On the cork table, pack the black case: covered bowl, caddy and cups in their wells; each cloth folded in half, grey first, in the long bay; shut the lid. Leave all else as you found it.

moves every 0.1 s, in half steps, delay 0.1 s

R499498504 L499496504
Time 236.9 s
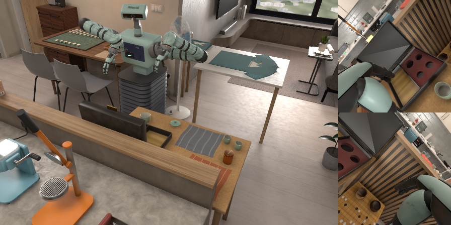C533 R409689662500600500452500413081t513490603i518589604m503590605e359630723 L493673642500600500549500587081t513510603i518411604m503411605e563666687

R499504502 L498502503
R499516502e504506498 L497516501e498516499
R497532501e505516496 L498532499e498534496
R497548501501500498500e503528492 L498546499501500498500e497548493
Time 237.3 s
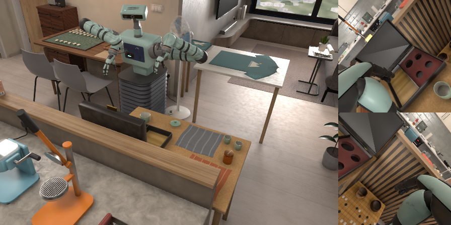C533 R409692662500600500452500413081t513490603i518589604m503590605e359630723 L493676642500600500549500587081t513510603i518411604m503411605e564667687

R498548499e501530491 L497546501e499550494
R499542502e500532490 L499542502e498550496
R499536504e500532490 L499536504e497548493
R499530504e500532490 L498532506e496544492
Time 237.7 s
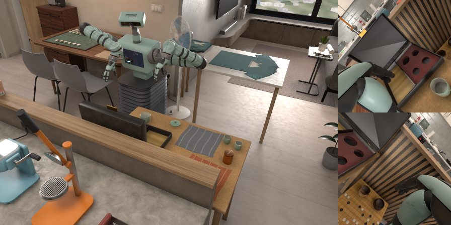C533 R409703661501600501451501413081t513490603i518589604m503590605e359637721 L492687641501600501549499587081t513510603i518411604m503411605e563678686

R499530504e498532492 L499532504e497542493
R499532504e498534492 L499532504e497546493
R499532504e498534492 L501530506e496548492
R499522504499500502500e501528496 L501522506e496542492
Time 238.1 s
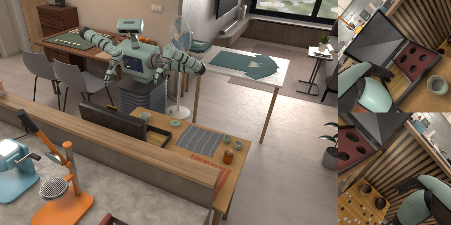C533 R409711661501600501451501413081t513490603i518589604m503590605e359644720 L492695642500600501549499587081t513510603i518411604m503411605e562689684

R501504506e504512501 L501506506499500502500e497522498
R503494507 L502496508e501504503
L502494508
hold
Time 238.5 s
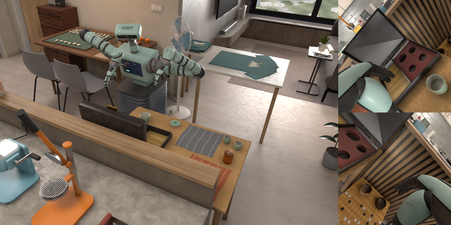C533 R409712662500600500451500413081t513490603i518589604m503590605e359647720 L493697642500600500549500587081t513510603i518411604m503411605e562694684

hold
hold
hold
R500500507502502494500
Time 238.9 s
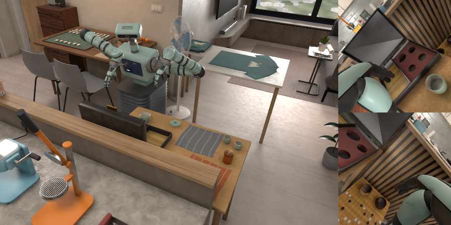C533 R409713662500600500452500413081t513490603i518589604m503590605e359647720 L493697642500600500549500587081t513510603i518411604m503411605e562694684

R503502514506504487500e489506502 L499496504
R505506518510506482500e485506504
R509508523513508475500e479510505
R513508531518512466500e470512508
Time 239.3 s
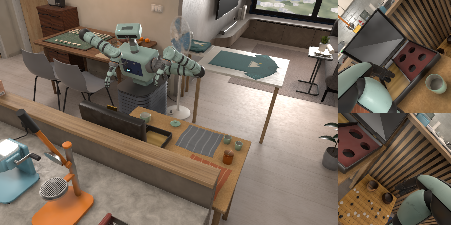C533 R411714665511599506449510415081t513490603i518589604m503590605e357647720 L493697642500600500549500587081t513510603i518411604m503411605e562694684

R517504536522516457500e466516511
R523498537524518451500e461516514
R526490540527522443500e457522517
R530478540531528437500e452524520
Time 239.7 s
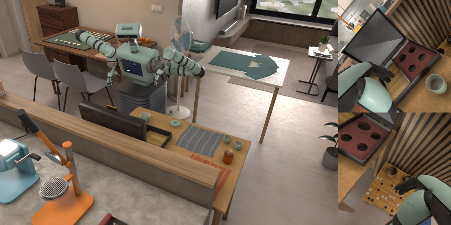C533 R416715672544588518448542426081t513490603i518589604m503590605e350650723 L493697642500600500549500587081t513510603i518411604m503411605e562694684

R533466537533534431500e450528524
R530450530535540425500e448530530
R522434520538544420500e446532536
R512418508541550416500e446534540
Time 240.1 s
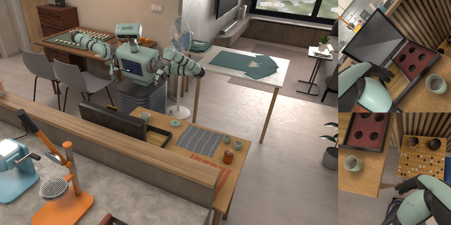C533 R425705679587547517465582454081t513490603i518589604m503590605e339655729 L493697642500600500549500587081t513510603i518411604m503411605e562694684

R496406495545556414500e448536544
R475400480547560411500e448538551
R449400468550564410500e451538556
R423406457554568411500e456538560
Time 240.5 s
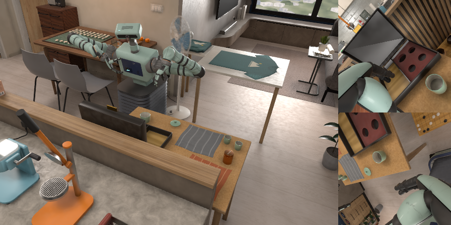C533 R422683675596484479514599491081t513490603i518589604m503590605e328661740 L493697642500600500549500587081t513510603i518411604m503411605e562694684

R398422451558570409500e461536563
R376442451560570410500e467534565
R357466457563572412500
R347494468564570413500
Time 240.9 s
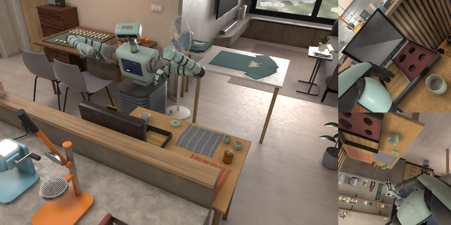C533 R397667662547456423573568506081t513490603i518589604m503590605e320667754 L493697642500600500549500587081t513510603i518411604m503411605e562694684

R344518483565568416500
R348542502567566420500e491520574
R356560522567566420500e497514575
R366576544568564423500e502512574
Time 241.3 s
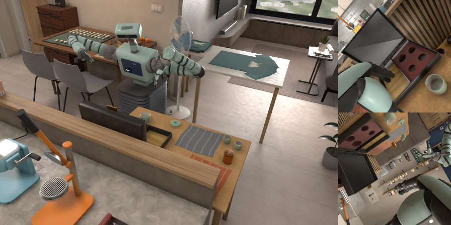C533 R362675659482495402597513481081t513490603i518589604m503590605e316673770 L493697642500600500549500587081t513510603i518411604m503411605e562694684

R375578562564564425500e508510573
R391580581563564427500
R409576593559562429500
R428566601554560433500
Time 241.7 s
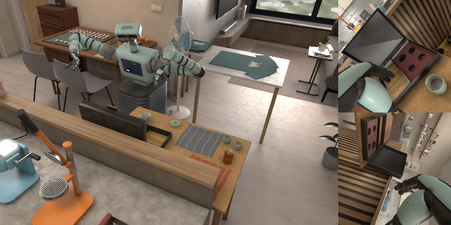C533 R335694674455556431575482436081t513490603i518589604m503590605e318675788 L493697642500600500549500587081t513510603i518411604m503411605e562694684

R447556605549556436500
R465544604544552440500
R476534598539546447500
R488524589533540455500
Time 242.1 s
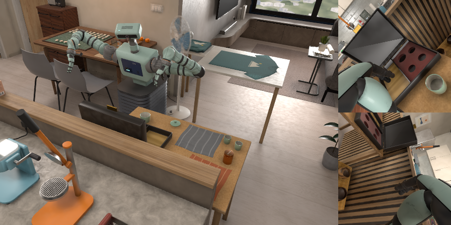C533 R325707698471591472533483407081t513490603i518589604m503590605e324674803 L493697642500600500549500587081t513510603i518411604m503411605e562694684

R497516575529534462500
R501508562523528467500
R503504548517520475500
R505502535512514482500
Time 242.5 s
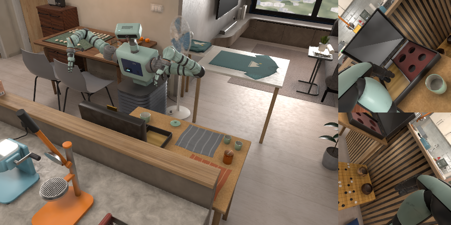C533 R326711715495600496506496400081t513490603i518589604m503590605e331674812 L493697642500600500549500587081t513510603i518411604m503411605e562694684

R502500521508510488500
hold
R501496503
hold
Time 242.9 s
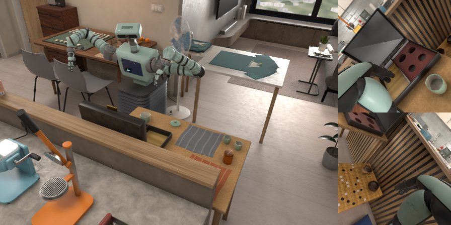C533 R326712718500600500501500400081t513490603i518589604m503590605e332673813 L493697642500600500549500587081t513510603i518411604m503411605e562694684

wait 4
R502496504
hold
hold
hold
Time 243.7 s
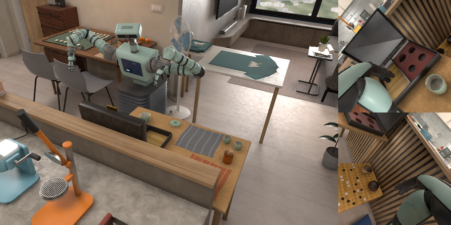C533 R326711718500600500501500400081t513490603i518589604m503590605e332673814 L493697642500600500549500587081t513510603i518411604m503411605e562694684

hold
L497500501500502500500
L490504500500506500500
L480508501503510499500
L470512501504512501500e488496479
L464516499504516501500e485502473
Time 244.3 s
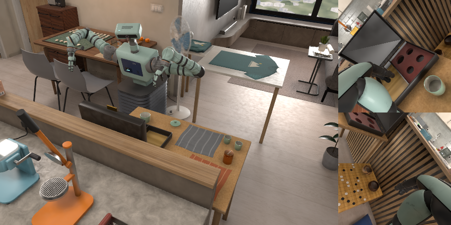C533 R326711718500600500501500400081t513490603i518589604m503590605e332673814 L490698642500600501552499585081t513510603i518411604m503411605e561693683

L457520499506520499500e483500469
L451524500506524499500e478492468
L447526503506524499500e482492470
Re499494497 L446526504506526499500e477486470
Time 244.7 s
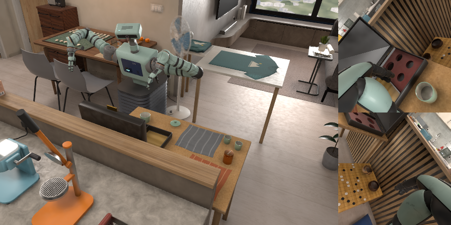C533 R326711718500600500501500400081t513490603i518589604m503590605e332673814 L479704642502600506566494575081t513510603i518411604m503411605e556692675

L447528503506526499500e477486470
L452530503504524498500e475480473
L456530501502522497500e475476476
L462528498501520498500e478472482
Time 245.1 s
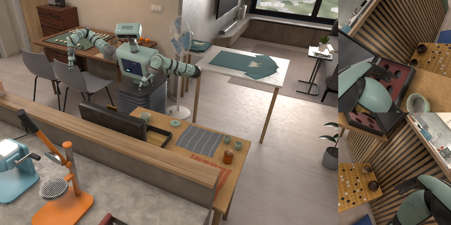C533 R326712718500600500501500400081t513490603i518589604m503590605e332673814 L469710642506599509577490563081t513510603i518411604m503410605e552688670

L472528495501518498500e485472490
L481526492498514499500e486470495
L489522488497512501500e492470502
L497520483496508502500e495472507
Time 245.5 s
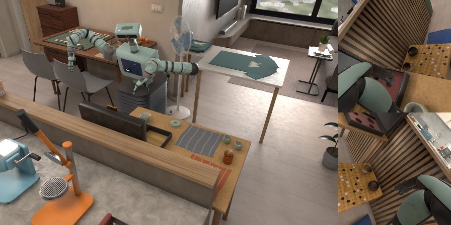C533 R326712718500600500501500400081t513490603i518589604m503590605e332673814 L462717641510599508585487552081t513510603i518411604m503410605e548681668

L506518480496504502500e499474512
L512516479495502504500
L516512480495500504500
L521510480497500505500e508488517
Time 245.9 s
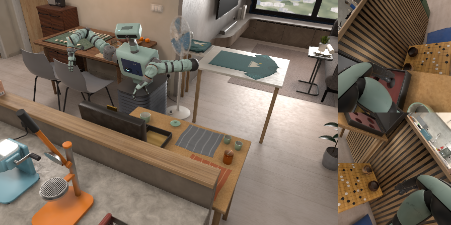C533 R326712718500600500501500400081t513490603i518589604m503590605e332673814 L462722636509599505587490548081t513510603i518411604m503410605e548675671

L522508481495498507500e511496515
R502496501 L521506483495498507500e511498515
L519506486495496507500e508498513
L517506490497496505500e506502512
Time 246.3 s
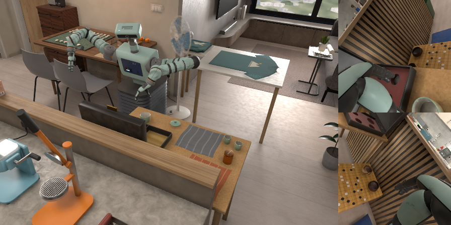C533 R326711718500600500501500400081t513490603i518589604m503590605e332673814 L466724631504600502587495549081t513510603i518411604m503410605e550672675

L513502492497498505500e506502509
L509502494
L507500497499498502500
hold
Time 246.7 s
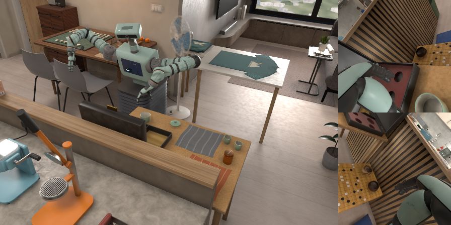C533 R326711718500600500501500400081t513490603i518589604m503590605e332673814 L469725629501600500586499551081t513510603i518411604m503410605e552672678

hold
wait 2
L503496502
L502494504
hold
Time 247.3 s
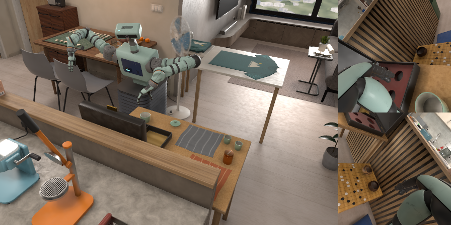C533 R326711718500600500501500400081t513490603i518589604m503590605e332673814 L470725629500600500586500551081t513510603i518411604m503410605e552672678

hold
L502538501
L502580501
L502594501499500502500
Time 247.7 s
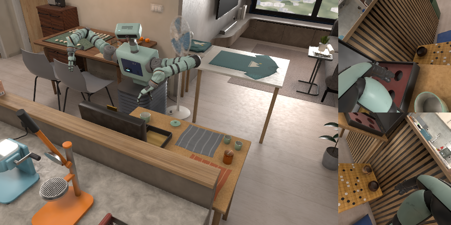C533 R326711718500600500501500400081t513490603i518589604m503590605e332673814 L469729629500600500586500552081t513510603i518411604m503410605e552672677

L501586503
L502550504
L502514504
hold
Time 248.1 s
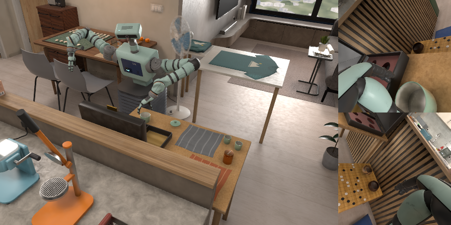C533 R326711718500600500501500400081t513490603i518589604m503590605e332673814 L470746629500600500586500551081t513510603i518411604m503410605e550676673

hold
L500506500
L500518500
L499530502
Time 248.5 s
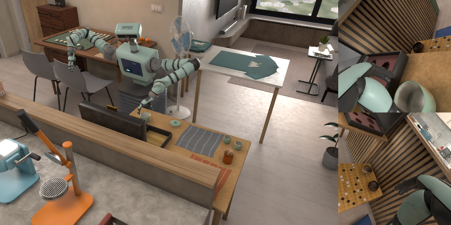C533 R326711718500600500501500400081t513490603i518589604m503590605e332673814 L470747629500600500586500552081t513510603i518411604m503410605e550676673

L499534502
L501530503
L501522503
L502512501
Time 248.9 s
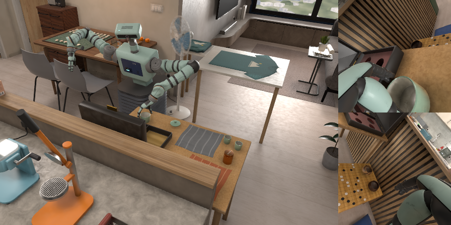C533 R326711718500600500501500400081t513490603i518589604m503590605e332673814 L469755629500600500586500551081t513510603i518411604m503410605e549679670

hold
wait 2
Lt500495501i500505501m500505500
hold
Lt500496501i500505501m500505500
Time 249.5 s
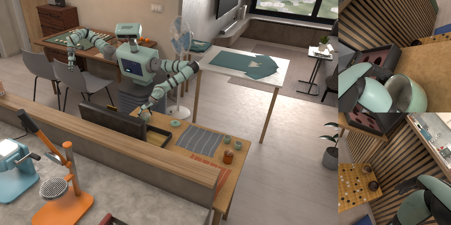C533 R326711718500600500501500400081t513490603i518589604m503590605e332673814 L469756629500600500586500552081t513510604i518412605m503411605e549680669

Lt500494500i500505500m500505500
Lt500494500i500505500m500505500
Li500504500m500505500
Lt500495500i500504500m500505500
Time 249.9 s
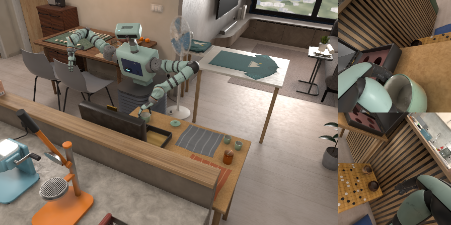C533 R326711718500600500501500400081t513490603i518589604m503590605e332673814 L469756629500600500586500552068t513501604i518420605m504420605e549680669

Lt499500500i500499500m500505500
Li500499500m500501500
Lt500493501i500504501m500501500
Lt501485501i500508501m500503500
Lt501481500i500511501m500505500
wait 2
L499482502t500484500m500506500
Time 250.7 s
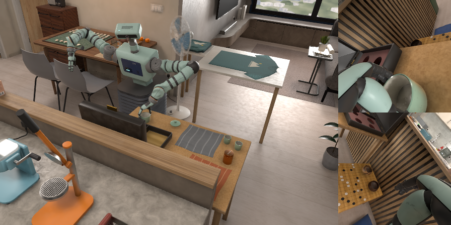C533 R326711718500600500501500400081t513490603i518589604m503590605e332673814 L469756629500600500586500552064t513498605i518421606m503421605e549680669

L498464499
L495440487500496500500
L487424467500490500500
L473440440500488500500
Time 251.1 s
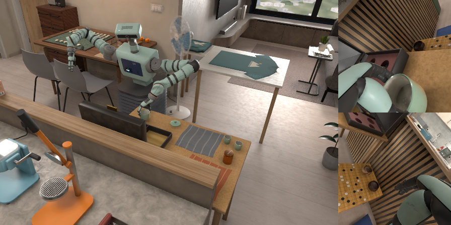C533 R326711718500600500501500400081t513490603i518589604m503590605e332673814 L468747626500600500584500554064t513498605i518421606m503421605e549678671

L463466416500486500500
L459484404500486500500e452536433
L459492401500486500500e444538433
L458494403498488499500e439538436
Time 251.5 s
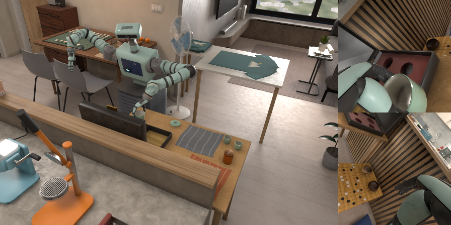C533 R326711718500600500501500400081t513490603i518589604m503590605e332673814 L460741608500600501579499562064t513498605i518421606m503421605e543683660

L459498404497488501500e433534442
L459498404497488501500
L458498403496486499500
L458500403496486499500
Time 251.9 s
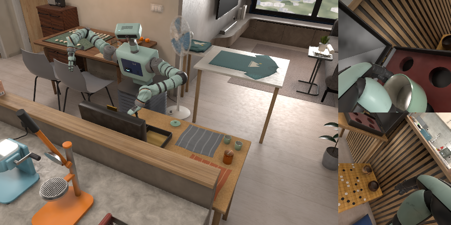C533 R326711718500600500501500400081t513490603i518589604m503590605e332673814 L449741583500600502572499570064t513498605i518421606m503421605e524692645

L459500404496486499500t502484500i499510500
L462502411496486499500
L467508421496488499500
L477518448496492499500
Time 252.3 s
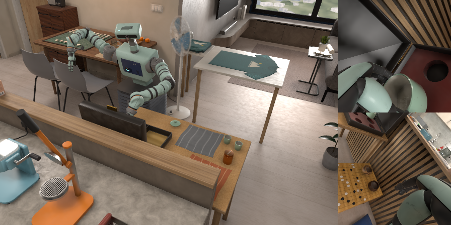C533 R326711718500600500501500400081t513490603i518589604m503590605e333673814 L441742564500600502565499576064t514498605i518421605m503422605e502698638

L490524476
L498516492
L504504498498498499500
Lt499484500
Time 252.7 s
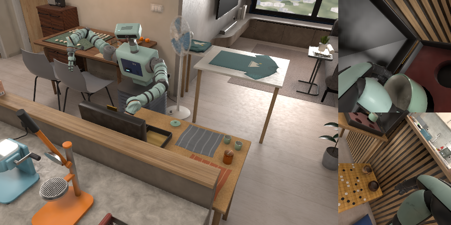C533 R326711718500600500501500400081t513490603i518589604m503590605e333673814 L439746560500600501564499577064t514498605i518421605m503422605e497700637

L501496503
L501498503
L501502503497500501500
L502508504
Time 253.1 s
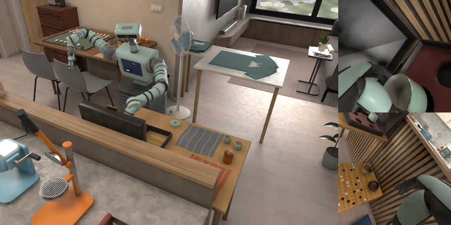C533 R326711718500600500501500400081t513490603i518589604m503590605e333673814 L439746560501600501563499577064t513498605i518422605m503422605e497700637

L502516504499500502500
L502522504
L501522503
L501522503
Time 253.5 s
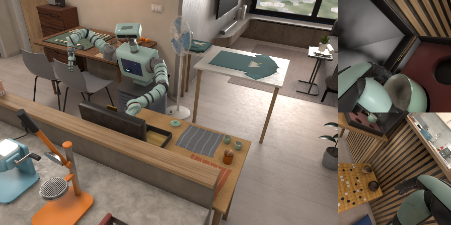C533 R326711718500600500501500400081t513490603i518589604m503590605e333673814 L439751560500600500563500577064t513498605i518422605m503422605e498702637

L502518504
L502512504
L501504503
hold
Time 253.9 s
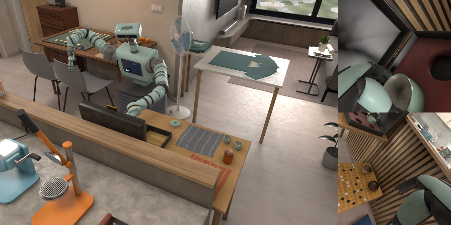C533 R326711718500600500501500400081t513490603i518589604m503590605e333673814 L439755560500600500563500577064t513498605i518422605m503422605e498705637

L502498501
hold
hold
Lt500488500i499508501m501504500
L502496504t500496500i500503500m500501500
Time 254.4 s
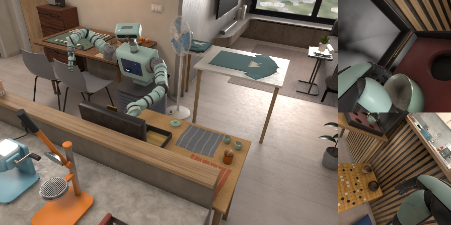C533 R326711718500600500501500400081t513490603i518589604m503590605e332673814 L439755560500600500563500577064t513499605i518422605m503422605e497705637

Lt500501500i500499500m500499500
Lt500501500i500499500m500499500
Lt500502500i500498500m500498500
Lt500502500i500498500m500497500
L502496501t500505500i500495500m500494500
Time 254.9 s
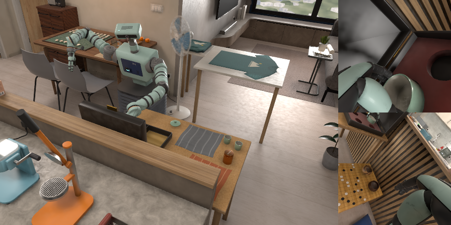C533 R326711718500600500501500400081t513490603i518589604m503590605e333673814 L439755560500600500563500577069t513501604i518419605m503420605e498705637

L502492501t500508499i500493499m500492500
L501468503t500507499i500494499
L501442503m500496500
L502430504e498464499
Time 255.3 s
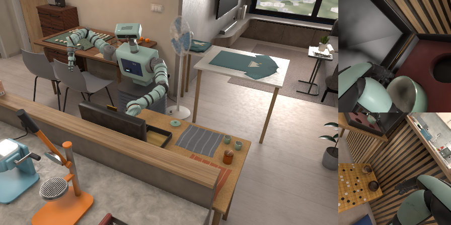C533 R326711718500600500501500400081t513490603i518589604m503590605e333673814 L439751560500600500563500577081t513509604i518412604m503412605e498704637

L502434504
L503458502
hold
hold
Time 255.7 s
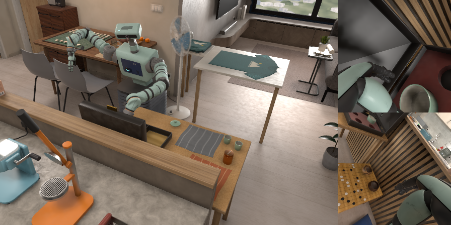C533 R326711718500600500501500400081t513490603i518589604m503590605e332673814 L439740560500600500563500577081t513510603i518412604m503411605e498697637

hold
L501496503
hold
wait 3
L520498516500492500500t500493501i500507501m500503500
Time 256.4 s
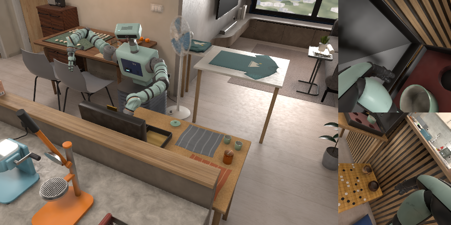C533 R326711718500600500501500400081t513490603i518589604m503590605e333673814 L439740560500600500563500577081t513510603i518412604m503411605e498697637

L543500532500482500500t500487501i500513501m500509500
L566500548500474500500t500485501i500515501m500512500
L580502560500470500500t500488500i500512500m500512500
L586504566502468501500t500489500i500511500m500512500
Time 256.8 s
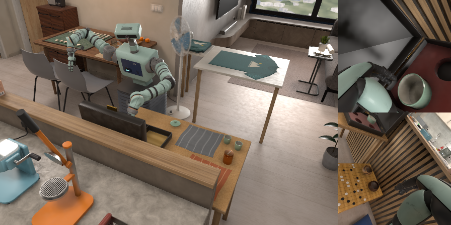C533 R326711718500600500501500400081t513490603i518589604m503590605e333673814 L447741566500600499554501584065t513499605i518423605m503418605e511694640

L586506566502466501500t500495500i500505500m500512500
L585506563503466499500t500494500i500505500m500505500
L585504563503466499500m500505500
L585504563503466499500t500496500i500503500m500500499
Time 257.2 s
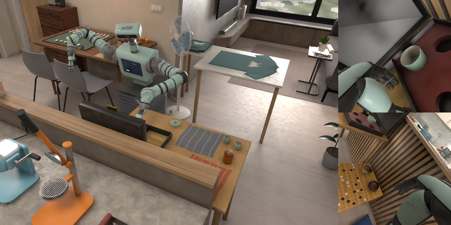C533 R326711718500600500501500400081t513490603i518589604m503590605e332673814 L466742580500600499531502595045t513490605i518432605m503432605e531688650

L587504564503466499500t500499500i500501500m500502500
L587504564503464499500t500497500i500503500m500502500
L585504563503464499500t499500500i500499500
L585504563501466498500i500499500m500501500
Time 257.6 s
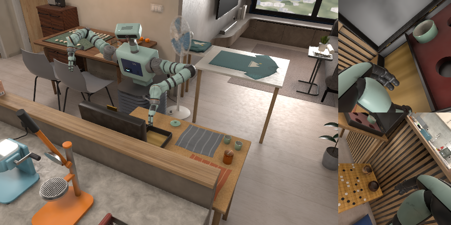C533 R326711718500600500501500400081t513490603i518589604m503590605e332673814 L484744593499600499505501600040t513487605i518435605m503433605e544682662

L585504563501466498500t500501500
L583504562503464499500
L578506559503464499500
L570506553503464499500e517484546
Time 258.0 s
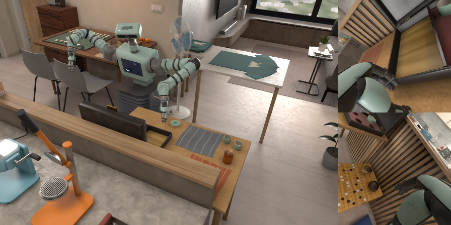C533 R326711718500600500501500400081t513490603i518589604m503590605e332673814 L502745607500600499479501598040t512487605i518434605m503434605e552675676

L562504547503464499500
L559508545501472498500
L557512541501480498500
L540518530500486500500
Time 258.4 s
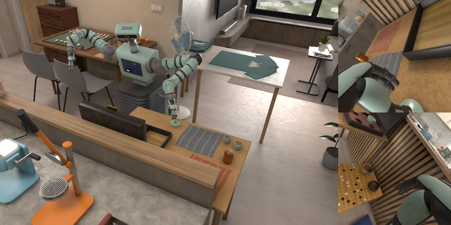C533 R326711718500600500501500400081t513490603i518589604m503590605e332673814 L518747618500600499454501589040t513487605i518434605m503434605e555669688

L522524518500490500500
L508516506501494498500
L502504501
hold
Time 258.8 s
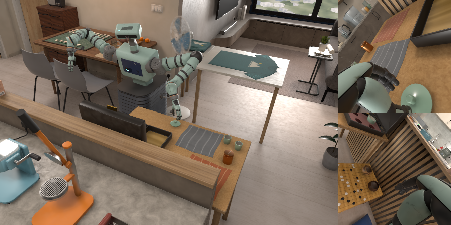C533 R326711718500600500501500400081t513490603i518589604m503590605e332673814 L522752621500600499449501586040t513487605i518434605m503434605e555669688

hold
L502504501t500497500i500503500m500503500
L502514501t500495500i500505500m500505500
L500522500501500503500t500495500i500505500m500505500
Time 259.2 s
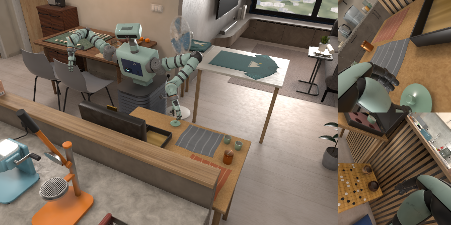C533 R326711718500600500501500400081t513490603i518589604m503590605e332673814 L522753621500600500449500586038t513486605i518435605m503436605e555670687

L500528500t500495500i500505500m500505500
L502524501t500495500i500505500m500505500
L502516501t500495500i500505500m500505500
L502508501t500495500i500505500m500505500
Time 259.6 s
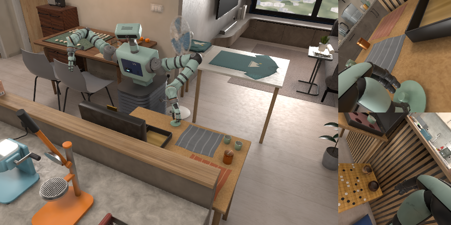C533 R326711718500600500501500400081t513490603i518589604m503590605e332673814 L522759621499600500449500586026t513480605i518442605m503442605e554671684

Lt500495500i500505500m500505500
Lt500495500i500505500m500505500
Lt500495500i500505500m500505500
Lt500495500i500505500m500505500
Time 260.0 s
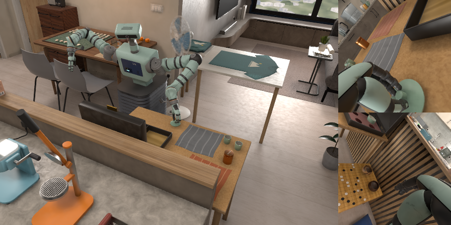C533 R326711718500600500501500400081t513490603i518589604m503590605e332673814 L522760621499600500449500586016t513475605i518447605m503447605e554672684

Lt500494500i500506500m500505500
Lt500500499i500501500m500505500
Lt500498499i500502499m500502500
Lt500492498i499506498m500501499
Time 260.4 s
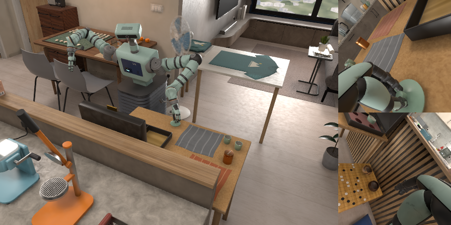C533 R326711718500600500501500400081t513490603i518589604m503590605e332673814 L522759621499600500449500586010t513474605i518449606m503452606e554672684

Lt501487496i499508497m500501498
L499494502t501486496m500502498
L499482502i500508497
L502464501t501488497m500503499
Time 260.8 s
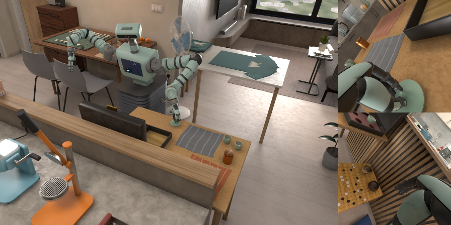C533 R326711718500600500501500400081t513490603i518589604m503590605e332673814 L522759621499600500449500586008t512472605i518450606m503452605e554672684

L499434502
L492410497e509490533
L469416478
L443438456t502488496i498509497m501504498
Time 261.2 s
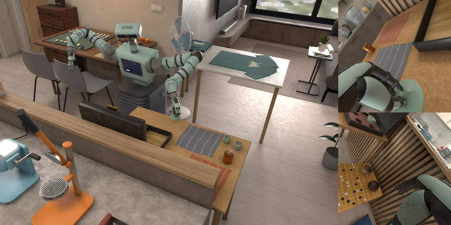C533 R326711718500600500501500400081t513490603i518589604m503590605e332673814 L520744620499600500449500586008t512471605i519450606m503452605e556669690

L425464443501500498500
L418480439
L417488438
L417492441
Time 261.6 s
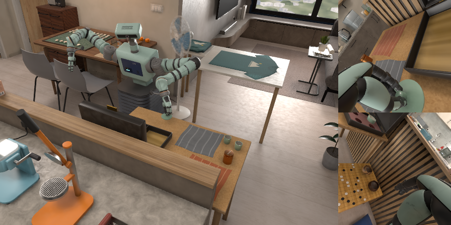C533 R326712717500600500501500400081t513490603i518589604m503590605e332673814 L504737607500600501449499586008t513471605i517450606m504452605e551675675

L416496442
L415498439
L417498438
L417498438e419530434
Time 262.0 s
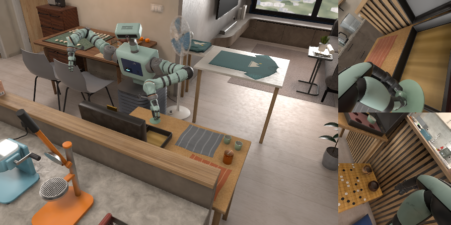C533 R326711718500600500501500400081t513490603i518589604m503590605e332673814 L485737593500600501449499586008t513471605i517450606m504452605e538684656

Re498500496 L415498439e413524443
L415496439
L418494439
L420500440
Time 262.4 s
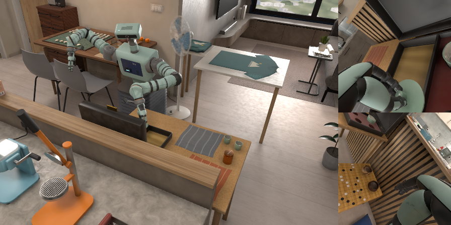C533 R326711718500600500501500400081t513490603i518589604m503590605e333672814 L466737579500600502448499586008t513471605i517450606m504452605e519690643

L418500439
L418502439
L423502442
L435506450
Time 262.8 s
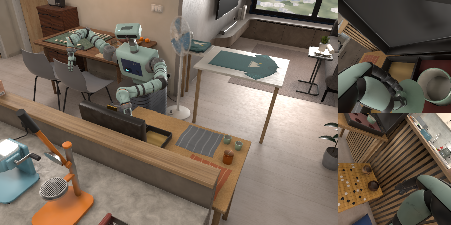C533 R326711718500600500501500400081t513490603i518589604m503590605e333673814 L447738566500600502448498586008t513471605i517450606m504452605e495695637

L459516467
L481522485
L499514494
hold
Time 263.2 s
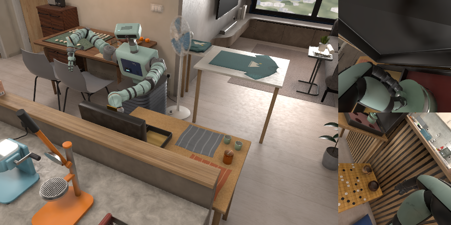C533 R326712718500600500501500400081t513490603i518589604m503590605e333673814 L439742560500600501449499586008t513471605i517450606m504452605e476698638

hold
hold
hold
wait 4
L504502505
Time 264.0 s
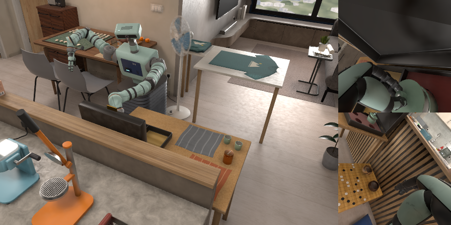C533 R326711718500600500501500400081t513490603i518589604m503590605e333673814 L439742559500600500449500586008t513471605i517450606m504452605e476698638

L503508507
L501512506
L501516506
L502516504
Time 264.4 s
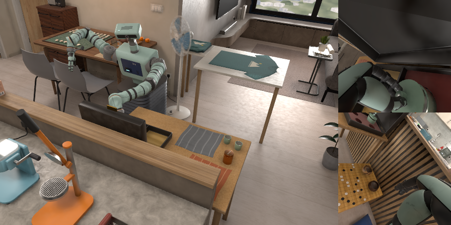C533 R326711718500600500501500400081t513490603i518589604m503590605e333673814 L439744560500600500449500586008t513471605i517450606m504452605e476699638

L502512504
hold
hold
Lt501490497i500508498m500502499
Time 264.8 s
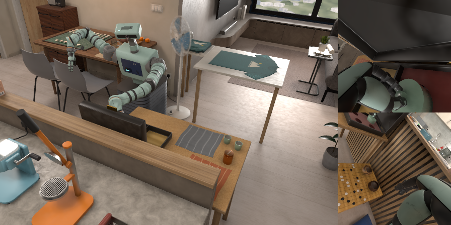C533 R326711718500600500501500400081t513490603i518589604m503590605e333673814 L439747560500600500449500586008t513471605i517450606m504452605e476701638

L503496502t500497499i500503499m500501500
Lt500501500i500499500m500499500
Lt500501500m500499500
Lt500502500i500498500m500498500
Lt500502500i500497500m500497500
Lt500505500i500494500m500494500
L502494504t500510500i500490500m500489500
L502478504t500508499i500492499m500490500
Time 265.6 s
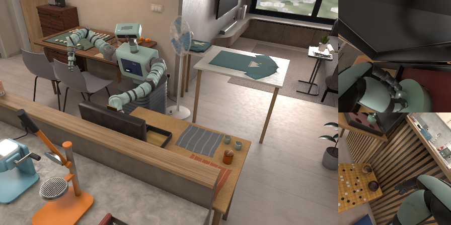C533 R326711718500600500501500400081t513490603i518589604m503590605e333673814 L439747560500600500449500586016t512475605i518446606m503448605e476701638

L503456502
L502434504i500499500
L502424504
L504448505
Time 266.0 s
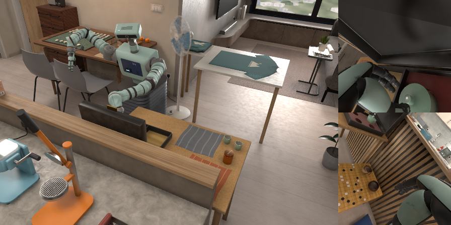C533 R326711718500600500501500400081t513490603i518589604m503590605e333673814 L439736560500600500449500586032t512483604i518438605m503438605e476695638

hold
hold
hold
hold
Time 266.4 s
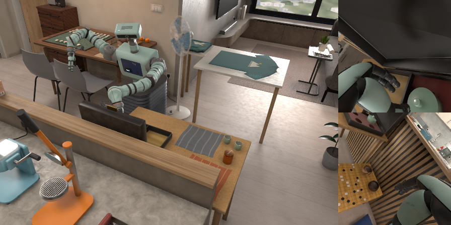C533 R326711718500600500501500400081t513490603i518589604m503590605e333673814 L439732560500600500449500586032t512483604i518438606m503438605e476694638

B501503501
B501509503
B502516505
B503523508
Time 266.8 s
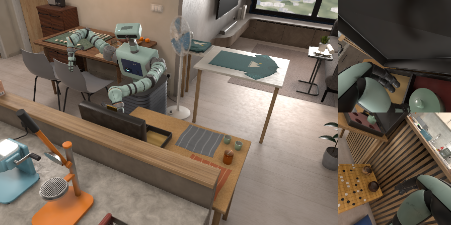C533 R327712717500600500502500400081t513490603i518589604m503590605e334673812 L441732559500600500448500586032t512483604i518438606m503438605e478694637

B504529510
L504498501500500500500 B505534512
L503496502 B506540514
B507546516
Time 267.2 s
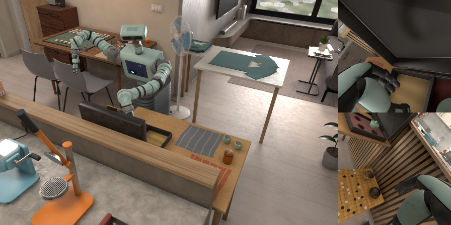C533 R339711705500600500505500400081t513490603i518589604m503590605e342673801 L457732551500600500446500584032t512483604i518438606m503438605e492694630

B507550517
B507555519
B508560520
B509563521
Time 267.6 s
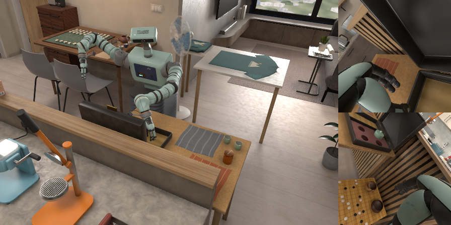C533 R360712686500600500510500400081t513490603i518589604m503590605e358673782 L486732539501600500441500581032t512483604i518438606m503438605e517694619

B509565523
B509567524
B509569524
B509571524
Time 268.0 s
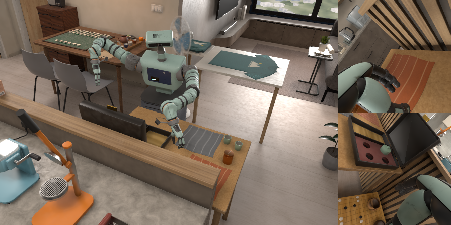C533 R389712663500600500517500401081t513490603i518589604m503590605e381673759 L525732524500600500436500577032t512483604i518438606m503438605e550694607

B509572524
B509571524
B509570524
B509569524
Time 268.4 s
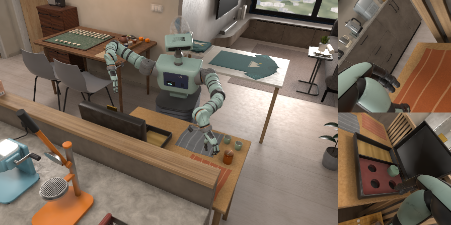C533 R423711640500600500524500403081t513490603i518589604m503590605e408673735 L569732512500600500430500572032t512483604i518438606m503438605e587694596

B509567523
B509565522
B509562521
B508558520
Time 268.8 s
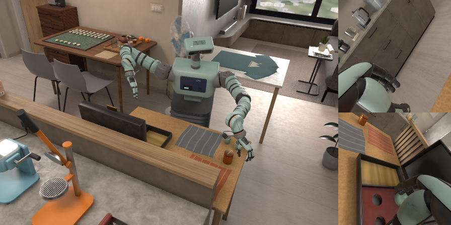C533 R461711618500600500532500405081t513490603i518589604m503590605e440673710 L616732502500600500425500566032t512483604i518438606m503438605e632694587

B507553519
B506549517
B506544515
B506539513
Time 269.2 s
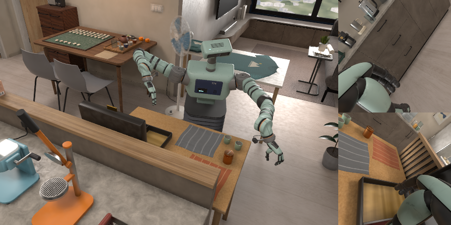C533 R485711606500600500536500407081t513490603i518589604m503590605e457673699 L646732498500600500422500562032t512483604i518438606m503438605e653694585

B505533511
B504526509
B503520507
B502514505
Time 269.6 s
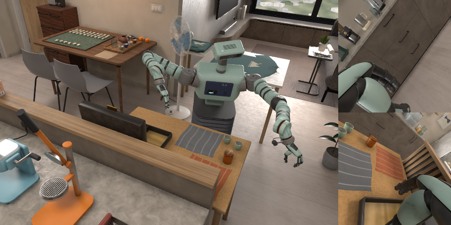C533 R503711598500600500540500408081t513490603i518589604m503590605e471673690 L668733496500600500420500559032t512483604i518438606m503438605e671694583

B501507502
hold
hold
R518504488t500502501i500498501m500497500
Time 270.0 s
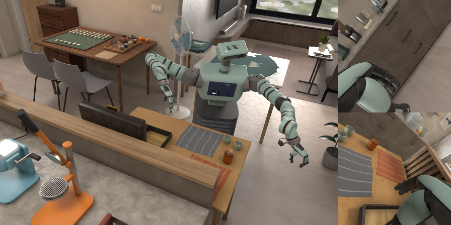C533 R507711597500600500540500409081t513490603i518589604m503590605e475673688 L673732496500600500419500559032t512483604i518438606m503438605e676694582

R545508470t500505501i500497501m500498500
R568514454t500519504i500488503m500493501
R582518445t500503501i500498501m500499500
R586520442t500498500m500499500
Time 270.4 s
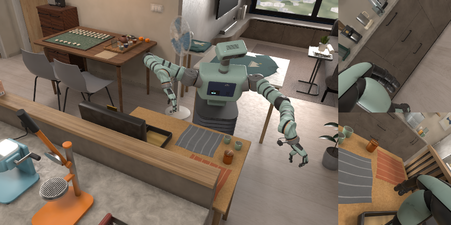C533 R515714591500600500540500409078t513495605i518585606m503587605e472673678 L672732496500600500419500559032t512483604i518438606m503438605e676694582

R587520441
R587520441
R587520441e522524379
R587520441e537518382
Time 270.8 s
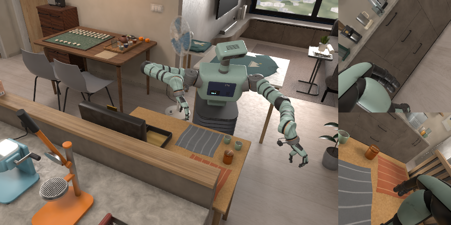C533 R533719577500600501540501408079t513494605i518585606m503586605e472678651 L672732496500600500419500559032t512483604i518438606m503438605e676694582

R587520441
R587520441
R585520440
R585520440
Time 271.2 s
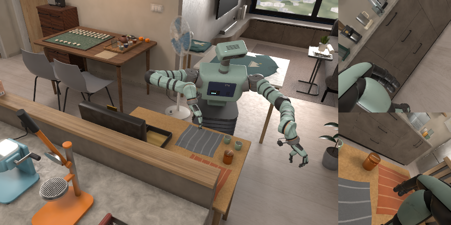C533 R555725562500600501540501409079t513493604i518585606m503586605e485683622 L672732496500600500419500559032t512483604i518438606m503438605e676694582

R585520440
R587520441
R586520442
R584522441
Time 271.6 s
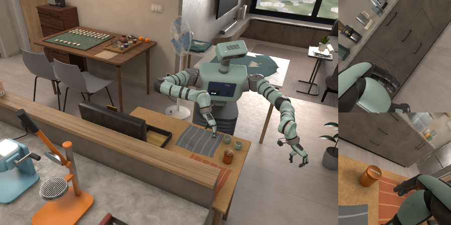C533 R571729550500600501540501409079t513493604i518585606m503586605e497687609 L672732496500600500419500559032t512483604i518438606m503438605e676694582

R582524440
R576524446
R565524455
R542528471
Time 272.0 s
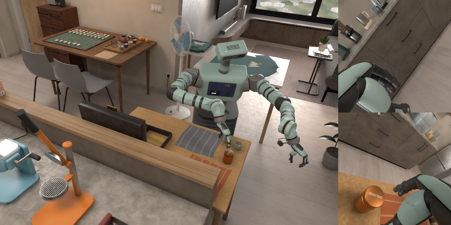C533 R589735537500600501540501409079t513493604i518585606m503586605e516691598 L673732496500600500419500559032t512483604i518438606m503438605e676694582

R519528486
R505516496
hold
hold
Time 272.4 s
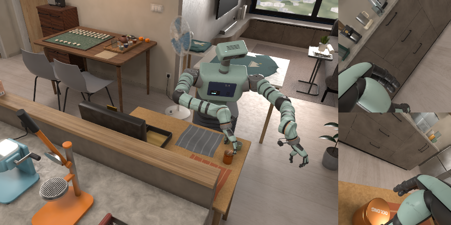C533 R595741532500600500540500408079t513493604i518585606m503586605e524696595 L673732496500600500419500559032t512483604i518438606m503438605e676694582

hold
R499508502t500505500i500498500m500495500
R499520502i500498500
R501532503t500505500
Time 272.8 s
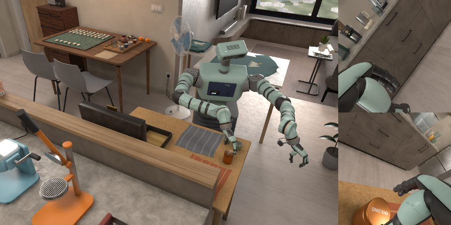C533 R595743532500600500540500408075t513496605i518582606m503584605e524697595 L673732496500600500419500559032t512483604i518438606m503438605e676694582

R502538501500500500500t500504500i500502499m500495500
R501534503t500504500i500503498m500495500
R501524503t500504500i500504498m500495500
Rt500504500i500508498m500495500
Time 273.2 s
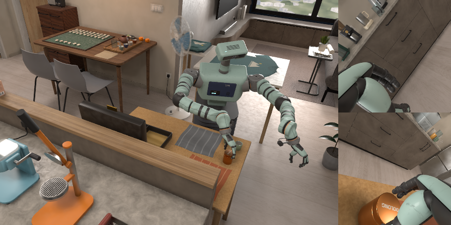C533 R596750532500600500540500409066t513500605i517579607m504579605e524701595 L673732496500600500419500559032t512483604i518438606m503438605e676694582

Rt500504500m500495500
Rt500504500m500495500
Rt500504500m500495500
R499498502t500504500m500495500
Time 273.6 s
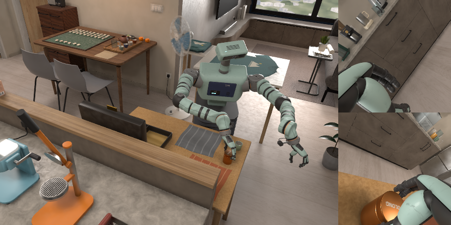C533 R596752532500600500540500409062t513505605i518586605m504573605e525702595 L673732496500600500419500559032t512483604i518438606m503438605e676694582

Rt500504500m500495500
Rt499500500m500499500
Rt500505500i500497501m500499500
Rt500511499i500493502m500497499
Rt501515499i500490503m500495499
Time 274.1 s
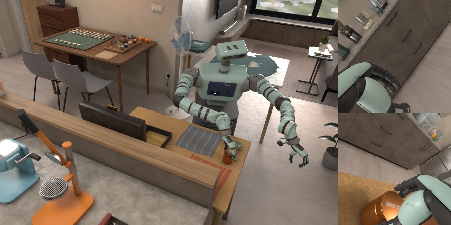C533 R596752532500600500540500409058t513508605i518586605m504570606e525702595 L673732496500600500419500559032t512483604i518438606m503438605e676694582

Rm500494499
Rt501513499i500494501m500491499
Ri500496500m500490498
Rt499511498
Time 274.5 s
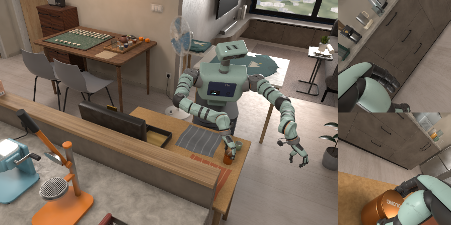C533 R596752532500600500540500409049t514512605i517576608m503571606e525702595 L673732496500600500419500559032t512483604i518438606m503438605e676694582

Rm501489498
Rt499512498i500499500
hold
hold
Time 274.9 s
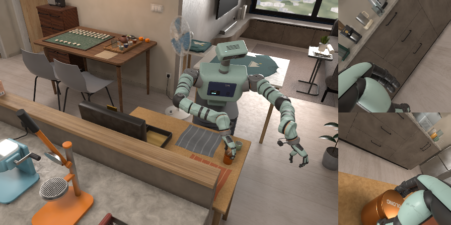C533 R596752532500600500540500409048t514512604i517574607m503571605e525702595 L673732496500600500419500559032t512483604i518438606m503438605e676694582

R499482504 L498470506500504500500
R499460504 L498442506500510500500
R498426503500504500500e506456499 L500416507500516500500
R492404504500510500500 L498400511500518500500
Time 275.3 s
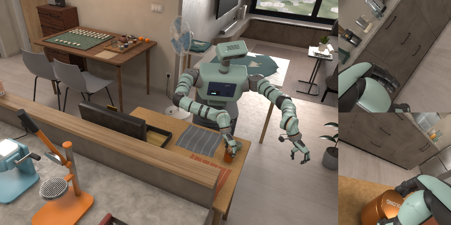C533 R596747532500600500540500408048t514512604i518574607m503571605e524700595 L673724496500600500422500563032t512483604i518438606m503438605e677691583

R468404512500510500500 L487398525500520500500
R438422520500510500500 L473410542500522500500
R413448525500512500500t498512498 L458430561500524500500
R397470526500514500500 L447450577500526500500
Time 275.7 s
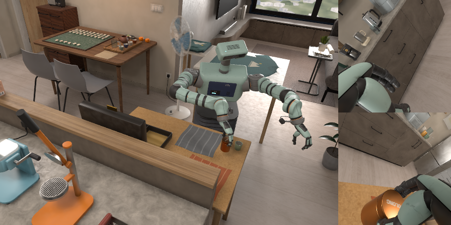C533 R587728534500600499532499405048t514512604i518574607m503571605e519688597 L669704502500600500433500575032t512483604i518438606m503438605e681682585

R394484527502512501500 L441468586500524500500e551488525
R393492528503512499500 L440482590502522501500e540484523
R393496528503512499500 L439492592503522502500
R390498529502510501500 L439496592503520502500
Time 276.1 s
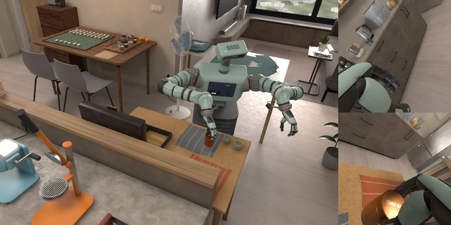C533 R564726540501600500523500403048t513512604i518574607m503571605e501685607 L656699520501600498448502585032t512483604i518438606m503438605e693679591

R391498527502510501500 L439498592504520501500
R393498528502510501500 L438498591504520501500
R393500528500510500500 L439498589502518501500
R393498528500510500500 L440498590502518501500
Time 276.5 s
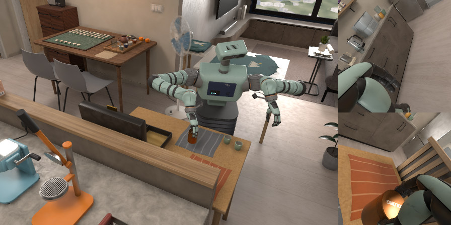C533 R540726546501600500516500401048t513512604i518574607m503571605e486685621 L643698539501600499462501592032t512483604i518438606m503438605e698675595

R393496528502510501500 L439500592504520501500
R396496528502510501500 L439500592504522501500
R396498528499510502500e473490564 L439500592503524502500
R396498528499510502500e478488560 L442502588502524501500
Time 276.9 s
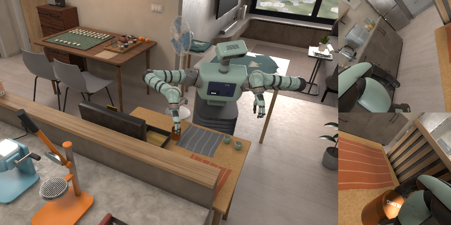C533 R517726552501600500508500400048t513512604i518574607m503571605e476684637 L630698559501600499477501597032t512483604i518438606m503438605e697669597

R396496528502512501500e483488556 L445504584502520501500
R396496528502512501500 L452508574503516499500
R399496527500510500500 L469518549504510501500
R399496527500510500500 L485524526503506502500e489518485
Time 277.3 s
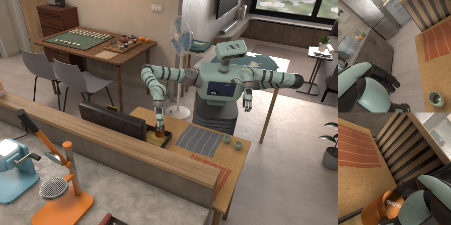C533 R493726558500600500500500400048t513512604i518574607m503571605e472681651 L618700575501600499491501600032t512483604i518438606m503438605e692664596

R399496527502510501500 L495518511502504501500
R399496527501510503500
R398494529499510502500
R398494529500510500500 L502496504
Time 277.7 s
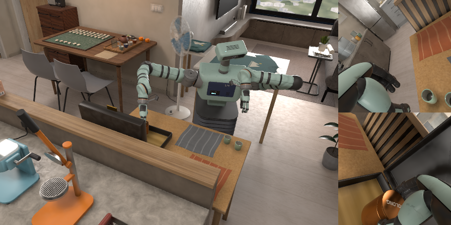C533 R470726563500600500493500400048t513512604i518574607m503571605e470680660 L617704577500600500493500600032t512483604i518438606m503438605e690666595

R398496529500510500500
R399498527499512502500
R397498526501512503500
R399500527501512503500
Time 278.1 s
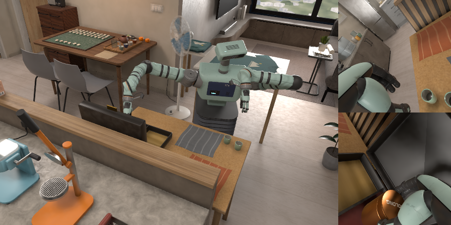C533 R444726570501600500484500401048t513512604i518574607m503571605e470680663 L617704577500600500493500600032t512483604i518438606m503438605e690666595

R404508526499512502500
R415518524499512502500
R437536517502510501500
R462550510502508501500
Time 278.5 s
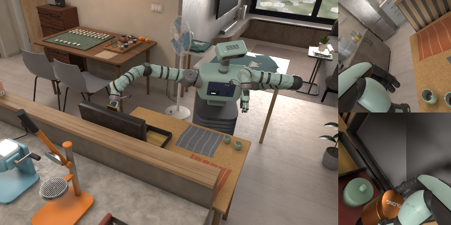C533 R426730575501600500476500403048t512512604i518574607m503571605e470682660 L617704577500600500493500600032t512483604i518438606m503438605e690666595

R484550506501506503500
R498540503499504502500
R503520502
hold
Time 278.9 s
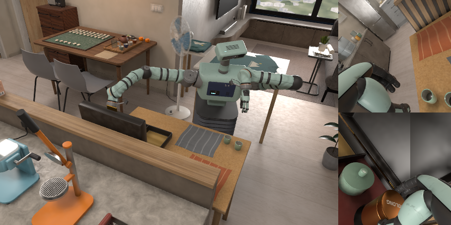C533 R422741575501600500473500404048t512512604i518574607m503571605e469687657 L617704577500600500493500600032t512483604i518438606m503438605e690666595

hold
R503496502
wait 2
R506494502 L504498501
R507494500t500512499
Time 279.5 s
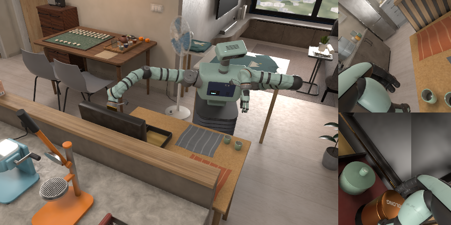C533 R422741575500600500473500404048t512512604i518574607m503571605e469687658 L617704577500600500493500600032t512483604i518438606m503438605e690666595

hold
R503494502
hold
hold
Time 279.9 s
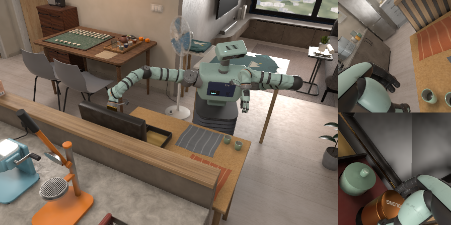C533 R423741575500600500473500404048t513512604i518574607m503571605e469687658 L617704577500600500493500600032t512483604i518438606m503438605e690666595

R502500504e501498491
R501508506
R501514506
R501522503501502503500
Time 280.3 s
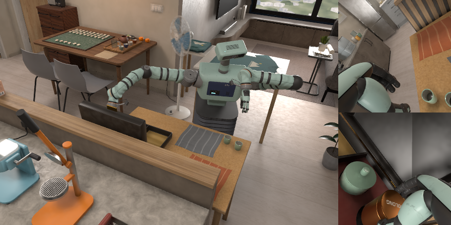C533 R423743576500600500473500404048t513512604i518574607m503571605e469686657 L617704577500600500493500600032t512483604i518438606m503438605e690666595

R502524501
R503524502500500500500
R503518502
R503510502
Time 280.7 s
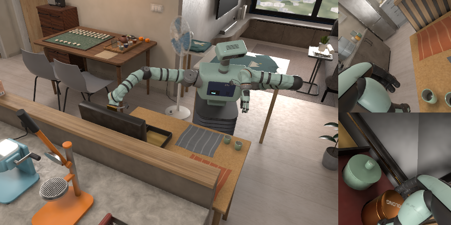C533 R422749576500600500472500404048t513512604i518574607m503571605e469688657 L617704577500600500493500600032t512483604i518438606m503438605e690666595

R502504504
hold
hold
hold
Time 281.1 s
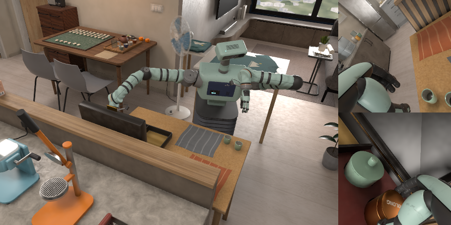C533 R422751576500600500472500404048t513512605i518574607m503571605e469689657 L617704577500600500493500600032t512483604i518438606m503438605e690666595

R502496501t500506499m500494499 L516482499
Rt500501500m500499500 L535468492
Rt500499500i500501500m500501500 L566472485
Rt500499500i500502500m500502500 L594486477
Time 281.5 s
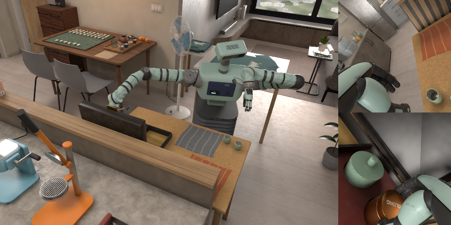C533 R422751576500600500472500404050t513510604i518574607m503572605e469689656 L622700575500600500493500600032t512483604i518438606m503438605e694665597

R504494501t500498500i500503500m500502500 L606492473
Rt500497500i500503500m500503500 L609496473e578542556
Rt500488500i500507499m500509500 L607496474
R501494503i500509498m500508500 L606496473
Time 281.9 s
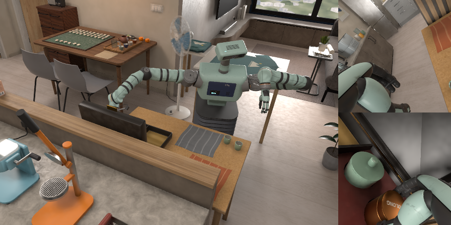C533 R423750576500600500472500404056t513508605i518578607m503575605e469689656 L645699569500600500494500600032t512483604i518438606m503438605e712673609

R501482503t500491500i500509498 L606498473
R506472502 L605500475
R532464500500496500500i500502499 L606498473
R559462499500492500500i500501500 L606500473
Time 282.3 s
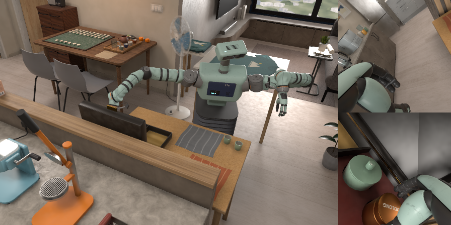C533 R424747576500600500473500404074t513497605i518586605m503582605e469688657 L668699563500600500493500600032t512483604i518438606m503438605e725676626

R577474497500480500500i500499500 L599504476
R588488495500468500500i500499500 L587508480
R597494494500464500500i500497500 L558516486
R607496493501464498500 L529524493
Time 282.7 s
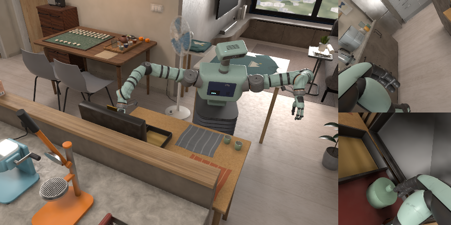C533 R441743574499600500490500401073t513497605i518584606m503582605e469682663 L688701557500600500493500600032t512483604i518438606m503438605e729674639

R611498494499466497500 L510516500
R611498494499468497500
R611498494501470498500
R611496494501470498500
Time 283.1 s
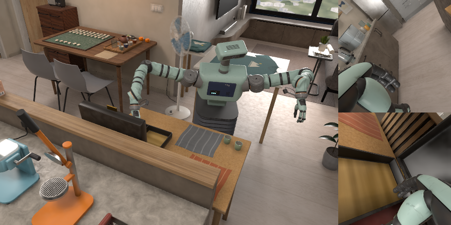C533 R468743572499600500517500401072t513497605i518582606m503582605e470680665 L690704557500600500493500600032t512483604i518438606m503438605e729674642

R611496494499470497500
R611498494499470497500
R611498494501470498500
R611498494500468500500e501514460
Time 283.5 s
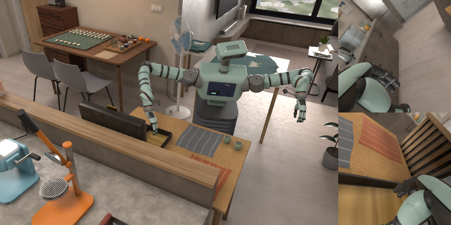C533 R492743571499600500539500408072t513497605i518582606m503582605e470682662 L690704557500600500493500600032t512483604i518438606m503438605e729674642

R611498494500468500500e503514453
R609496493501470498500e504514452
R609496493499472497500
R609498493498470499500
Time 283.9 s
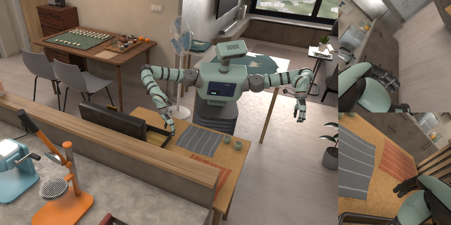C533 R513743569499600500557501418072t513497605i518582606m503582605e470684654 L690704557500600500493500600032t512483604i518438606m503438605e729674642

R608496494500470500500
R608498494501470498500
R610498495499470497500
R608496494498470499500
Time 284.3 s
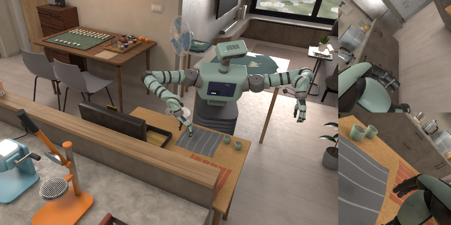C533 R537743567499600500574501433072t513497605i518582606m503582605e473688640 L690704557500600500493500600032t512483604i518438606m503438605e729674642

R608496494498470499500
R608498494500472500500
R608498494500472500500e559514422
R608496494499470497500e565512426
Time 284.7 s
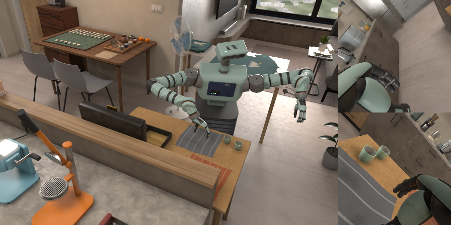C533 R562743565499600500587501451072t513497605i518582606m503582605e483693623 L690704557500600500493500600032t512483604i518438606m503438605e729674642

R608496494499470497500
R605496495498470499500
R605498495498470499500
R607498493498470499500
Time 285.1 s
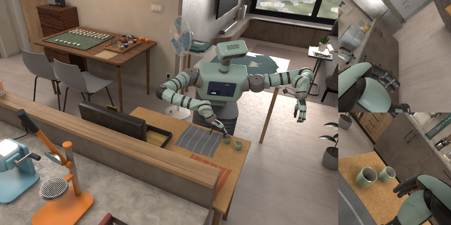C533 R589743563499600500597501475072t513497605i518582606m503582605e503697604 L690704557500600500493500600032t512483604i518438606m503438605e729673642

R604498494498468499500
R598498495498466499500
R587502497498472499500
R573506497498480499500
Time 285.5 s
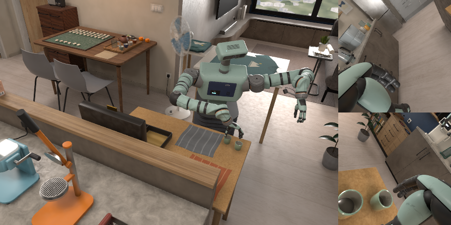C533 R609743562499600500600501497072t513497605i518582606m503582605e520700596 L690704557500600500493500600032t512483604i518438606m503438605e729673642

R548516497498486499500
R523524499499492497500
R507516500499496497500
hold
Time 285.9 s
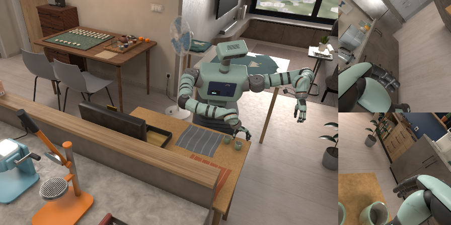C533 R618748561500600501600500507072t513497605i518582606m503582605e532704594 L690704557500600500493500600032t512483604i518438606m503438605e729673642

hold
L501496503
hold
hold
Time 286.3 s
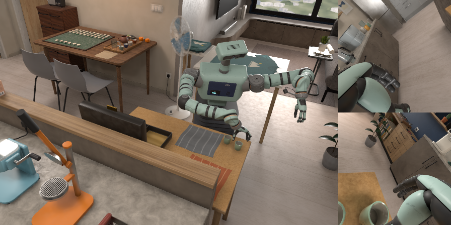C533 R618748561500600500600500507072t513497605i518582606m503582605e533704594 L691704557500600500493500600032t512483604i518438606m503438605e729673642

R496498502 L496496502
R493498503 L493496503
hold
hold
hold
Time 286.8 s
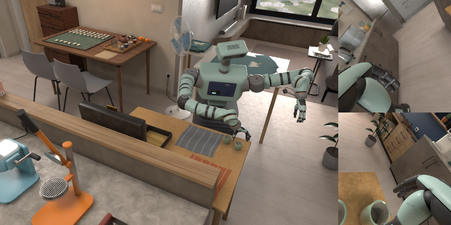C533 R618748561500600500600500507072t513497605i518582606m503582605e532704594 L690704557500600500493500600032t512483604i518438606m503438605e729673642

R499506502t500504500i500497500m500496500
R499518502i500496500m500495500
R496528502t500504500
R496534502t500504500i500496500m500495500e502518501
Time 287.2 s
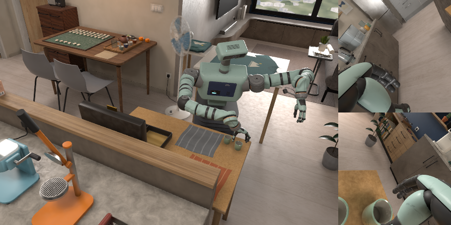C533 R618752561500600500600500507064t513501605i517578606m503577605e532707594 L690704557500600500493500600032t512483604i518438606m503438605e729673642

R498530503t500504500m500495500
R499522502t500504500i500496500m500495500
R499510502t500504500i500497500m500495500
Rt500504500i500496500m500495500
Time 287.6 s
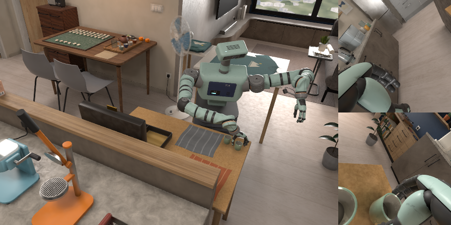C533 R617758561500600500600500507055t513505605i517574606m503572605e532710594 L690704557500600500493500600032t512483604i518438606m503438605e729674642

Rt500504500i500497500m500495500
Rt500504500i500496500m500495500
Rt500504500i500496500m500495500
Rt500504500i500496500m500495500
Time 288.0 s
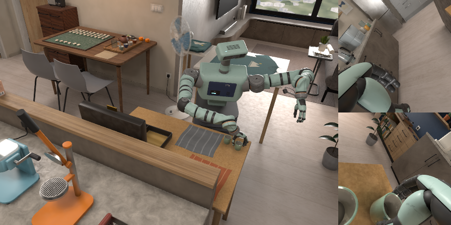C533 R617758561500600500600500507046t513509605i517570606m503566605e532710594 L690704557500600500493500600032t512483604i518438606m503438605e729674642

Rt500504500i500496500m500495500
Rt500504500i500495500m500497500
Rt500499500i500495500m500500499
Ri500495500
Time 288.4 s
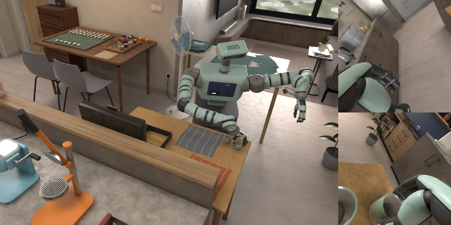C533 R617758561500600500600500507041t513511605i517566606m503564606e532710594 L690704557500600500493500600032t512483604i518438606m503438605e729674642

Rt500504499i500498499m500497499
Rt500511499i500495499m500495500
R498494503t501517497i500492498m500494499
R498482503t501517498
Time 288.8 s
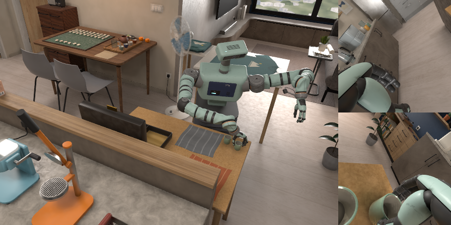C533 R617758561500600500600500507040t513511604i517564605m503563605e532710594 L690704557500600500493500600032t512483604i518438606m503438605e729674642

R498466503498504499500i500490498m500493498
R484442506498516499500
R466426511500528500500
R448440515500530500500
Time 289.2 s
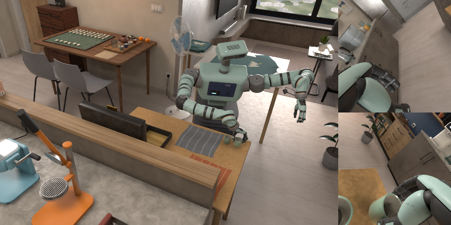C533 R615749561500600499600500499038t513512605i518564605m503562605e529705594 L690704557500600500493500600032t512483604i518438606m503438605e729674642

R434468518500530500500
R425486517502532501500
R423490517503536499500
R416492520503536499500
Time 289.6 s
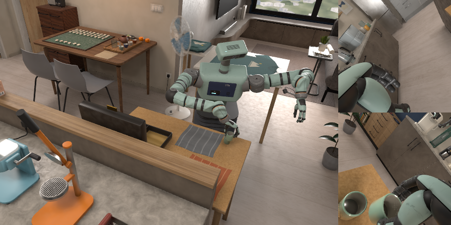C533 R601742564500600499597500474038t513512605i518564605m503562605e514696599 L690704557500600500493500600032t512483604i518438606m503438605e729674642

R408496521502536501500e420474549
R401498524500536500500e421474558
R398498525500536500500
R396500523502536501500
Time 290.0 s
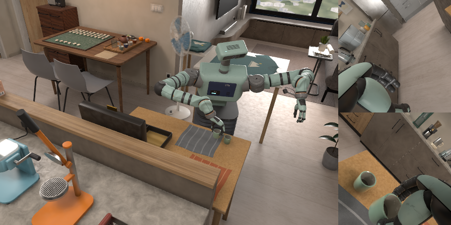C533 R581742569501600499586499448038t513512605i518564605m503562605e496691610 L690704557500600500493500600032t512483604i518438606m503438605e729674642

R395498522502536501500
R395498525502536501500
R396498523502536501500
R396498523502536501500
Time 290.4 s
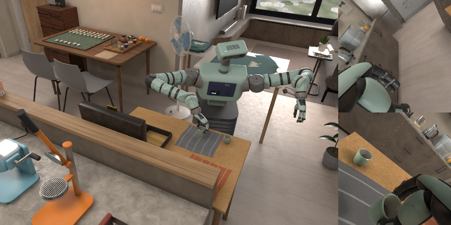C533 R558742574501600499568499427038t513512605i518564605m503562605e481687627 L690704557500600500493500600032t512483604i518438606m503438605e729674642

R396498523502536501500
R395500522502536501500
R395500522502536501500
R396498523501536503500
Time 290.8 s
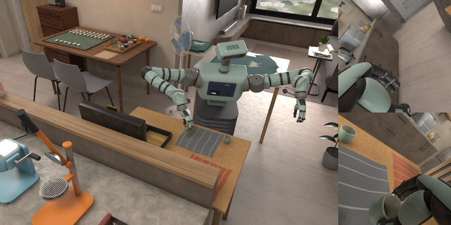C533 R535742579501600499546499411038t513512605i518564605m503562605e472683647 L690704557500600500493500600032t512483604i518438606m503438605e729674642

R398496525501536503500
R396498523500536500500
R396498523500536500500
R398496525502536501500
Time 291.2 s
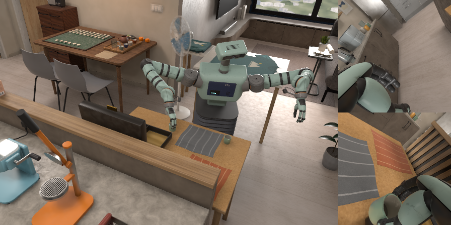C533 R513742584501600499520499402038t513512605i518564605m503562605e470678666 L690704557500600500493500600032t512483604i518438606m503438605e729674642

R399496523502536501500
R398498522499536502500
R398498525499536502500e509490540
R398498525502538501500e506498531
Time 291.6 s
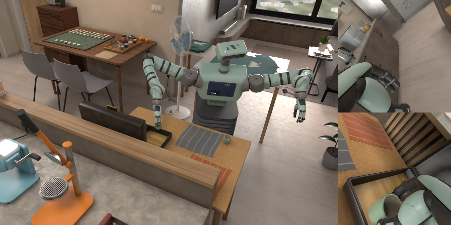C533 R490742589500600499492499400038t513512605i518564605m503562605e472673679 L690704557500600500493500600032t512483604i518438606m503438605e729674641

R399496523500538500500
R399496523500536500500
R399498523502536501500
R405498522501536503500
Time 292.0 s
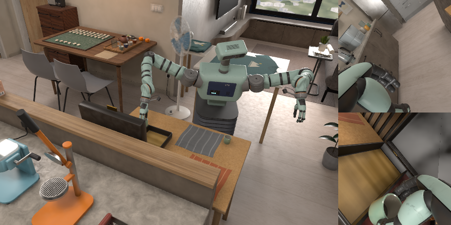C533 R467742594501600500465500407038t513512605i518564605m503562605e474672685 L690704557500600500493500600032t512483604i518438606m503438605e729674641

R413498520499536502500
R422498519499536502500
R430500517502534501500
R434502515502528501500
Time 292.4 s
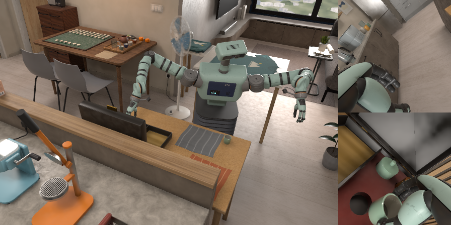C533 R448742598501600499441500420038t513512605i518564605m503562605e475671686 L690704557500600500493500600032t512483604i518438606m503438605e729674641

R438506513499520502500
R456516511499514502500
R477522506500512500500
R492514502
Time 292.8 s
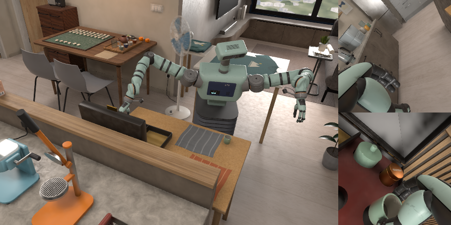C533 R436746601501600499429500430038t513512605i518564605m503562605e474672682 L690704557500600500493500600032t512483604i518438606m503438605e729674641

R499502502501502503500
hold
R503496502
hold
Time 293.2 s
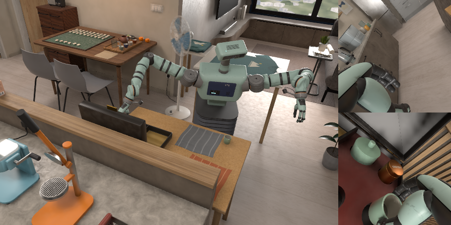C533 R436747601500600500428500431038t513512605i518564605m503562605e473672682 L690704557500600500493500600032t512483604i518438606m503438605e729674641

R502498501
R500502500
R500508500
R502516501501500498500t501517497i499491499m501493498
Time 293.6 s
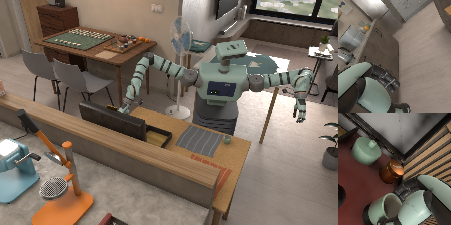C533 R436748600500600500428500431038t513512605i518564605m503562605e473672682 L690704557500600500493500600032t512483604i518438606m503438605e729674641

R502522501
R502524501
R501524503
R501520503
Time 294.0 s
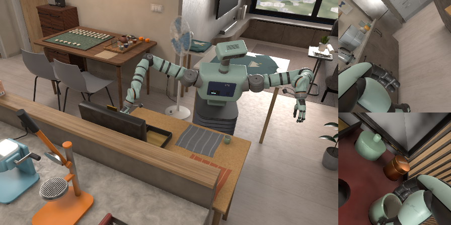C533 R436754600501600500428501431038t513512605i517564605m503562605e472674679 L690704557500600500493500600032t512483604i518438606m503438605e729674641

R502514501
hold
hold
hold
R499498502t500512498i500493499m501495498
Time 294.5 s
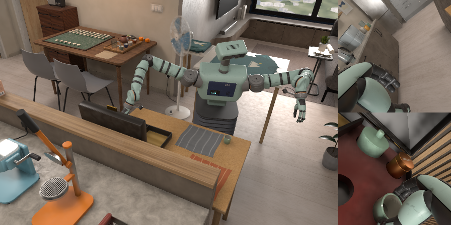C533 R436756600500600500428500431038t513512605i517564605m503562605e472675678 L690704557500600500493500600032t512483604i518438606m503438605e729674641

Rt500504500i500498500m500498500
Rt500499500i500501500m500501500
Rt500499500i500502500m500501500
Rt500499500i500502500m500502500
Rt500498500i500503500m500503500
Rt500495500i500506500m500508500
R502494501t500490500i500511500m500512500
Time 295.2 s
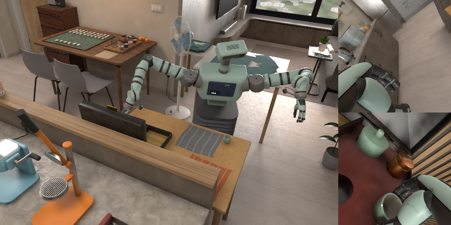C533 R436756600500600500428500431043t513509605i517566605m504564605e472675678 L690704557500600500493500600032t512483604i518438606m503438605e729674641

R502484501t500487500i500514500m500515500
R503470502500498500500t500491500
R512448501500490500500e506494523
R526434498499480502500
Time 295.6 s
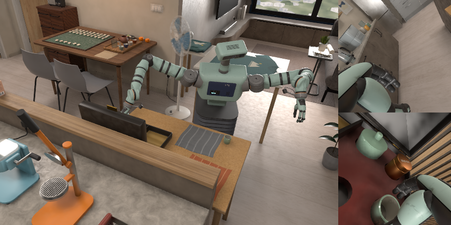C533 R436754600500600500428501430070t513497605i517580606m503579605e472674679 L690704557500600500493500600032t512483604i518438606m503438605e729674641

R547450496500474500500m500501500
R563474493500472500500
R570488490498468499500
R569492492498464499500
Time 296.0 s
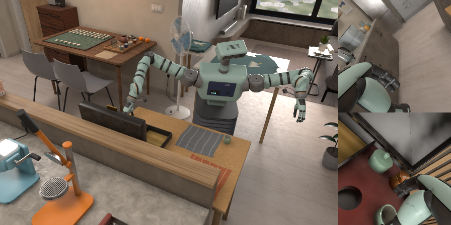C533 R446744599499600500442500419072t513496605i517582605m503581605e474672685 L690704557500600500493500600032t512483604i518438606m503438605e729674641

R574494491501464498500
R582496491501464498500
R588498488500462500500
R593498489498462499500e495510494
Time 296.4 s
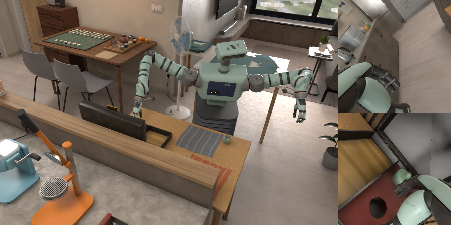C533 R462743596500600500466500406072t513496605i517582605m503581605e475671687 L690704557500600500493500600032t512483604i518438606m503438605e729674641

R596498488499462497500
R596498488501462498500
R597498486501464498500
R597498486499464497500
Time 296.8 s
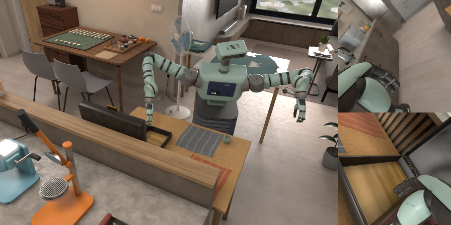C533 R483743593499600500494500400072t513496605i517582605m503581605e474672685 L690704557500600500493500600032t512483604i518438606m503438605e729674641

R596498488498462499500
R596498488500462500500
R594498487501464498500
R594498487499464497500
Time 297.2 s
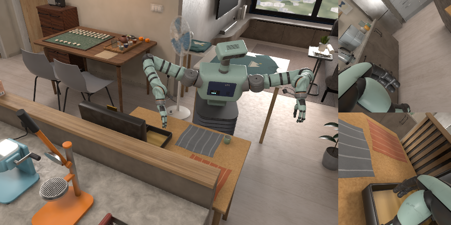C533 R504743590499600500522500403072t513496605i517582605m503581605e472674677 L690704557500600500493500600032t512483604i518438606m503438605e729674641

R596498488498462499500
R596496488498462499500
R596498488501464498500
R594498487500464500500e508518414
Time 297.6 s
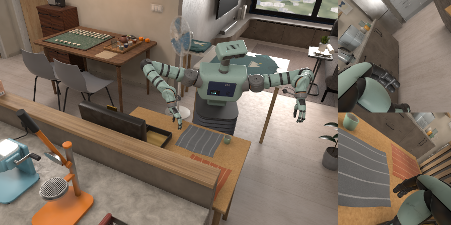C533 R527743587500600500552500414072t513496605i517582605m503581605e470680659 L690704557500600500493500600032t512483604i518438606m503438605e729674641

R594496487498462499500e514516413
R593496489498462499500
R593498489501464498500
R594498490500464500500
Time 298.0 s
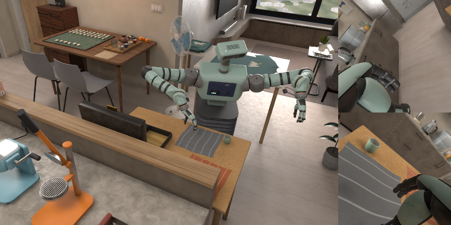C533 R545743584499600500571500430072t513496605i517582605m503581605e473683645 L690704557500600500493500600032t512483604i518438606m503438605e729673642

R596496488498464499500
R594498487498464499500
R593496489498464499500
R590496489499464497500e562516424
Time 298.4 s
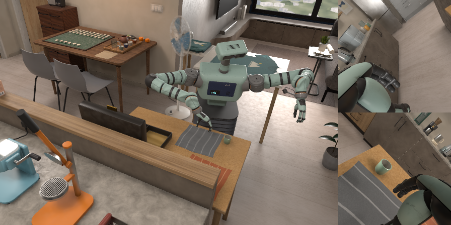C533 R567743580499600500588501452072t513496605i517582605m503581605e482688625 L690704557500600500493500600032t512483604i518438606m503438605e729673642

R584498490499464497500
R577498490498464499500
R569498492498462499500
R562500494498464499500
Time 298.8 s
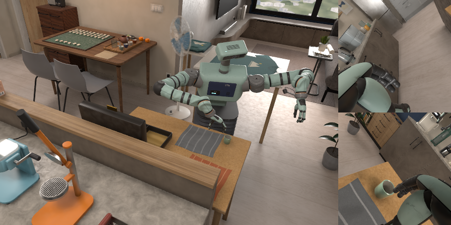C533 R586743578500600500598501479072t513496605i517582605m503581605e496691609 L690704557500600500493500600032t512483604i518438606m503438605e729674642

R562502494498472499500
R561506493498480499500
R544516496500486500500
R523522499500488500500
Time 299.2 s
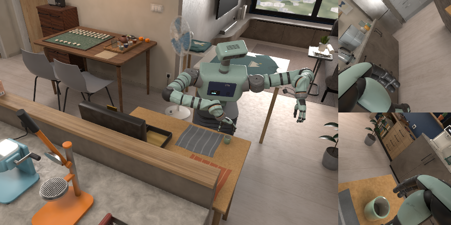C533 R601745575499600500600501503072t513496605i517582605m503581605e512697599 L690704557500600500493500600032t512483604i518438606m503438605e729674642

R507514500
hold
R498498503498500499500
hold
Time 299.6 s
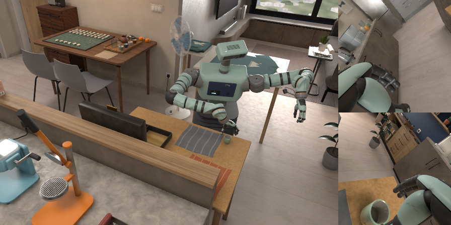C533 R603748575499600500600501507072t513496605i517582605m503581605e513699599 L690704557500600500493500600032t512483604i518438606m503438605e729674642

R499498502t499502500i500498500m500497500
R499508502t499504500i500496500m500495500
R499518502i500496500m500495500
R498528503t500504500i500496500m500495500
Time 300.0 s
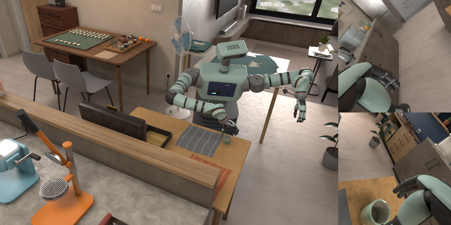C533 R603749575500600500600500507069t513498605i517580606m503579605e513700599 L690704557500600500493500600032t512483604i518438606m503438605e729674642

R498534503t500503500i500496500m500495500
R498530503t500503500i500496500m500495500
R499522502t500503500i500496500m500495500
R499510502t500503500i500496500m500495500
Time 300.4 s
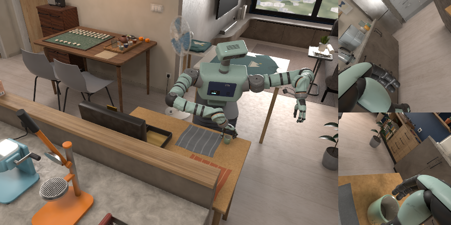C533 R603756575500600500600500507059t513502605i517575605m504573605e513704599 L690704557500600500493500600032t512483604i518438606m503438605e729674642

R498502503t500503500i500496500m500495500
R498498503498500499500t500503500i500496500m500495500
Rt500503500i500496500m500495500
Rt500503500i500495500m500495500
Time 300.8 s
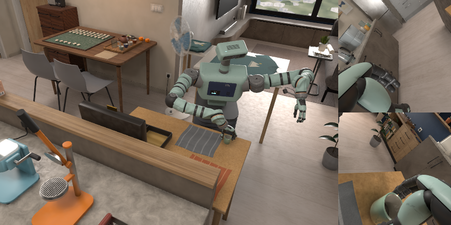C533 R603758575500600499600500507050t513506605i517570605m504567605e513705599 L690704557500600500493500600032t512483604i518438606m503438605e729674642

Rt500503500i500495500m500495500
Rt500504500i500495500m500495500
Rt500504500i500495500m500495500
Rt500499500i500495500m500501500
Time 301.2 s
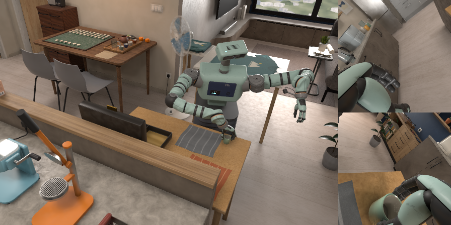C533 R603758575500600499600500507042t513509605i517565606m504562605e513705599 L690704557500600500493500600032t512483604i518438606m503438605e729674642

Ri500497500m500501500
Rt500506499i500497499m500498499
Rt501513499i500494499m500495499
Rt501518498i500491498m500494499
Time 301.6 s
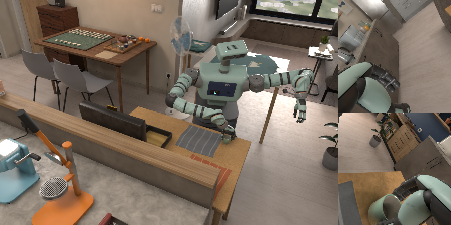C533 R603758575500600499600500507040t513509605i517562605m504561605e513705599 L690704557500600500493500600032t512483604i518438606m503438605e729674642

Rt501513499i500492499
Rt500510499i500494499m500496499
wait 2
R499482502500502500500
R496464502500504500500
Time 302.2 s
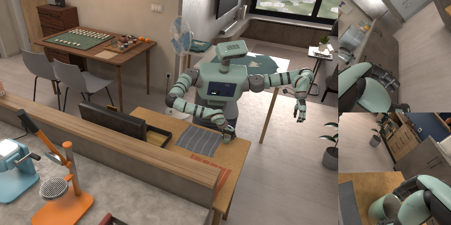C533 R603758575500600499600500507039t513510605i518562605m503561605e513705599 L690704557500600500493500600032t512483604i518438606m503438605e729674642

R484440506500516500500e481452506
R467424506500528500500
R448440508501532498500t501512499i500493499
R433468510501532498500t501514498i500492498
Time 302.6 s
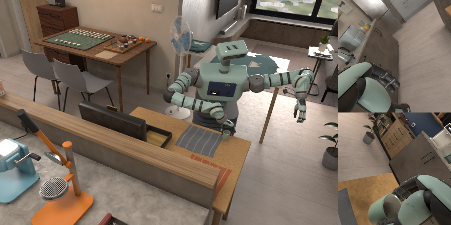C533 R600747576500600499600500495039t513510605i518562605m503561605e508696601 L690704557500600500493500600032t512483604i518438606m503438605e729674642

R427484508500534500500t501515498i500491498m500495498
R424490508502536501500
R417494511502536501500
R410496511502536501500
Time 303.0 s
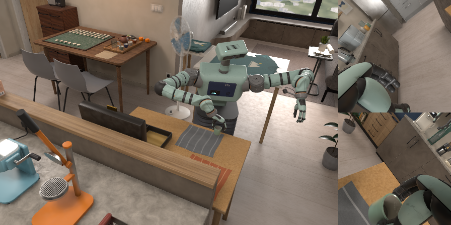C533 R584742577501600499595499469038t513510604i518562605m503560605e494689611 L690704557500600500493500600032t512483604i518438606m503438605e729674642

R404496512500536500500
R399498513500538500500
R397498512502538501500
R397498512502536501500
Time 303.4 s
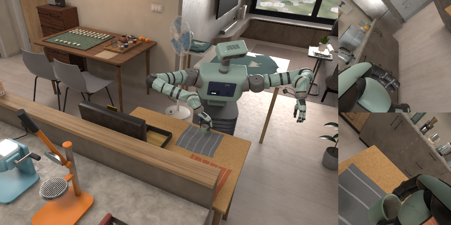C533 R564742579501600499582499443038t513510604i518562605m503560605e480686628 L690704557500600500493500600032t512483604i518438606m503438605e729674642

R397498512502536501500
R399498513502536501500
R399498513502536501500
R397498512499538502500
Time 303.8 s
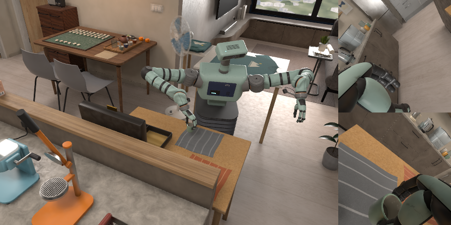C533 R541742582501600500563499423038t513510604i518562605m503560605e472682648 L690704557500600500493500600032t512483604i518438606m503438605e729674642

R398498510499538502500
R400498511502536501500
R397496512502536501500
R397496512500538500500
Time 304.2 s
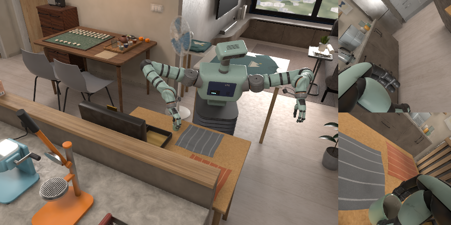C533 R518742584501600500539500408038t513510604i518562605m503560605e470678665 L690704557500600500493500600032t512483604i518438606m503438605e729674642

R399498513502538501500
R399498513501538503500
R400496511499538502500e505498532
R400496511500536500500
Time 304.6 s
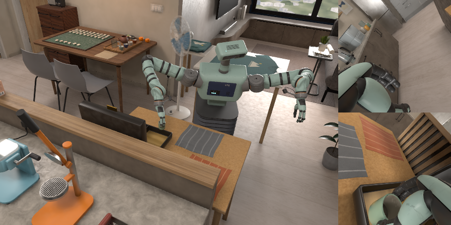C533 R493742587500600500507500400038t513510604i518562605m503560605e472674679 L690704557500600500493500600032t512483604i518438606m503438605e729674641

R406498510502536501500
R413500510501538503500
R423498510499538502500
R430498510500536500500
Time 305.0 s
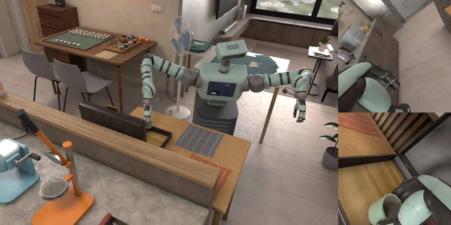C533 R475742589501600500483500402038t513510604i518562605m503560605e473674681 L690704557500600500493500600032t512483604i518438606m503438605e729674641

R433502510502528501500
R437506507501520503500
R453516504499516502500
R475522505499512502500
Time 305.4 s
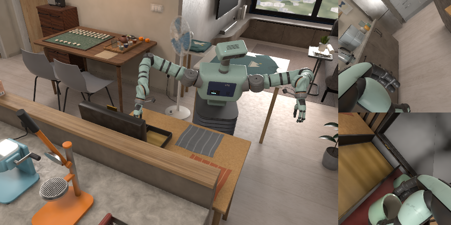C533 R460743590501600500462501408038t513510604i518562605m503560605e473673681 L690704557500600500493500600032t512483604i518438606m503438605e729674641

R491514503499508502500
hold
hold
R502496501
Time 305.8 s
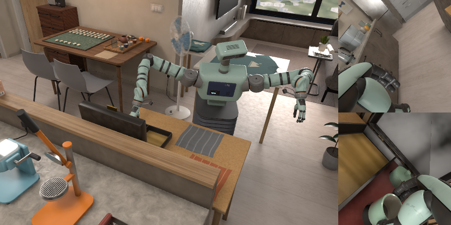C533 R456747591500600500456500410038t513510604i518562605m503560605e472674680 L690704557500600500493500600032t512483604i518438606m503438605e729674641

hold
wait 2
R504496501
hold
hold
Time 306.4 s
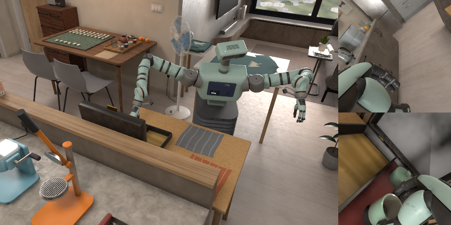C533 R457747591500600500456500410038t513510604i518562605m503560605e472674680 L690704557500600500493500600032t512483604i518438606m503438605e729674641

hold
R497504501
R494510501
R496516499
R497522501
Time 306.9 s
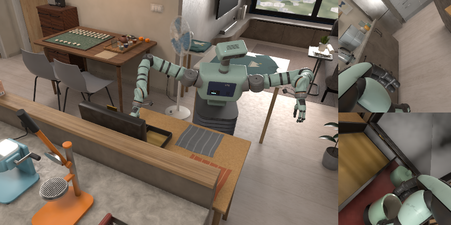C533 R456749590500600500456500410038t513510604i518562605m503560605e472674679 L690704557500600500493500600032t512483604i518438606m503438605e729674641

R499524502502500501500t502515498i499490498m501495499
R502524501
R502520501500500500500
R501514503
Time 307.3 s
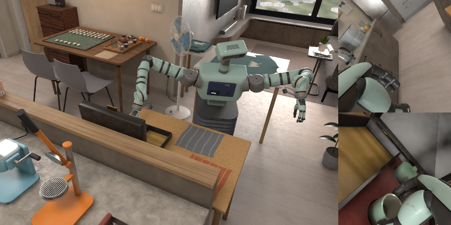C533 R456754590500600501456501410038t513510604i518562605m504560605e471676676 L690704557500600500493500600032t512483604i518438606m503438605e729674641

R501506503
hold
hold
hold
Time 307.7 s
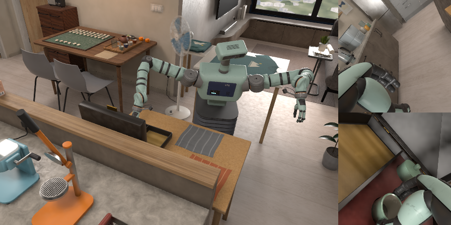C533 R456757590500600500456500410038t514510604i517562605m504560605e471676676 L690704557500600500493500600032t512483604i518438606m503438605e729674642

Rt500507499i500495499m500498499 L483504508500508500500t500505500i500495499m500495500
Rt500501500i500500501m500499500 L464510514500518500500t500511500i500489499m500489500
R501496503t500499500i500501500m500501500 L446516521500526500500t500516501i500484500m500484500
Rt500499500i500502500m500502500 L434522525499534502500t500518500i500483500m500483500
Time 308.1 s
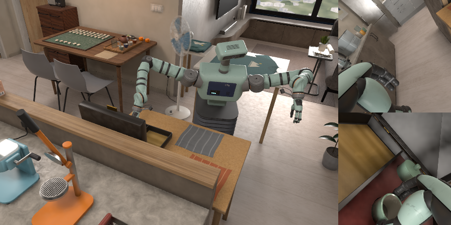C533 R456757590500600500456500410040t514509604i518563606m504561605e471676676 L684706559500600500502500600045t512489604i518432605m503431605e729674641

Rt500498500i500502499m500503500 L429524526499536502500i500488500
Rt500498500i500503500m500503500 L427522528502536501500
Rt500493500i500510500m500511500 L427524528502536501500
R500496500t499488500i500515500m500516500 L429524526499536502500
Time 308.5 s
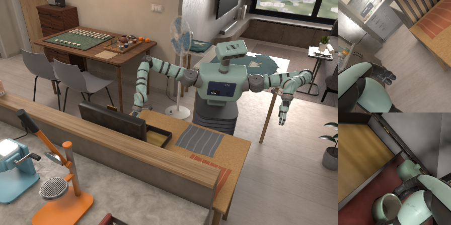C533 R456756590500600501456500410045t514507604i518565605m504564605e471676676 L668711564500600500529500596074t512504604i518417605m503417605e729675638

R502484501t499487500i500516500m500518500 L429524526499536502500
R504472501t499492500 L427524528502536501500
R522462496500494500500t500498500 L429522526502536501500
R542458488500486500500 L429522526499536502500e483524447
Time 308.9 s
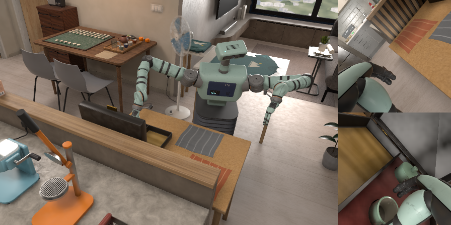C533 R456753590500600501456500410076t513494605i518583606m504582605e471675677 L652717570500600500554500584075t512505604i518417605m503417605e728679630

R555470484500478500500 L429524526499536502500e480526445
R557486484500470500500t500501500 L427524528500536500500e476530440
R557494484498466499500 L429524526500536500500e470532438
R561494481498464499500 L429524526502536501500
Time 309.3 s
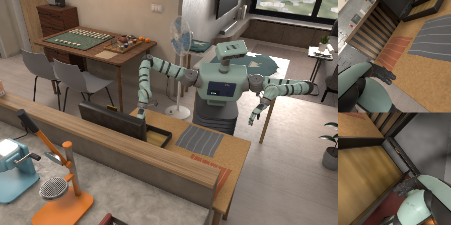C533 R470748586500600500477500403075t513496605i518583605m504583605e472675677 L634724576501600500577500563075t512505604i518417605m503417605e721686615

R567496480500464500500 L427524528501536503500
R575496479501464498500 L427524528499536502500
R579496477501464498500 L429524526499536502500
R582496476498464499500 L429522526502536501500
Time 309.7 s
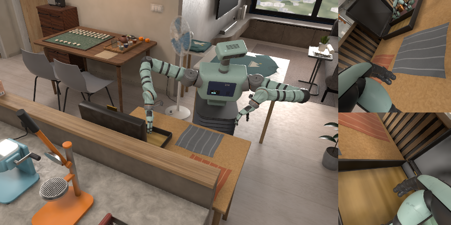C533 R483748581500600501501501400075t513496605i518583605m504583605e471676673 L619729581500600499590500543075t512505604i518417605m503417605e714692605

R585496476498464499500 L429522526502536501500
R585496476498464499500 L430522527499536502500
R586496474500464500500 L430524527499536502500
R585496476500464500500e503518439 L429524526499534502500
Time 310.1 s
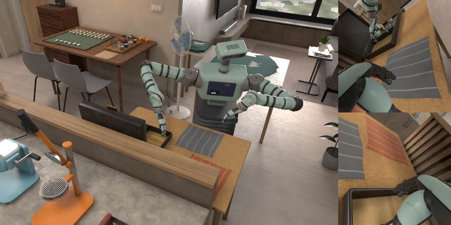C533 R501748575500600500529500404075t513496605i518583605m504583605e470679664 L603735586500600500599500516075t512505604i518417605m503417605e701700593

R586496477498464499500e507516437 L431522526499534502500
R586496477498464499500e512512433 L434520525499536502500
R585496476501464498500e513514431 L441520522499536502500
R582496476500462500500 L446520521499536502500
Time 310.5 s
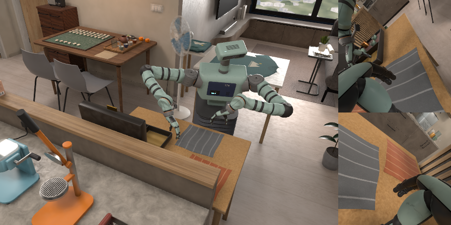C533 R520748569500600500554500416075t513496605i518583605m504583605e471682651 L588741592500600500599500489075t512505604i518417605m503417605e685707585

R575498479498462499500 L452518520499536502500
R570498480498464499500 L453516519500534500500
R563498483500464500500 L450518519500526500500
R557498484498466499500 L450524519501518503500
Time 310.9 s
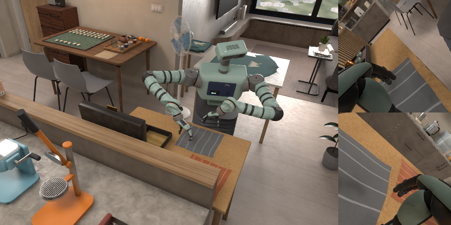C533 R536748564500600500576500435075t513496605i518583605m504583605e475686637 L576745595501600500593500463075t512505604i518417605m503417605e670712582

R560502483498474499500 L465530515499514502500
R562506484500480500500 L484530509499512502500
R546514490500484500500 L495518504
R525520495498488499500
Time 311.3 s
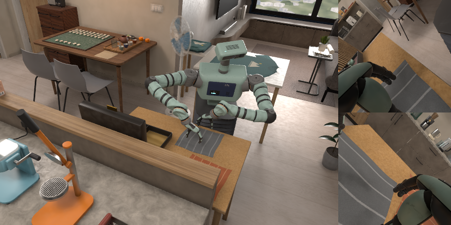C533 R548750560500600500587500451075t513496605i518583605m504583605e481691626 L569752598500600500589500454075t512505604i518417605m503417605e661717583

R510514500498492499500
hold
R502498501
hold
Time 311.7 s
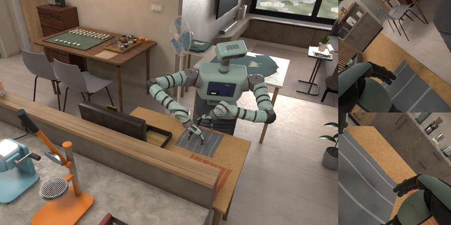C533 R550753560501600500589499455075t513496605i518583605m504583605e483694623 L569752598500600500589500454075t512505604i518417605m503417605e661718583

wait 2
L503496502
L506496502
L504498501
L502498501500502500500
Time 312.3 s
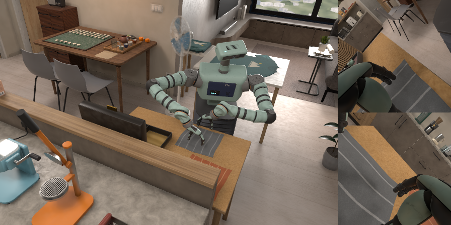C533 R550753560501600500589499455075t513496605i518583605m504583605e483694623 L570752598499600500589500454075t512505604i518417605m503417605e661718583

hold
hold
R499506504501500503500 L499508504501498503500
R495518507 L497520508502496504500
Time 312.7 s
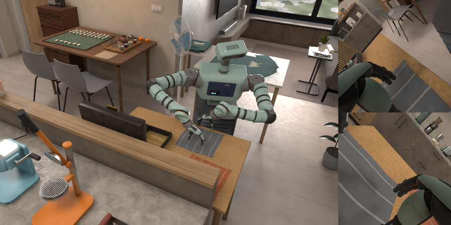C533 R550753559501600500589499455075t513496605i518583605m504583605e483694623 L570752598500600500588500453075t512505604i518417605m503417605e661718583

R492530509502500504500 L493532510504496505500
R489536509502500504500e502510497 L491538513503496507500
R493532507501500503500 L493534510
R498522503501500503500 L498524506501498503500
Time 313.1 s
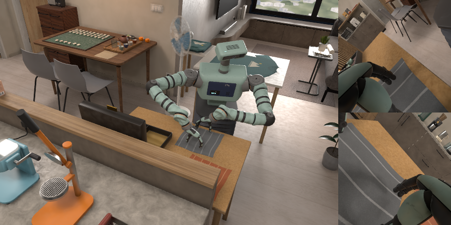C533 R548759561498600501589502455075t513496605i518583605m504583605e482695623 L568759599496600502590505456075t512505604i518417605m503417605e662725585

R501516503 L501516503
R502510501 L502510501
hold
hold
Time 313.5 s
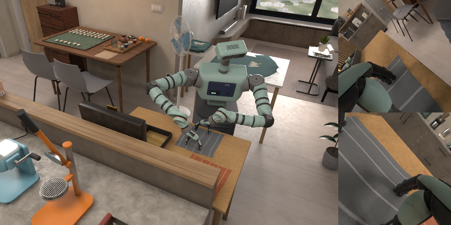C533 R547764561497600502589503455075t513496605i518583605m504583605e483697623 L567764600495600502590506457075t512505604i518417605m503417605e662728586

Rm499500500
Lt501499501
R501498503 L501502503
R497500505 L497502505
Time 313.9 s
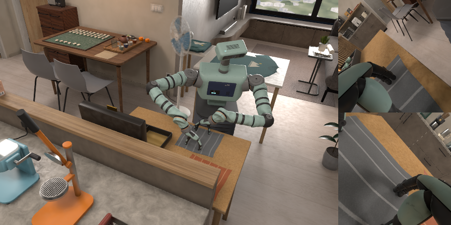C533 R547764561497600501589503455075t513496605i518583605m504583605e483697623 L567764600495600502590505457075t512505604i518417605m503417605e661728586

R490500508 L493502507
R483500510m500498501 L486502510
R478500511 L479500512t501495501
R474500513m500495501 L475500515t501492502
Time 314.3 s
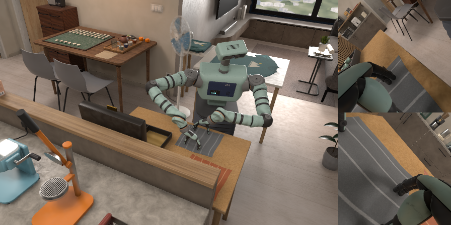C533 R544764563497600501589503455077t513496605i518583605m503587605e481697625 L564764602495600502590505456081t512511603i518417605m503417605e658728586

R474500516 L475500515t502490502
R478498514m500493501 L478498514t502488502
R482498512m500492501 L482496512t502488502
R488496506 L490496508t502489502
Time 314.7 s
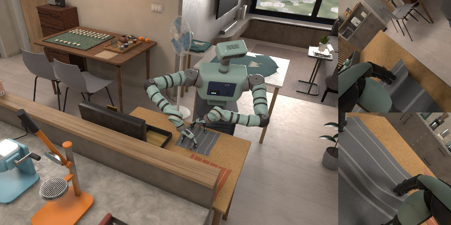C533 R540764565497600501589503455076t513496605i518583605m503586605e479697628 L560764604496600502590505456078t513507604i518417605m503417605e654728586

R496494502m500493500 L497494505t501491502
hold
Rm500498500
Rm500503500
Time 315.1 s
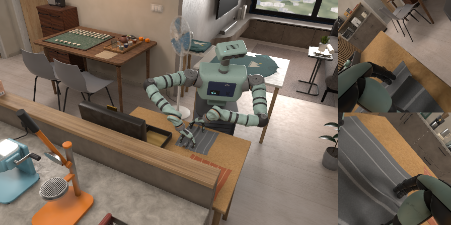C533 R539764565497600502589503455073t513496605i518583605m503579605e478696630 L559763604495600502590505456070t513500605i518417605m503417605e653728586

Rm500504500 Lt500498500
Lt500499500
Lt500501500
R503496502 L502498501t500501500
Lt500502499
Lt500503499
Lt499504499
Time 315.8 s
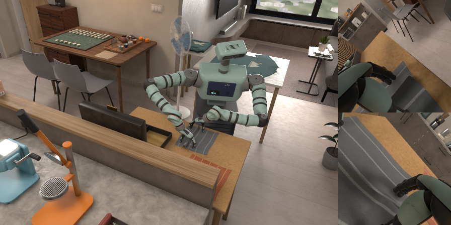C533 R539763565497600502589503455074t513496605i518583605m503583605e478696629 L559763604495600502590506457071t513500605i518417605m503417605e653728586

Lt499504499
Lt499504499
R503496502t500504500i500496500m500495500 Lt500495500i500505500m500505500
L504496501
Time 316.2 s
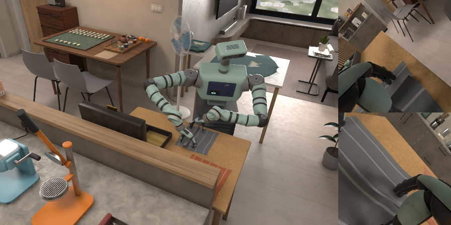C533 R539763565497600502589503455074t513496605i518583605m503583605e478696629 L559763604495600502590506457074t513504604i518417605m503417605e653728586

R506496502i500496500 Lt500493500i500505500
R507496500498500499500t500503500i500496500m500495500 L507496500t500494500i500504500m500505500
R508496498t500503500i500496500m500495500 L508496498t500495500i500505500m500505500
R508496498t500503500i500496500m500495500 L507496500498500499500t500494500m500505500
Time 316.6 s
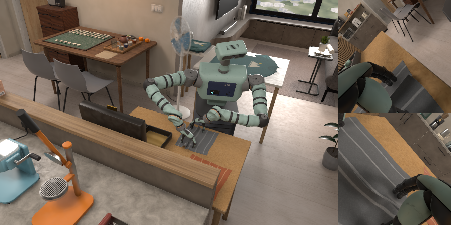C533 R540763565497600501589503455065t513500605i518578606m503577605e478696629 L559763604495600502590506457062t513497604i518423605m503422605e654728586

R507498500t500503500i500496500m500495500 L507498500t500495500i500505500m500505500
R506498499t500503500i500496500m500495500 L507498500t500495500i500505500m500505500
R506496499498500499500t500503500i500496500m500495500 L508496498t500495500i500505500m500505500
R508496498t500503500i500496500m500495500 L507496497t500495500i500505500m500505500
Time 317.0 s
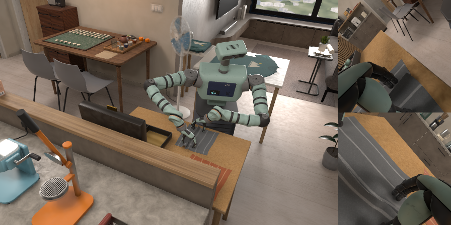C533 R541763564498600501589502455055t513504605i518573606m503570605e479697628 L561763603495600502590505457048t513491604i518430605m503429605e655727586

R508496498t500503500i500496500m500495500 L507498500501500498500i500505500m500505500
R507496500t500503500i500495500m500495500 L507498500499500497500t500496500i500505500m500505500
R507498500501500498500t500503500i500495500m500495500 L508496498t500496500i500505500m500505500
R507498500t500504500i500495500m500495500 L508496498i500505500m500505500
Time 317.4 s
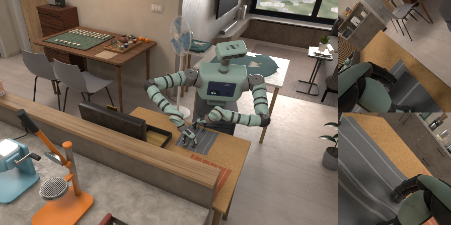C533 R542763564498600501589502455046t513507605i517567606m503564605e479697627 L562763603497600502590504457038t513486604i517435605m503435605e656727586

R508496498498500499500t500504500i500495500m500495500 L507498500t500496500i500505500m500505500
R508496498t500504500i500494500m500494500 L507498500t500496500i500505500m500505500
R507498500t500505500i500494500m500495500 L507498497t500496500i500505500m500505500
R507498500t500505500i500494500m500494500 L507496497498500499500t500496500i500505500m500505500
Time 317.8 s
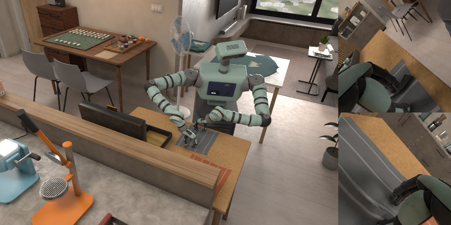C533 R544763563499600500589501455037t513511605i517562606m504559606e480697627 L563763602497600502590504457029t513482604i517440605m504440605e657727586

R508496498t500505500i500494500m500494500 L508496498t500496500i500505500m500506500
R508496498498500499500t500506500i500494500m500494500 L507498500t500496500i500506500m500506500
R507496500t500506500i500494500m500494500 L507498500t500496500i500506500m500506500
R507496500t500506500i500494500m500495500 L508496498t500496500i500506500m500506500
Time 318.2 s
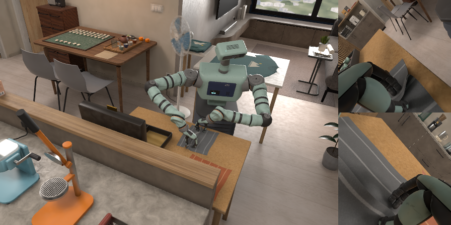C533 R545763563500600500589500455025t513516605i517555606m504552606e480698626 L564763601497600501590503456019t513478604i517446606m504447606e658726586

R507496500t500506500i500494500 L508496498499500497500t500496500i500505500
R508498498t500506500 L507498500t500495500
R508498498499500497500t500506500 L507498500t499495500
R507496500t500507500 L507496500t499495500
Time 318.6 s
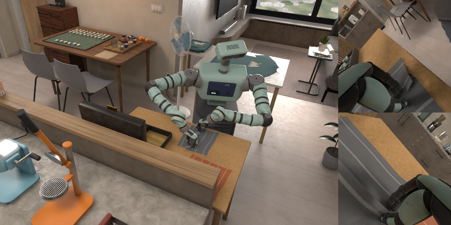C533 R546763562500600500589500455011t513524605i517548606m504547606e481698625 L566763601498600501590502457007t513472605i517453606m504453606e659726585

R506496499t500507500 L506496499t500498499i500503499m500502499
R506496499t500503499i500497499m500498499 L506496499t501493498i500507498m500505499
Rt499503500i500499500m500499500 Lt500499500i501500500m500501500
Li500498500m500499500
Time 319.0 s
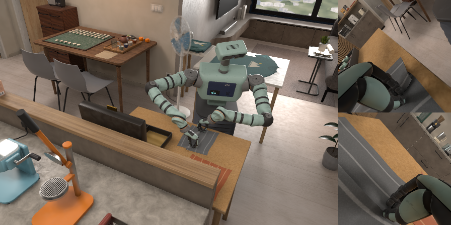C533 R547763561501600500589499455004t513530605i517547606m504547605e481698625 L567763600498600501590502457001t513468604i517456605m504455605e660726585

Rm500501500
Rt500501500
hold
hold
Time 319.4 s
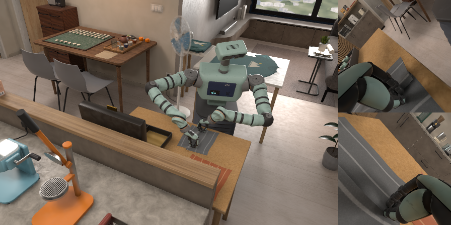C533 R547763561501600500589499455003t512531605i517546606m504547605e481698625 L567763600498600501590502457002t513468604i517454605m504454605e660726585

R503494502 L502494501
R502490501 L502490501
R502486501 L503486502
R502482501 L502484504498502499500
R503478502 L501480503
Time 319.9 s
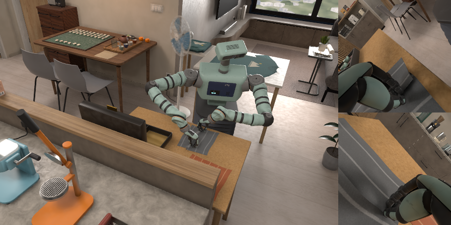C533 R547762561501600499589499455002t513532605i517546606m504547605e481698625 L567762600498600501590502457002t513468604i517454605m504454605e660725585

R502472504 L502474501
R502460501 L502460501
R502450501 L501448503
R503452502e503474499 L501452503
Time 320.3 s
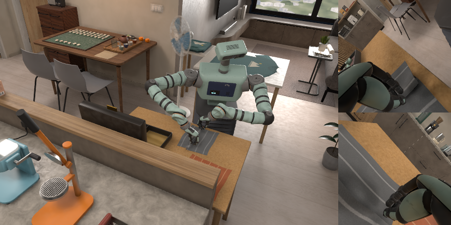C533 R547756561501600499589499455002t513532605i517546606m504547605e481695626 L567756600499600500590501456002t513468604i517454605m504454605e659720584

R503462502e504478498 L502462501
R502476501e501494498 L503478502
L503492502
hold
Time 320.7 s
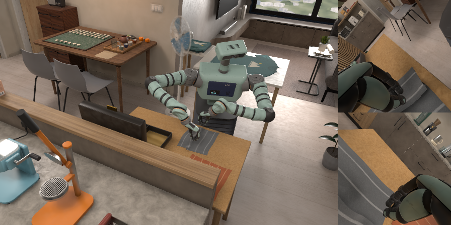C533 R547748561501600499589499455002t513532605i517546606m504547605e481691626 L567748600499600500590501456002t513468604i517454605m504454605e659715582

hold
R510510500t500499500i500502500m500501500 L508510498t500502500i500497500m500497500
R519524496t500493500i500507500m500507500 L519524494t500508500i500491500m500491500
R527536489t500491500i500509500m500509500 L527538489t500508500
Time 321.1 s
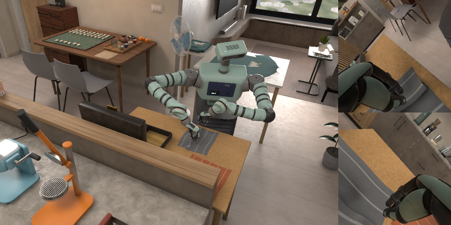C533 R548750561501600500589499455003t513531605i517547606m504547605e482692624 L568750600499600500590501456004t513469604i517453605m504452605e661717583

R532544485 L531546487502500501500
R530544489 L527544489
R519538494497500501500m500501500 L519536494e517534514
R511528498 L512528496t500501500
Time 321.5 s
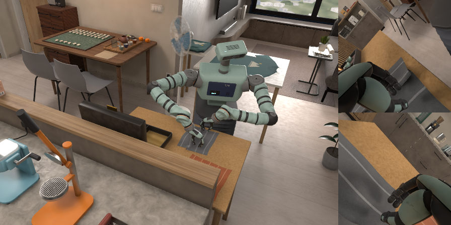C533 R554759558501600500589499455019t512523605i517555606m504556605e485697620 L573759597498600501590502456018t513476604i517445605m504445605e666723584

R508520498 L508520498
R515510496500500500500 L515510496
R526500491 L524502490
R531500487t500503499 L529500486
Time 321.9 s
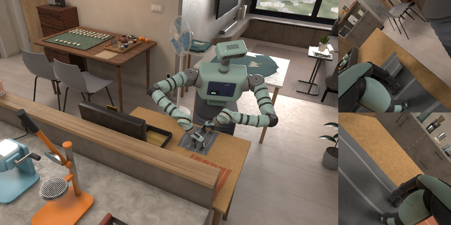C533 R556764557501600499589499455023t512520605i517555606m503556605e487700618 L575764596499600501590502456018t512475604i517445605m504445605e668727586

R531500487t501505499 L532500485t500504501
R531500487t501507499 L532500485500498500500t500505501
R531500487t501508498 L531500487
R531500487t501509498 L531500487t500506501
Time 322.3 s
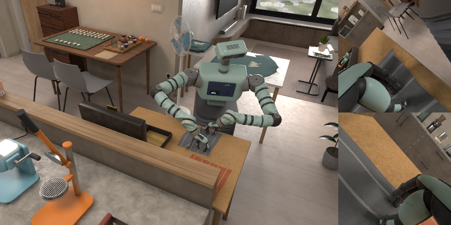C533 R562764554501600499589499455025t512518605i517555606m503556605e491701613 L581764593498600501590502456017t513474604i517445605m503444605e674726587

R531500487t501510498 L531500487t500507501
R530496489e522498481 L528498488
R525490493t500506499 L524492490t500508501
R515484496t500502500 L516486494t500507501
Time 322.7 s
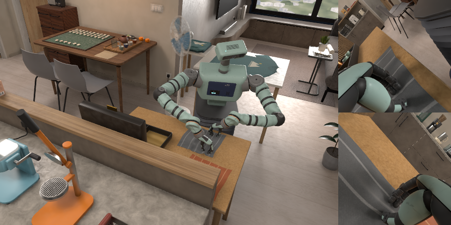C533 R568764551501600499590499455016t513526603i517555605m504555605e497700609 L588764590498600501590502457019t513476604i517445605m504444605e680725588

R504480501t500497501 L507480500t500502501
R501484503t500496501 Lt500498500
Rt500496501 Lt500496500
L499496502
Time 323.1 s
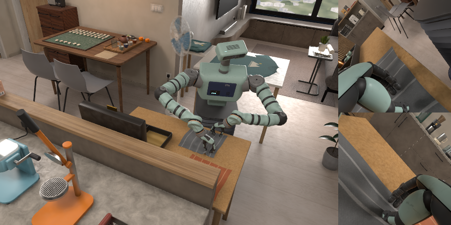C533 R570761550501600499590499455017t513526604i517555606m504555605e497699609 L589761589498600501590502457023t513480605i517445605m504444605e681724588

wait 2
L501498503
hold
R499496504 L499498504
hold
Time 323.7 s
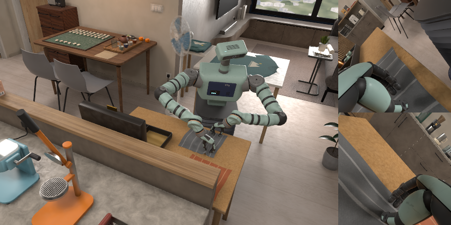C533 R569761550501600499590499455019t513524605i517555606m504555605e496699609 L589761589498600501590502457020t513477605i517445605m504444605e681724588

hold
hold
R498494503t500495500i500505500m500505500 L499492502t500506499i500494500m500494500
R495488504t500489500i500511500m500511500 L495488504t500511499i500488500m500488500
R494482505t500484500i500516500m500516500 L491482506t500516500i500484500m500484500
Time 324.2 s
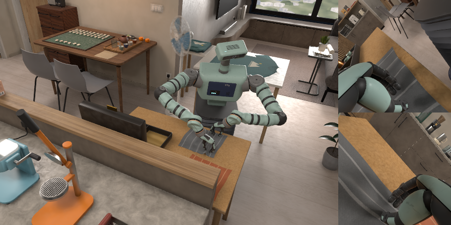C533 R569761551501600499589499455021t513523605i517556606m503556605e496699609 L589761589498600501590502457022t513478605i517444605m504444605e681724588

R491478506t500482500i500518500m500518500 L491478506t500518500i500482500m500482500
R487478508t500481500i500518500m500518500 L490478508500502500500t500518500i500482500m500483500
R486482510 L487480508t500513500m500488500
R486484510m500507500 L484484509
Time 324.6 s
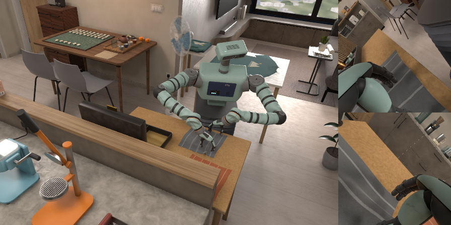C533 R567757551501600499590499455060t513504605i518576606m503576605e494697611 L586757591499600501590502456061t513497605i518423605m503423605e678721586

R486486510 L484488509
R486488510 L486488510
R484490509 L486490510
R485492511 L485492511
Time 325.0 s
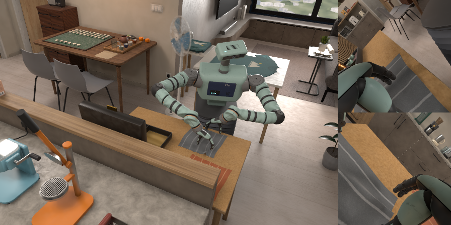C533 R563755553501600499589498455074t513496605i518583606m503583605e491695613 L583755592499600501590502456075t512505604i518417605m503417605e675720585

R485492511 L483492510
R483492510 L483490510
R484492509 L486490510
R489492509 L489492509
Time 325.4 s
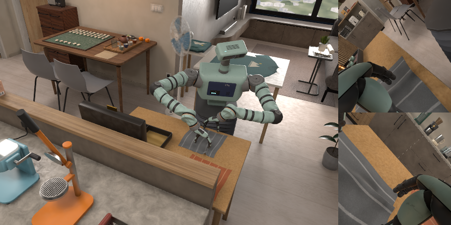C533 R560754555501600499589498455074t513496605i518583606m503583605e488695616 L579753594499600501590502456075t512505604i518417605m503417605e671719584

R493492507 L491494506
L495496504
hold
hold
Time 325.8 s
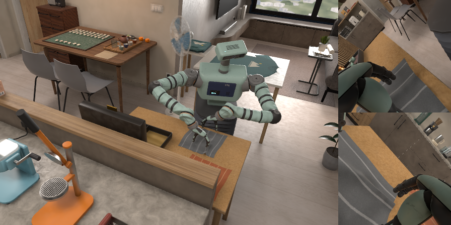C533 R557753556501600499590498455074t513496605i518583606m503583605e487694618 L577753595499600501590502456075t512505604i518417605m503417605e669718584

hold
R501496503
L503496502
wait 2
R502512504502500501500 L502512501499500502500
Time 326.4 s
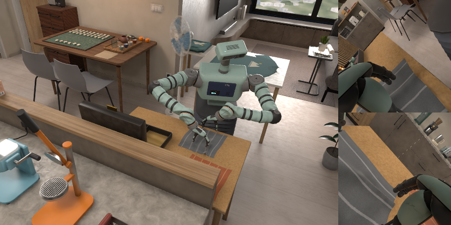C533 R557753556501600499589499455074t513496605i518583606m503583605e487694618 L577752595499600501590502456075t512505604i518417605m503417605e669718584

R500528507502500504500 L502528501501500503500
R499538509504500505500 L501540503501500506500
R500540507504500505500 L501542503503500507500
R501534506 L501534503
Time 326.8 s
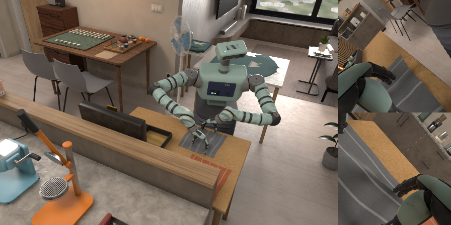C533 R557760557499600502589502455074t513496605i518583606m503583605e487696617 L577760595496600502590505456075t512505604i518417605m503417605e670723585

R501522506 L501522503
R499510504499500502500 L501510503
R498502503 L499502502
R494502505 L492502504
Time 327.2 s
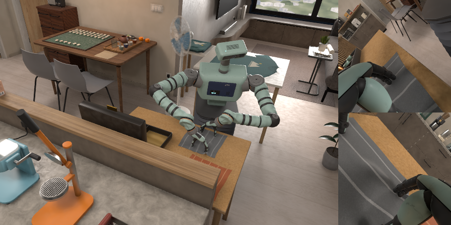C533 R557764558498600501589503455075t513496605i517583606m503584605e488699616 L576764595495600502589506456076t512506604i518417605m503417605e671727587

R487502508 L487502508
R480500511e493494507 L483502510t501496501
R479500512t500501500m500497501 L479500512t501493502
R478500511t500506501i500496501m500495501 L479500512t501491502
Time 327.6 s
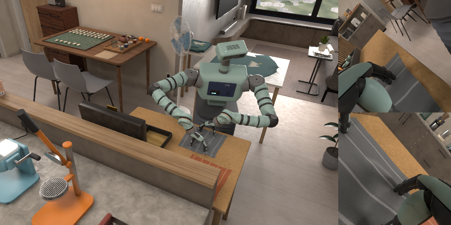C533 R554764559498600501590502456077t513496605i518584606m503588605e486698618 L574764596495600502590505456081t512511603i518417605m503417605e668728586

R479500512t500499500i500499500m500496501 L479500512t501489502
R482498512t500503501i500498501m500497501 L483498510t501487503
R487498508t500507501i500495501m500495501 L487496508t501486503
R492496504t500515501i500491501m500493501 L493496507t501488502
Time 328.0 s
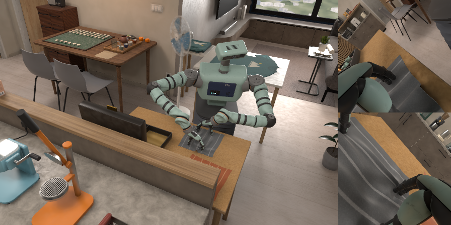C533 R550764561498600501590502455075t513498605i517583606m503588605e484698621 L570764598495600502590505456078t513508604i518417605m503417605e664728586

R496494502t500515501i500490501m500492501 L498496503t501490502
Ri500493501 L501496503
R501496503t500486498i500508498m500500499 L501496503
Ri500511498 Lt500496500
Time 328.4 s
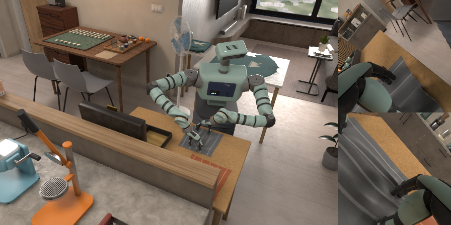C533 R549764561497600502590503456055t513511606i517575607m503581606e483697622 L569763599495600502590505456070t513500606i518417605m503417605e663727586

Ri500512497 Lt500498500
Ri500504499m500501500 Lt499500500
Rt500501500i500498500m500497501 Lt500500499i500503500m500502500
R502496501498500499500t500505500i500493501m500494501 L502498501498500499500t500499499i500506500m500505500
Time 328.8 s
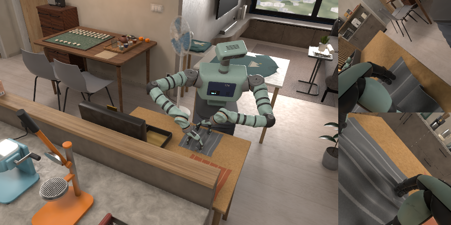C533 R549764561497600502590503456075t513496604i517585605m503583605e483697622 L569763599495600502590506456069t513499605i518417605m503417605e663728586

R504498501499500497500m500495500 L504498501
R504498501498500496500t500504500i500495500m500496500 L504498501499500497500t499497500i500506500m500505500
R504498501498500496500t500504500i500496500m500495500 L504500501498500496500t499495500i500506500m500505500
R504498501498500496500t500504500i500496500m500495500 L503498502498500496500i500506500m500505500
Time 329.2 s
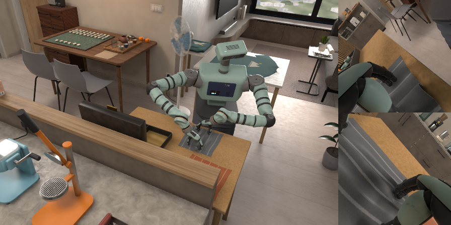C533 R550764561500600500590501456064t513501605i517578605m503577605e483698622 L570764598497600501590504456061t513497605i517424605m503423605e663727586

Rt500504500i500495500m500495500 L503498502498500496500i500506500m500505500
R503498502t500504500m500495500 L503498499t500496500i500506500m500505500
R504498501t500504500i500496500m500495500 Lt500496500i500505500m500505500
Rt500504500i500496500m500495500 L504496501t500496500i500505500m500505500
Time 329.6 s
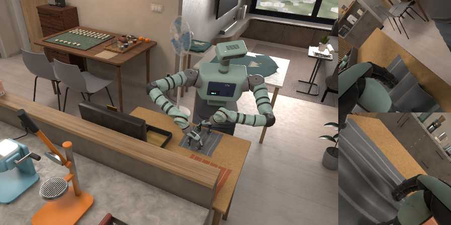C533 R550764561501600500590499456054t513506605i517573605m503571606e483698622 L570764598499600500590501456050t513493605i517431605m504429605e663726585

R504496501t500504500i500495500m500495500 L507498500t500496500i500505500m500505500
R504496501t500504500m500495500 Lt500496500i500505500m500505500
R504496501t500504500i500495500m500495500 L504496501t500496500i500505500m500505500
R504498501t500504500i500495500m500494500 Lt500496500i500505500m500505500
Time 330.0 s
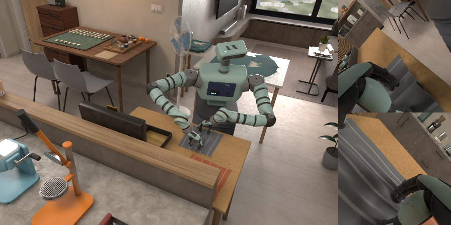C533 R551764560501600500590499456044t513510605i517568605m503565606e483699622 L571764598499600500590501456040t512489605i517437605m504435605e663726585

R504498501t500504500i500495500m500495500 L504498501t500496500i500504500m500505500
R506496502t500504500i500495500m500494500 Lt500496500i500504500m500505500
R506496502t500504500i500495500m500494500 L504498501t500495500i500505500m500505500
Rt500505500i500495500m500494500 L506498499t500495500m500505500
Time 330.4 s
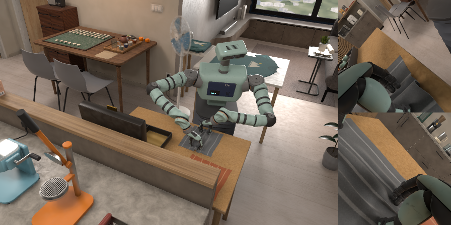C533 R552764560501600500590499456033t513514605i517562605m503559606e484699621 L571764598499600500590501456031t512485605i517442605m504440605e664726585

R504496501t500505500i500495500m500494500 Lt500495500i500505500m500505500
R506496499t500505500i500494500m500494500 L504498501t500495500i500505500m500505500
Rt500505500i500494500m500494500 L506498499t500495500i500505500m500505500
R504498501t500505500i500494500m500494500 Lt500495500i500505500m500505500
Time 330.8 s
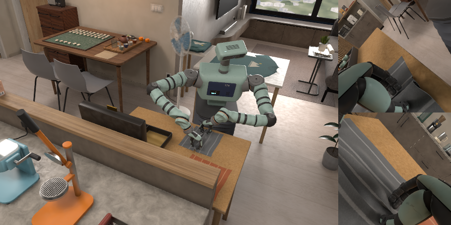C533 R552764560501600500590499456022t513520605i517556606m503552606e484699621 L572764597499600500590501456020t512479605i517447605m504446605e664726585

Rt500505500i500494500 L504498501t500495500i500505500m500505500
R504496501t500505500i500494500 L504498501t500494500i500505500m500506500
R504496501t500506500 L504498501t500494500
R504496501t500506500 L504498501t500494499
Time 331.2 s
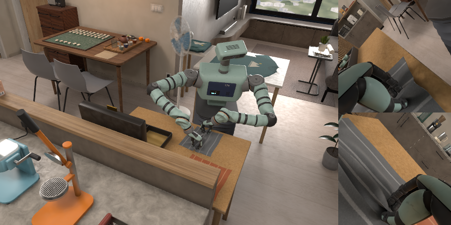C533 R553764560501600500590499456010t513525605i517549606m503547606e484699620 L572764597499600500590501456010t513474605i517451606m504451606e665726585

R504496501t500506500 L506500499t501493498i500505498m500504498
R504498501t500506498i500495498m500496498 L506500499t501488496i500510497m500506497
R504498501t501511496i500491497m500494498 Lt502484494i499513495m500507496
Rt501510496i500491497m500494498 L503498502
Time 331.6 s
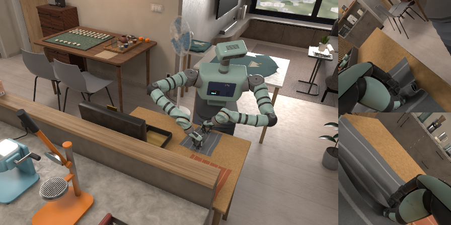C533 R553764559501600500590499456000t513532604i517545605m503544605e485699620 L573764597499600500590501456001t513469604i518455605m503454605e666726585

Rt500508497i500493498
Rt500506498m500498499
Rt500505499i499495499m500499500
R502496501t500502499i499497499 Lt502488496i500509497m500504499
R502494501498500499500 L503496502t502489496i500508497
R502492501t500502499 L503492502
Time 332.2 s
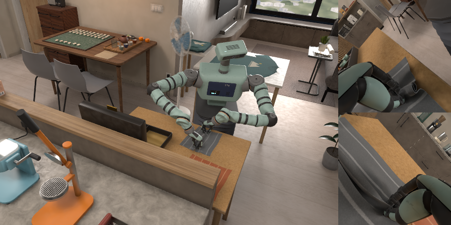C533 R553764559501600500590499456000t513531604i517544605m503542605e485699620 L573763597499600500590501456000t512468604i517455605m503455604e666725585

R503486502t500502500i500498500 L502488501t501491497i500507497m501503499
R503482502t500501500 L501484503500502500500t501493498i500506498m501502499
R502478501i500499500 L502480504t501495499i500505499m501501500
R502472501500502500500 L502474504502500501500t500496499i499504499m500501500
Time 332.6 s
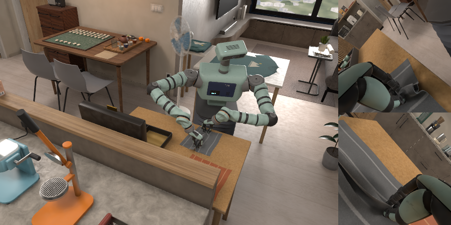C533 R553761559501600499590498456000t513530604i517544606m503542605e484697621 L573761597499600500589501455000t513468604i518456605m504456605e666723585

R502460501 L502460501
R503448502 L502448501t500497499i500503499
R502452504 L502452501i500502499
R501462503 L502462501t500498500m500501500
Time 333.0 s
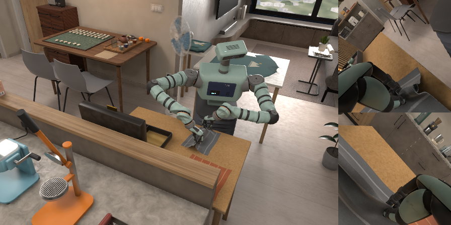C533 R554751559502600499589498455000t513531604i517544606m503542605e484693622 L573752597499600501589502455001t513469604i518456605m503455605e666717583

R502478501 L501478503
R502490501t500501500 Lt500498500i500501500
hold
L503496502i500502500
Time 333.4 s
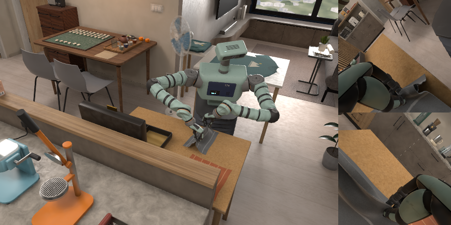C533 R553749559502600499589498455000t513531604i517544606m503542605e484692622 L573749597499600501589502455001t513469605i518456606m503455606e665716582

hold
hold
R503494502 L502494501
R503480502 L502480501
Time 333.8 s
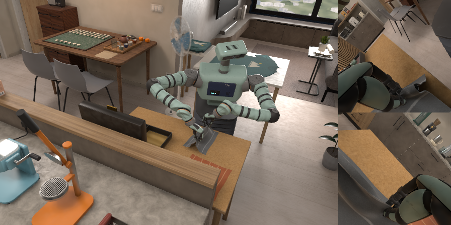C533 R553749559502600499589498455000t513531604i517544606m503542605e484692622 L573749597499600501589502455001t513469605i518456606m503455606e666716582

R502460501 L502462501
R502442504e504472501 L503440502
R508430503500498500500e507466500 L505428503e497462493
R523428501500494500500 L515430503500496500500
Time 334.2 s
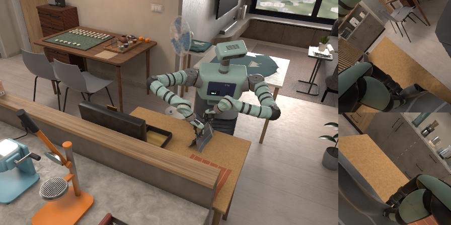C533 R554739559502600499589498455000t513531604i517544606m503542605e484688623 L574739597499600501589502455001t513469605i518456606m503455606e665710581

R540438498500490500500 L527440504498490499500
R559452495501484503500 L535454502498484499500
R571468493501478503500 L538470504500478500500
R577480494500476500500 L541480504500476500500
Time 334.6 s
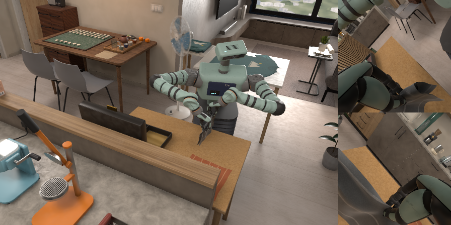C533 R564728558501600500593499464000t513531604i517544606m503542605e488683618 L579728597499600500593501464001t513469605i518456606m503455606e670701581

R577484494500476500500 L541484504500478500500
R577486494499476502500 L541486504501478498500
R574486495499478502500e564498457 L541488504501478498500
R561488496498484499500 L535488505501482498500
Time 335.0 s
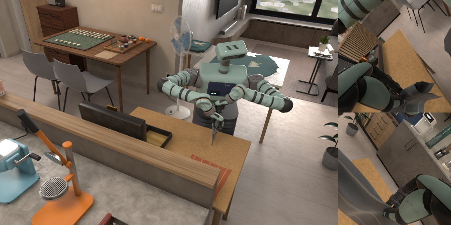C533 R580725556500600500598500482000t513531604i517544606m503542605e501683607 L588725598499600500598501481001t513469605i518456606m503455606e680697583

R546490497498488499500 L525490505500488500500
R523494501 L512494504498494499500
R506496502500498500500
hold
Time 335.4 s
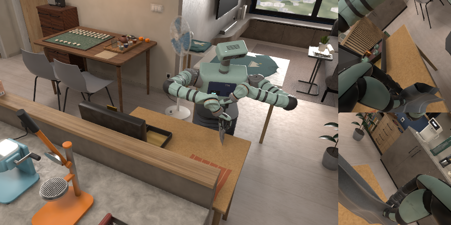C533 R589724555500600500599500489000t513531604i517544606m503542605e509683602 L593724598499600499599500489001t513469605i518456606m503455606e687694586

R499498502498500499500
hold
hold
hold
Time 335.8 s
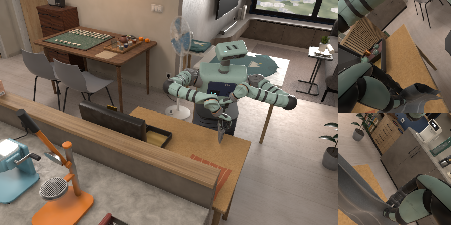C533 R588724555500600500599499490000t513531604i517544606m503542605e509683602 L593724598500600499599500489001t513469605i518456606m503455606e687694586

B502499497
B510493489
R497498501 B519483478
B528475468
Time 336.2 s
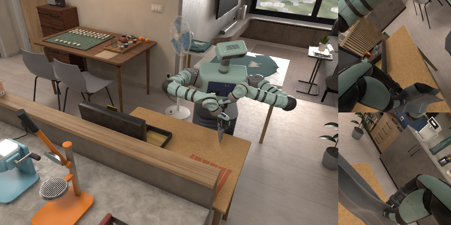C533 R584723554500600499599500487000t513531604i517544606m503542605e506683602 L590723597499600499599501486001t513469605i518456606m503455606e684694583

B536468459
B541463451
B544460447
B545459446
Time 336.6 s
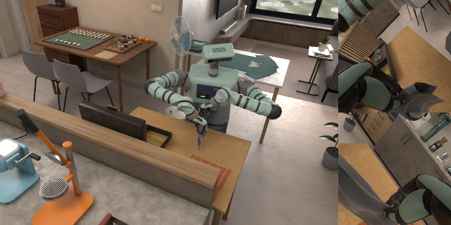C533 R548724542500600500597499474000t513531604i517544606m503542605e481684602 L559724584500600500596500473001t513469605i518456606m503455606e654694561

B544460448
B540463453
B535468459
B527476468
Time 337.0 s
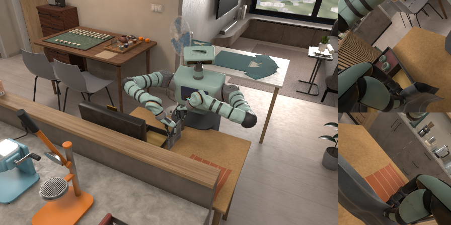C533 R502724537501600500591499459000t513531604i517544606m503542605e443683607 L520724576500600500591500458001t513469605i518456606m503455606e606694535

B518485479
B508493491
hold
hold
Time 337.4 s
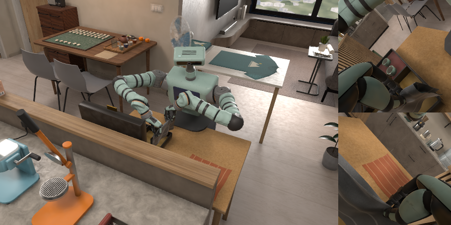C533 R493724537500600499589499455000t513531604i517544606m503542605e435683609 L512724575500600499589500454001t513469605i518456606m503455606e596693530

hold
hold
hold
hold
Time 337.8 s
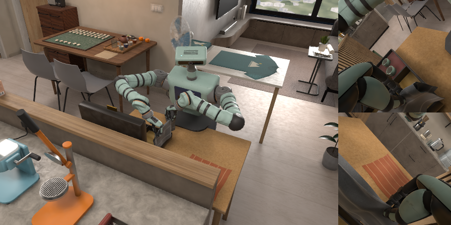C533 R492724537500600500589499455000t513531604i517544606m503542605e435683609 L512724575500600500589500454001t513469605i518456606m503455606e595694530

hold
hold
hold
R486504488 L487504487
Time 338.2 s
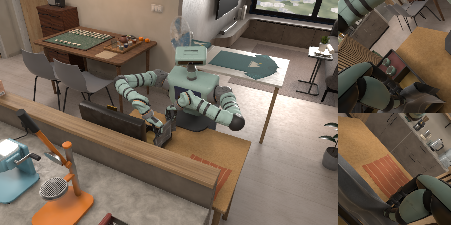C533 R493724537500600499589500455000t513531604i517544606m503542605e435683609 L512724575500600499589500454001t513469605i518456606m503455606e595694530

R474512475 L473512476500498500500
R465526481 L464526482
R460536492 L460536494
R461540507 L462542506
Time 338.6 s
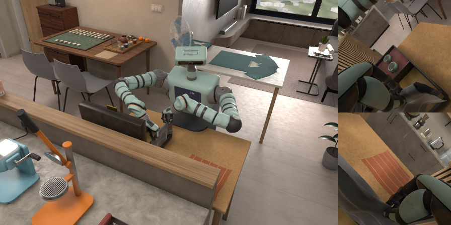C533 R487729533500600500589499455000t513531604i517544606m503542605e436686608 L506729571500600500589500455001t513469605i518456606m503455606e592697530

R465540515 L467542516
R470540518 L470540518
R473538518 L473538518
R474536516502500501500 L474536516
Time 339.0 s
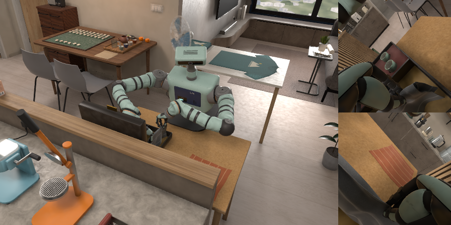C533 R479738535500600499589499455000t513531604i517544606m503542605e432692611 L498738574500600500589500455001t513469605i518456606m503455606e584703531

R474536513 L475534515
R474534513e491516513 L475534515
R477530513 L475532515
R478528514 L477530516
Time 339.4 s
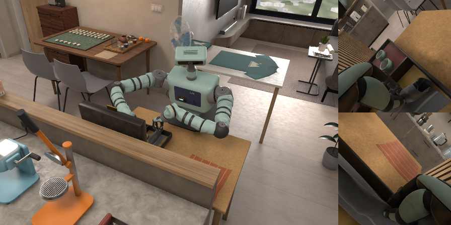C533 R473746538500600500589500455000t513531604i517544606m503542605e429697615 L492747577500600500589500455001t513469605i518456606m503455606e578709533

R478528514 L478528514
R478528514 L477526513
R478528514 L478528514
R477528513 L478528514
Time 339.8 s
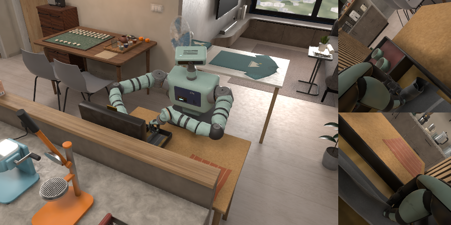C533 R468754541500600500589500455000t513531604i517544606m503542605e426700618 L487754580500600500589500455001t513469605i518456606m503455606e573714535

R477526513 L478526514
R482522512 L482522512
R489516509 L489516509
R495506504 L497506505
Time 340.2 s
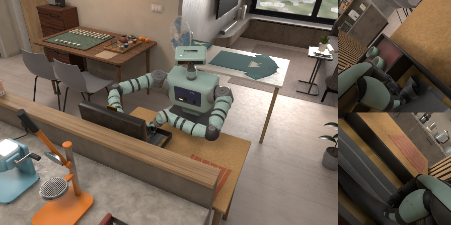C533 R463760544500600500589500455000t513531604i517544606m503542605e425704622 L482760582500600500589500455001t513469605i518456606m503455606e567719539

hold
hold
hold
Rt499500500i501500500m500502501 Lt500499500i500500499
Rt500496500i501506500m500507501 L500498500t500503500i500494500m500495500
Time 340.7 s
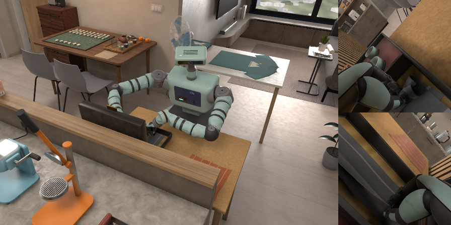C533 R462760544500600500589500455000t513531604i517544606m503542605e425705622 L482760582500600500589500455001t513469605i518456606m503455606e567719539

Rt500492500i500512500m500513501 Lt500508500i500488500m500489500
Rt500491500i500513500m500514500 L502496501t500509500i500487500m500488500
Lm500491500
hold
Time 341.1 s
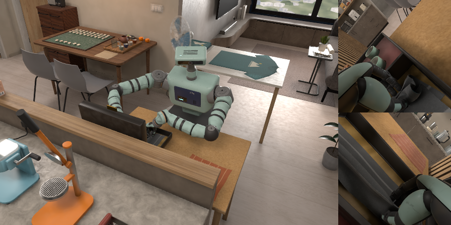C533 R462760544500600500589500455021t513522605i518556606m503556605e425705622 L481760582500600500589500455020t512477605i518444605m503444605e567719539

hold
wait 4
R501496503
hold
R502496501 L502496501
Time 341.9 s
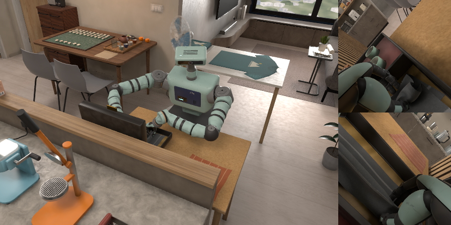C533 R462760544500600500589500455024t513521604i518558606m503558605e424705622 L481760582500600500589500455023t513479605i518443605m503442605e567719539

R499494502 L499494502501500498500
R495488504 L495490504
R493482507 L491484506
R492478509 L490476508
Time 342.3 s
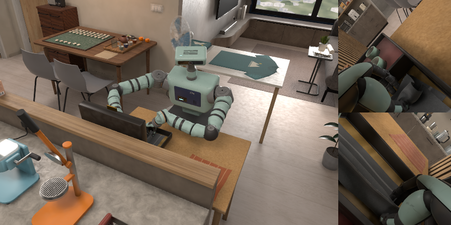C533 R461759544500600500589500455024t513521604i518558606m503558605e424704622 L481760582501600500589500455023t513479605i518443605m503444605e566719539

R493464507 L490464508m500497500
R498444503 L497446505
R502436504e499466497 L502432501
R505438506 L503430499
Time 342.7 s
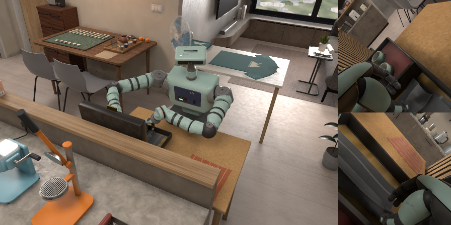C533 R459752545500600500589500455024t513521604i518558606m503558605e423700624 L479752583501600500589500455024t513479605i518443605m503442605e564713539

R515444520 L504440501
R525454544 L503458502
R531470558 L503476502
R529486556 L502490501
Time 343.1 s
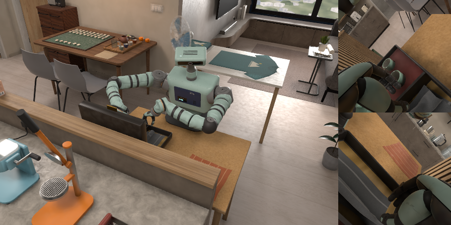C533 R463740551500600500589500455024t513521604i518558606m503558605e420692631 L479739583500600500589500455024t513479605i518443605m503442605e563704537

R522496542500498500500 L502496501
hold
R505498503
hold
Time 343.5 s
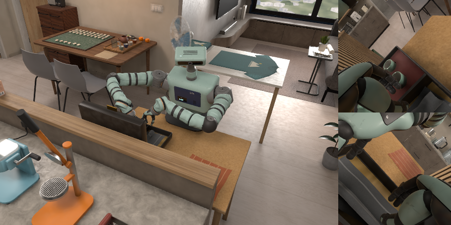C533 R466739558500600499590500456024t513521604i518558606m503558605e419691634 L479739583501600500589500455024t513479605i518443605m503442605e563704537

hold
hold
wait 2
L501498503
hold
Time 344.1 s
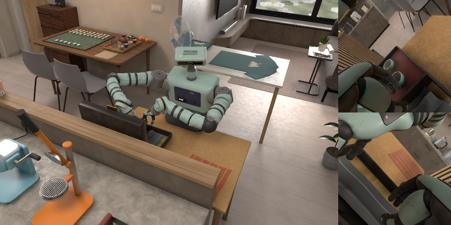C533 R466739558500600500590500456024t513521604i518558606m503558605e419691634 L479739583501600500589500455024t513479605i518443605m503442605e563704538

L502496501
hold
R503498499t500503500i500496500m500497500 L506498499t500495499i500503500m500502500
R511508488501500503500t500506500i500494500m500495500 L515508496502500504500t500494499i500505500m500504500
R519520472502500504500m500495500 L526520491503500507500t500495500i500505500m500504500
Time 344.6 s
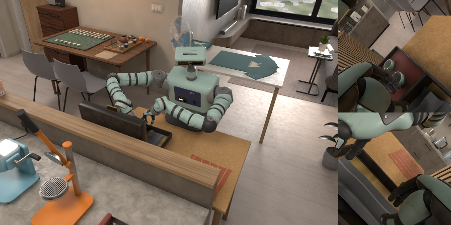C533 R467739558500600500590500456022t513522605i518556606m503557605e419692633 L479739583500600500589500455021t513477605i518444605m503443605e564706537

R530532453504502505500t500503499i500497499m500499499 L540532484503498509500m500504500
R535542442504502508500t500508498i499494498m500497499e534518429 L550542481503500509500t500499500m500501500
R538546441503500509500t500501500i500498500m500499500e540518428 L551546479505500511500t501493498i500505499m500502500e569562494
R536544444502500508500t500506499i500496499m500497500 L546546483505500511500t500498499i500501500m500500501e569564499
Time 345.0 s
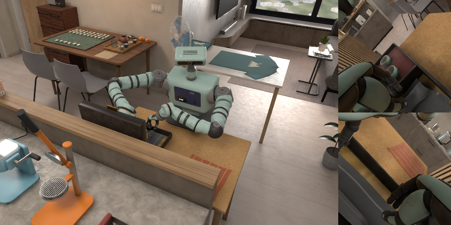C533 R471747549496600503589505455012t513527604i518551605m503553605e424695623 L486746580494600502589506456014t513473605i518448605m504446605e573713535

R526546459t501509497i500494498m500496499 L535546488503500507500t500501500m500502500
R516544477t500498500i500503500m500500501 L522544493
R506538492499500502500t500495501m500501500 L510538500i500499500
R500528500m500502501 L503530502i500499500
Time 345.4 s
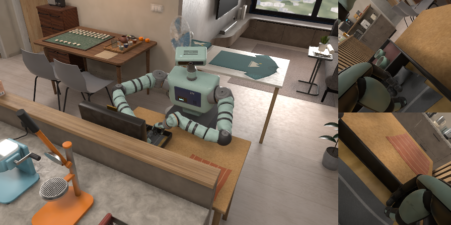C533 R477758539493600504589509455004t513533603i518548604m503550605e431701612 L494758577489599505589512456011t513472604i518449605m504448605e586725535

R502520504i500502501 L501520503502500501500
R502512501 L501512503
R502504501 L502504501500500500500
hold
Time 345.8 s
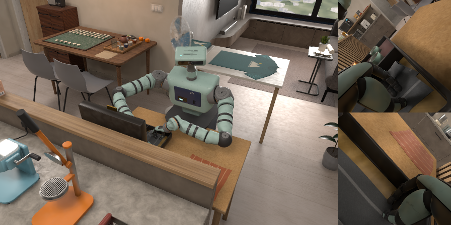C533 R477762539492600504589509456011t513528604i518551605m503551605e431703611 L494762577488599506589513456012t512473604i518448605m504448605e586728536

hold
R502500501 L504502498
R506500499i500501500 L509500497t500502501
R509500497m500502501 L515500496
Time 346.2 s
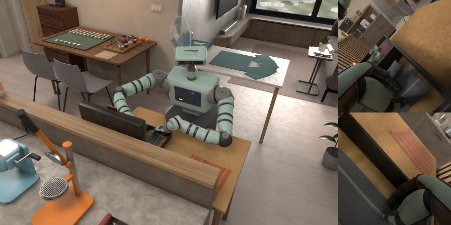C533 R478763539492600504589509456010t513527604i518550605m503550605e432704611 L495762576489599505589513456009t513470603i518448605m504448605e587728536

R512500496i500503501 L517500492t500504502
R515500496 L518500491t500505502
R513498495m500503501 L519498494t500506502
R509492497m500504501 L515494496t500507502
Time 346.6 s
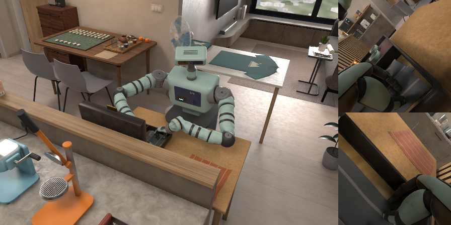C533 R480762538492600504589509455010t513527604i518550605m504549605e433704610 L498762575488599505589513456009t513470604i518448605m504448605e591727536

R506484499i500504501 L508486496t500507501
R498466503498500499500 L496470502498500496500t500506501
R489452509496500495500i500501500m500506501 L485458511497500493500t500501499
R476452517496500492500i500498500m500502501 L473456518497500493500t500497499
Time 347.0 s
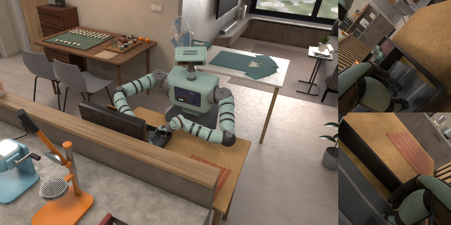C533 R479757538494600503589507455014t513527604i518554606m503554606e431701611 L497757575491599504589510456016t513477605i518448605m504448605e588722534

R461460522496500492500m500499500 L464460521496500492500
R454470524497500493500m500497500e477490533 L456468525496500492500
R453476526497500493500m500498499 L451476525496500495500
R461482522499500494500 L461482522498500496500
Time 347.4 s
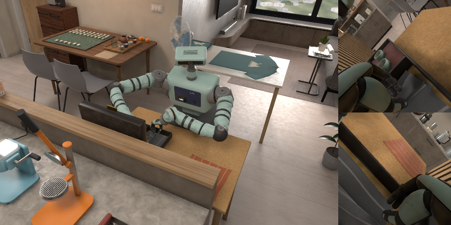C533 R471751542499600500589501455012t513527604i518552606m503552606e427699618 L489751579496600502590504456013t513474605i518448605m504448605e578716534

R471488517499500497500 L471486517498500496500
R487492508 L487492508
R498494503500500500500
hold
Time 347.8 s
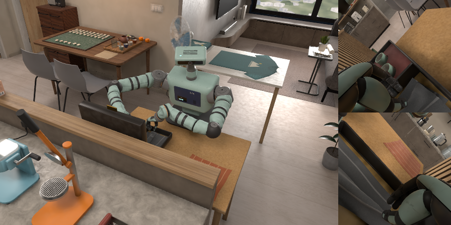C533 R465749545501600499589499455012t513527604i518552606m504552605e424699623 L484749582499600501590501456012t513473605i518448605m504448605e569712536

hold
R503500502t500496500i500503499m500503500 L501498503t500503500i500497500m500497500
R502502501t500491500i500509499m500509500 L499500502t500508500i500491500m500491500
R503504499t500486500i500514499m500513500 L499502502t500508500
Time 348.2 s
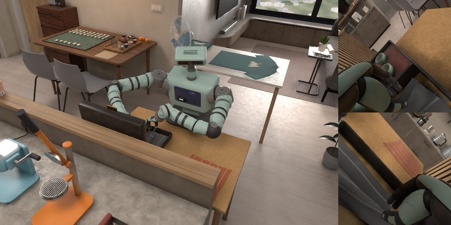C533 R465749545501600499589499455015t513526604i518553605m503553605e423699623 L484749582499600501590502456015t513475605i518447605m504447605e569713536

R503506499i500512500 L499504502
R500508500 L499504502
R500506500 L499504502
R503506499 L499504502
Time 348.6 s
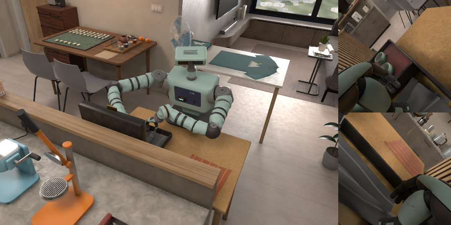C533 R465751545501600499589499455039t513514604i518565605m503565605e424700623 L483750582499600501590502456029t513481605i518440605m503439605e568713537

R503506499 L500504500
R500506500 L500504500
R500508500 L499502502
R503512499 L499500502
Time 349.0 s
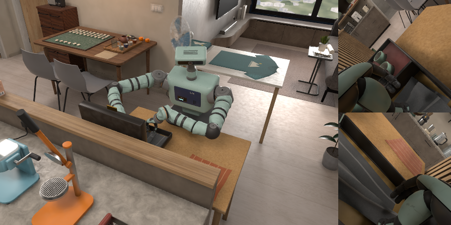C533 R465753544501600499589499455040t513513604i518566605m503565605e424701623 L482752582499600501590502456029t513481605i518439605m503439605e568715537

R504516501
R503520502 L502498501
R501520503
R502514501
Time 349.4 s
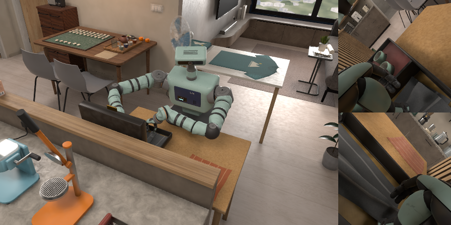C533 R465758544501600499589499455040t513513604i518566605m503565605e424704622 L482752582499600501590502456029t513481605i518439605m503439605e568715537

R502510501
hold
hold
hold
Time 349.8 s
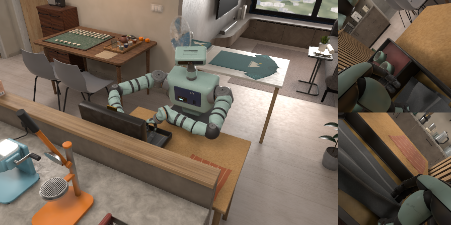C533 R465760544501600499589499455040t513513604i518566605m503565605e424705622 L482752582499600501590502456029t513481605i518439605m503439605e568715537

R503498502t500505500i500495500m500495500
hold
hold
Rt500504500i500496500m500495500
Ri500496500m500495500
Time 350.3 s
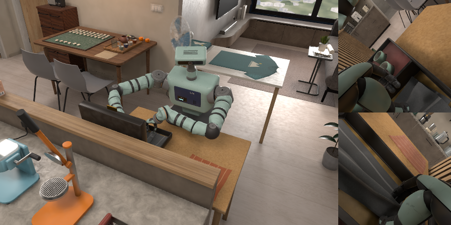C533 R465760544501600499589499455030t513518604i518561605m503560605e424705622 L482752582499600501590502456029t513481605i518439605m503439605e568715537

Rt500503500i500496500m500495500
Rt500503500i500496500m500495500
Rt500503500i500496500m500495500
Rt499503500i500496500m500495500
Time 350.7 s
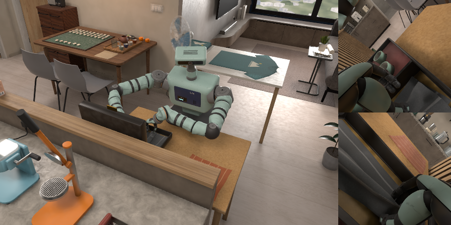C533 R465760544501600499589499455021t513521604i518556605m504554605e424705622 L482752582499600501590502456029t513481605i518439605m503439605e568715537

Rt499503500i500496500m500495500
Rt500504500i500496500m500495500
Rt500504500i500496500m500496500
Rt500504500i500496500
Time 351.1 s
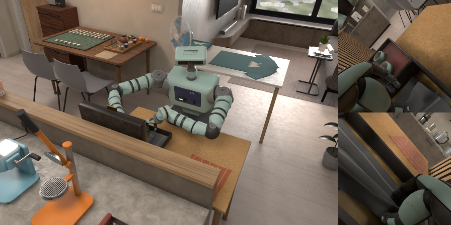C533 R465760544501600499589499455014t513524604i518552605m504549605e424705622 L482752582499600501590502456029t513481605i518439605m503439605e568715537

Rt500504500i500496500
Rt500504500
Rt500504500i500498500
Rt500504500
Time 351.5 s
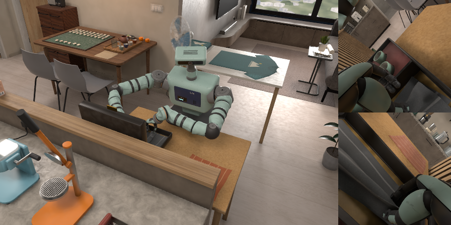C533 R465760544501600499589499455006t513528604i518548605m504547605e424705622 L482752582499600501590502456029t513481605i518439605m503439605e568715537

Rt500505499i500496499m500498499
Rt501510496i500492497m500495498
Rt501514494i499489496m500493497
Rt501512495i499491496m500495498
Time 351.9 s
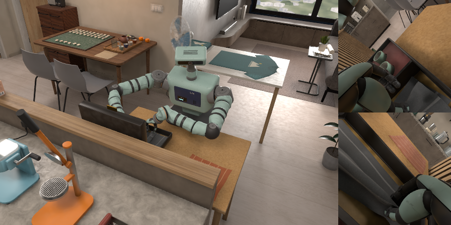C533 R465760544501600499589499455000t513533603i518545605m503545604e424705622 L482752582499600501590502456029t513481605i518439605m503439605e568715537

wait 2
Ri500492497
Rt501511496
Rt501510496i500493497
Rm500497499
Rt501509497
Rt501508497i499494498
hold
Rm501498499
Rt501508498
Rt501507498i500495498
hold
Rt501506498
Rt500505499i500496499m500499500
hold
Rt500504499
Ri500497499
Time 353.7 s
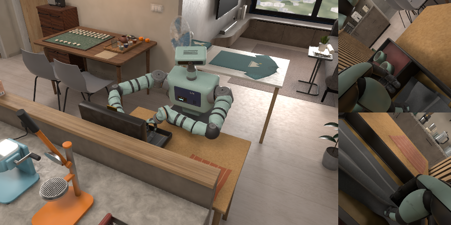C533 R465760544501600499589499455000t513532604i518544605m504544605e424705622 L482752582499600501590502456029t513481605i518439605m503439605e568715537

R503492499t500502499i500498499
R504486498
R506478499t500501500i499499500m500499500
R508470498 L504498501
R508466498501500498500t500501500 L504498501499502502500
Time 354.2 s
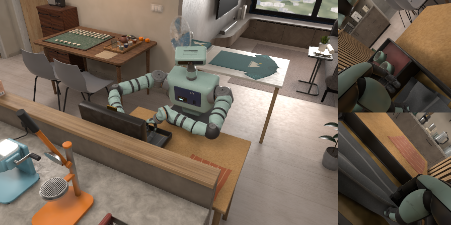C533 R465758544501600499589499455000t513532604i518545605m504543605e424704622 L482752582499600501590502456029t513481605i518439605m503439605e568715537

R508466498e504482491
R508470498 L502498501500500500500
R506474499t500501500
R504484501
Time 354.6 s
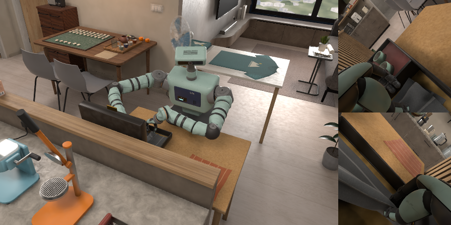C533 R467751543502600500589498455000t513531604i517545606m504543605e425700621 L482753582498600501589502455029t513481605i518439605m503439605e568715537

hold
R502494501
R502496501
hold
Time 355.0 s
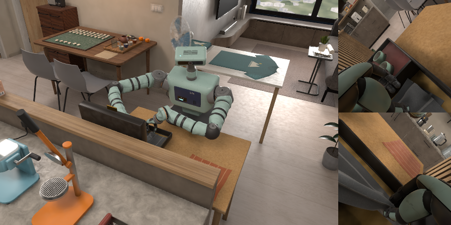C533 R467750543502600500589498455000t513531605i517544606m504543605e425700621 L482753582498600501589502455029t513481605i518439605m503439605e568715537

hold
hold
L499500497t500499500i500502500m500502500
L497504493t500494499i500503500m500501500
R503496502497498501500 L494506491t500497500i500502500m500502500
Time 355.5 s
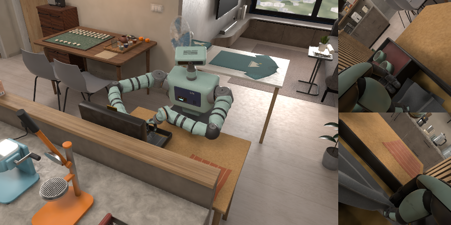C533 R467750543502600500589498455000t513531605i517544606m504543605e425700621 L482753581498600501589502455028t513481605i518440605m503440605e568715537

L491510492t500497500i500501500
L493514493t501492498i500505499m500503499
R502498501 L498516496500500500500t500499500i500501500m500501500
L500516500t500494499i500505499m500502500
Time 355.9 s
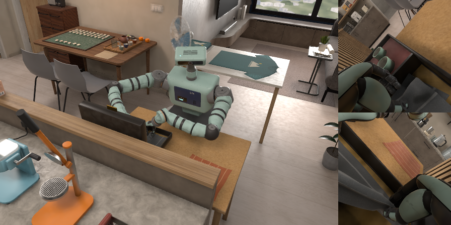C533 R467750543502600499590498456000t513531605i517544606m504543605e425700621 L480756579498600501589502455019t513475604i518444605m504442605e567717538

L502518501t499504501i500499501
L502514501
L502510501
hold
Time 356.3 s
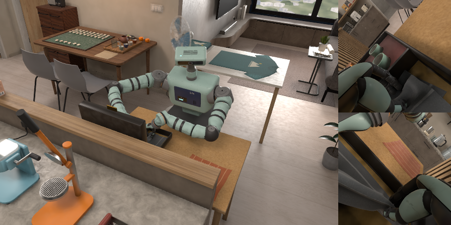C533 R467750543502600499590498456000t513531605i517544606m504543605e425700621 L479760579498600501589502455020t512477604i518444606m504444605e567720539

hold
hold
L502498501m500499500
Lm500499501
R502496501
Lt501501501m500499501
Lt501501500m500499500
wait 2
Lt500497500i500505500m500503500
Lt500495500i500507500m500505500
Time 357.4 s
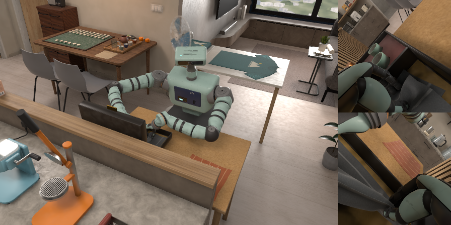C533 R467750543502600499590498456000t513531605i517544606m504543605e425700621 L480761579498600501589502455022t513478604i518443606m504443605e568721539

Lm500505500
Lt500495500i500507499m500506500
Lt500496500m500506500
Lt500496500
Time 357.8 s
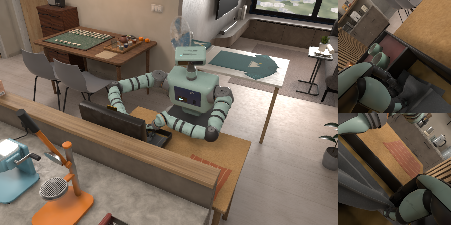C533 R467750543502600499590498456000t513531605i517544606m504543605e425700621 L479761579498600501589502455008t513472605i518452605m504451606e567721539

Li500501500m500501500
Lt500494498i500504499m500502499
Lt501488496i499508497m500504498
Lt501485494i499511496m500506497
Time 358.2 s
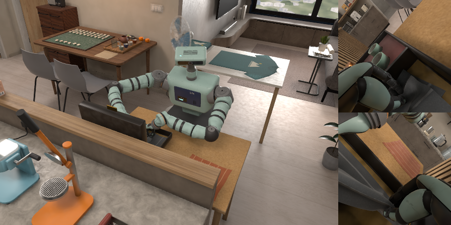C533 R467750543502600499590498456000t513531605i517544606m504543605e425700621 L479761579498600501589502455001t513468604i518455605m504453605e567721539

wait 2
Lt502492497
L501498503t502494498i499506497m500501500
Lt502495499i500505498
Lt501497499m500500501
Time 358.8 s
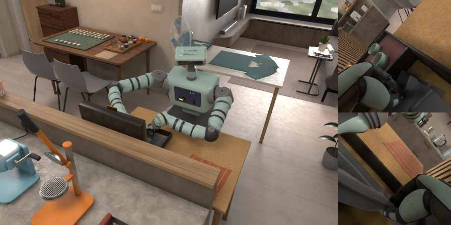C533 R467750543502600499590498456000t513531605i517544606m504543605e425700621 L479761579498600501589502455000t512463602i517457604m503457603e567721539

L502496501t501498499i500504499
Lt501499500i499503500m500499501
Lt501500501i499502500
Lt500503502i500496501m500496501
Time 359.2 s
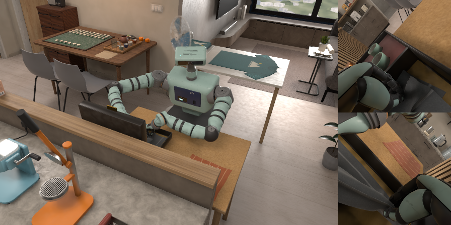C533 R467750543502600499590498456000t513531605i517544606m504543605e425700621 L479761579498600501589502455000t512465603i518457605m503457604e567721539

Li500495501
hold
Li500499500
L502496501
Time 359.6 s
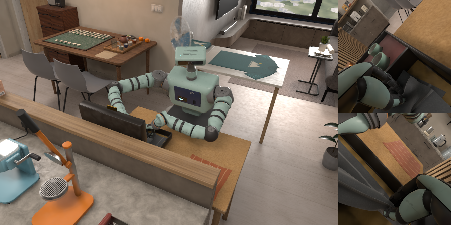C533 R467750543502600499590498456000t513531605i517544606m504543605e425700621 L479761579498600501589502455002t512468605i517453606m503454605e567721539

L504490501
R502496501 L507484500
L511478498
R503494499 L514472497
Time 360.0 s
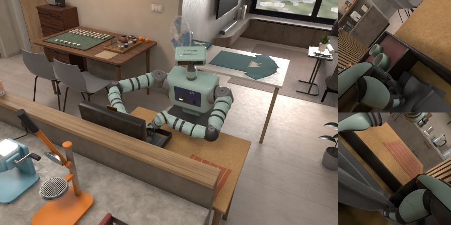C533 R467750543502600499590498456000t513531605i517544606m504543605e425700621 L480759579498600501589502455002t512468605i517454606m503453605e568719538

R504494501502502501500 L514470497
R504494501 L514472497
R503494499 L516472499499500497500
L514472497
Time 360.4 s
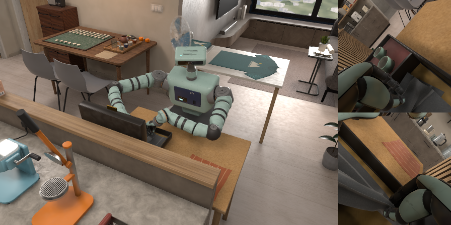C533 R467749543501600499589499455000t513531605i517544606m504543605e425699621 L482754578498600501589502455002t512468605i517454606m503453605e570716537

R502494501 L511476498
L510482500
L506488502
hold
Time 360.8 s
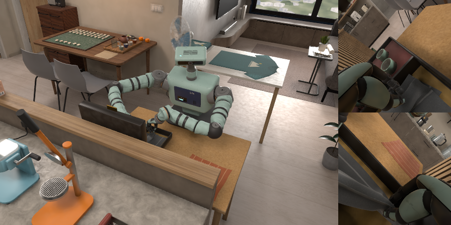C533 R467749542501600499589499455000t513531605i517544606m504543605e425699621 L485749578499600500589501455002t512468605i517454606m503453605e571712535

hold
hold
L500498500t500505500i500495500m500496500
L500502500t500510500i500489500m500490500
L500504500t500515500i500484500m500485500
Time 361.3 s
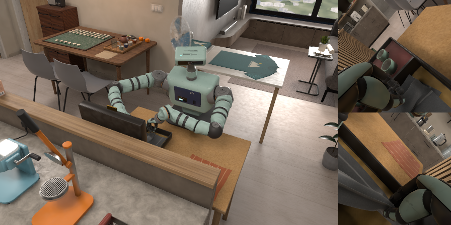C533 R467749542501600499589499455000t513531605i517544606m504543605e425699621 L484749577500600500589501455003t512468605i517453606m503453605e571712535

L497506501t501518500i500482500m500483500
L497506501t501514500i500487500m500486500
R503498502 L497506501502500501500m500492500
L498506499
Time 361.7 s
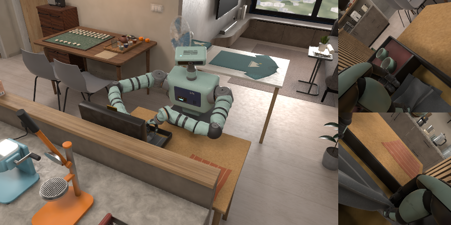C533 R467749542501600499589499455000t513531605i517544606m504543605e425699621 L484751577500600500589501455039t513486605i518434606m503435605e570713536

L498506499
L498506499499498502500
L497506501
L497506501
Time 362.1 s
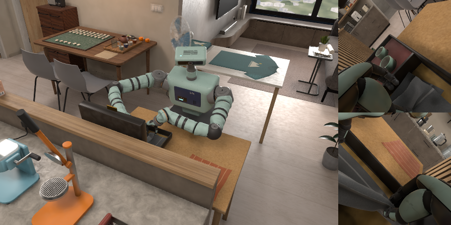C533 R467749542501600499589499455000t513531605i517544606m504543605e425699621 L482753577499600501590502456045t513490605i518432606m503432605e570715536

R503496502 L498506499
L500506500e498516506
L499506502
L497506501
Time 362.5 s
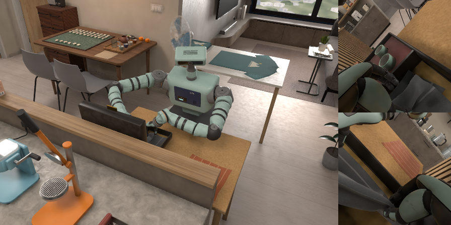C533 R467749543501600499589499455000t513531605i517544606m504543605e425699621 L482755576499600501590501456045t513490605i518432606m503432605e570717537

L498510499
L500516500
L502520501
L503518502
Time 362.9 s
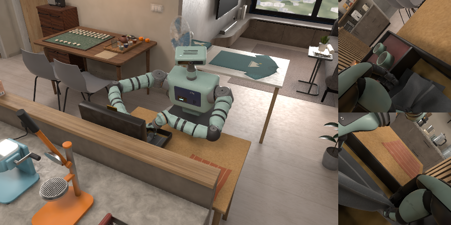C533 R467749543501600499589499455000t513531605i517544606m504543605e425699621 L481758576499600501590502456045t513490605i518432606m503432605e569719538

L503512502
L502506501
hold
hold
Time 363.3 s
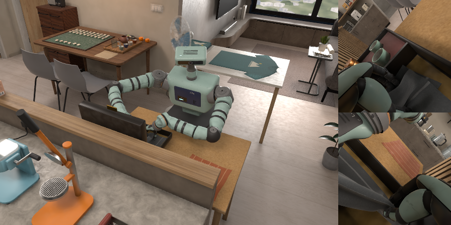C533 R467749543501600499589499455000t513531605i517544606m504543605e425699621 L481761576499600501590502456045t513490605i518432606m503432605e570722538

hold
Lt500494500i500505500m500505500
hold
Li500505500m500505500
Lt500495500i500506500m500505500
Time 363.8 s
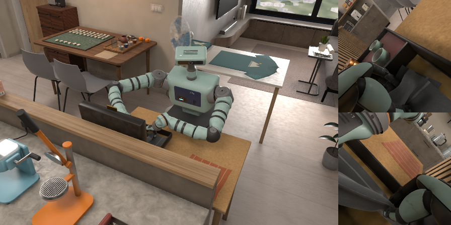C533 R467749543501600499589499455000t513531605i517544606m504543605e425699621 L481761576499600501590502456037t513485605i518436606m503436605e570722538

Lt500495500i500506500m500505500
Lt499495500i500506500m500505500
Lt499495500i500507500m500505500
Lt500494500i500507500m500505500
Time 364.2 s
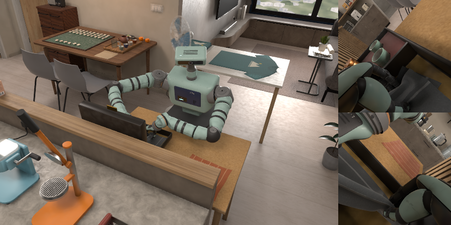C533 R467749543501600499589499455000t513531605i517544606m504543605e425699621 L481761576499600501590502456024t513480605i517443606m503442605e570722538

Lt500494500i500507500m500505500
Lt500494500i500507500m500505500
Lt500494500m500505500
Lt500494499i500504499m500505500
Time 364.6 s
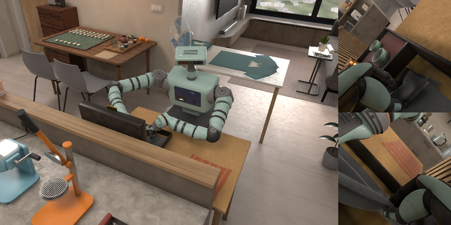C533 R467749543501600499589499455000t513531605i517544606m504543605e425699621 L481761576499600501590502456012t513474605i518451606m503447605e570722538

Lm500505500
Lt500495498i500505498m500501499
Lt501490497i500508498m500502499
Lt501486495i499511497m500503498
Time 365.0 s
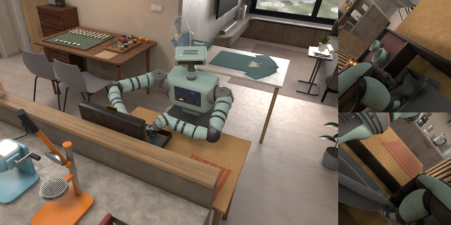C533 R467749543501600499589499455000t513531605i517544606m504543605e425699621 L481761576499600501590502456001t513468604i518456605m503451605e570722538

Lt502486494i499510496
Lt502486495m500503499
Lt502488495i500509496
Lt502489496
Lt501491497i500508497
Lt501492497i499507497m500501499
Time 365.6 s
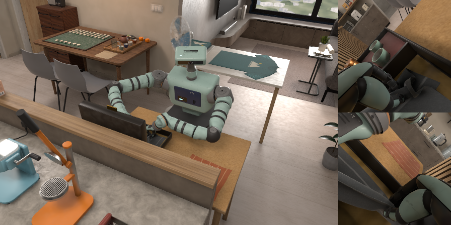C533 R467749543501600499589499455000t513531605i517544606m504543605e425699621 L481761576499600501590502456000t513467604i518456605m503453605e570722538

Lt501493498i499506498m500501500
Lt501494498
Lm501500500
L504496501i499505498
Lt500496499
Li499504499
L502498501m499500500
hold
Lt500497499
Li500503499
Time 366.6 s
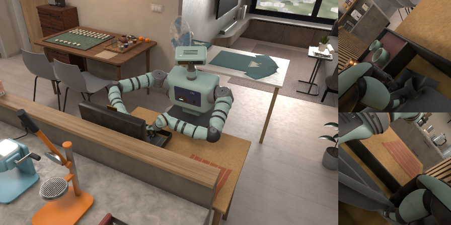C533 R467749543501600499589499455000t513531605i517544606m504543605e425699621 L481761576499600501590502456000t513467604i518456606m503452605e570722538

Lt500498499i500502499
hold
Lt500499500
Lt500498500
Lt501496499i499503499
hold
Lt501497499
L504490501t501498499i500502499
L506482502
R503496499 L508476503t501499500
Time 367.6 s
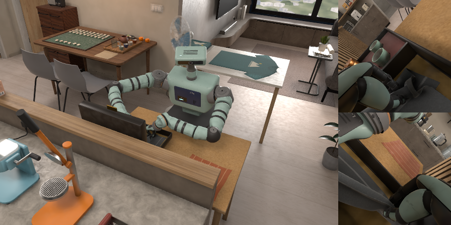C533 R467749543501600499589499455000t513531605i517544606m504543605e425699621 L481761576499600501590502456001t512468604i517456605m503452605e570721538

L509472501t501497499
L509470501t501494499i500504499m500501500
L508470503500502500500
L509470504
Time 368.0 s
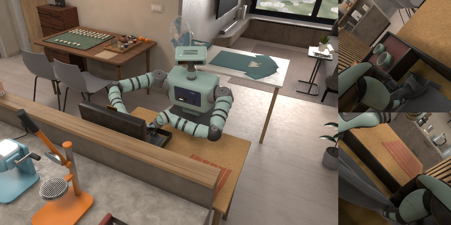C533 R467749542501600499589499455000t513531605i517544606m504543605e425699620 L483756576499600501590502456001t512467604i518456605m503452605e571718537

L509470501t501496499
R502496501 L507474500
L506482502t500497499i499503499
L505488503t500498499
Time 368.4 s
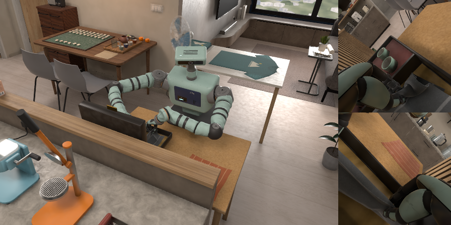C533 R467749542501600499589499455000t513531605i517544606m504543605e425699620 L484750576499600501589502455000t513467605i518456606m503453605e571714536

L503494502
Li500502499
Lt501498500
hold
Li500502500m500500501
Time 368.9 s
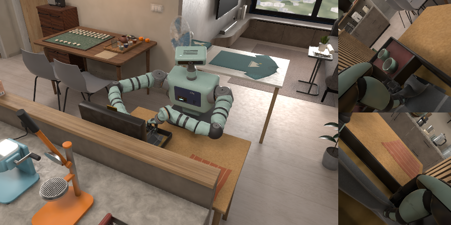C533 R467749542501600499589499455000t513531605i517544606m504543605e425699620 L484749577499600501589502455001t512468605i518456605m503453605e571713536

hold
hold
Li500503499
Lt500497499m500501499
R504492501 L506492499
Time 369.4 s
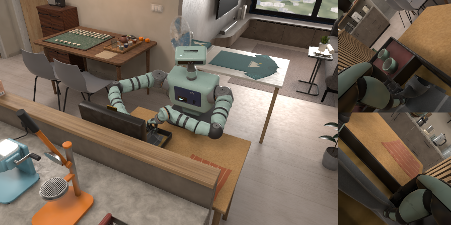C533 R467749542501600499589499455000t513531605i517544606m504543605e425699620 L484749577499600501589502455001t512468605i518457606m503453606e571713536

R512482496 L512482496
R522468493 L520468492
R531456490500498500500 L530456489
R536452486 L535452485
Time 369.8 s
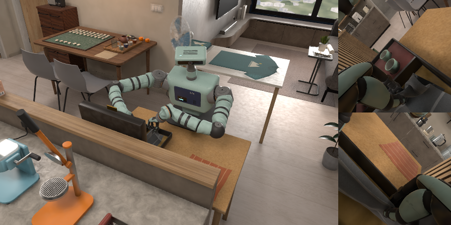C533 R471743540501600500590499456000t513531605i517544606m504543605e427696618 L488743575498600501589502455000t512468605i518457606m503453605e575709534

R537456484 L537458484
R537464484 L539464483
R537472484 L539474483
R536480486 L535482485
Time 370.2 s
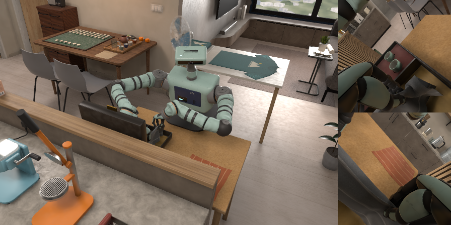C533 R478736537501600500590499456000t513531605i517544606m504543605e429693614 L495736571498600501589502455000t512468605i518457606m503453605e581705532

R530486489 L528486488
R522490493 L520490492
R511494498 L511494498
hold
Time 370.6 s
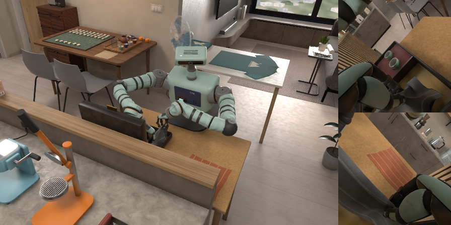C533 R483734534501600500590499456000t513531605i517544606m504543605e433692610 L501734568498600501589502455000t512468605i518457606m503453605e588703531

hold
hold
hold
hold
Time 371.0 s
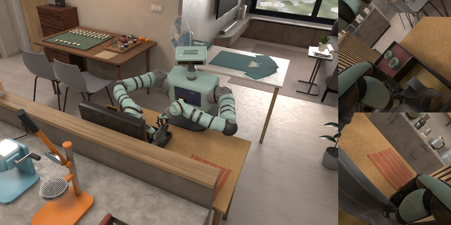C533 R483734534501600499590499456000t513531605i517544606m504543605e433692610 L501734568499600501589502455000t512468605i518457606m503453605e588703531

hold
hold
hold
hold
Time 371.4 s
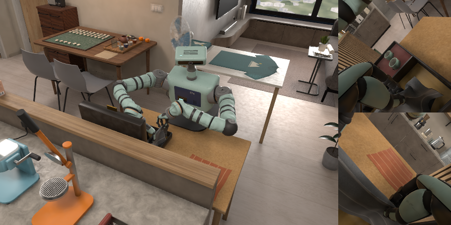C533 R483734534501600499590499456000t513531605i517544606m504543605e433692610 L501734568499600501589502455000t512468605i518457606m503453605e588703531

hold
hold
R499502502 L499502502
R496508502e501502498 L496508502
R503510499499502502500 L503510499
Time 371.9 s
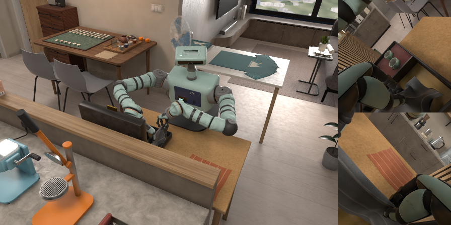C533 R483734534501600499590499456000t513531605i517544606m504543605e433692610 L500734568499600501589502455000t512468605i518457606m503453605e588703531

R512508496 L512508496
R520504492 L519506494
R520504492 L522504493
R512512496 L515512496
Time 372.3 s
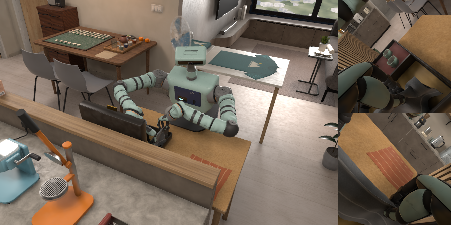C533 R485737533501600499589499455000t513531605i517544606m504543605e434692609 L502737567498600501589502455000t512468605i518457606m503453605e590705531

R503520502 L502522501
R490526508 L487526508
R478528514 L477526513
R471526517 L471526517
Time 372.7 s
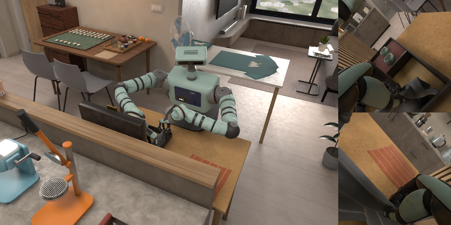C533 R486741533501600499589499455000t513531605i517544606m504543605e434695608 L503741567499600501589502455000t512468605i518457606m503453605e591708531

R469524517 L470524518
R468524519 L468524519
R468524519 L468524519
R468522519 L470524518
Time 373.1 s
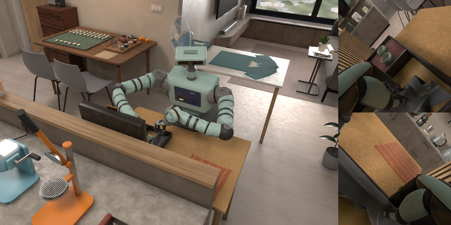C533 R479748536501600499589499455000t513531605i517544606m504543605e430699613 L496748571499600501589501455000t512468605i518457606m503453605e584712532

R471522517 L471522517
R473520515 L473520515
R475520515 L474522516
R475522515e493510510 L475522515
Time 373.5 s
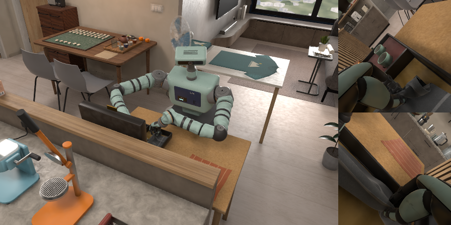C533 R472753540501600499589499455000t513531605i517544606m504543605e427702617 L489753574499600501589501455000t512468605i518457606m503453605e577716535

R475522515 L477520513
R479516512 L481516514
R486510510 L486510510
R494504505 L494504505
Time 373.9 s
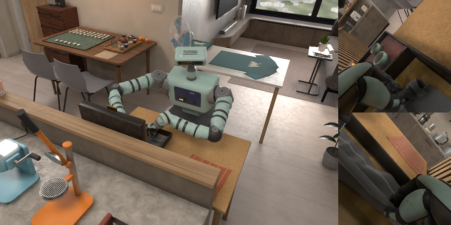C533 R466759543501600499589499455000t513531605i517544606m504543605e425704621 L483759577499600501589501455000t512468605i518457606m503453605e571720537

hold
hold
hold
hold
Rt500500499i501500500m500501500 Lt500498499i499501499
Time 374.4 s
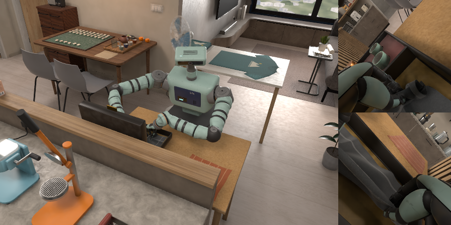C533 R465759543501600499589499455000t513531605i517544606m504543605e425705621 L482759577499600501589502455000t512468605i518457606m503453605e570720538

Rt500496500i501505500m499506500 Lt500503500i500495501m500496501
R501496503t500492500i500510500m500511500 Lt500508500i500488501m500492501
Rt500491500i500512500m500512500 L501496503t500510500i500487500m500491500
R501496503501500498500t500494500
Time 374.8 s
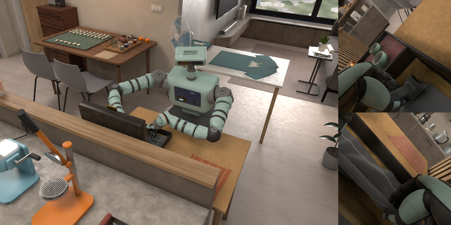C533 R465759543501600499589499455011t513526604i518550605m503550605e425705621 L482759577499600501589502455010t512472605i518450607m503448606e570720538

hold
R502498504
R502498504 L501498503
R497496505 L497496505500498500500
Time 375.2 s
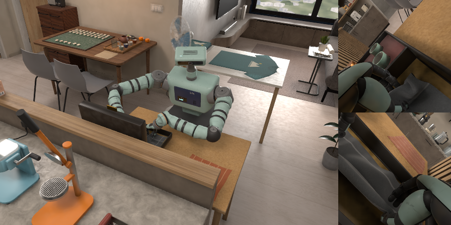C533 R465759544502600500589498455022t513522604i518557605m504556605e425705622 L482759578499600501589502455022t512478605i518443606m503444605e570720538

R491496506 L491496506
R490496508 L490496508
R489494509 L489494509
R490486508 L490486508
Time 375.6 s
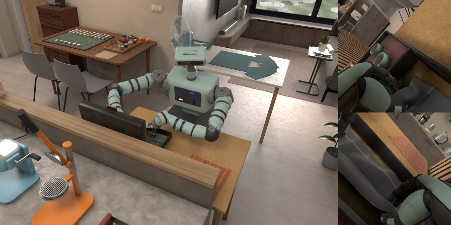C533 R463759545502600500589498455022t513522604i518557606m504556605e424705623 L480759579499600501590501456022t512478605i518443606m503444605e568720538

R491476506 L491476506
R493464507 L494466505
R494454505 L495456507
R499444504 L499444504
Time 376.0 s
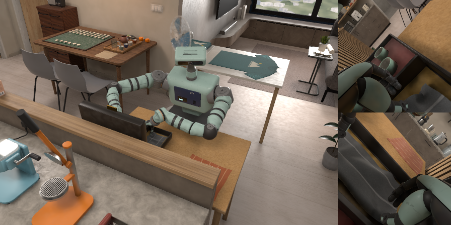C533 R460754546502600499589498455022t513522604i518557606m504556605e423702625 L477754580499600501590501456022t512478605i518443606m503444605e565717539

R502436504 L502434501
R506432509e501464503 L502436501
R512436518e499464509 L502448501e496478499
R517448531 L502468501
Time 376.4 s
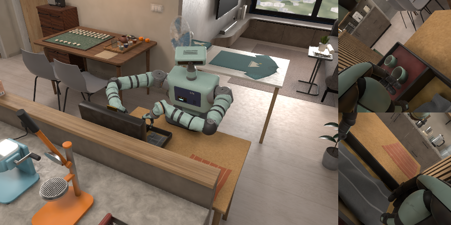C533 R460740547501600499589498455022t513522604i518557606m504556605e422695626 L477741580499600501590501456022t512478605i518443606m503444605e563708538

R519462535
R513478523
R506490509
hold
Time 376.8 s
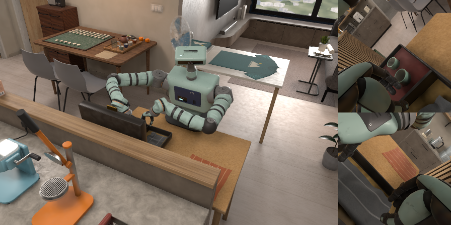C533 R463734553501600499589499455022t513522604i518557606m504556605e420691631 L477739580499600501590501456022t512478605i518443606m503444605e563707538

hold
B500501500
B500509500
B500524500
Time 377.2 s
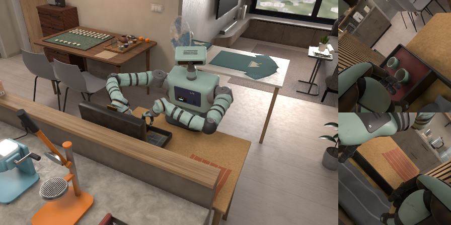C533 R464734553502600499589498455022t513522604i518557606m504556605e422690630 L477739580499600500590501456022t512478605i518443606m503444605e564707537

B500538501
B501546502
B501547502
B500540501
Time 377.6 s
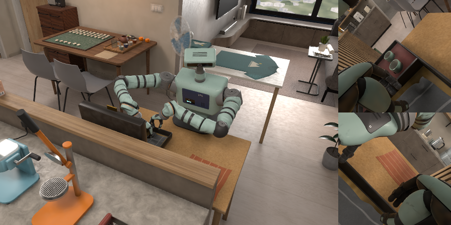C533 R480734544501600500590499456022t513522604i518557606m504556605e434690623 L494739571498600501590502456022t512478605i518443606m503444605e577707531

B500526500
hold
hold
hold
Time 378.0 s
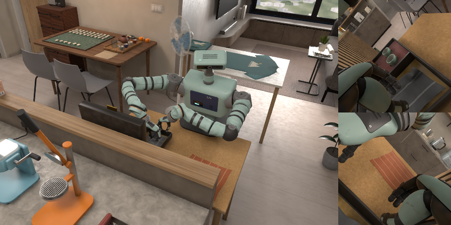C533 R488734540501600500590499456022t513522604i518557606m504556605e444690619 L502739567498600501590502456022t512478605i518443606m503444605e587707526

hold
hold
R508496498
hold
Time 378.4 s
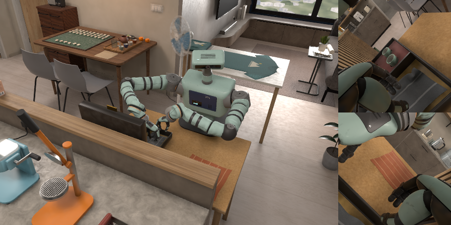C533 R488734540501600500590499456022t513522604i518557606m504556605e444690618 L501739567499600501590502456022t512478605i518443606m503444605e587707526

hold
hold
hold
Rt500496500i500503500m500504500 L514498480t500503500i500497500m500497500
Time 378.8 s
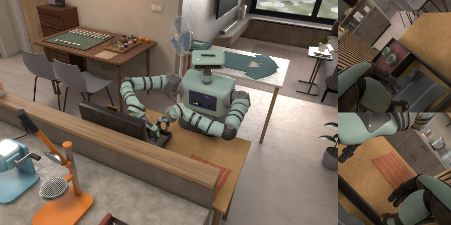C533 R487734540502600500590498456022t513522604i518557606m504556605e444691618 L501739568499600501590501456022t512478605i518443606m503444605e587707526

Rt500491500i500509500m500510500 L528502456500502500500t500509500i500492500m500491500
Rt500485500i500514500m500515500 L537504436t500514500i500486500m500486500
Rt500482500i500517500m500517500 L546506420500502500500t500518500i500483500m500483500
Rt500481500i500518500m500518500 L547506414498504499500t500519500i500482500m500482500
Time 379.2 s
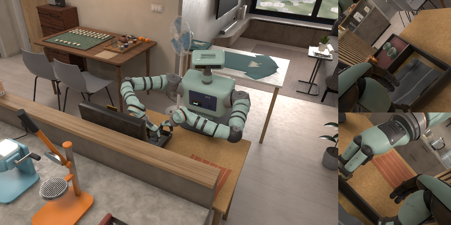C533 R487734540502600500590498456043t513512605i518567606m504568605e444691618 L506740557499600501589502455041t512487605i518433606m503433605e594708523

Ri500513500 L547506414t500514500i500487500m500486500
L547506414500502500500
R506498502 L548508412500502500500
R525500495 L548508412498504499500
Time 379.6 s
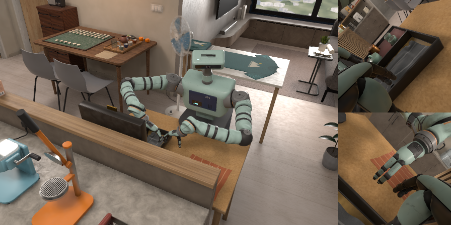C533 R487734540502600500590498455074t513496605i518583606m504582605e444691618 L517742537499600501588502453074t512504605i518417606m503417605e607711520

R548504490500502500500 L547506414
R572510484 L547506414498502499500
R590514479500502500500 L547506414498502499500
R598514478499504502500 L547506414500502500500
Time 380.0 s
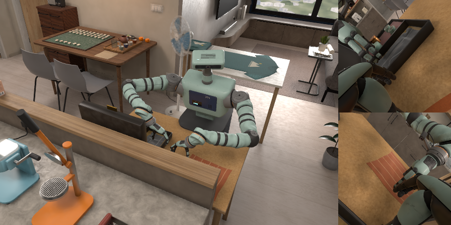C533 R499736537502600500589499455075t513496605i518583606m504583605e446691613 L527744517499600500587501451074t512504605i518417606m503417605e616712520

R598512478e536500440 L547508414500502500500
R597512479500502500500e542498439 L546508415498504499500
R597512479500504500500 L545510417497504498500
R598512478 L540510423
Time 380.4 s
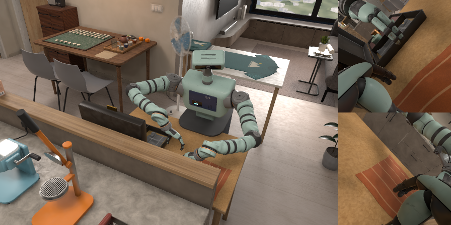C533 R521740532501600500588500452075t513496605i518583606m504583605e454691601 L537747498499600501586501449074t512504605i518417606m503417605e619713519

R598514478498502499500 L535514434498502499500
R597514479498504499500 L524520458
R597514479 L511524481
R595516478499504502500e574502449 L503514495
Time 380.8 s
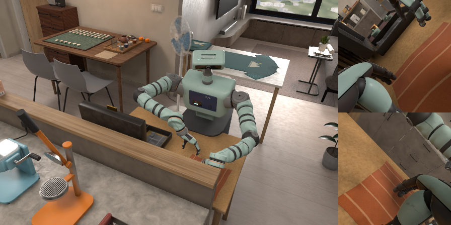C533 R542743526501600500587500451075t513496605i518583606m504583605e466691588 L544751485499600501585501448074t512504605i518417606m503417605e616712520

R594516480499504502500e578500454 L501502503
R587516482
R573520485498502499500
R547524488
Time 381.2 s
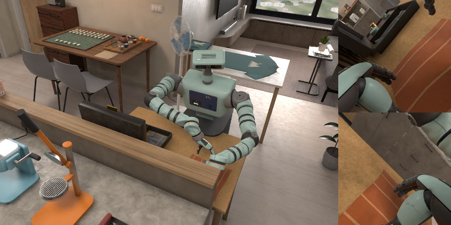C533 R562748522499600501586501449075t513496605i518583606m504583605e483692577 L544753484500600500585500448074t512504605i518417606m503417605e615713520

R521526495
R506516499498502499500
hold
hold
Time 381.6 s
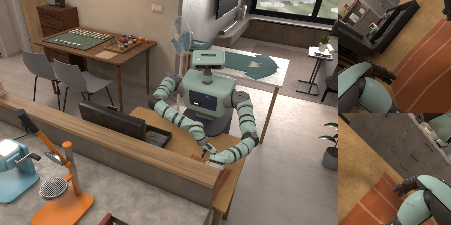C533 R567753520500600501585500448075t513496605i518583606m504583605e489695575 L544753484500600500585500448074t512504605i518417606m503417605e615713520

R499496504
R499498504 L501498503
R501508503499500502500 L502508501502500501500
R502520501 L504518501502500504500
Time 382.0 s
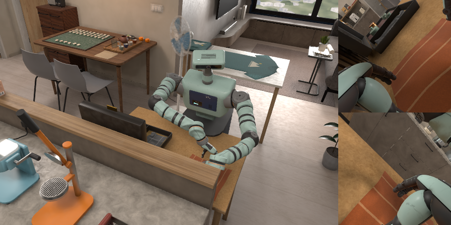C533 R567753520500600500585500448075t513496605i518583606m504583605e489695575 L544753484500600500585501448074t512504605i518417606m503417605e615713520

R503530499501500503500 L507530497503498507500
R504536501 L508538496503498507500
R503532502501500503500 L506532499
R501522503 L503522502
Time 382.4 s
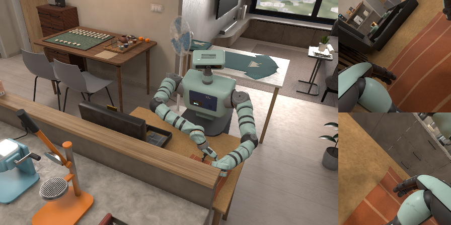C533 R568761520498600501585502448075t513496605i518583606m504583605e491699574 L545761483495600503586505448074t512504605i518417606m503417605e615718521

R501514503 L501512503500498500500
R499508502 L499508504
R498504503 L499504504500500500500
Lt501500500i500500499
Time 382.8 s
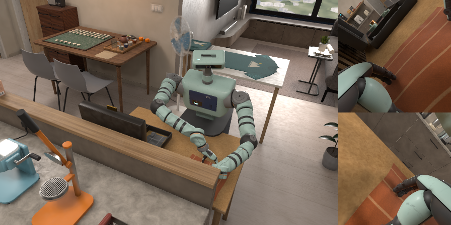C533 R568764520497600501585503448075t513496605i518583606m503583605e492702574 L545764483495600503586505449075t512505604i518417606m503417605e615720521

L502502501
hold
L501502503t501499500
R495500504i500500499 L495502507t501499500
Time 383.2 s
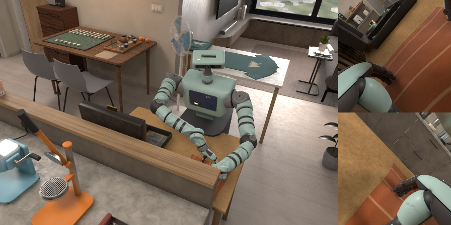C533 R568764520498600501585502448075t513496605i518583606m503583605e492702574 L546764483496600502586505449075t512505604i518418605m503417605e615720521

R490502508 L492502509
R482502512 L485500511t502497501
R477500516 L480500515
R476500517m500493502 L476500517t502493502
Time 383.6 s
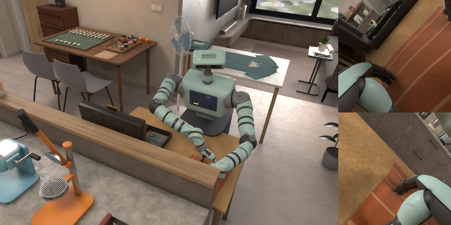C533 R566764521498600500585502448078t513496605i518583605m504589604e490702574 L544764484496600503586505449079t512509603i518417605m503417605e614720521

R477500516i500500501m500492502e484494506 L478498519t502492502
R478498514m500491502 L479496517t501490502
R482496512m500489501 L484496513t501490502
Rm500489501 L492496509t500491502
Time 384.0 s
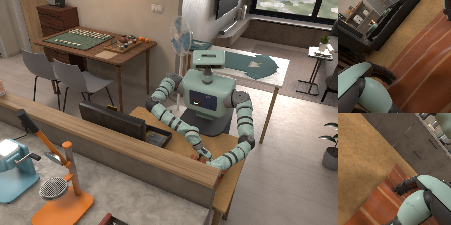C533 R561764524498600500585502448076t513496605i518584606m503585606e485700577 L539764487496600503586505449076t514506604i518417605m503417605e612720522

R497496505 L497494505t500492501
Rm500493500 Lt500493501
hold
Rm500498500 Lt499498500
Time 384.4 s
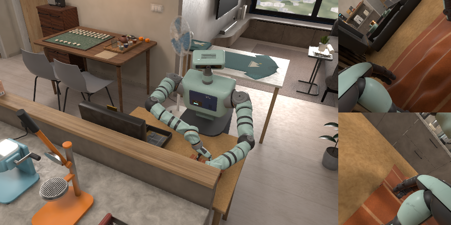C533 R561764524497600501585503448072t513496605i518583606m504577606e484700577 L538763487495600503586505449070t514500605i518417605m503417605e612720522

Rm500501500 L499496504t499499500
Rm500502500 Lt499500500
Rm500503500 Lt499502500
Rm500504500 L499496504
Rm500504500 Lt499503500
Rm500504500 Lt500503500
hold
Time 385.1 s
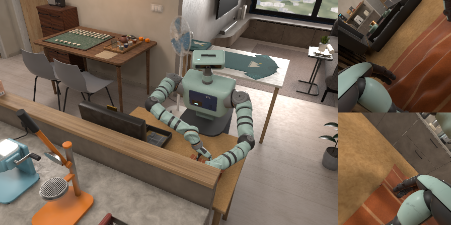C533 R560764524497600501585503448074t513496605i518583606m503582606e485699577 L538763488495600503586506449073t513503605i518417605m503417605e612720522

Rm500503499 Lt500502499
hold
R501496503t500506500i500495500m500495500 L499494504t500497499i500507500m500505500
R502494501498500499500t500511500i500490500m500488500 L499492504498500499500t500491500i500513500m500511500
R503494499498500496500t500511500i500490500m500487501 L501488506498500496500t500488500i500513500m500512500
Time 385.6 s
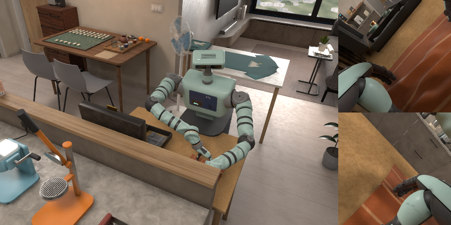C533 R561764524497600501585503448070t513498605i518581606m503582605e485699576 L538763488495600503586506449070t513503604i518421605m503419605e612720522

R504496501498500496500t500510500i500490500m500489500 L503488507498500496500t500489500i500506500m500511500
R504496501498500496500t500504500i500497500m500495500 L504490508498500496500t500495500i500504500m500505500
R506496499498500496500t500504500i500497500m500497500 L504492508498500496500t500496500m500503500
R506496499t500501500i500500499m500499500 L504494508t500495500i500505500
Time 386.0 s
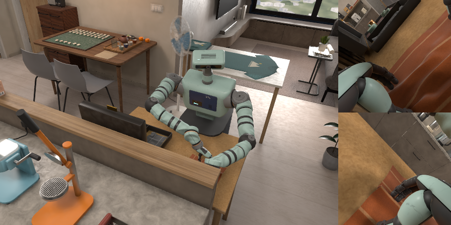C533 R562763523500600499585500448049t513509605i518571606m503569605e484700577 L539761488498600501586502449048t513492604i518431605m503431605e613719521

R504496501498500499500t500506499i500496499m500497499 L503496509t501488499i500509499m500504499
R504498501t500501500i500498500m500499500 L504500508t501484498i499512499m500506499
R504498501t500505500i500496500m500498500 L504502508t501489498i500508499m500506499
R504498501t500498500i500500501m500501500 L503502507t500495500i500505500m500505500
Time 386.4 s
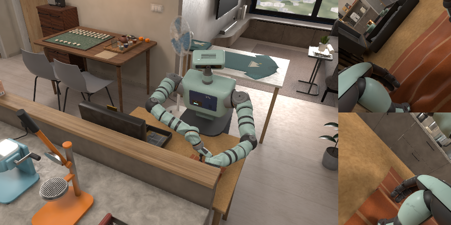C533 R563763522501600499585499448043t513512604i518568605m504567605e485701576 L540762489499600501586501449029t514480604i517441604m503435605e615719521

R503498499m500501500 L502504504t499500500m500504500
R502498501i500501500 L501506503t499512502i500490501m500495501
R501498503 Lt499512501i500487501m500493501
L501500503i500489501
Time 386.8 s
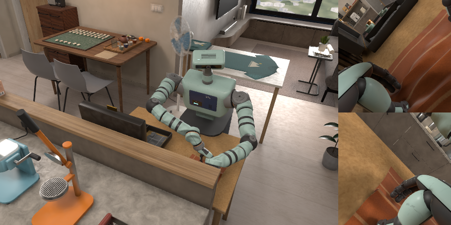C533 R564764522501600499585499448045t513511604i518568606m504568605e486701576 L540763490499600501586502449031t513482604i518439605m503437605e615720522

Li500496500
hold
hold
Rt500504500i500496500m500496500 L501488503t500503500i500498500m500498500
R501498503t500506500i500495500m500495500 L501480503t500506500i500494500m500494500
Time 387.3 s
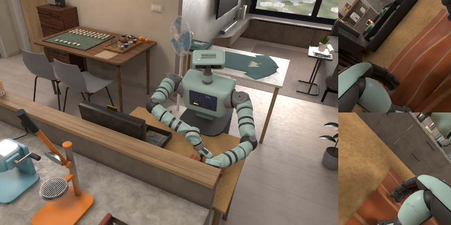C533 R564764522501600499585498448045t513510604i518568605m504568605e486701576 L540764490499600501586502449044t512489604i518432605m503432606e615720522

R501498503500498500500t500505500i500495500m500495500 L503474499
R501498503t500505500i500495500m500495500 L506472499
Rt500504500i500495500m500495500 L504470501
R501496503t500504500i500495500m500495500 L504470501
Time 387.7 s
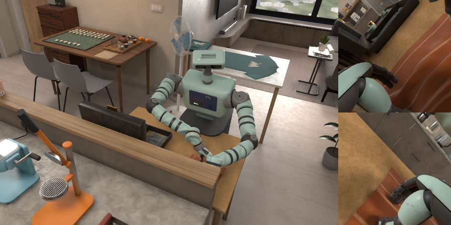C533 R564764522501600499586499449034t513516604i518562605m504563605e486702576 L541759489499600501586502449055t512494604i518427605m503427606e616718521

R501496503t500504500i500495500m500495500 L504472501
Rt500504500i500495500m500495500 L503478502
R501498503t500504500i500494500m500495500 L503486502
Rt500504500i500494500m500495500 L503494499
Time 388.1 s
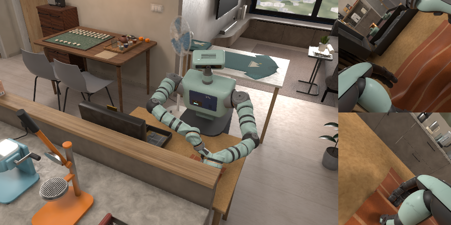C533 R564764522501600499586499449024t513520604i518556605m504557605e487702576 L542754489499600501586502449055t512494604i518426605m503426606e617716520

R502496501t500504500i500494500m500495500 L503496499
Rt500504500i500494500m500495500 L503496502
Rt500504500m500495500
Rt500505500m500496500
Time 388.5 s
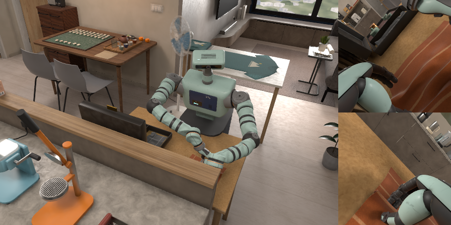C533 R564764521501600499586499449013t513524604i518549606m504551605e487702576 L543754488499600501586502449055t512494604i518426605m503426606e617715520

R501498503t500505500
Rt500505500
Rt500503499i500497499m500499499
R501496503t500509497i499492498m500496499
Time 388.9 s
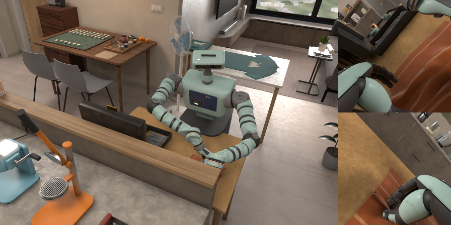C533 R565764521501600499586499449006t513529605i518547606m504547605e487702576 L543754488499600501586502449055t512494604i518426605m503426606e617715520

Rt501514495i499488496m500494498
hold
hold
Rt501509497i500492497m500498499
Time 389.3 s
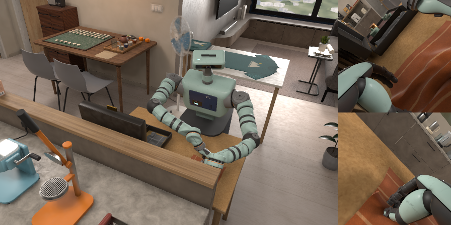C533 R565764521501600499586499449000t513532604i518544605m503543604e487702576 L543754488499600501586502449055t512494604i518426605m503426606e617715520

R499498502t501506498i500494498m500499500
Rt500505499i499495499
Rt500503499i499497499
Rt500502499m500499500
R499494504
R499490504t500502500 L499496502
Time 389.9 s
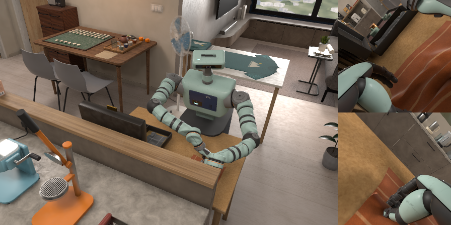C533 R565764521501600499586499449000t513531604i518544606m503543605e487702575 L543754488499600501586502449055t512494604i518426605m503426606e617715520

R499484502i500498500 L499496502
R499480502501502498500t500502500m500501500
R499472504
R499464504m500499500
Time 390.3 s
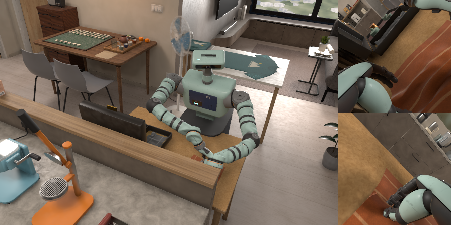C533 R565761521501600499586498448000t513531605i518544606m503543605e487701576 L543754488499600501586502449055t512494604i518426605m503426606e617715520

R501458503m500499500
R501454503
R499460504
R498468503
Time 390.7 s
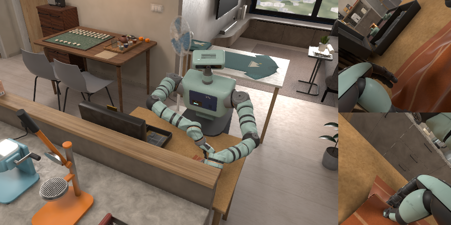C533 R565753521502600499585498448000t513530605i518543606m503543605e486696576 L543754488499600501586502449055t512494604i518426605m503426606e617715520

R499480502
R501492503
hold
hold
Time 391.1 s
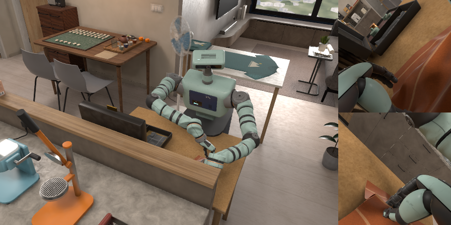C533 R565749521502600500585498448000t513530605i518543606m503543605e486693576 L543754488499600501586502449055t512494604i518426605m503426606e617715520

hold
hold
hold
R497496505
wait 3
R501498503 L501500503t500497500i500503500m500503500
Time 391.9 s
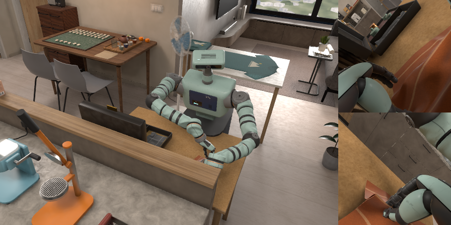C533 R564749521502600500585498448000t513530605i518543606m503543605e486693576 L543754488499600501586502449055t512494604i518426605m503426606e617715520

L502504504t500496500i500502500m500501500
L504508505t501491500i500505500m500503499
R501496503499498502500 L505510506499498502500t500499500i500501500m500501500
L505514506t500493500i500505500m500503500
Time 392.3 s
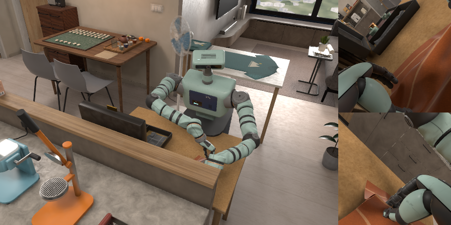C533 R565749521501600499586498448000t513530605i518543606m503543605e486694576 L543755488499600501586502449047t513489604i518430605m503428605e618716520

R501496503 L504514505t500502500i500501500m500502500
L499514504t500502500
L499516504i500498500
L501516503i500499500
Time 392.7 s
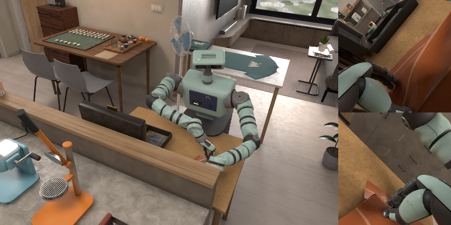C533 R565749521501600499586499449000t513530605i518543606m503543605e486693576 L544759489498600501586502450046t513489604i518432605m503431605e619719521

L501516503
L501512503
L501508503500500500500
hold
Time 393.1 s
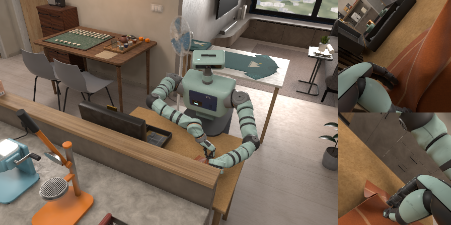C533 R565749521501600499586499449000t513530605i518543606m503543605e486693576 L544763489498600501586502449047t513490604i518431605m503431605e619721522

L501504503
hold
hold
Li500499500m500500501
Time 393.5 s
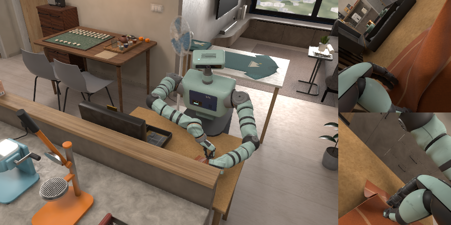C533 R565749521501600499586499449000t513530605i518543606m503543605e486694576 L544763489497600501586503449047t513491604i518431605m503431605e618721522

Lt500498500i500502500m500502501
Lt500495500i500505500m500505501
hold
Lt500495500i500505500m500505500
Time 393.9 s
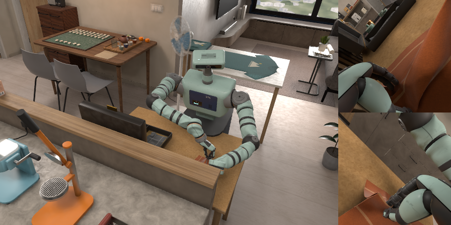C533 R565749521501600499586499449000t512530605i518543606m503543605e486694576 L544764489498600501586503449044t513490604i518433605m503433606e618721522

Li500505500m500506500
Li500505500m500506500
Lt499500500i500505500m500506500
Li500505500m500506500
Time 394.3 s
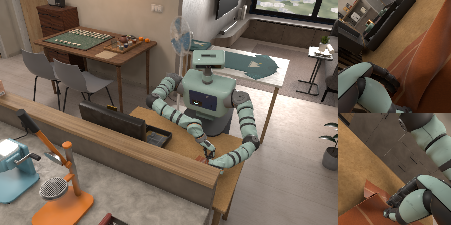C533 R565749521501600499586499449000t512530605i518543606m503543605e486693576 L544764488498600501586502449036t513489605i518440605m503440606e618721522

Li500505500m500506500
Li500505500m500506500
Lt500499500i500505500m500506500
Li500505500m500506500
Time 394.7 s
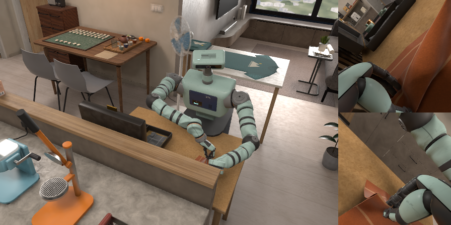C533 R565749521501600499586499449000t512530605i518543606m503543605e486693576 L544764489498600501586502449031t513490605i518445605m504447606e618721522

Li500505500m500506500
Li500505500
Lt500496500i500501500m500501499
Lt500488499i500505498m500503498
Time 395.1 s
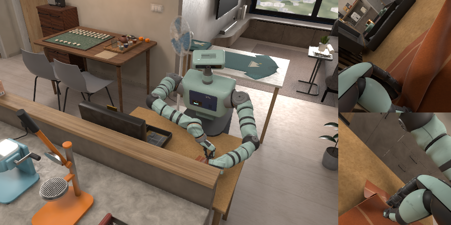C533 R565749521501600499586499449000t512530605i518543606m503543605e486693576 L544764489498600501586502449025t513490605i518451605m504453606e618721522

Lt501481497i500508496m500505497
Lt501479496i499510496m500506498
L498498503i499508498m500505499
Lt501490497m500504499
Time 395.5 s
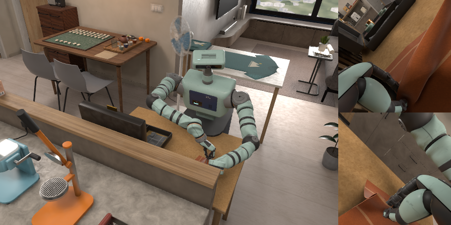C533 R565749521501600499586499449000t512530605i518543606m503543605e486693576 L544764488498600501586502449002t513473602i517459602m503458603e618721522

Li500505499m500504499
Lt501492498i500506498m500505499
Li500507498
Lt501490498m501505499
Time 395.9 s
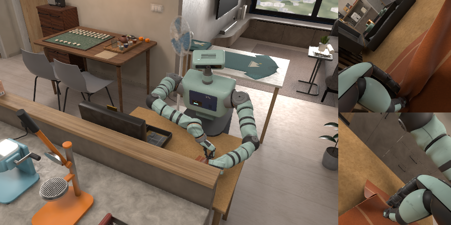C533 R565749521501600499586499449000t512530605i518543606m503543605e486693576 L544764489498600501586502449000t513472602i517460603m503460604e618721522

Lt501489497i499508497m501506498
Li499508497
Lt501488496m500506498
Lt501489497i500508497
Lt500491498i500506498m501504499
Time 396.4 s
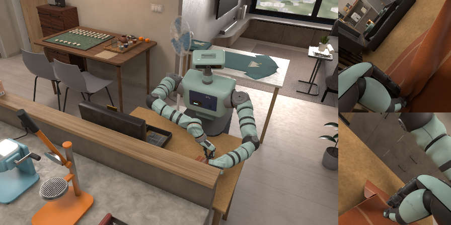C533 R565749521501600499586499449000t512530605i518543606m503543605e486693576 L544764489498600501586502449000t513473603i517461604m503462604e618721522

L501496503498500499500t500493499i500504499
Lt500494499i501503499m501502499
Lt500495499i501502499m500501499
Lt500496499
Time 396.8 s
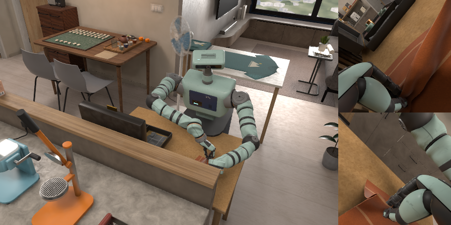C533 R565749521501600499586499449000t512530605i518543606m503543605e486693576 L544764488498600500586502449000t513474604i517462604m504463605e618721522

Lm500501500
Lt499497500
Li500499500
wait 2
L499494504
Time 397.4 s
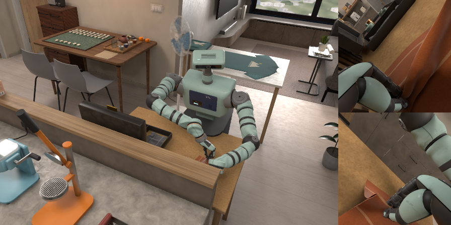C533 R565749521501600499586499449000t512530605i518543606m503543605e486693576 L544764488498600500586501449000t513476605i518463604m503463605e619721522

L499488504501500498500
L498482503m500500499
L498478503
L499472502
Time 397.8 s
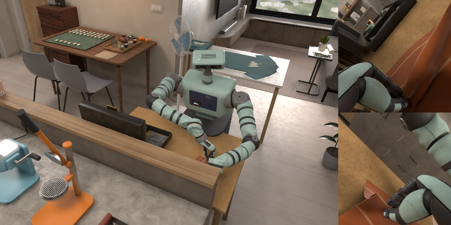C533 R565749521501600499586499449000t512530605i518543606m503543605e486693576 L544761489499600501586501449000t513476605i518463604m503462605e618720521

L498466499m500501500
L495460497t500497499
L495456497
L495460497
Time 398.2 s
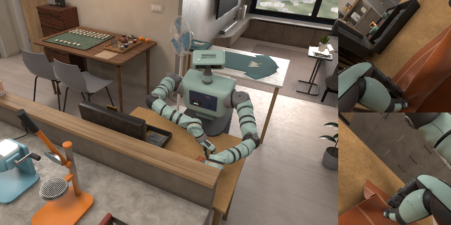C533 R565749521501600499586499449000t512530605i518543606m503543605e486693576 L543754487499600501586501449000t513476605i518463604m503462605e617717521

L497468498
R501496503 L497482501
hold
L499496504
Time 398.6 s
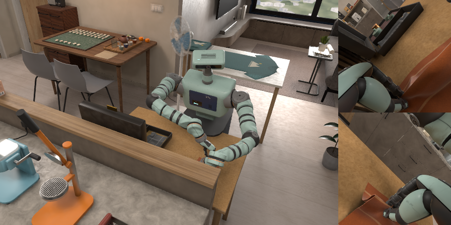C533 R565749521501600499586499449000t513530605i518543606m503543605e486693576 L543749487499600501586501449000t513476605i518463603m503462605e616713520

hold
hold
R498478503 L501478503
R498458503 L501458503500502500500
R499440504 L499438504
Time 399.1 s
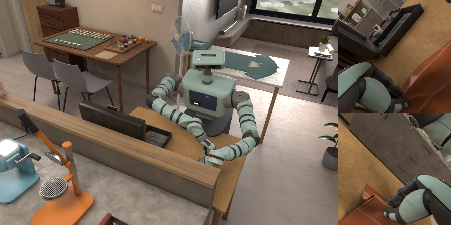C533 R565746521501600499586499449000t512530605i518543606m503543605e486692576 L543746487499600501586501449000t513476605i518463603m503462605e616712520

R495428507501500498500 L498426506500500500500
R483428518501498498500e485462511 L494426513500496500500
R472436530500492500500 L487436523500492500500
R460452540500484500500 L480450532500486500500
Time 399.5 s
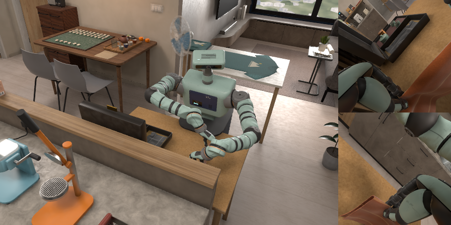C533 R562732523501600499587498450000t513530605i518543606m503543605e484684578 L542732488499600501587501450000t513476605i518463603m503462605e616705519

R449466550500478500500 L478466536498480499500e513482499
R444476554502478501500 L474476538498478499500
R447482553502480501500 L476480539501480498500
R455486544502482501500 L480486532501484498500
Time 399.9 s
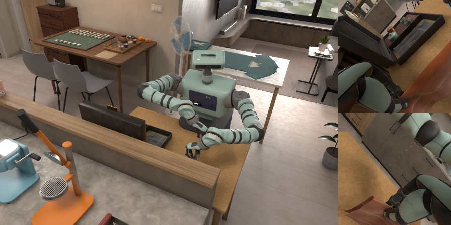C533 R550725535501600499594498465000t513530605i518543606m503543605e470682587 L536725497500600500594500465000t513476605i518463604m503462605e619700518

R466490532502486501500 L486488524500488500500
R482494519502492501500 L493492514
L498496506502498501500
hold
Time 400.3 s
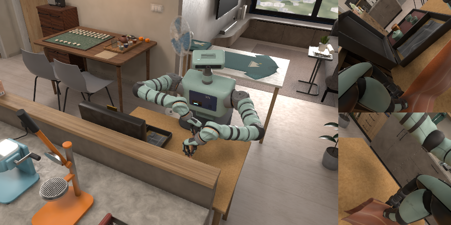C533 R545724539501600499596499471000t513530605i518543606m503543605e466683590 L534724500500600500596500471000t513476605i518463604m503462605e619699518

hold
hold
hold
B498495495
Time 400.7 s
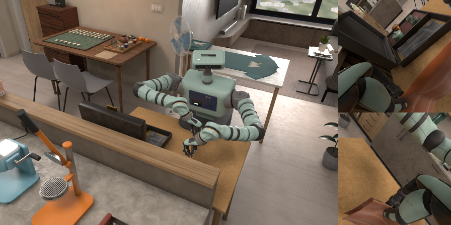C533 R546724539501600500596499471000t513530605i518543606m503543605e466683590 L534724500500600501596500471000t513476605i518463604m503462605e619699518

B494483484
B490469471
L488492514 B486458460
B484454456
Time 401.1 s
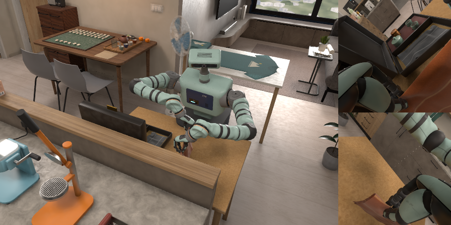C533 R533724548500600500594500465000t513530605i518543606m503543605e458683601 L518724509500600501594501465000t513476605i518463604m503462605e608699522

B485457460
L509498497499500502500 B489468470
L514500490 B494483484
hold
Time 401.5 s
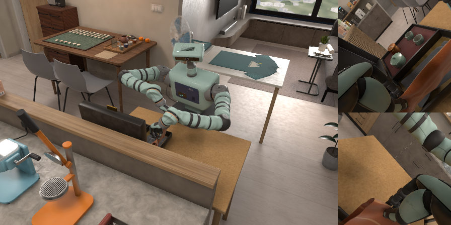C533 R508724569501600499589499455000t513530605i518543606m503543605e440683630 L490723532500600499589499455000t513475605i518463604m503462605e579700534

hold
hold
hold
hold
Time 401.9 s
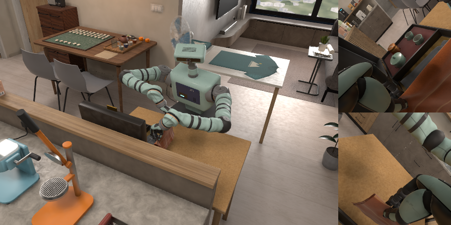C533 R510724567501600500589500455000t513530605i518543606m503543605e440683631 L491724530500600500589500455000t513475605i518463604m503462605e579700534

hold
hold
hold
hold
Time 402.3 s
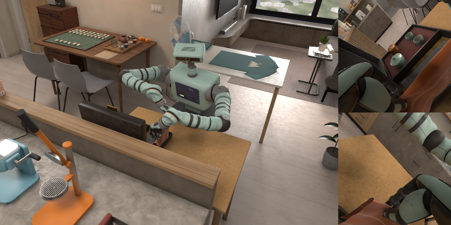C533 R510724567501600500589499455000t513530605i518543606m503543605e440683631 L491724530500600500589500455000t513475605i518463604m503462605e579700534

hold
hold
hold
hold
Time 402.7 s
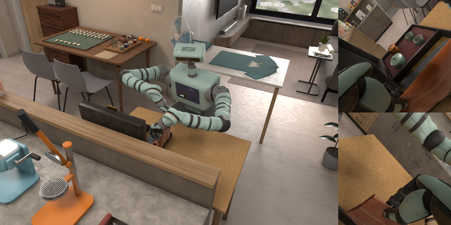C533 R510724567501600500589499455000t513530605i518543606m503543605e440683631 L491724530500600500589500455000t513475605i518463604m503462605e579700534

hold
R489498509 L489498509
R476500517 L476500517
R464502524498500499500 L464502524
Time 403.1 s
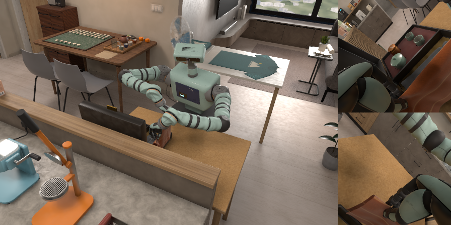C533 R508724568500600500589500455000t513530605i518543606m503543605e439683631 L490724531500600500589500455000t513475605i518463604m503462605e578700534

R457506527 L457506527501498503500
R469518520 L468520522
R489530509 L489532509
R508530498 L509530497
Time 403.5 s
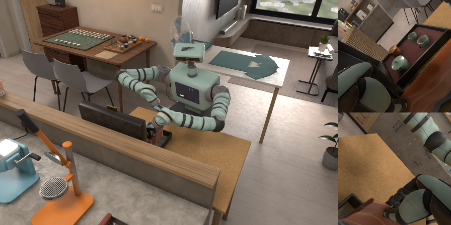C533 R501729573501600499589498455000t513530605i518543606m503543605e433687638 L482729535499600500590501456000t513475605i518463604m503462605e572703536

R523522491 L523520491
R531514487 L530514489
R530512489 L530510489
R519516494 L519516494
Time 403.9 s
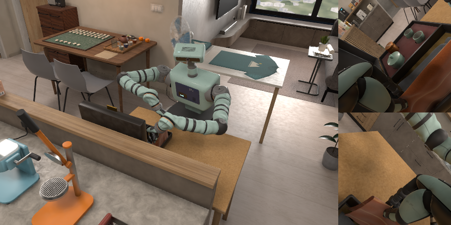C533 R505733570501600499589499455000t513530605i518543606m503543605e435689635 L487733533498600500590502456000t513475605i518463604m503462605e576705535

R506522499 L506522499
R491524506 L491524506
R479524512 L479524512
R470522518 L472522520
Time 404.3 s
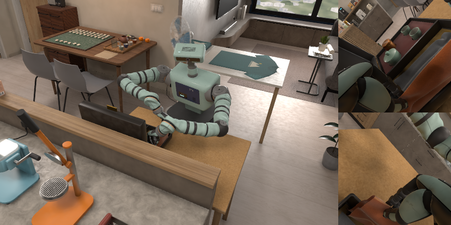C533 R505738570501600499589499455000t513530605i518543606m503543605e436692633 L487738533499600501590502456000t513475605i518463604m503462605e578708535

R466520521 L468518522
R465520519 L466518521
R465522519 L465522519
R466522521 L465522519
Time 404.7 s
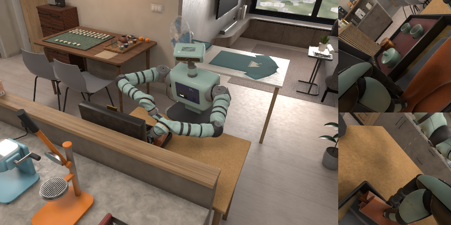C533 R497744574501600499589498455000t513530605i518543606m503543605e431697641 L478744537499600501590501456000t513475605i518463604m503462605e570712537

R466524521e485514529 L466522521
R468524519e487514525 L468524519
R470524516e490516522 L471524517
R473524515 L474522516
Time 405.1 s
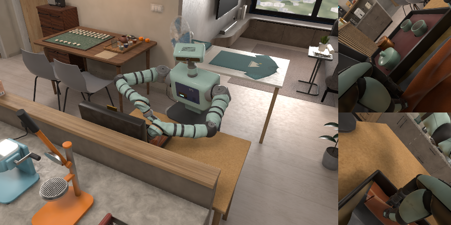C533 R490750578501600499589498455000t513530605i518543606m503543605e428699646 L472750541499600501590501455000t513475605i518463604m503462605e564714540

R475522515 L474522516
R475522515 L475522515
R475522515 L478522514
R480518511 L482518512
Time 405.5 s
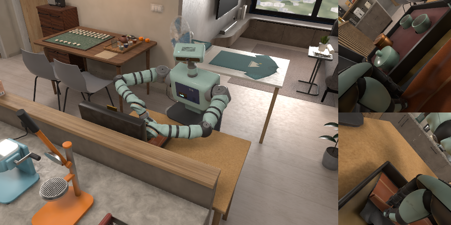C533 R483756581501600499589498455000t513530605i518543606m503543605e426703653 L465756544499600501590501455000t513475605i518463604m503462605e557717544

R487514508 L486512510
R494506505 L494504505
L501500503
hold
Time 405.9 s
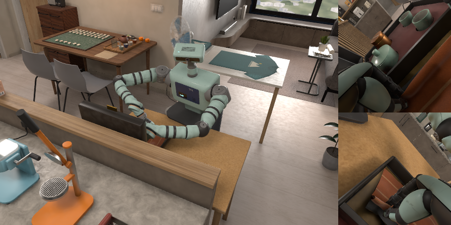C533 R481758582501600499589499455000t513530605i518543606m503543605e425705654 L463758545499600501590501456000t513475605i518463604m503462605e555718545

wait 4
R503496499 L503496499
hold
hold
L503496502
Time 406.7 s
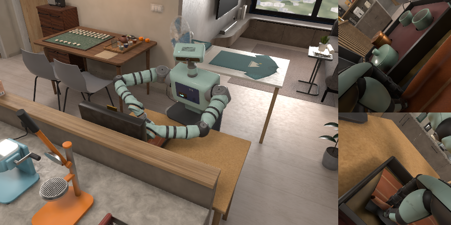C533 R481758582501600499589499455000t513530605i518543606m503543605e425705654 L463758545499600501590501456000t513475605i518463604m503462605e555718545

hold
Rt500501500i500499500m500501500 Li500498501m500499500
Rt500498500i500504500m500505500 Lt500499500i500492502m500492501
Rt500494500i500512501m500510500 Lt500501500i500485502m500488500
Rt500493500i500514500m500511500 Lt500502500i500484501m500485500
Ri500513500 Li500487500m501488500
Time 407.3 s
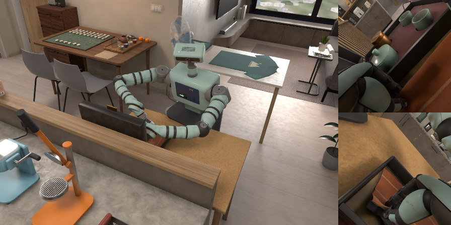C533 R481758582501600499589499455008t512527605i518547607m503549605e425705654 L463758545499600501590501456008t513475605i518454606m503454605e555718545

Li500493499
Ri500502499 Lt500501500
hold
hold
hold
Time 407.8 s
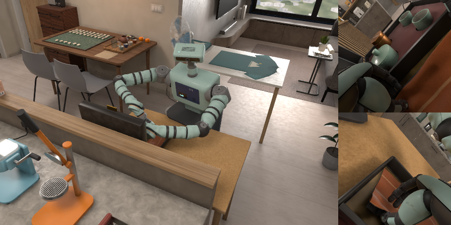C533 R481758582501600499589499455020t512523605i518556606m503555605e425705654 L463758545499600501590501456020t513477605i518445605m504445606e555718545

L501496503
R501498503
hold
L502496504
R501498503
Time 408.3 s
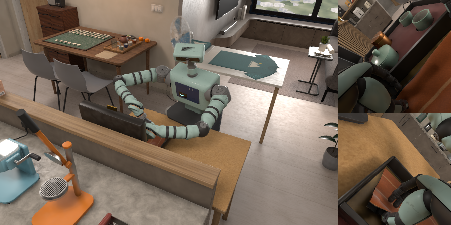C533 R481758582501600499589499455020t512523605i518556606m503555605e425705654 L463758545499600501590501456020t513477605i518445605m504445606e555718545

L501496503500502500500
R499496504 L498494503
R497492505 L497492505
R494488505 L495488507
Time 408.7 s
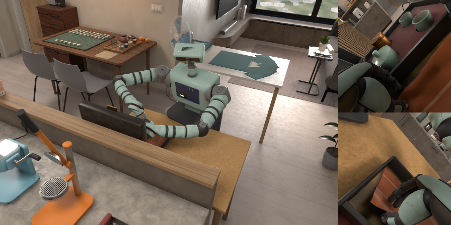C533 R481758583501600499589499455020t512523605i518556606m503555605e425705655 L462758545499600501589501455020t513477605i518445605m504445606e554718545

R491484506 L493484507
R491476506 L493476507
R494466505501500498500 L494466505
R498452503 L498452503
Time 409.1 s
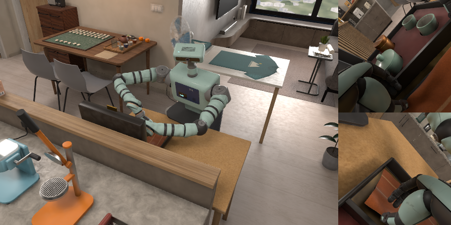C533 R478754584501600499589499455020t512523605i518556606m503555605e424703657 L460754546499600501589501455020t513477605i518445605m504445606e552716546

R502436501 L502436501
R503436499 L503434502
R504446501 L503446502
R502464501 L504464501
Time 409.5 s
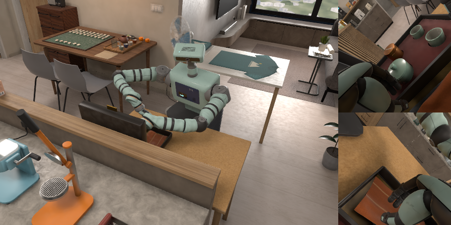C533 R478742584502600499589498455020t512523605i518556606m503555605e424697657 L460742547499600500589501455020t513477605i518445605m504445606e551710545

R502484501500500500500 L503482499
hold
hold
hold
R497472505498508499500t500495500i500505500m500505500 L506472502t500505500i500495501m500495500
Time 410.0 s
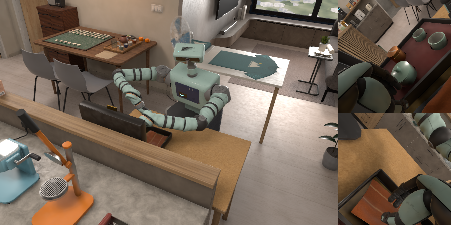C533 R478739584502600500589498455020t512523605i518556606m503555605e424694657 L460739546499600501589501455020t513477605i518445605m504445606e551707545

R487444508496516499500t500490500i500510500m500510500 L514452500t500511500i500489501m500489500
R481418514496524499500t500485500i500515500m500515500e497450537 L548452497t500516500i500484500m500484500e539476476
R477402516497530498500t500482500i500517500m500518500 L583466492t500518500i500482500m500482500
R477396516494534498500t500481500i500518500m500518500 L601478487t500519500i500482500m500482500
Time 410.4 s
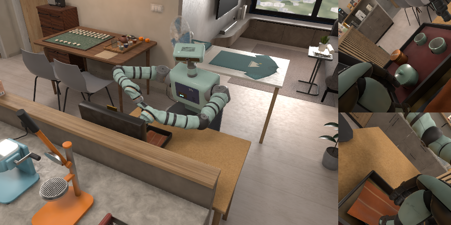C533 R475729585502600497584496445037t512515605i518564606m503564605e423688663 L464732546499600500589501455038t513486605i518435606m504435606e555703542

R477396516494534498500t500481499i500516500m500519500 L605488485501500498500t500519499i500482499m500482500
R474394516497532498500t500486498i500512499m500514500 L605494485t500514498i500487498m500486499
R471394517497534498500i500508498 L606496488
R473394515494534498500 L607498486
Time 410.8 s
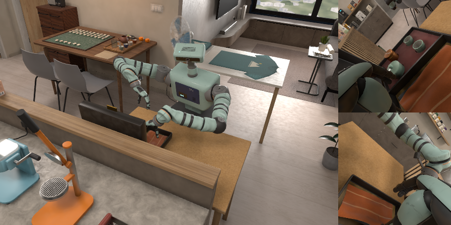C533 R469706588502600492567493426080t512493604i518585605m503586606e425676674 L486729543498600500589501455081t513508604i518413605m504414606e577703535

R474394513494534498500 L607498486m500499500
R468402505494534498500e515462513 L604500487
R462414491494536498500e514466500 L602502485
R458430473494536498500e511474484 L597504486501500496500
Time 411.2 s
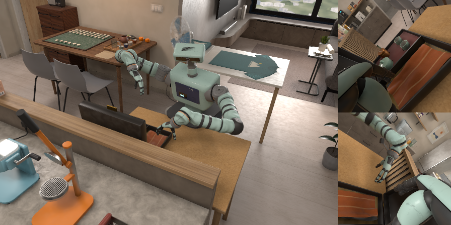C533 R462683590501599487545488412081t512490603i518586605m503589605e428668680 L509729540498600500589501455081t513511603i518411604m504410605e600703534

R453448458494536498500 L584508490
R448468442493538500500 L555518494
R442482426493538500500 L528524498
R440494415493536500500 L511516498
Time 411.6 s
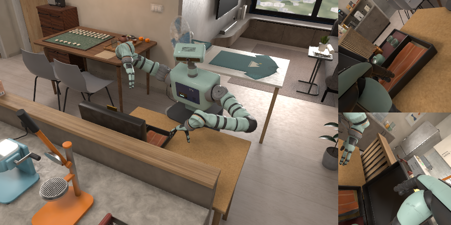C533 R452672581499599483519484403081t512490603i518586605m503589605e430663675 L526731537499600500589500455081t513510603i518411604m504410605e616702537

R440504410493534500500
R442508412493534500500
R444508413494534501500
R444506413493534503500e528498420
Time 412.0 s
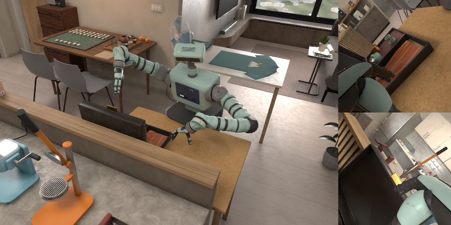C533 R438672562496598480492480402081t512490603i518587605m503589605e432662661 L527734537500600500589500455081t513510603i518411604m504410605e617703538

R443506410492534502500e536502416
R443508410492534502500e546508405
R444514415492534502500
R461528440493524503500
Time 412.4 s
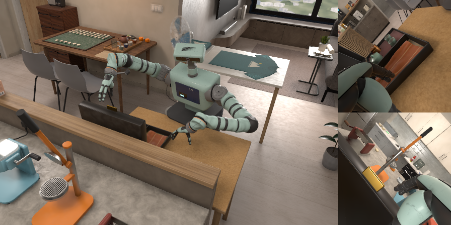C533 R424673540491597478465476409081t512490603i518587605m503589605e443662637 L527734537500600500589500455081t513510603i518411604m504410605e617702538

R478546468496512502500
R491554492498506503500 L501496506
R499552504
R502544508
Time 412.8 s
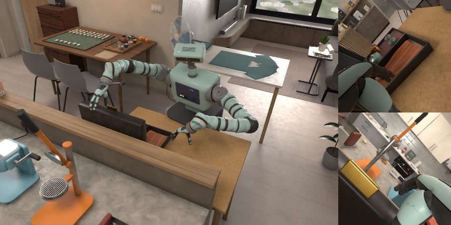C533 R419681533489597477457474414081t512490603i518587605m503589605e444666634 L528734537500600500589500455081t513510603i518411604m504410605e618702538

R503530507
R504516505
hold
hold
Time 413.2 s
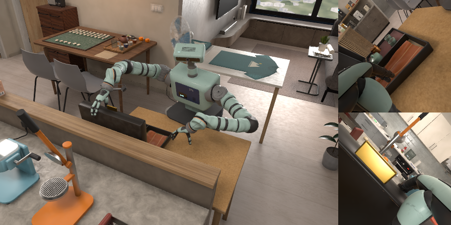C533 R419689534488596477457474414081t512490603i518589604m503589605e440669637 L528734537500600500589500455081t513510603i518411604m504410605e618702538

hold
hold
L498498503
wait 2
Ri501499500
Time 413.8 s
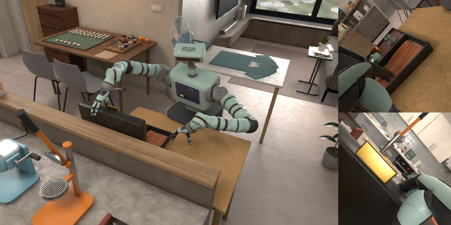C533 R419689534488596477457474414081t512490603i518590604m503589605e440669637 L527734537500600500589500455081t513510603i518411604m504410605e617703538

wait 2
R506496516501496498500
R510494531501494498500
R517492546503492499500
R521490558504488498500e478488546
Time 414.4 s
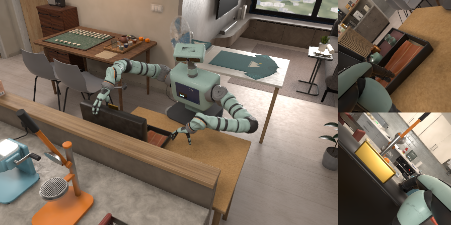C533 R421688537489597476459474413081t512490603i518590604m503589605e438668640 L527734537500600500589500455081t513510603i518411604m504410605e617703538

R526490576504484498500
R531490589507478497500
R532494595507476497500i499499500
R531498596507478497500i499499500
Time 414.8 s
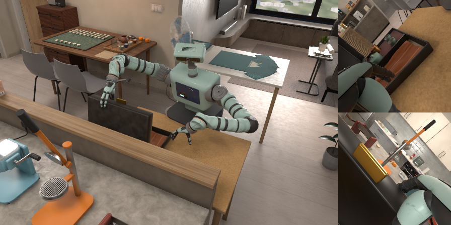C533 R427686553493597478471477407081t512490603i519588604m503589605e432665655 L527734537500600500589500455081t513510603i518411604m504410605e617703538

R534504596507478497500
R535510594507476497500
R533518593507476497500i500502499 L501496503
R533526590508476498500i500503499
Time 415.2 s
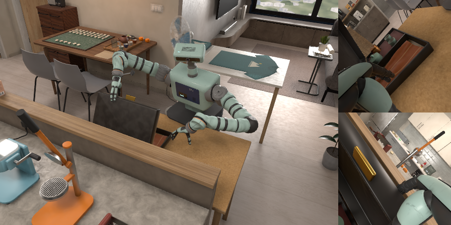C533 R435688573497598480486480403081t512490603i518586605m503589605e428667674 L527734537500600500589500455081t513510603i518411604m504410605e617703538

R532534588508476498500i500504498
R530540584507474497500
R529548581507474497500
R527554577508476498500
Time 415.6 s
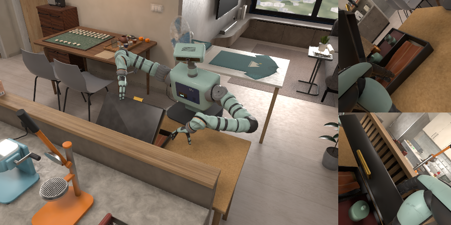C533 R441696592500599484504484401081t512490603i517589604m503589605e427671691 L527734537500600500589500455081t513510603i518411604m504410605e617703538

R525560570507476500500
R523566565507474500500
R522574559507474500500i501502499
R517576553507476500500
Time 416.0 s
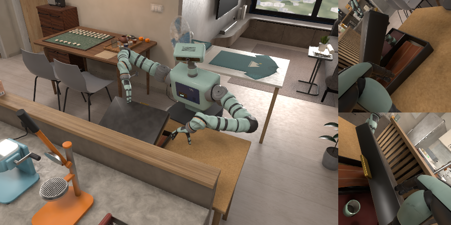C533 R447711607502599489522488403081t512490603i517588604m503589605e431674705 L527734537500600500589500455081t513510603i518411604m504410605e617703538

R513564541506480499500
R510550528504484501500i501503498
R507546522504488501500i501503498
R506544519504488501500i501504498
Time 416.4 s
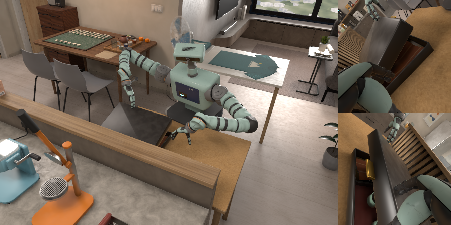C533 R449725615503600492535492407081t512490603i518588604m503589605e433676712 L527734537500600500589500455081t513510603i518411604m504410605e617703538

R506544516502488501500i500504498
R504544515502488501500i500505497
R504536512502490501500i500503498
R503526507502494501500i500501500
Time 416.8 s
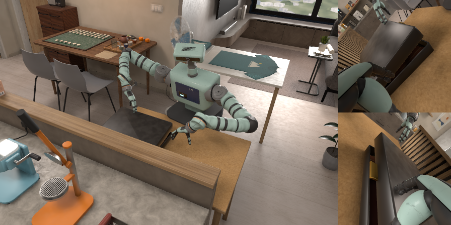C533 R450735618503600494544493410081t512490603i518589604m503590605e433677712 L527734537500600500589500455081t513510603i518411604m504410605e617703538

R501520506502496501500
R501516506502496501500
R502514504502496501500
R502510504
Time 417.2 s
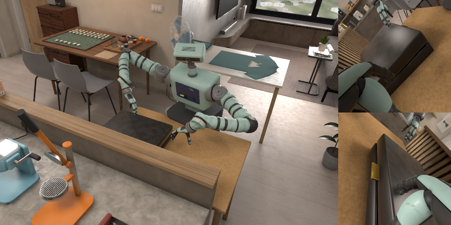C533 R450740619503600495547494412081t512490603i518590604m503590605e432678711 L527734537500600500589500455081t513510603i518411604m504410605e617703538

R502504504500498500500i500499500
Rm501500500
hold
hold
R502476501
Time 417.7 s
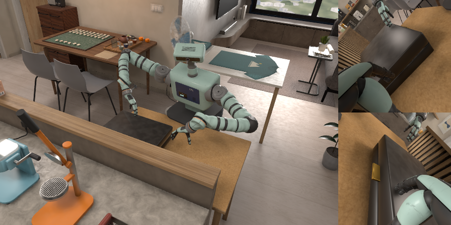C533 R450741619503600495548494412081t512490603i518589604m504590605e432678711 L527734537500600500589500455081t513510603i518411604m504410605e617703538

R502452501m499500500
R499430504
R494418513
R480426532
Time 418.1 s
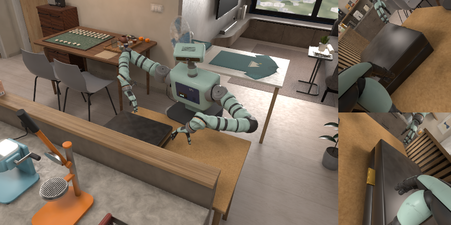C533 R450732620503600495548495412081t512490603i518589604m503590605e433677713 L527734537500600500589500455081t513510603i518411604m504410605e617703538

R469444552
R468462553
R475476543
R486488524
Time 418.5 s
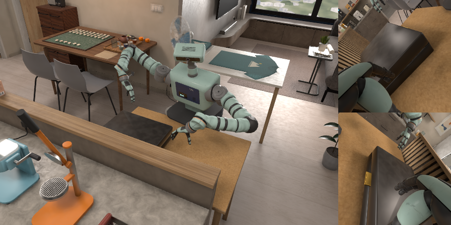C533 R444720628503600495548494412081t512490603i518589604m503590605e440674722 L527734537500600500589500455081t513510603i518411604m504410605e617703538

hold
hold
hold
hold
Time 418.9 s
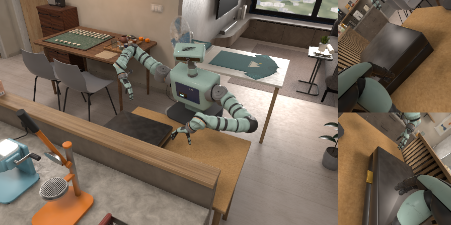C533 R442719631503600495548494412081t512490603i518589604m503590605e442673724 L527734537500600500589500455081t513510603i518411604m504410605e617703538

hold
hold
hold
hold
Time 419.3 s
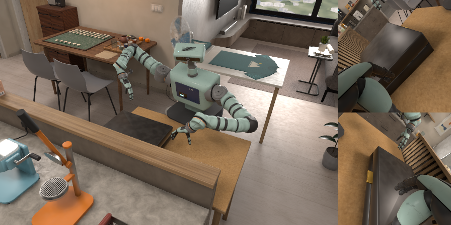C533 R442719631503600495548494412081t512490603i518589604m503590605e442673724 L527734537500600500589500455081t513510603i518411604m504410605e617703538

hold
hold
hold
hold
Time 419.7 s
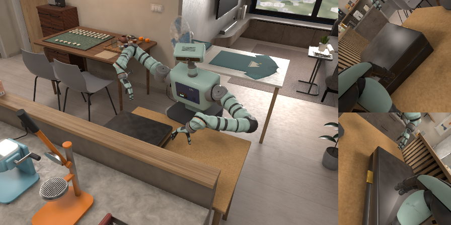C533 R442719631503600495548495412081t512490603i518589604m503590605e442673724 L527734537500600500589500455081t513510603i518411604m504410605e617703538

done
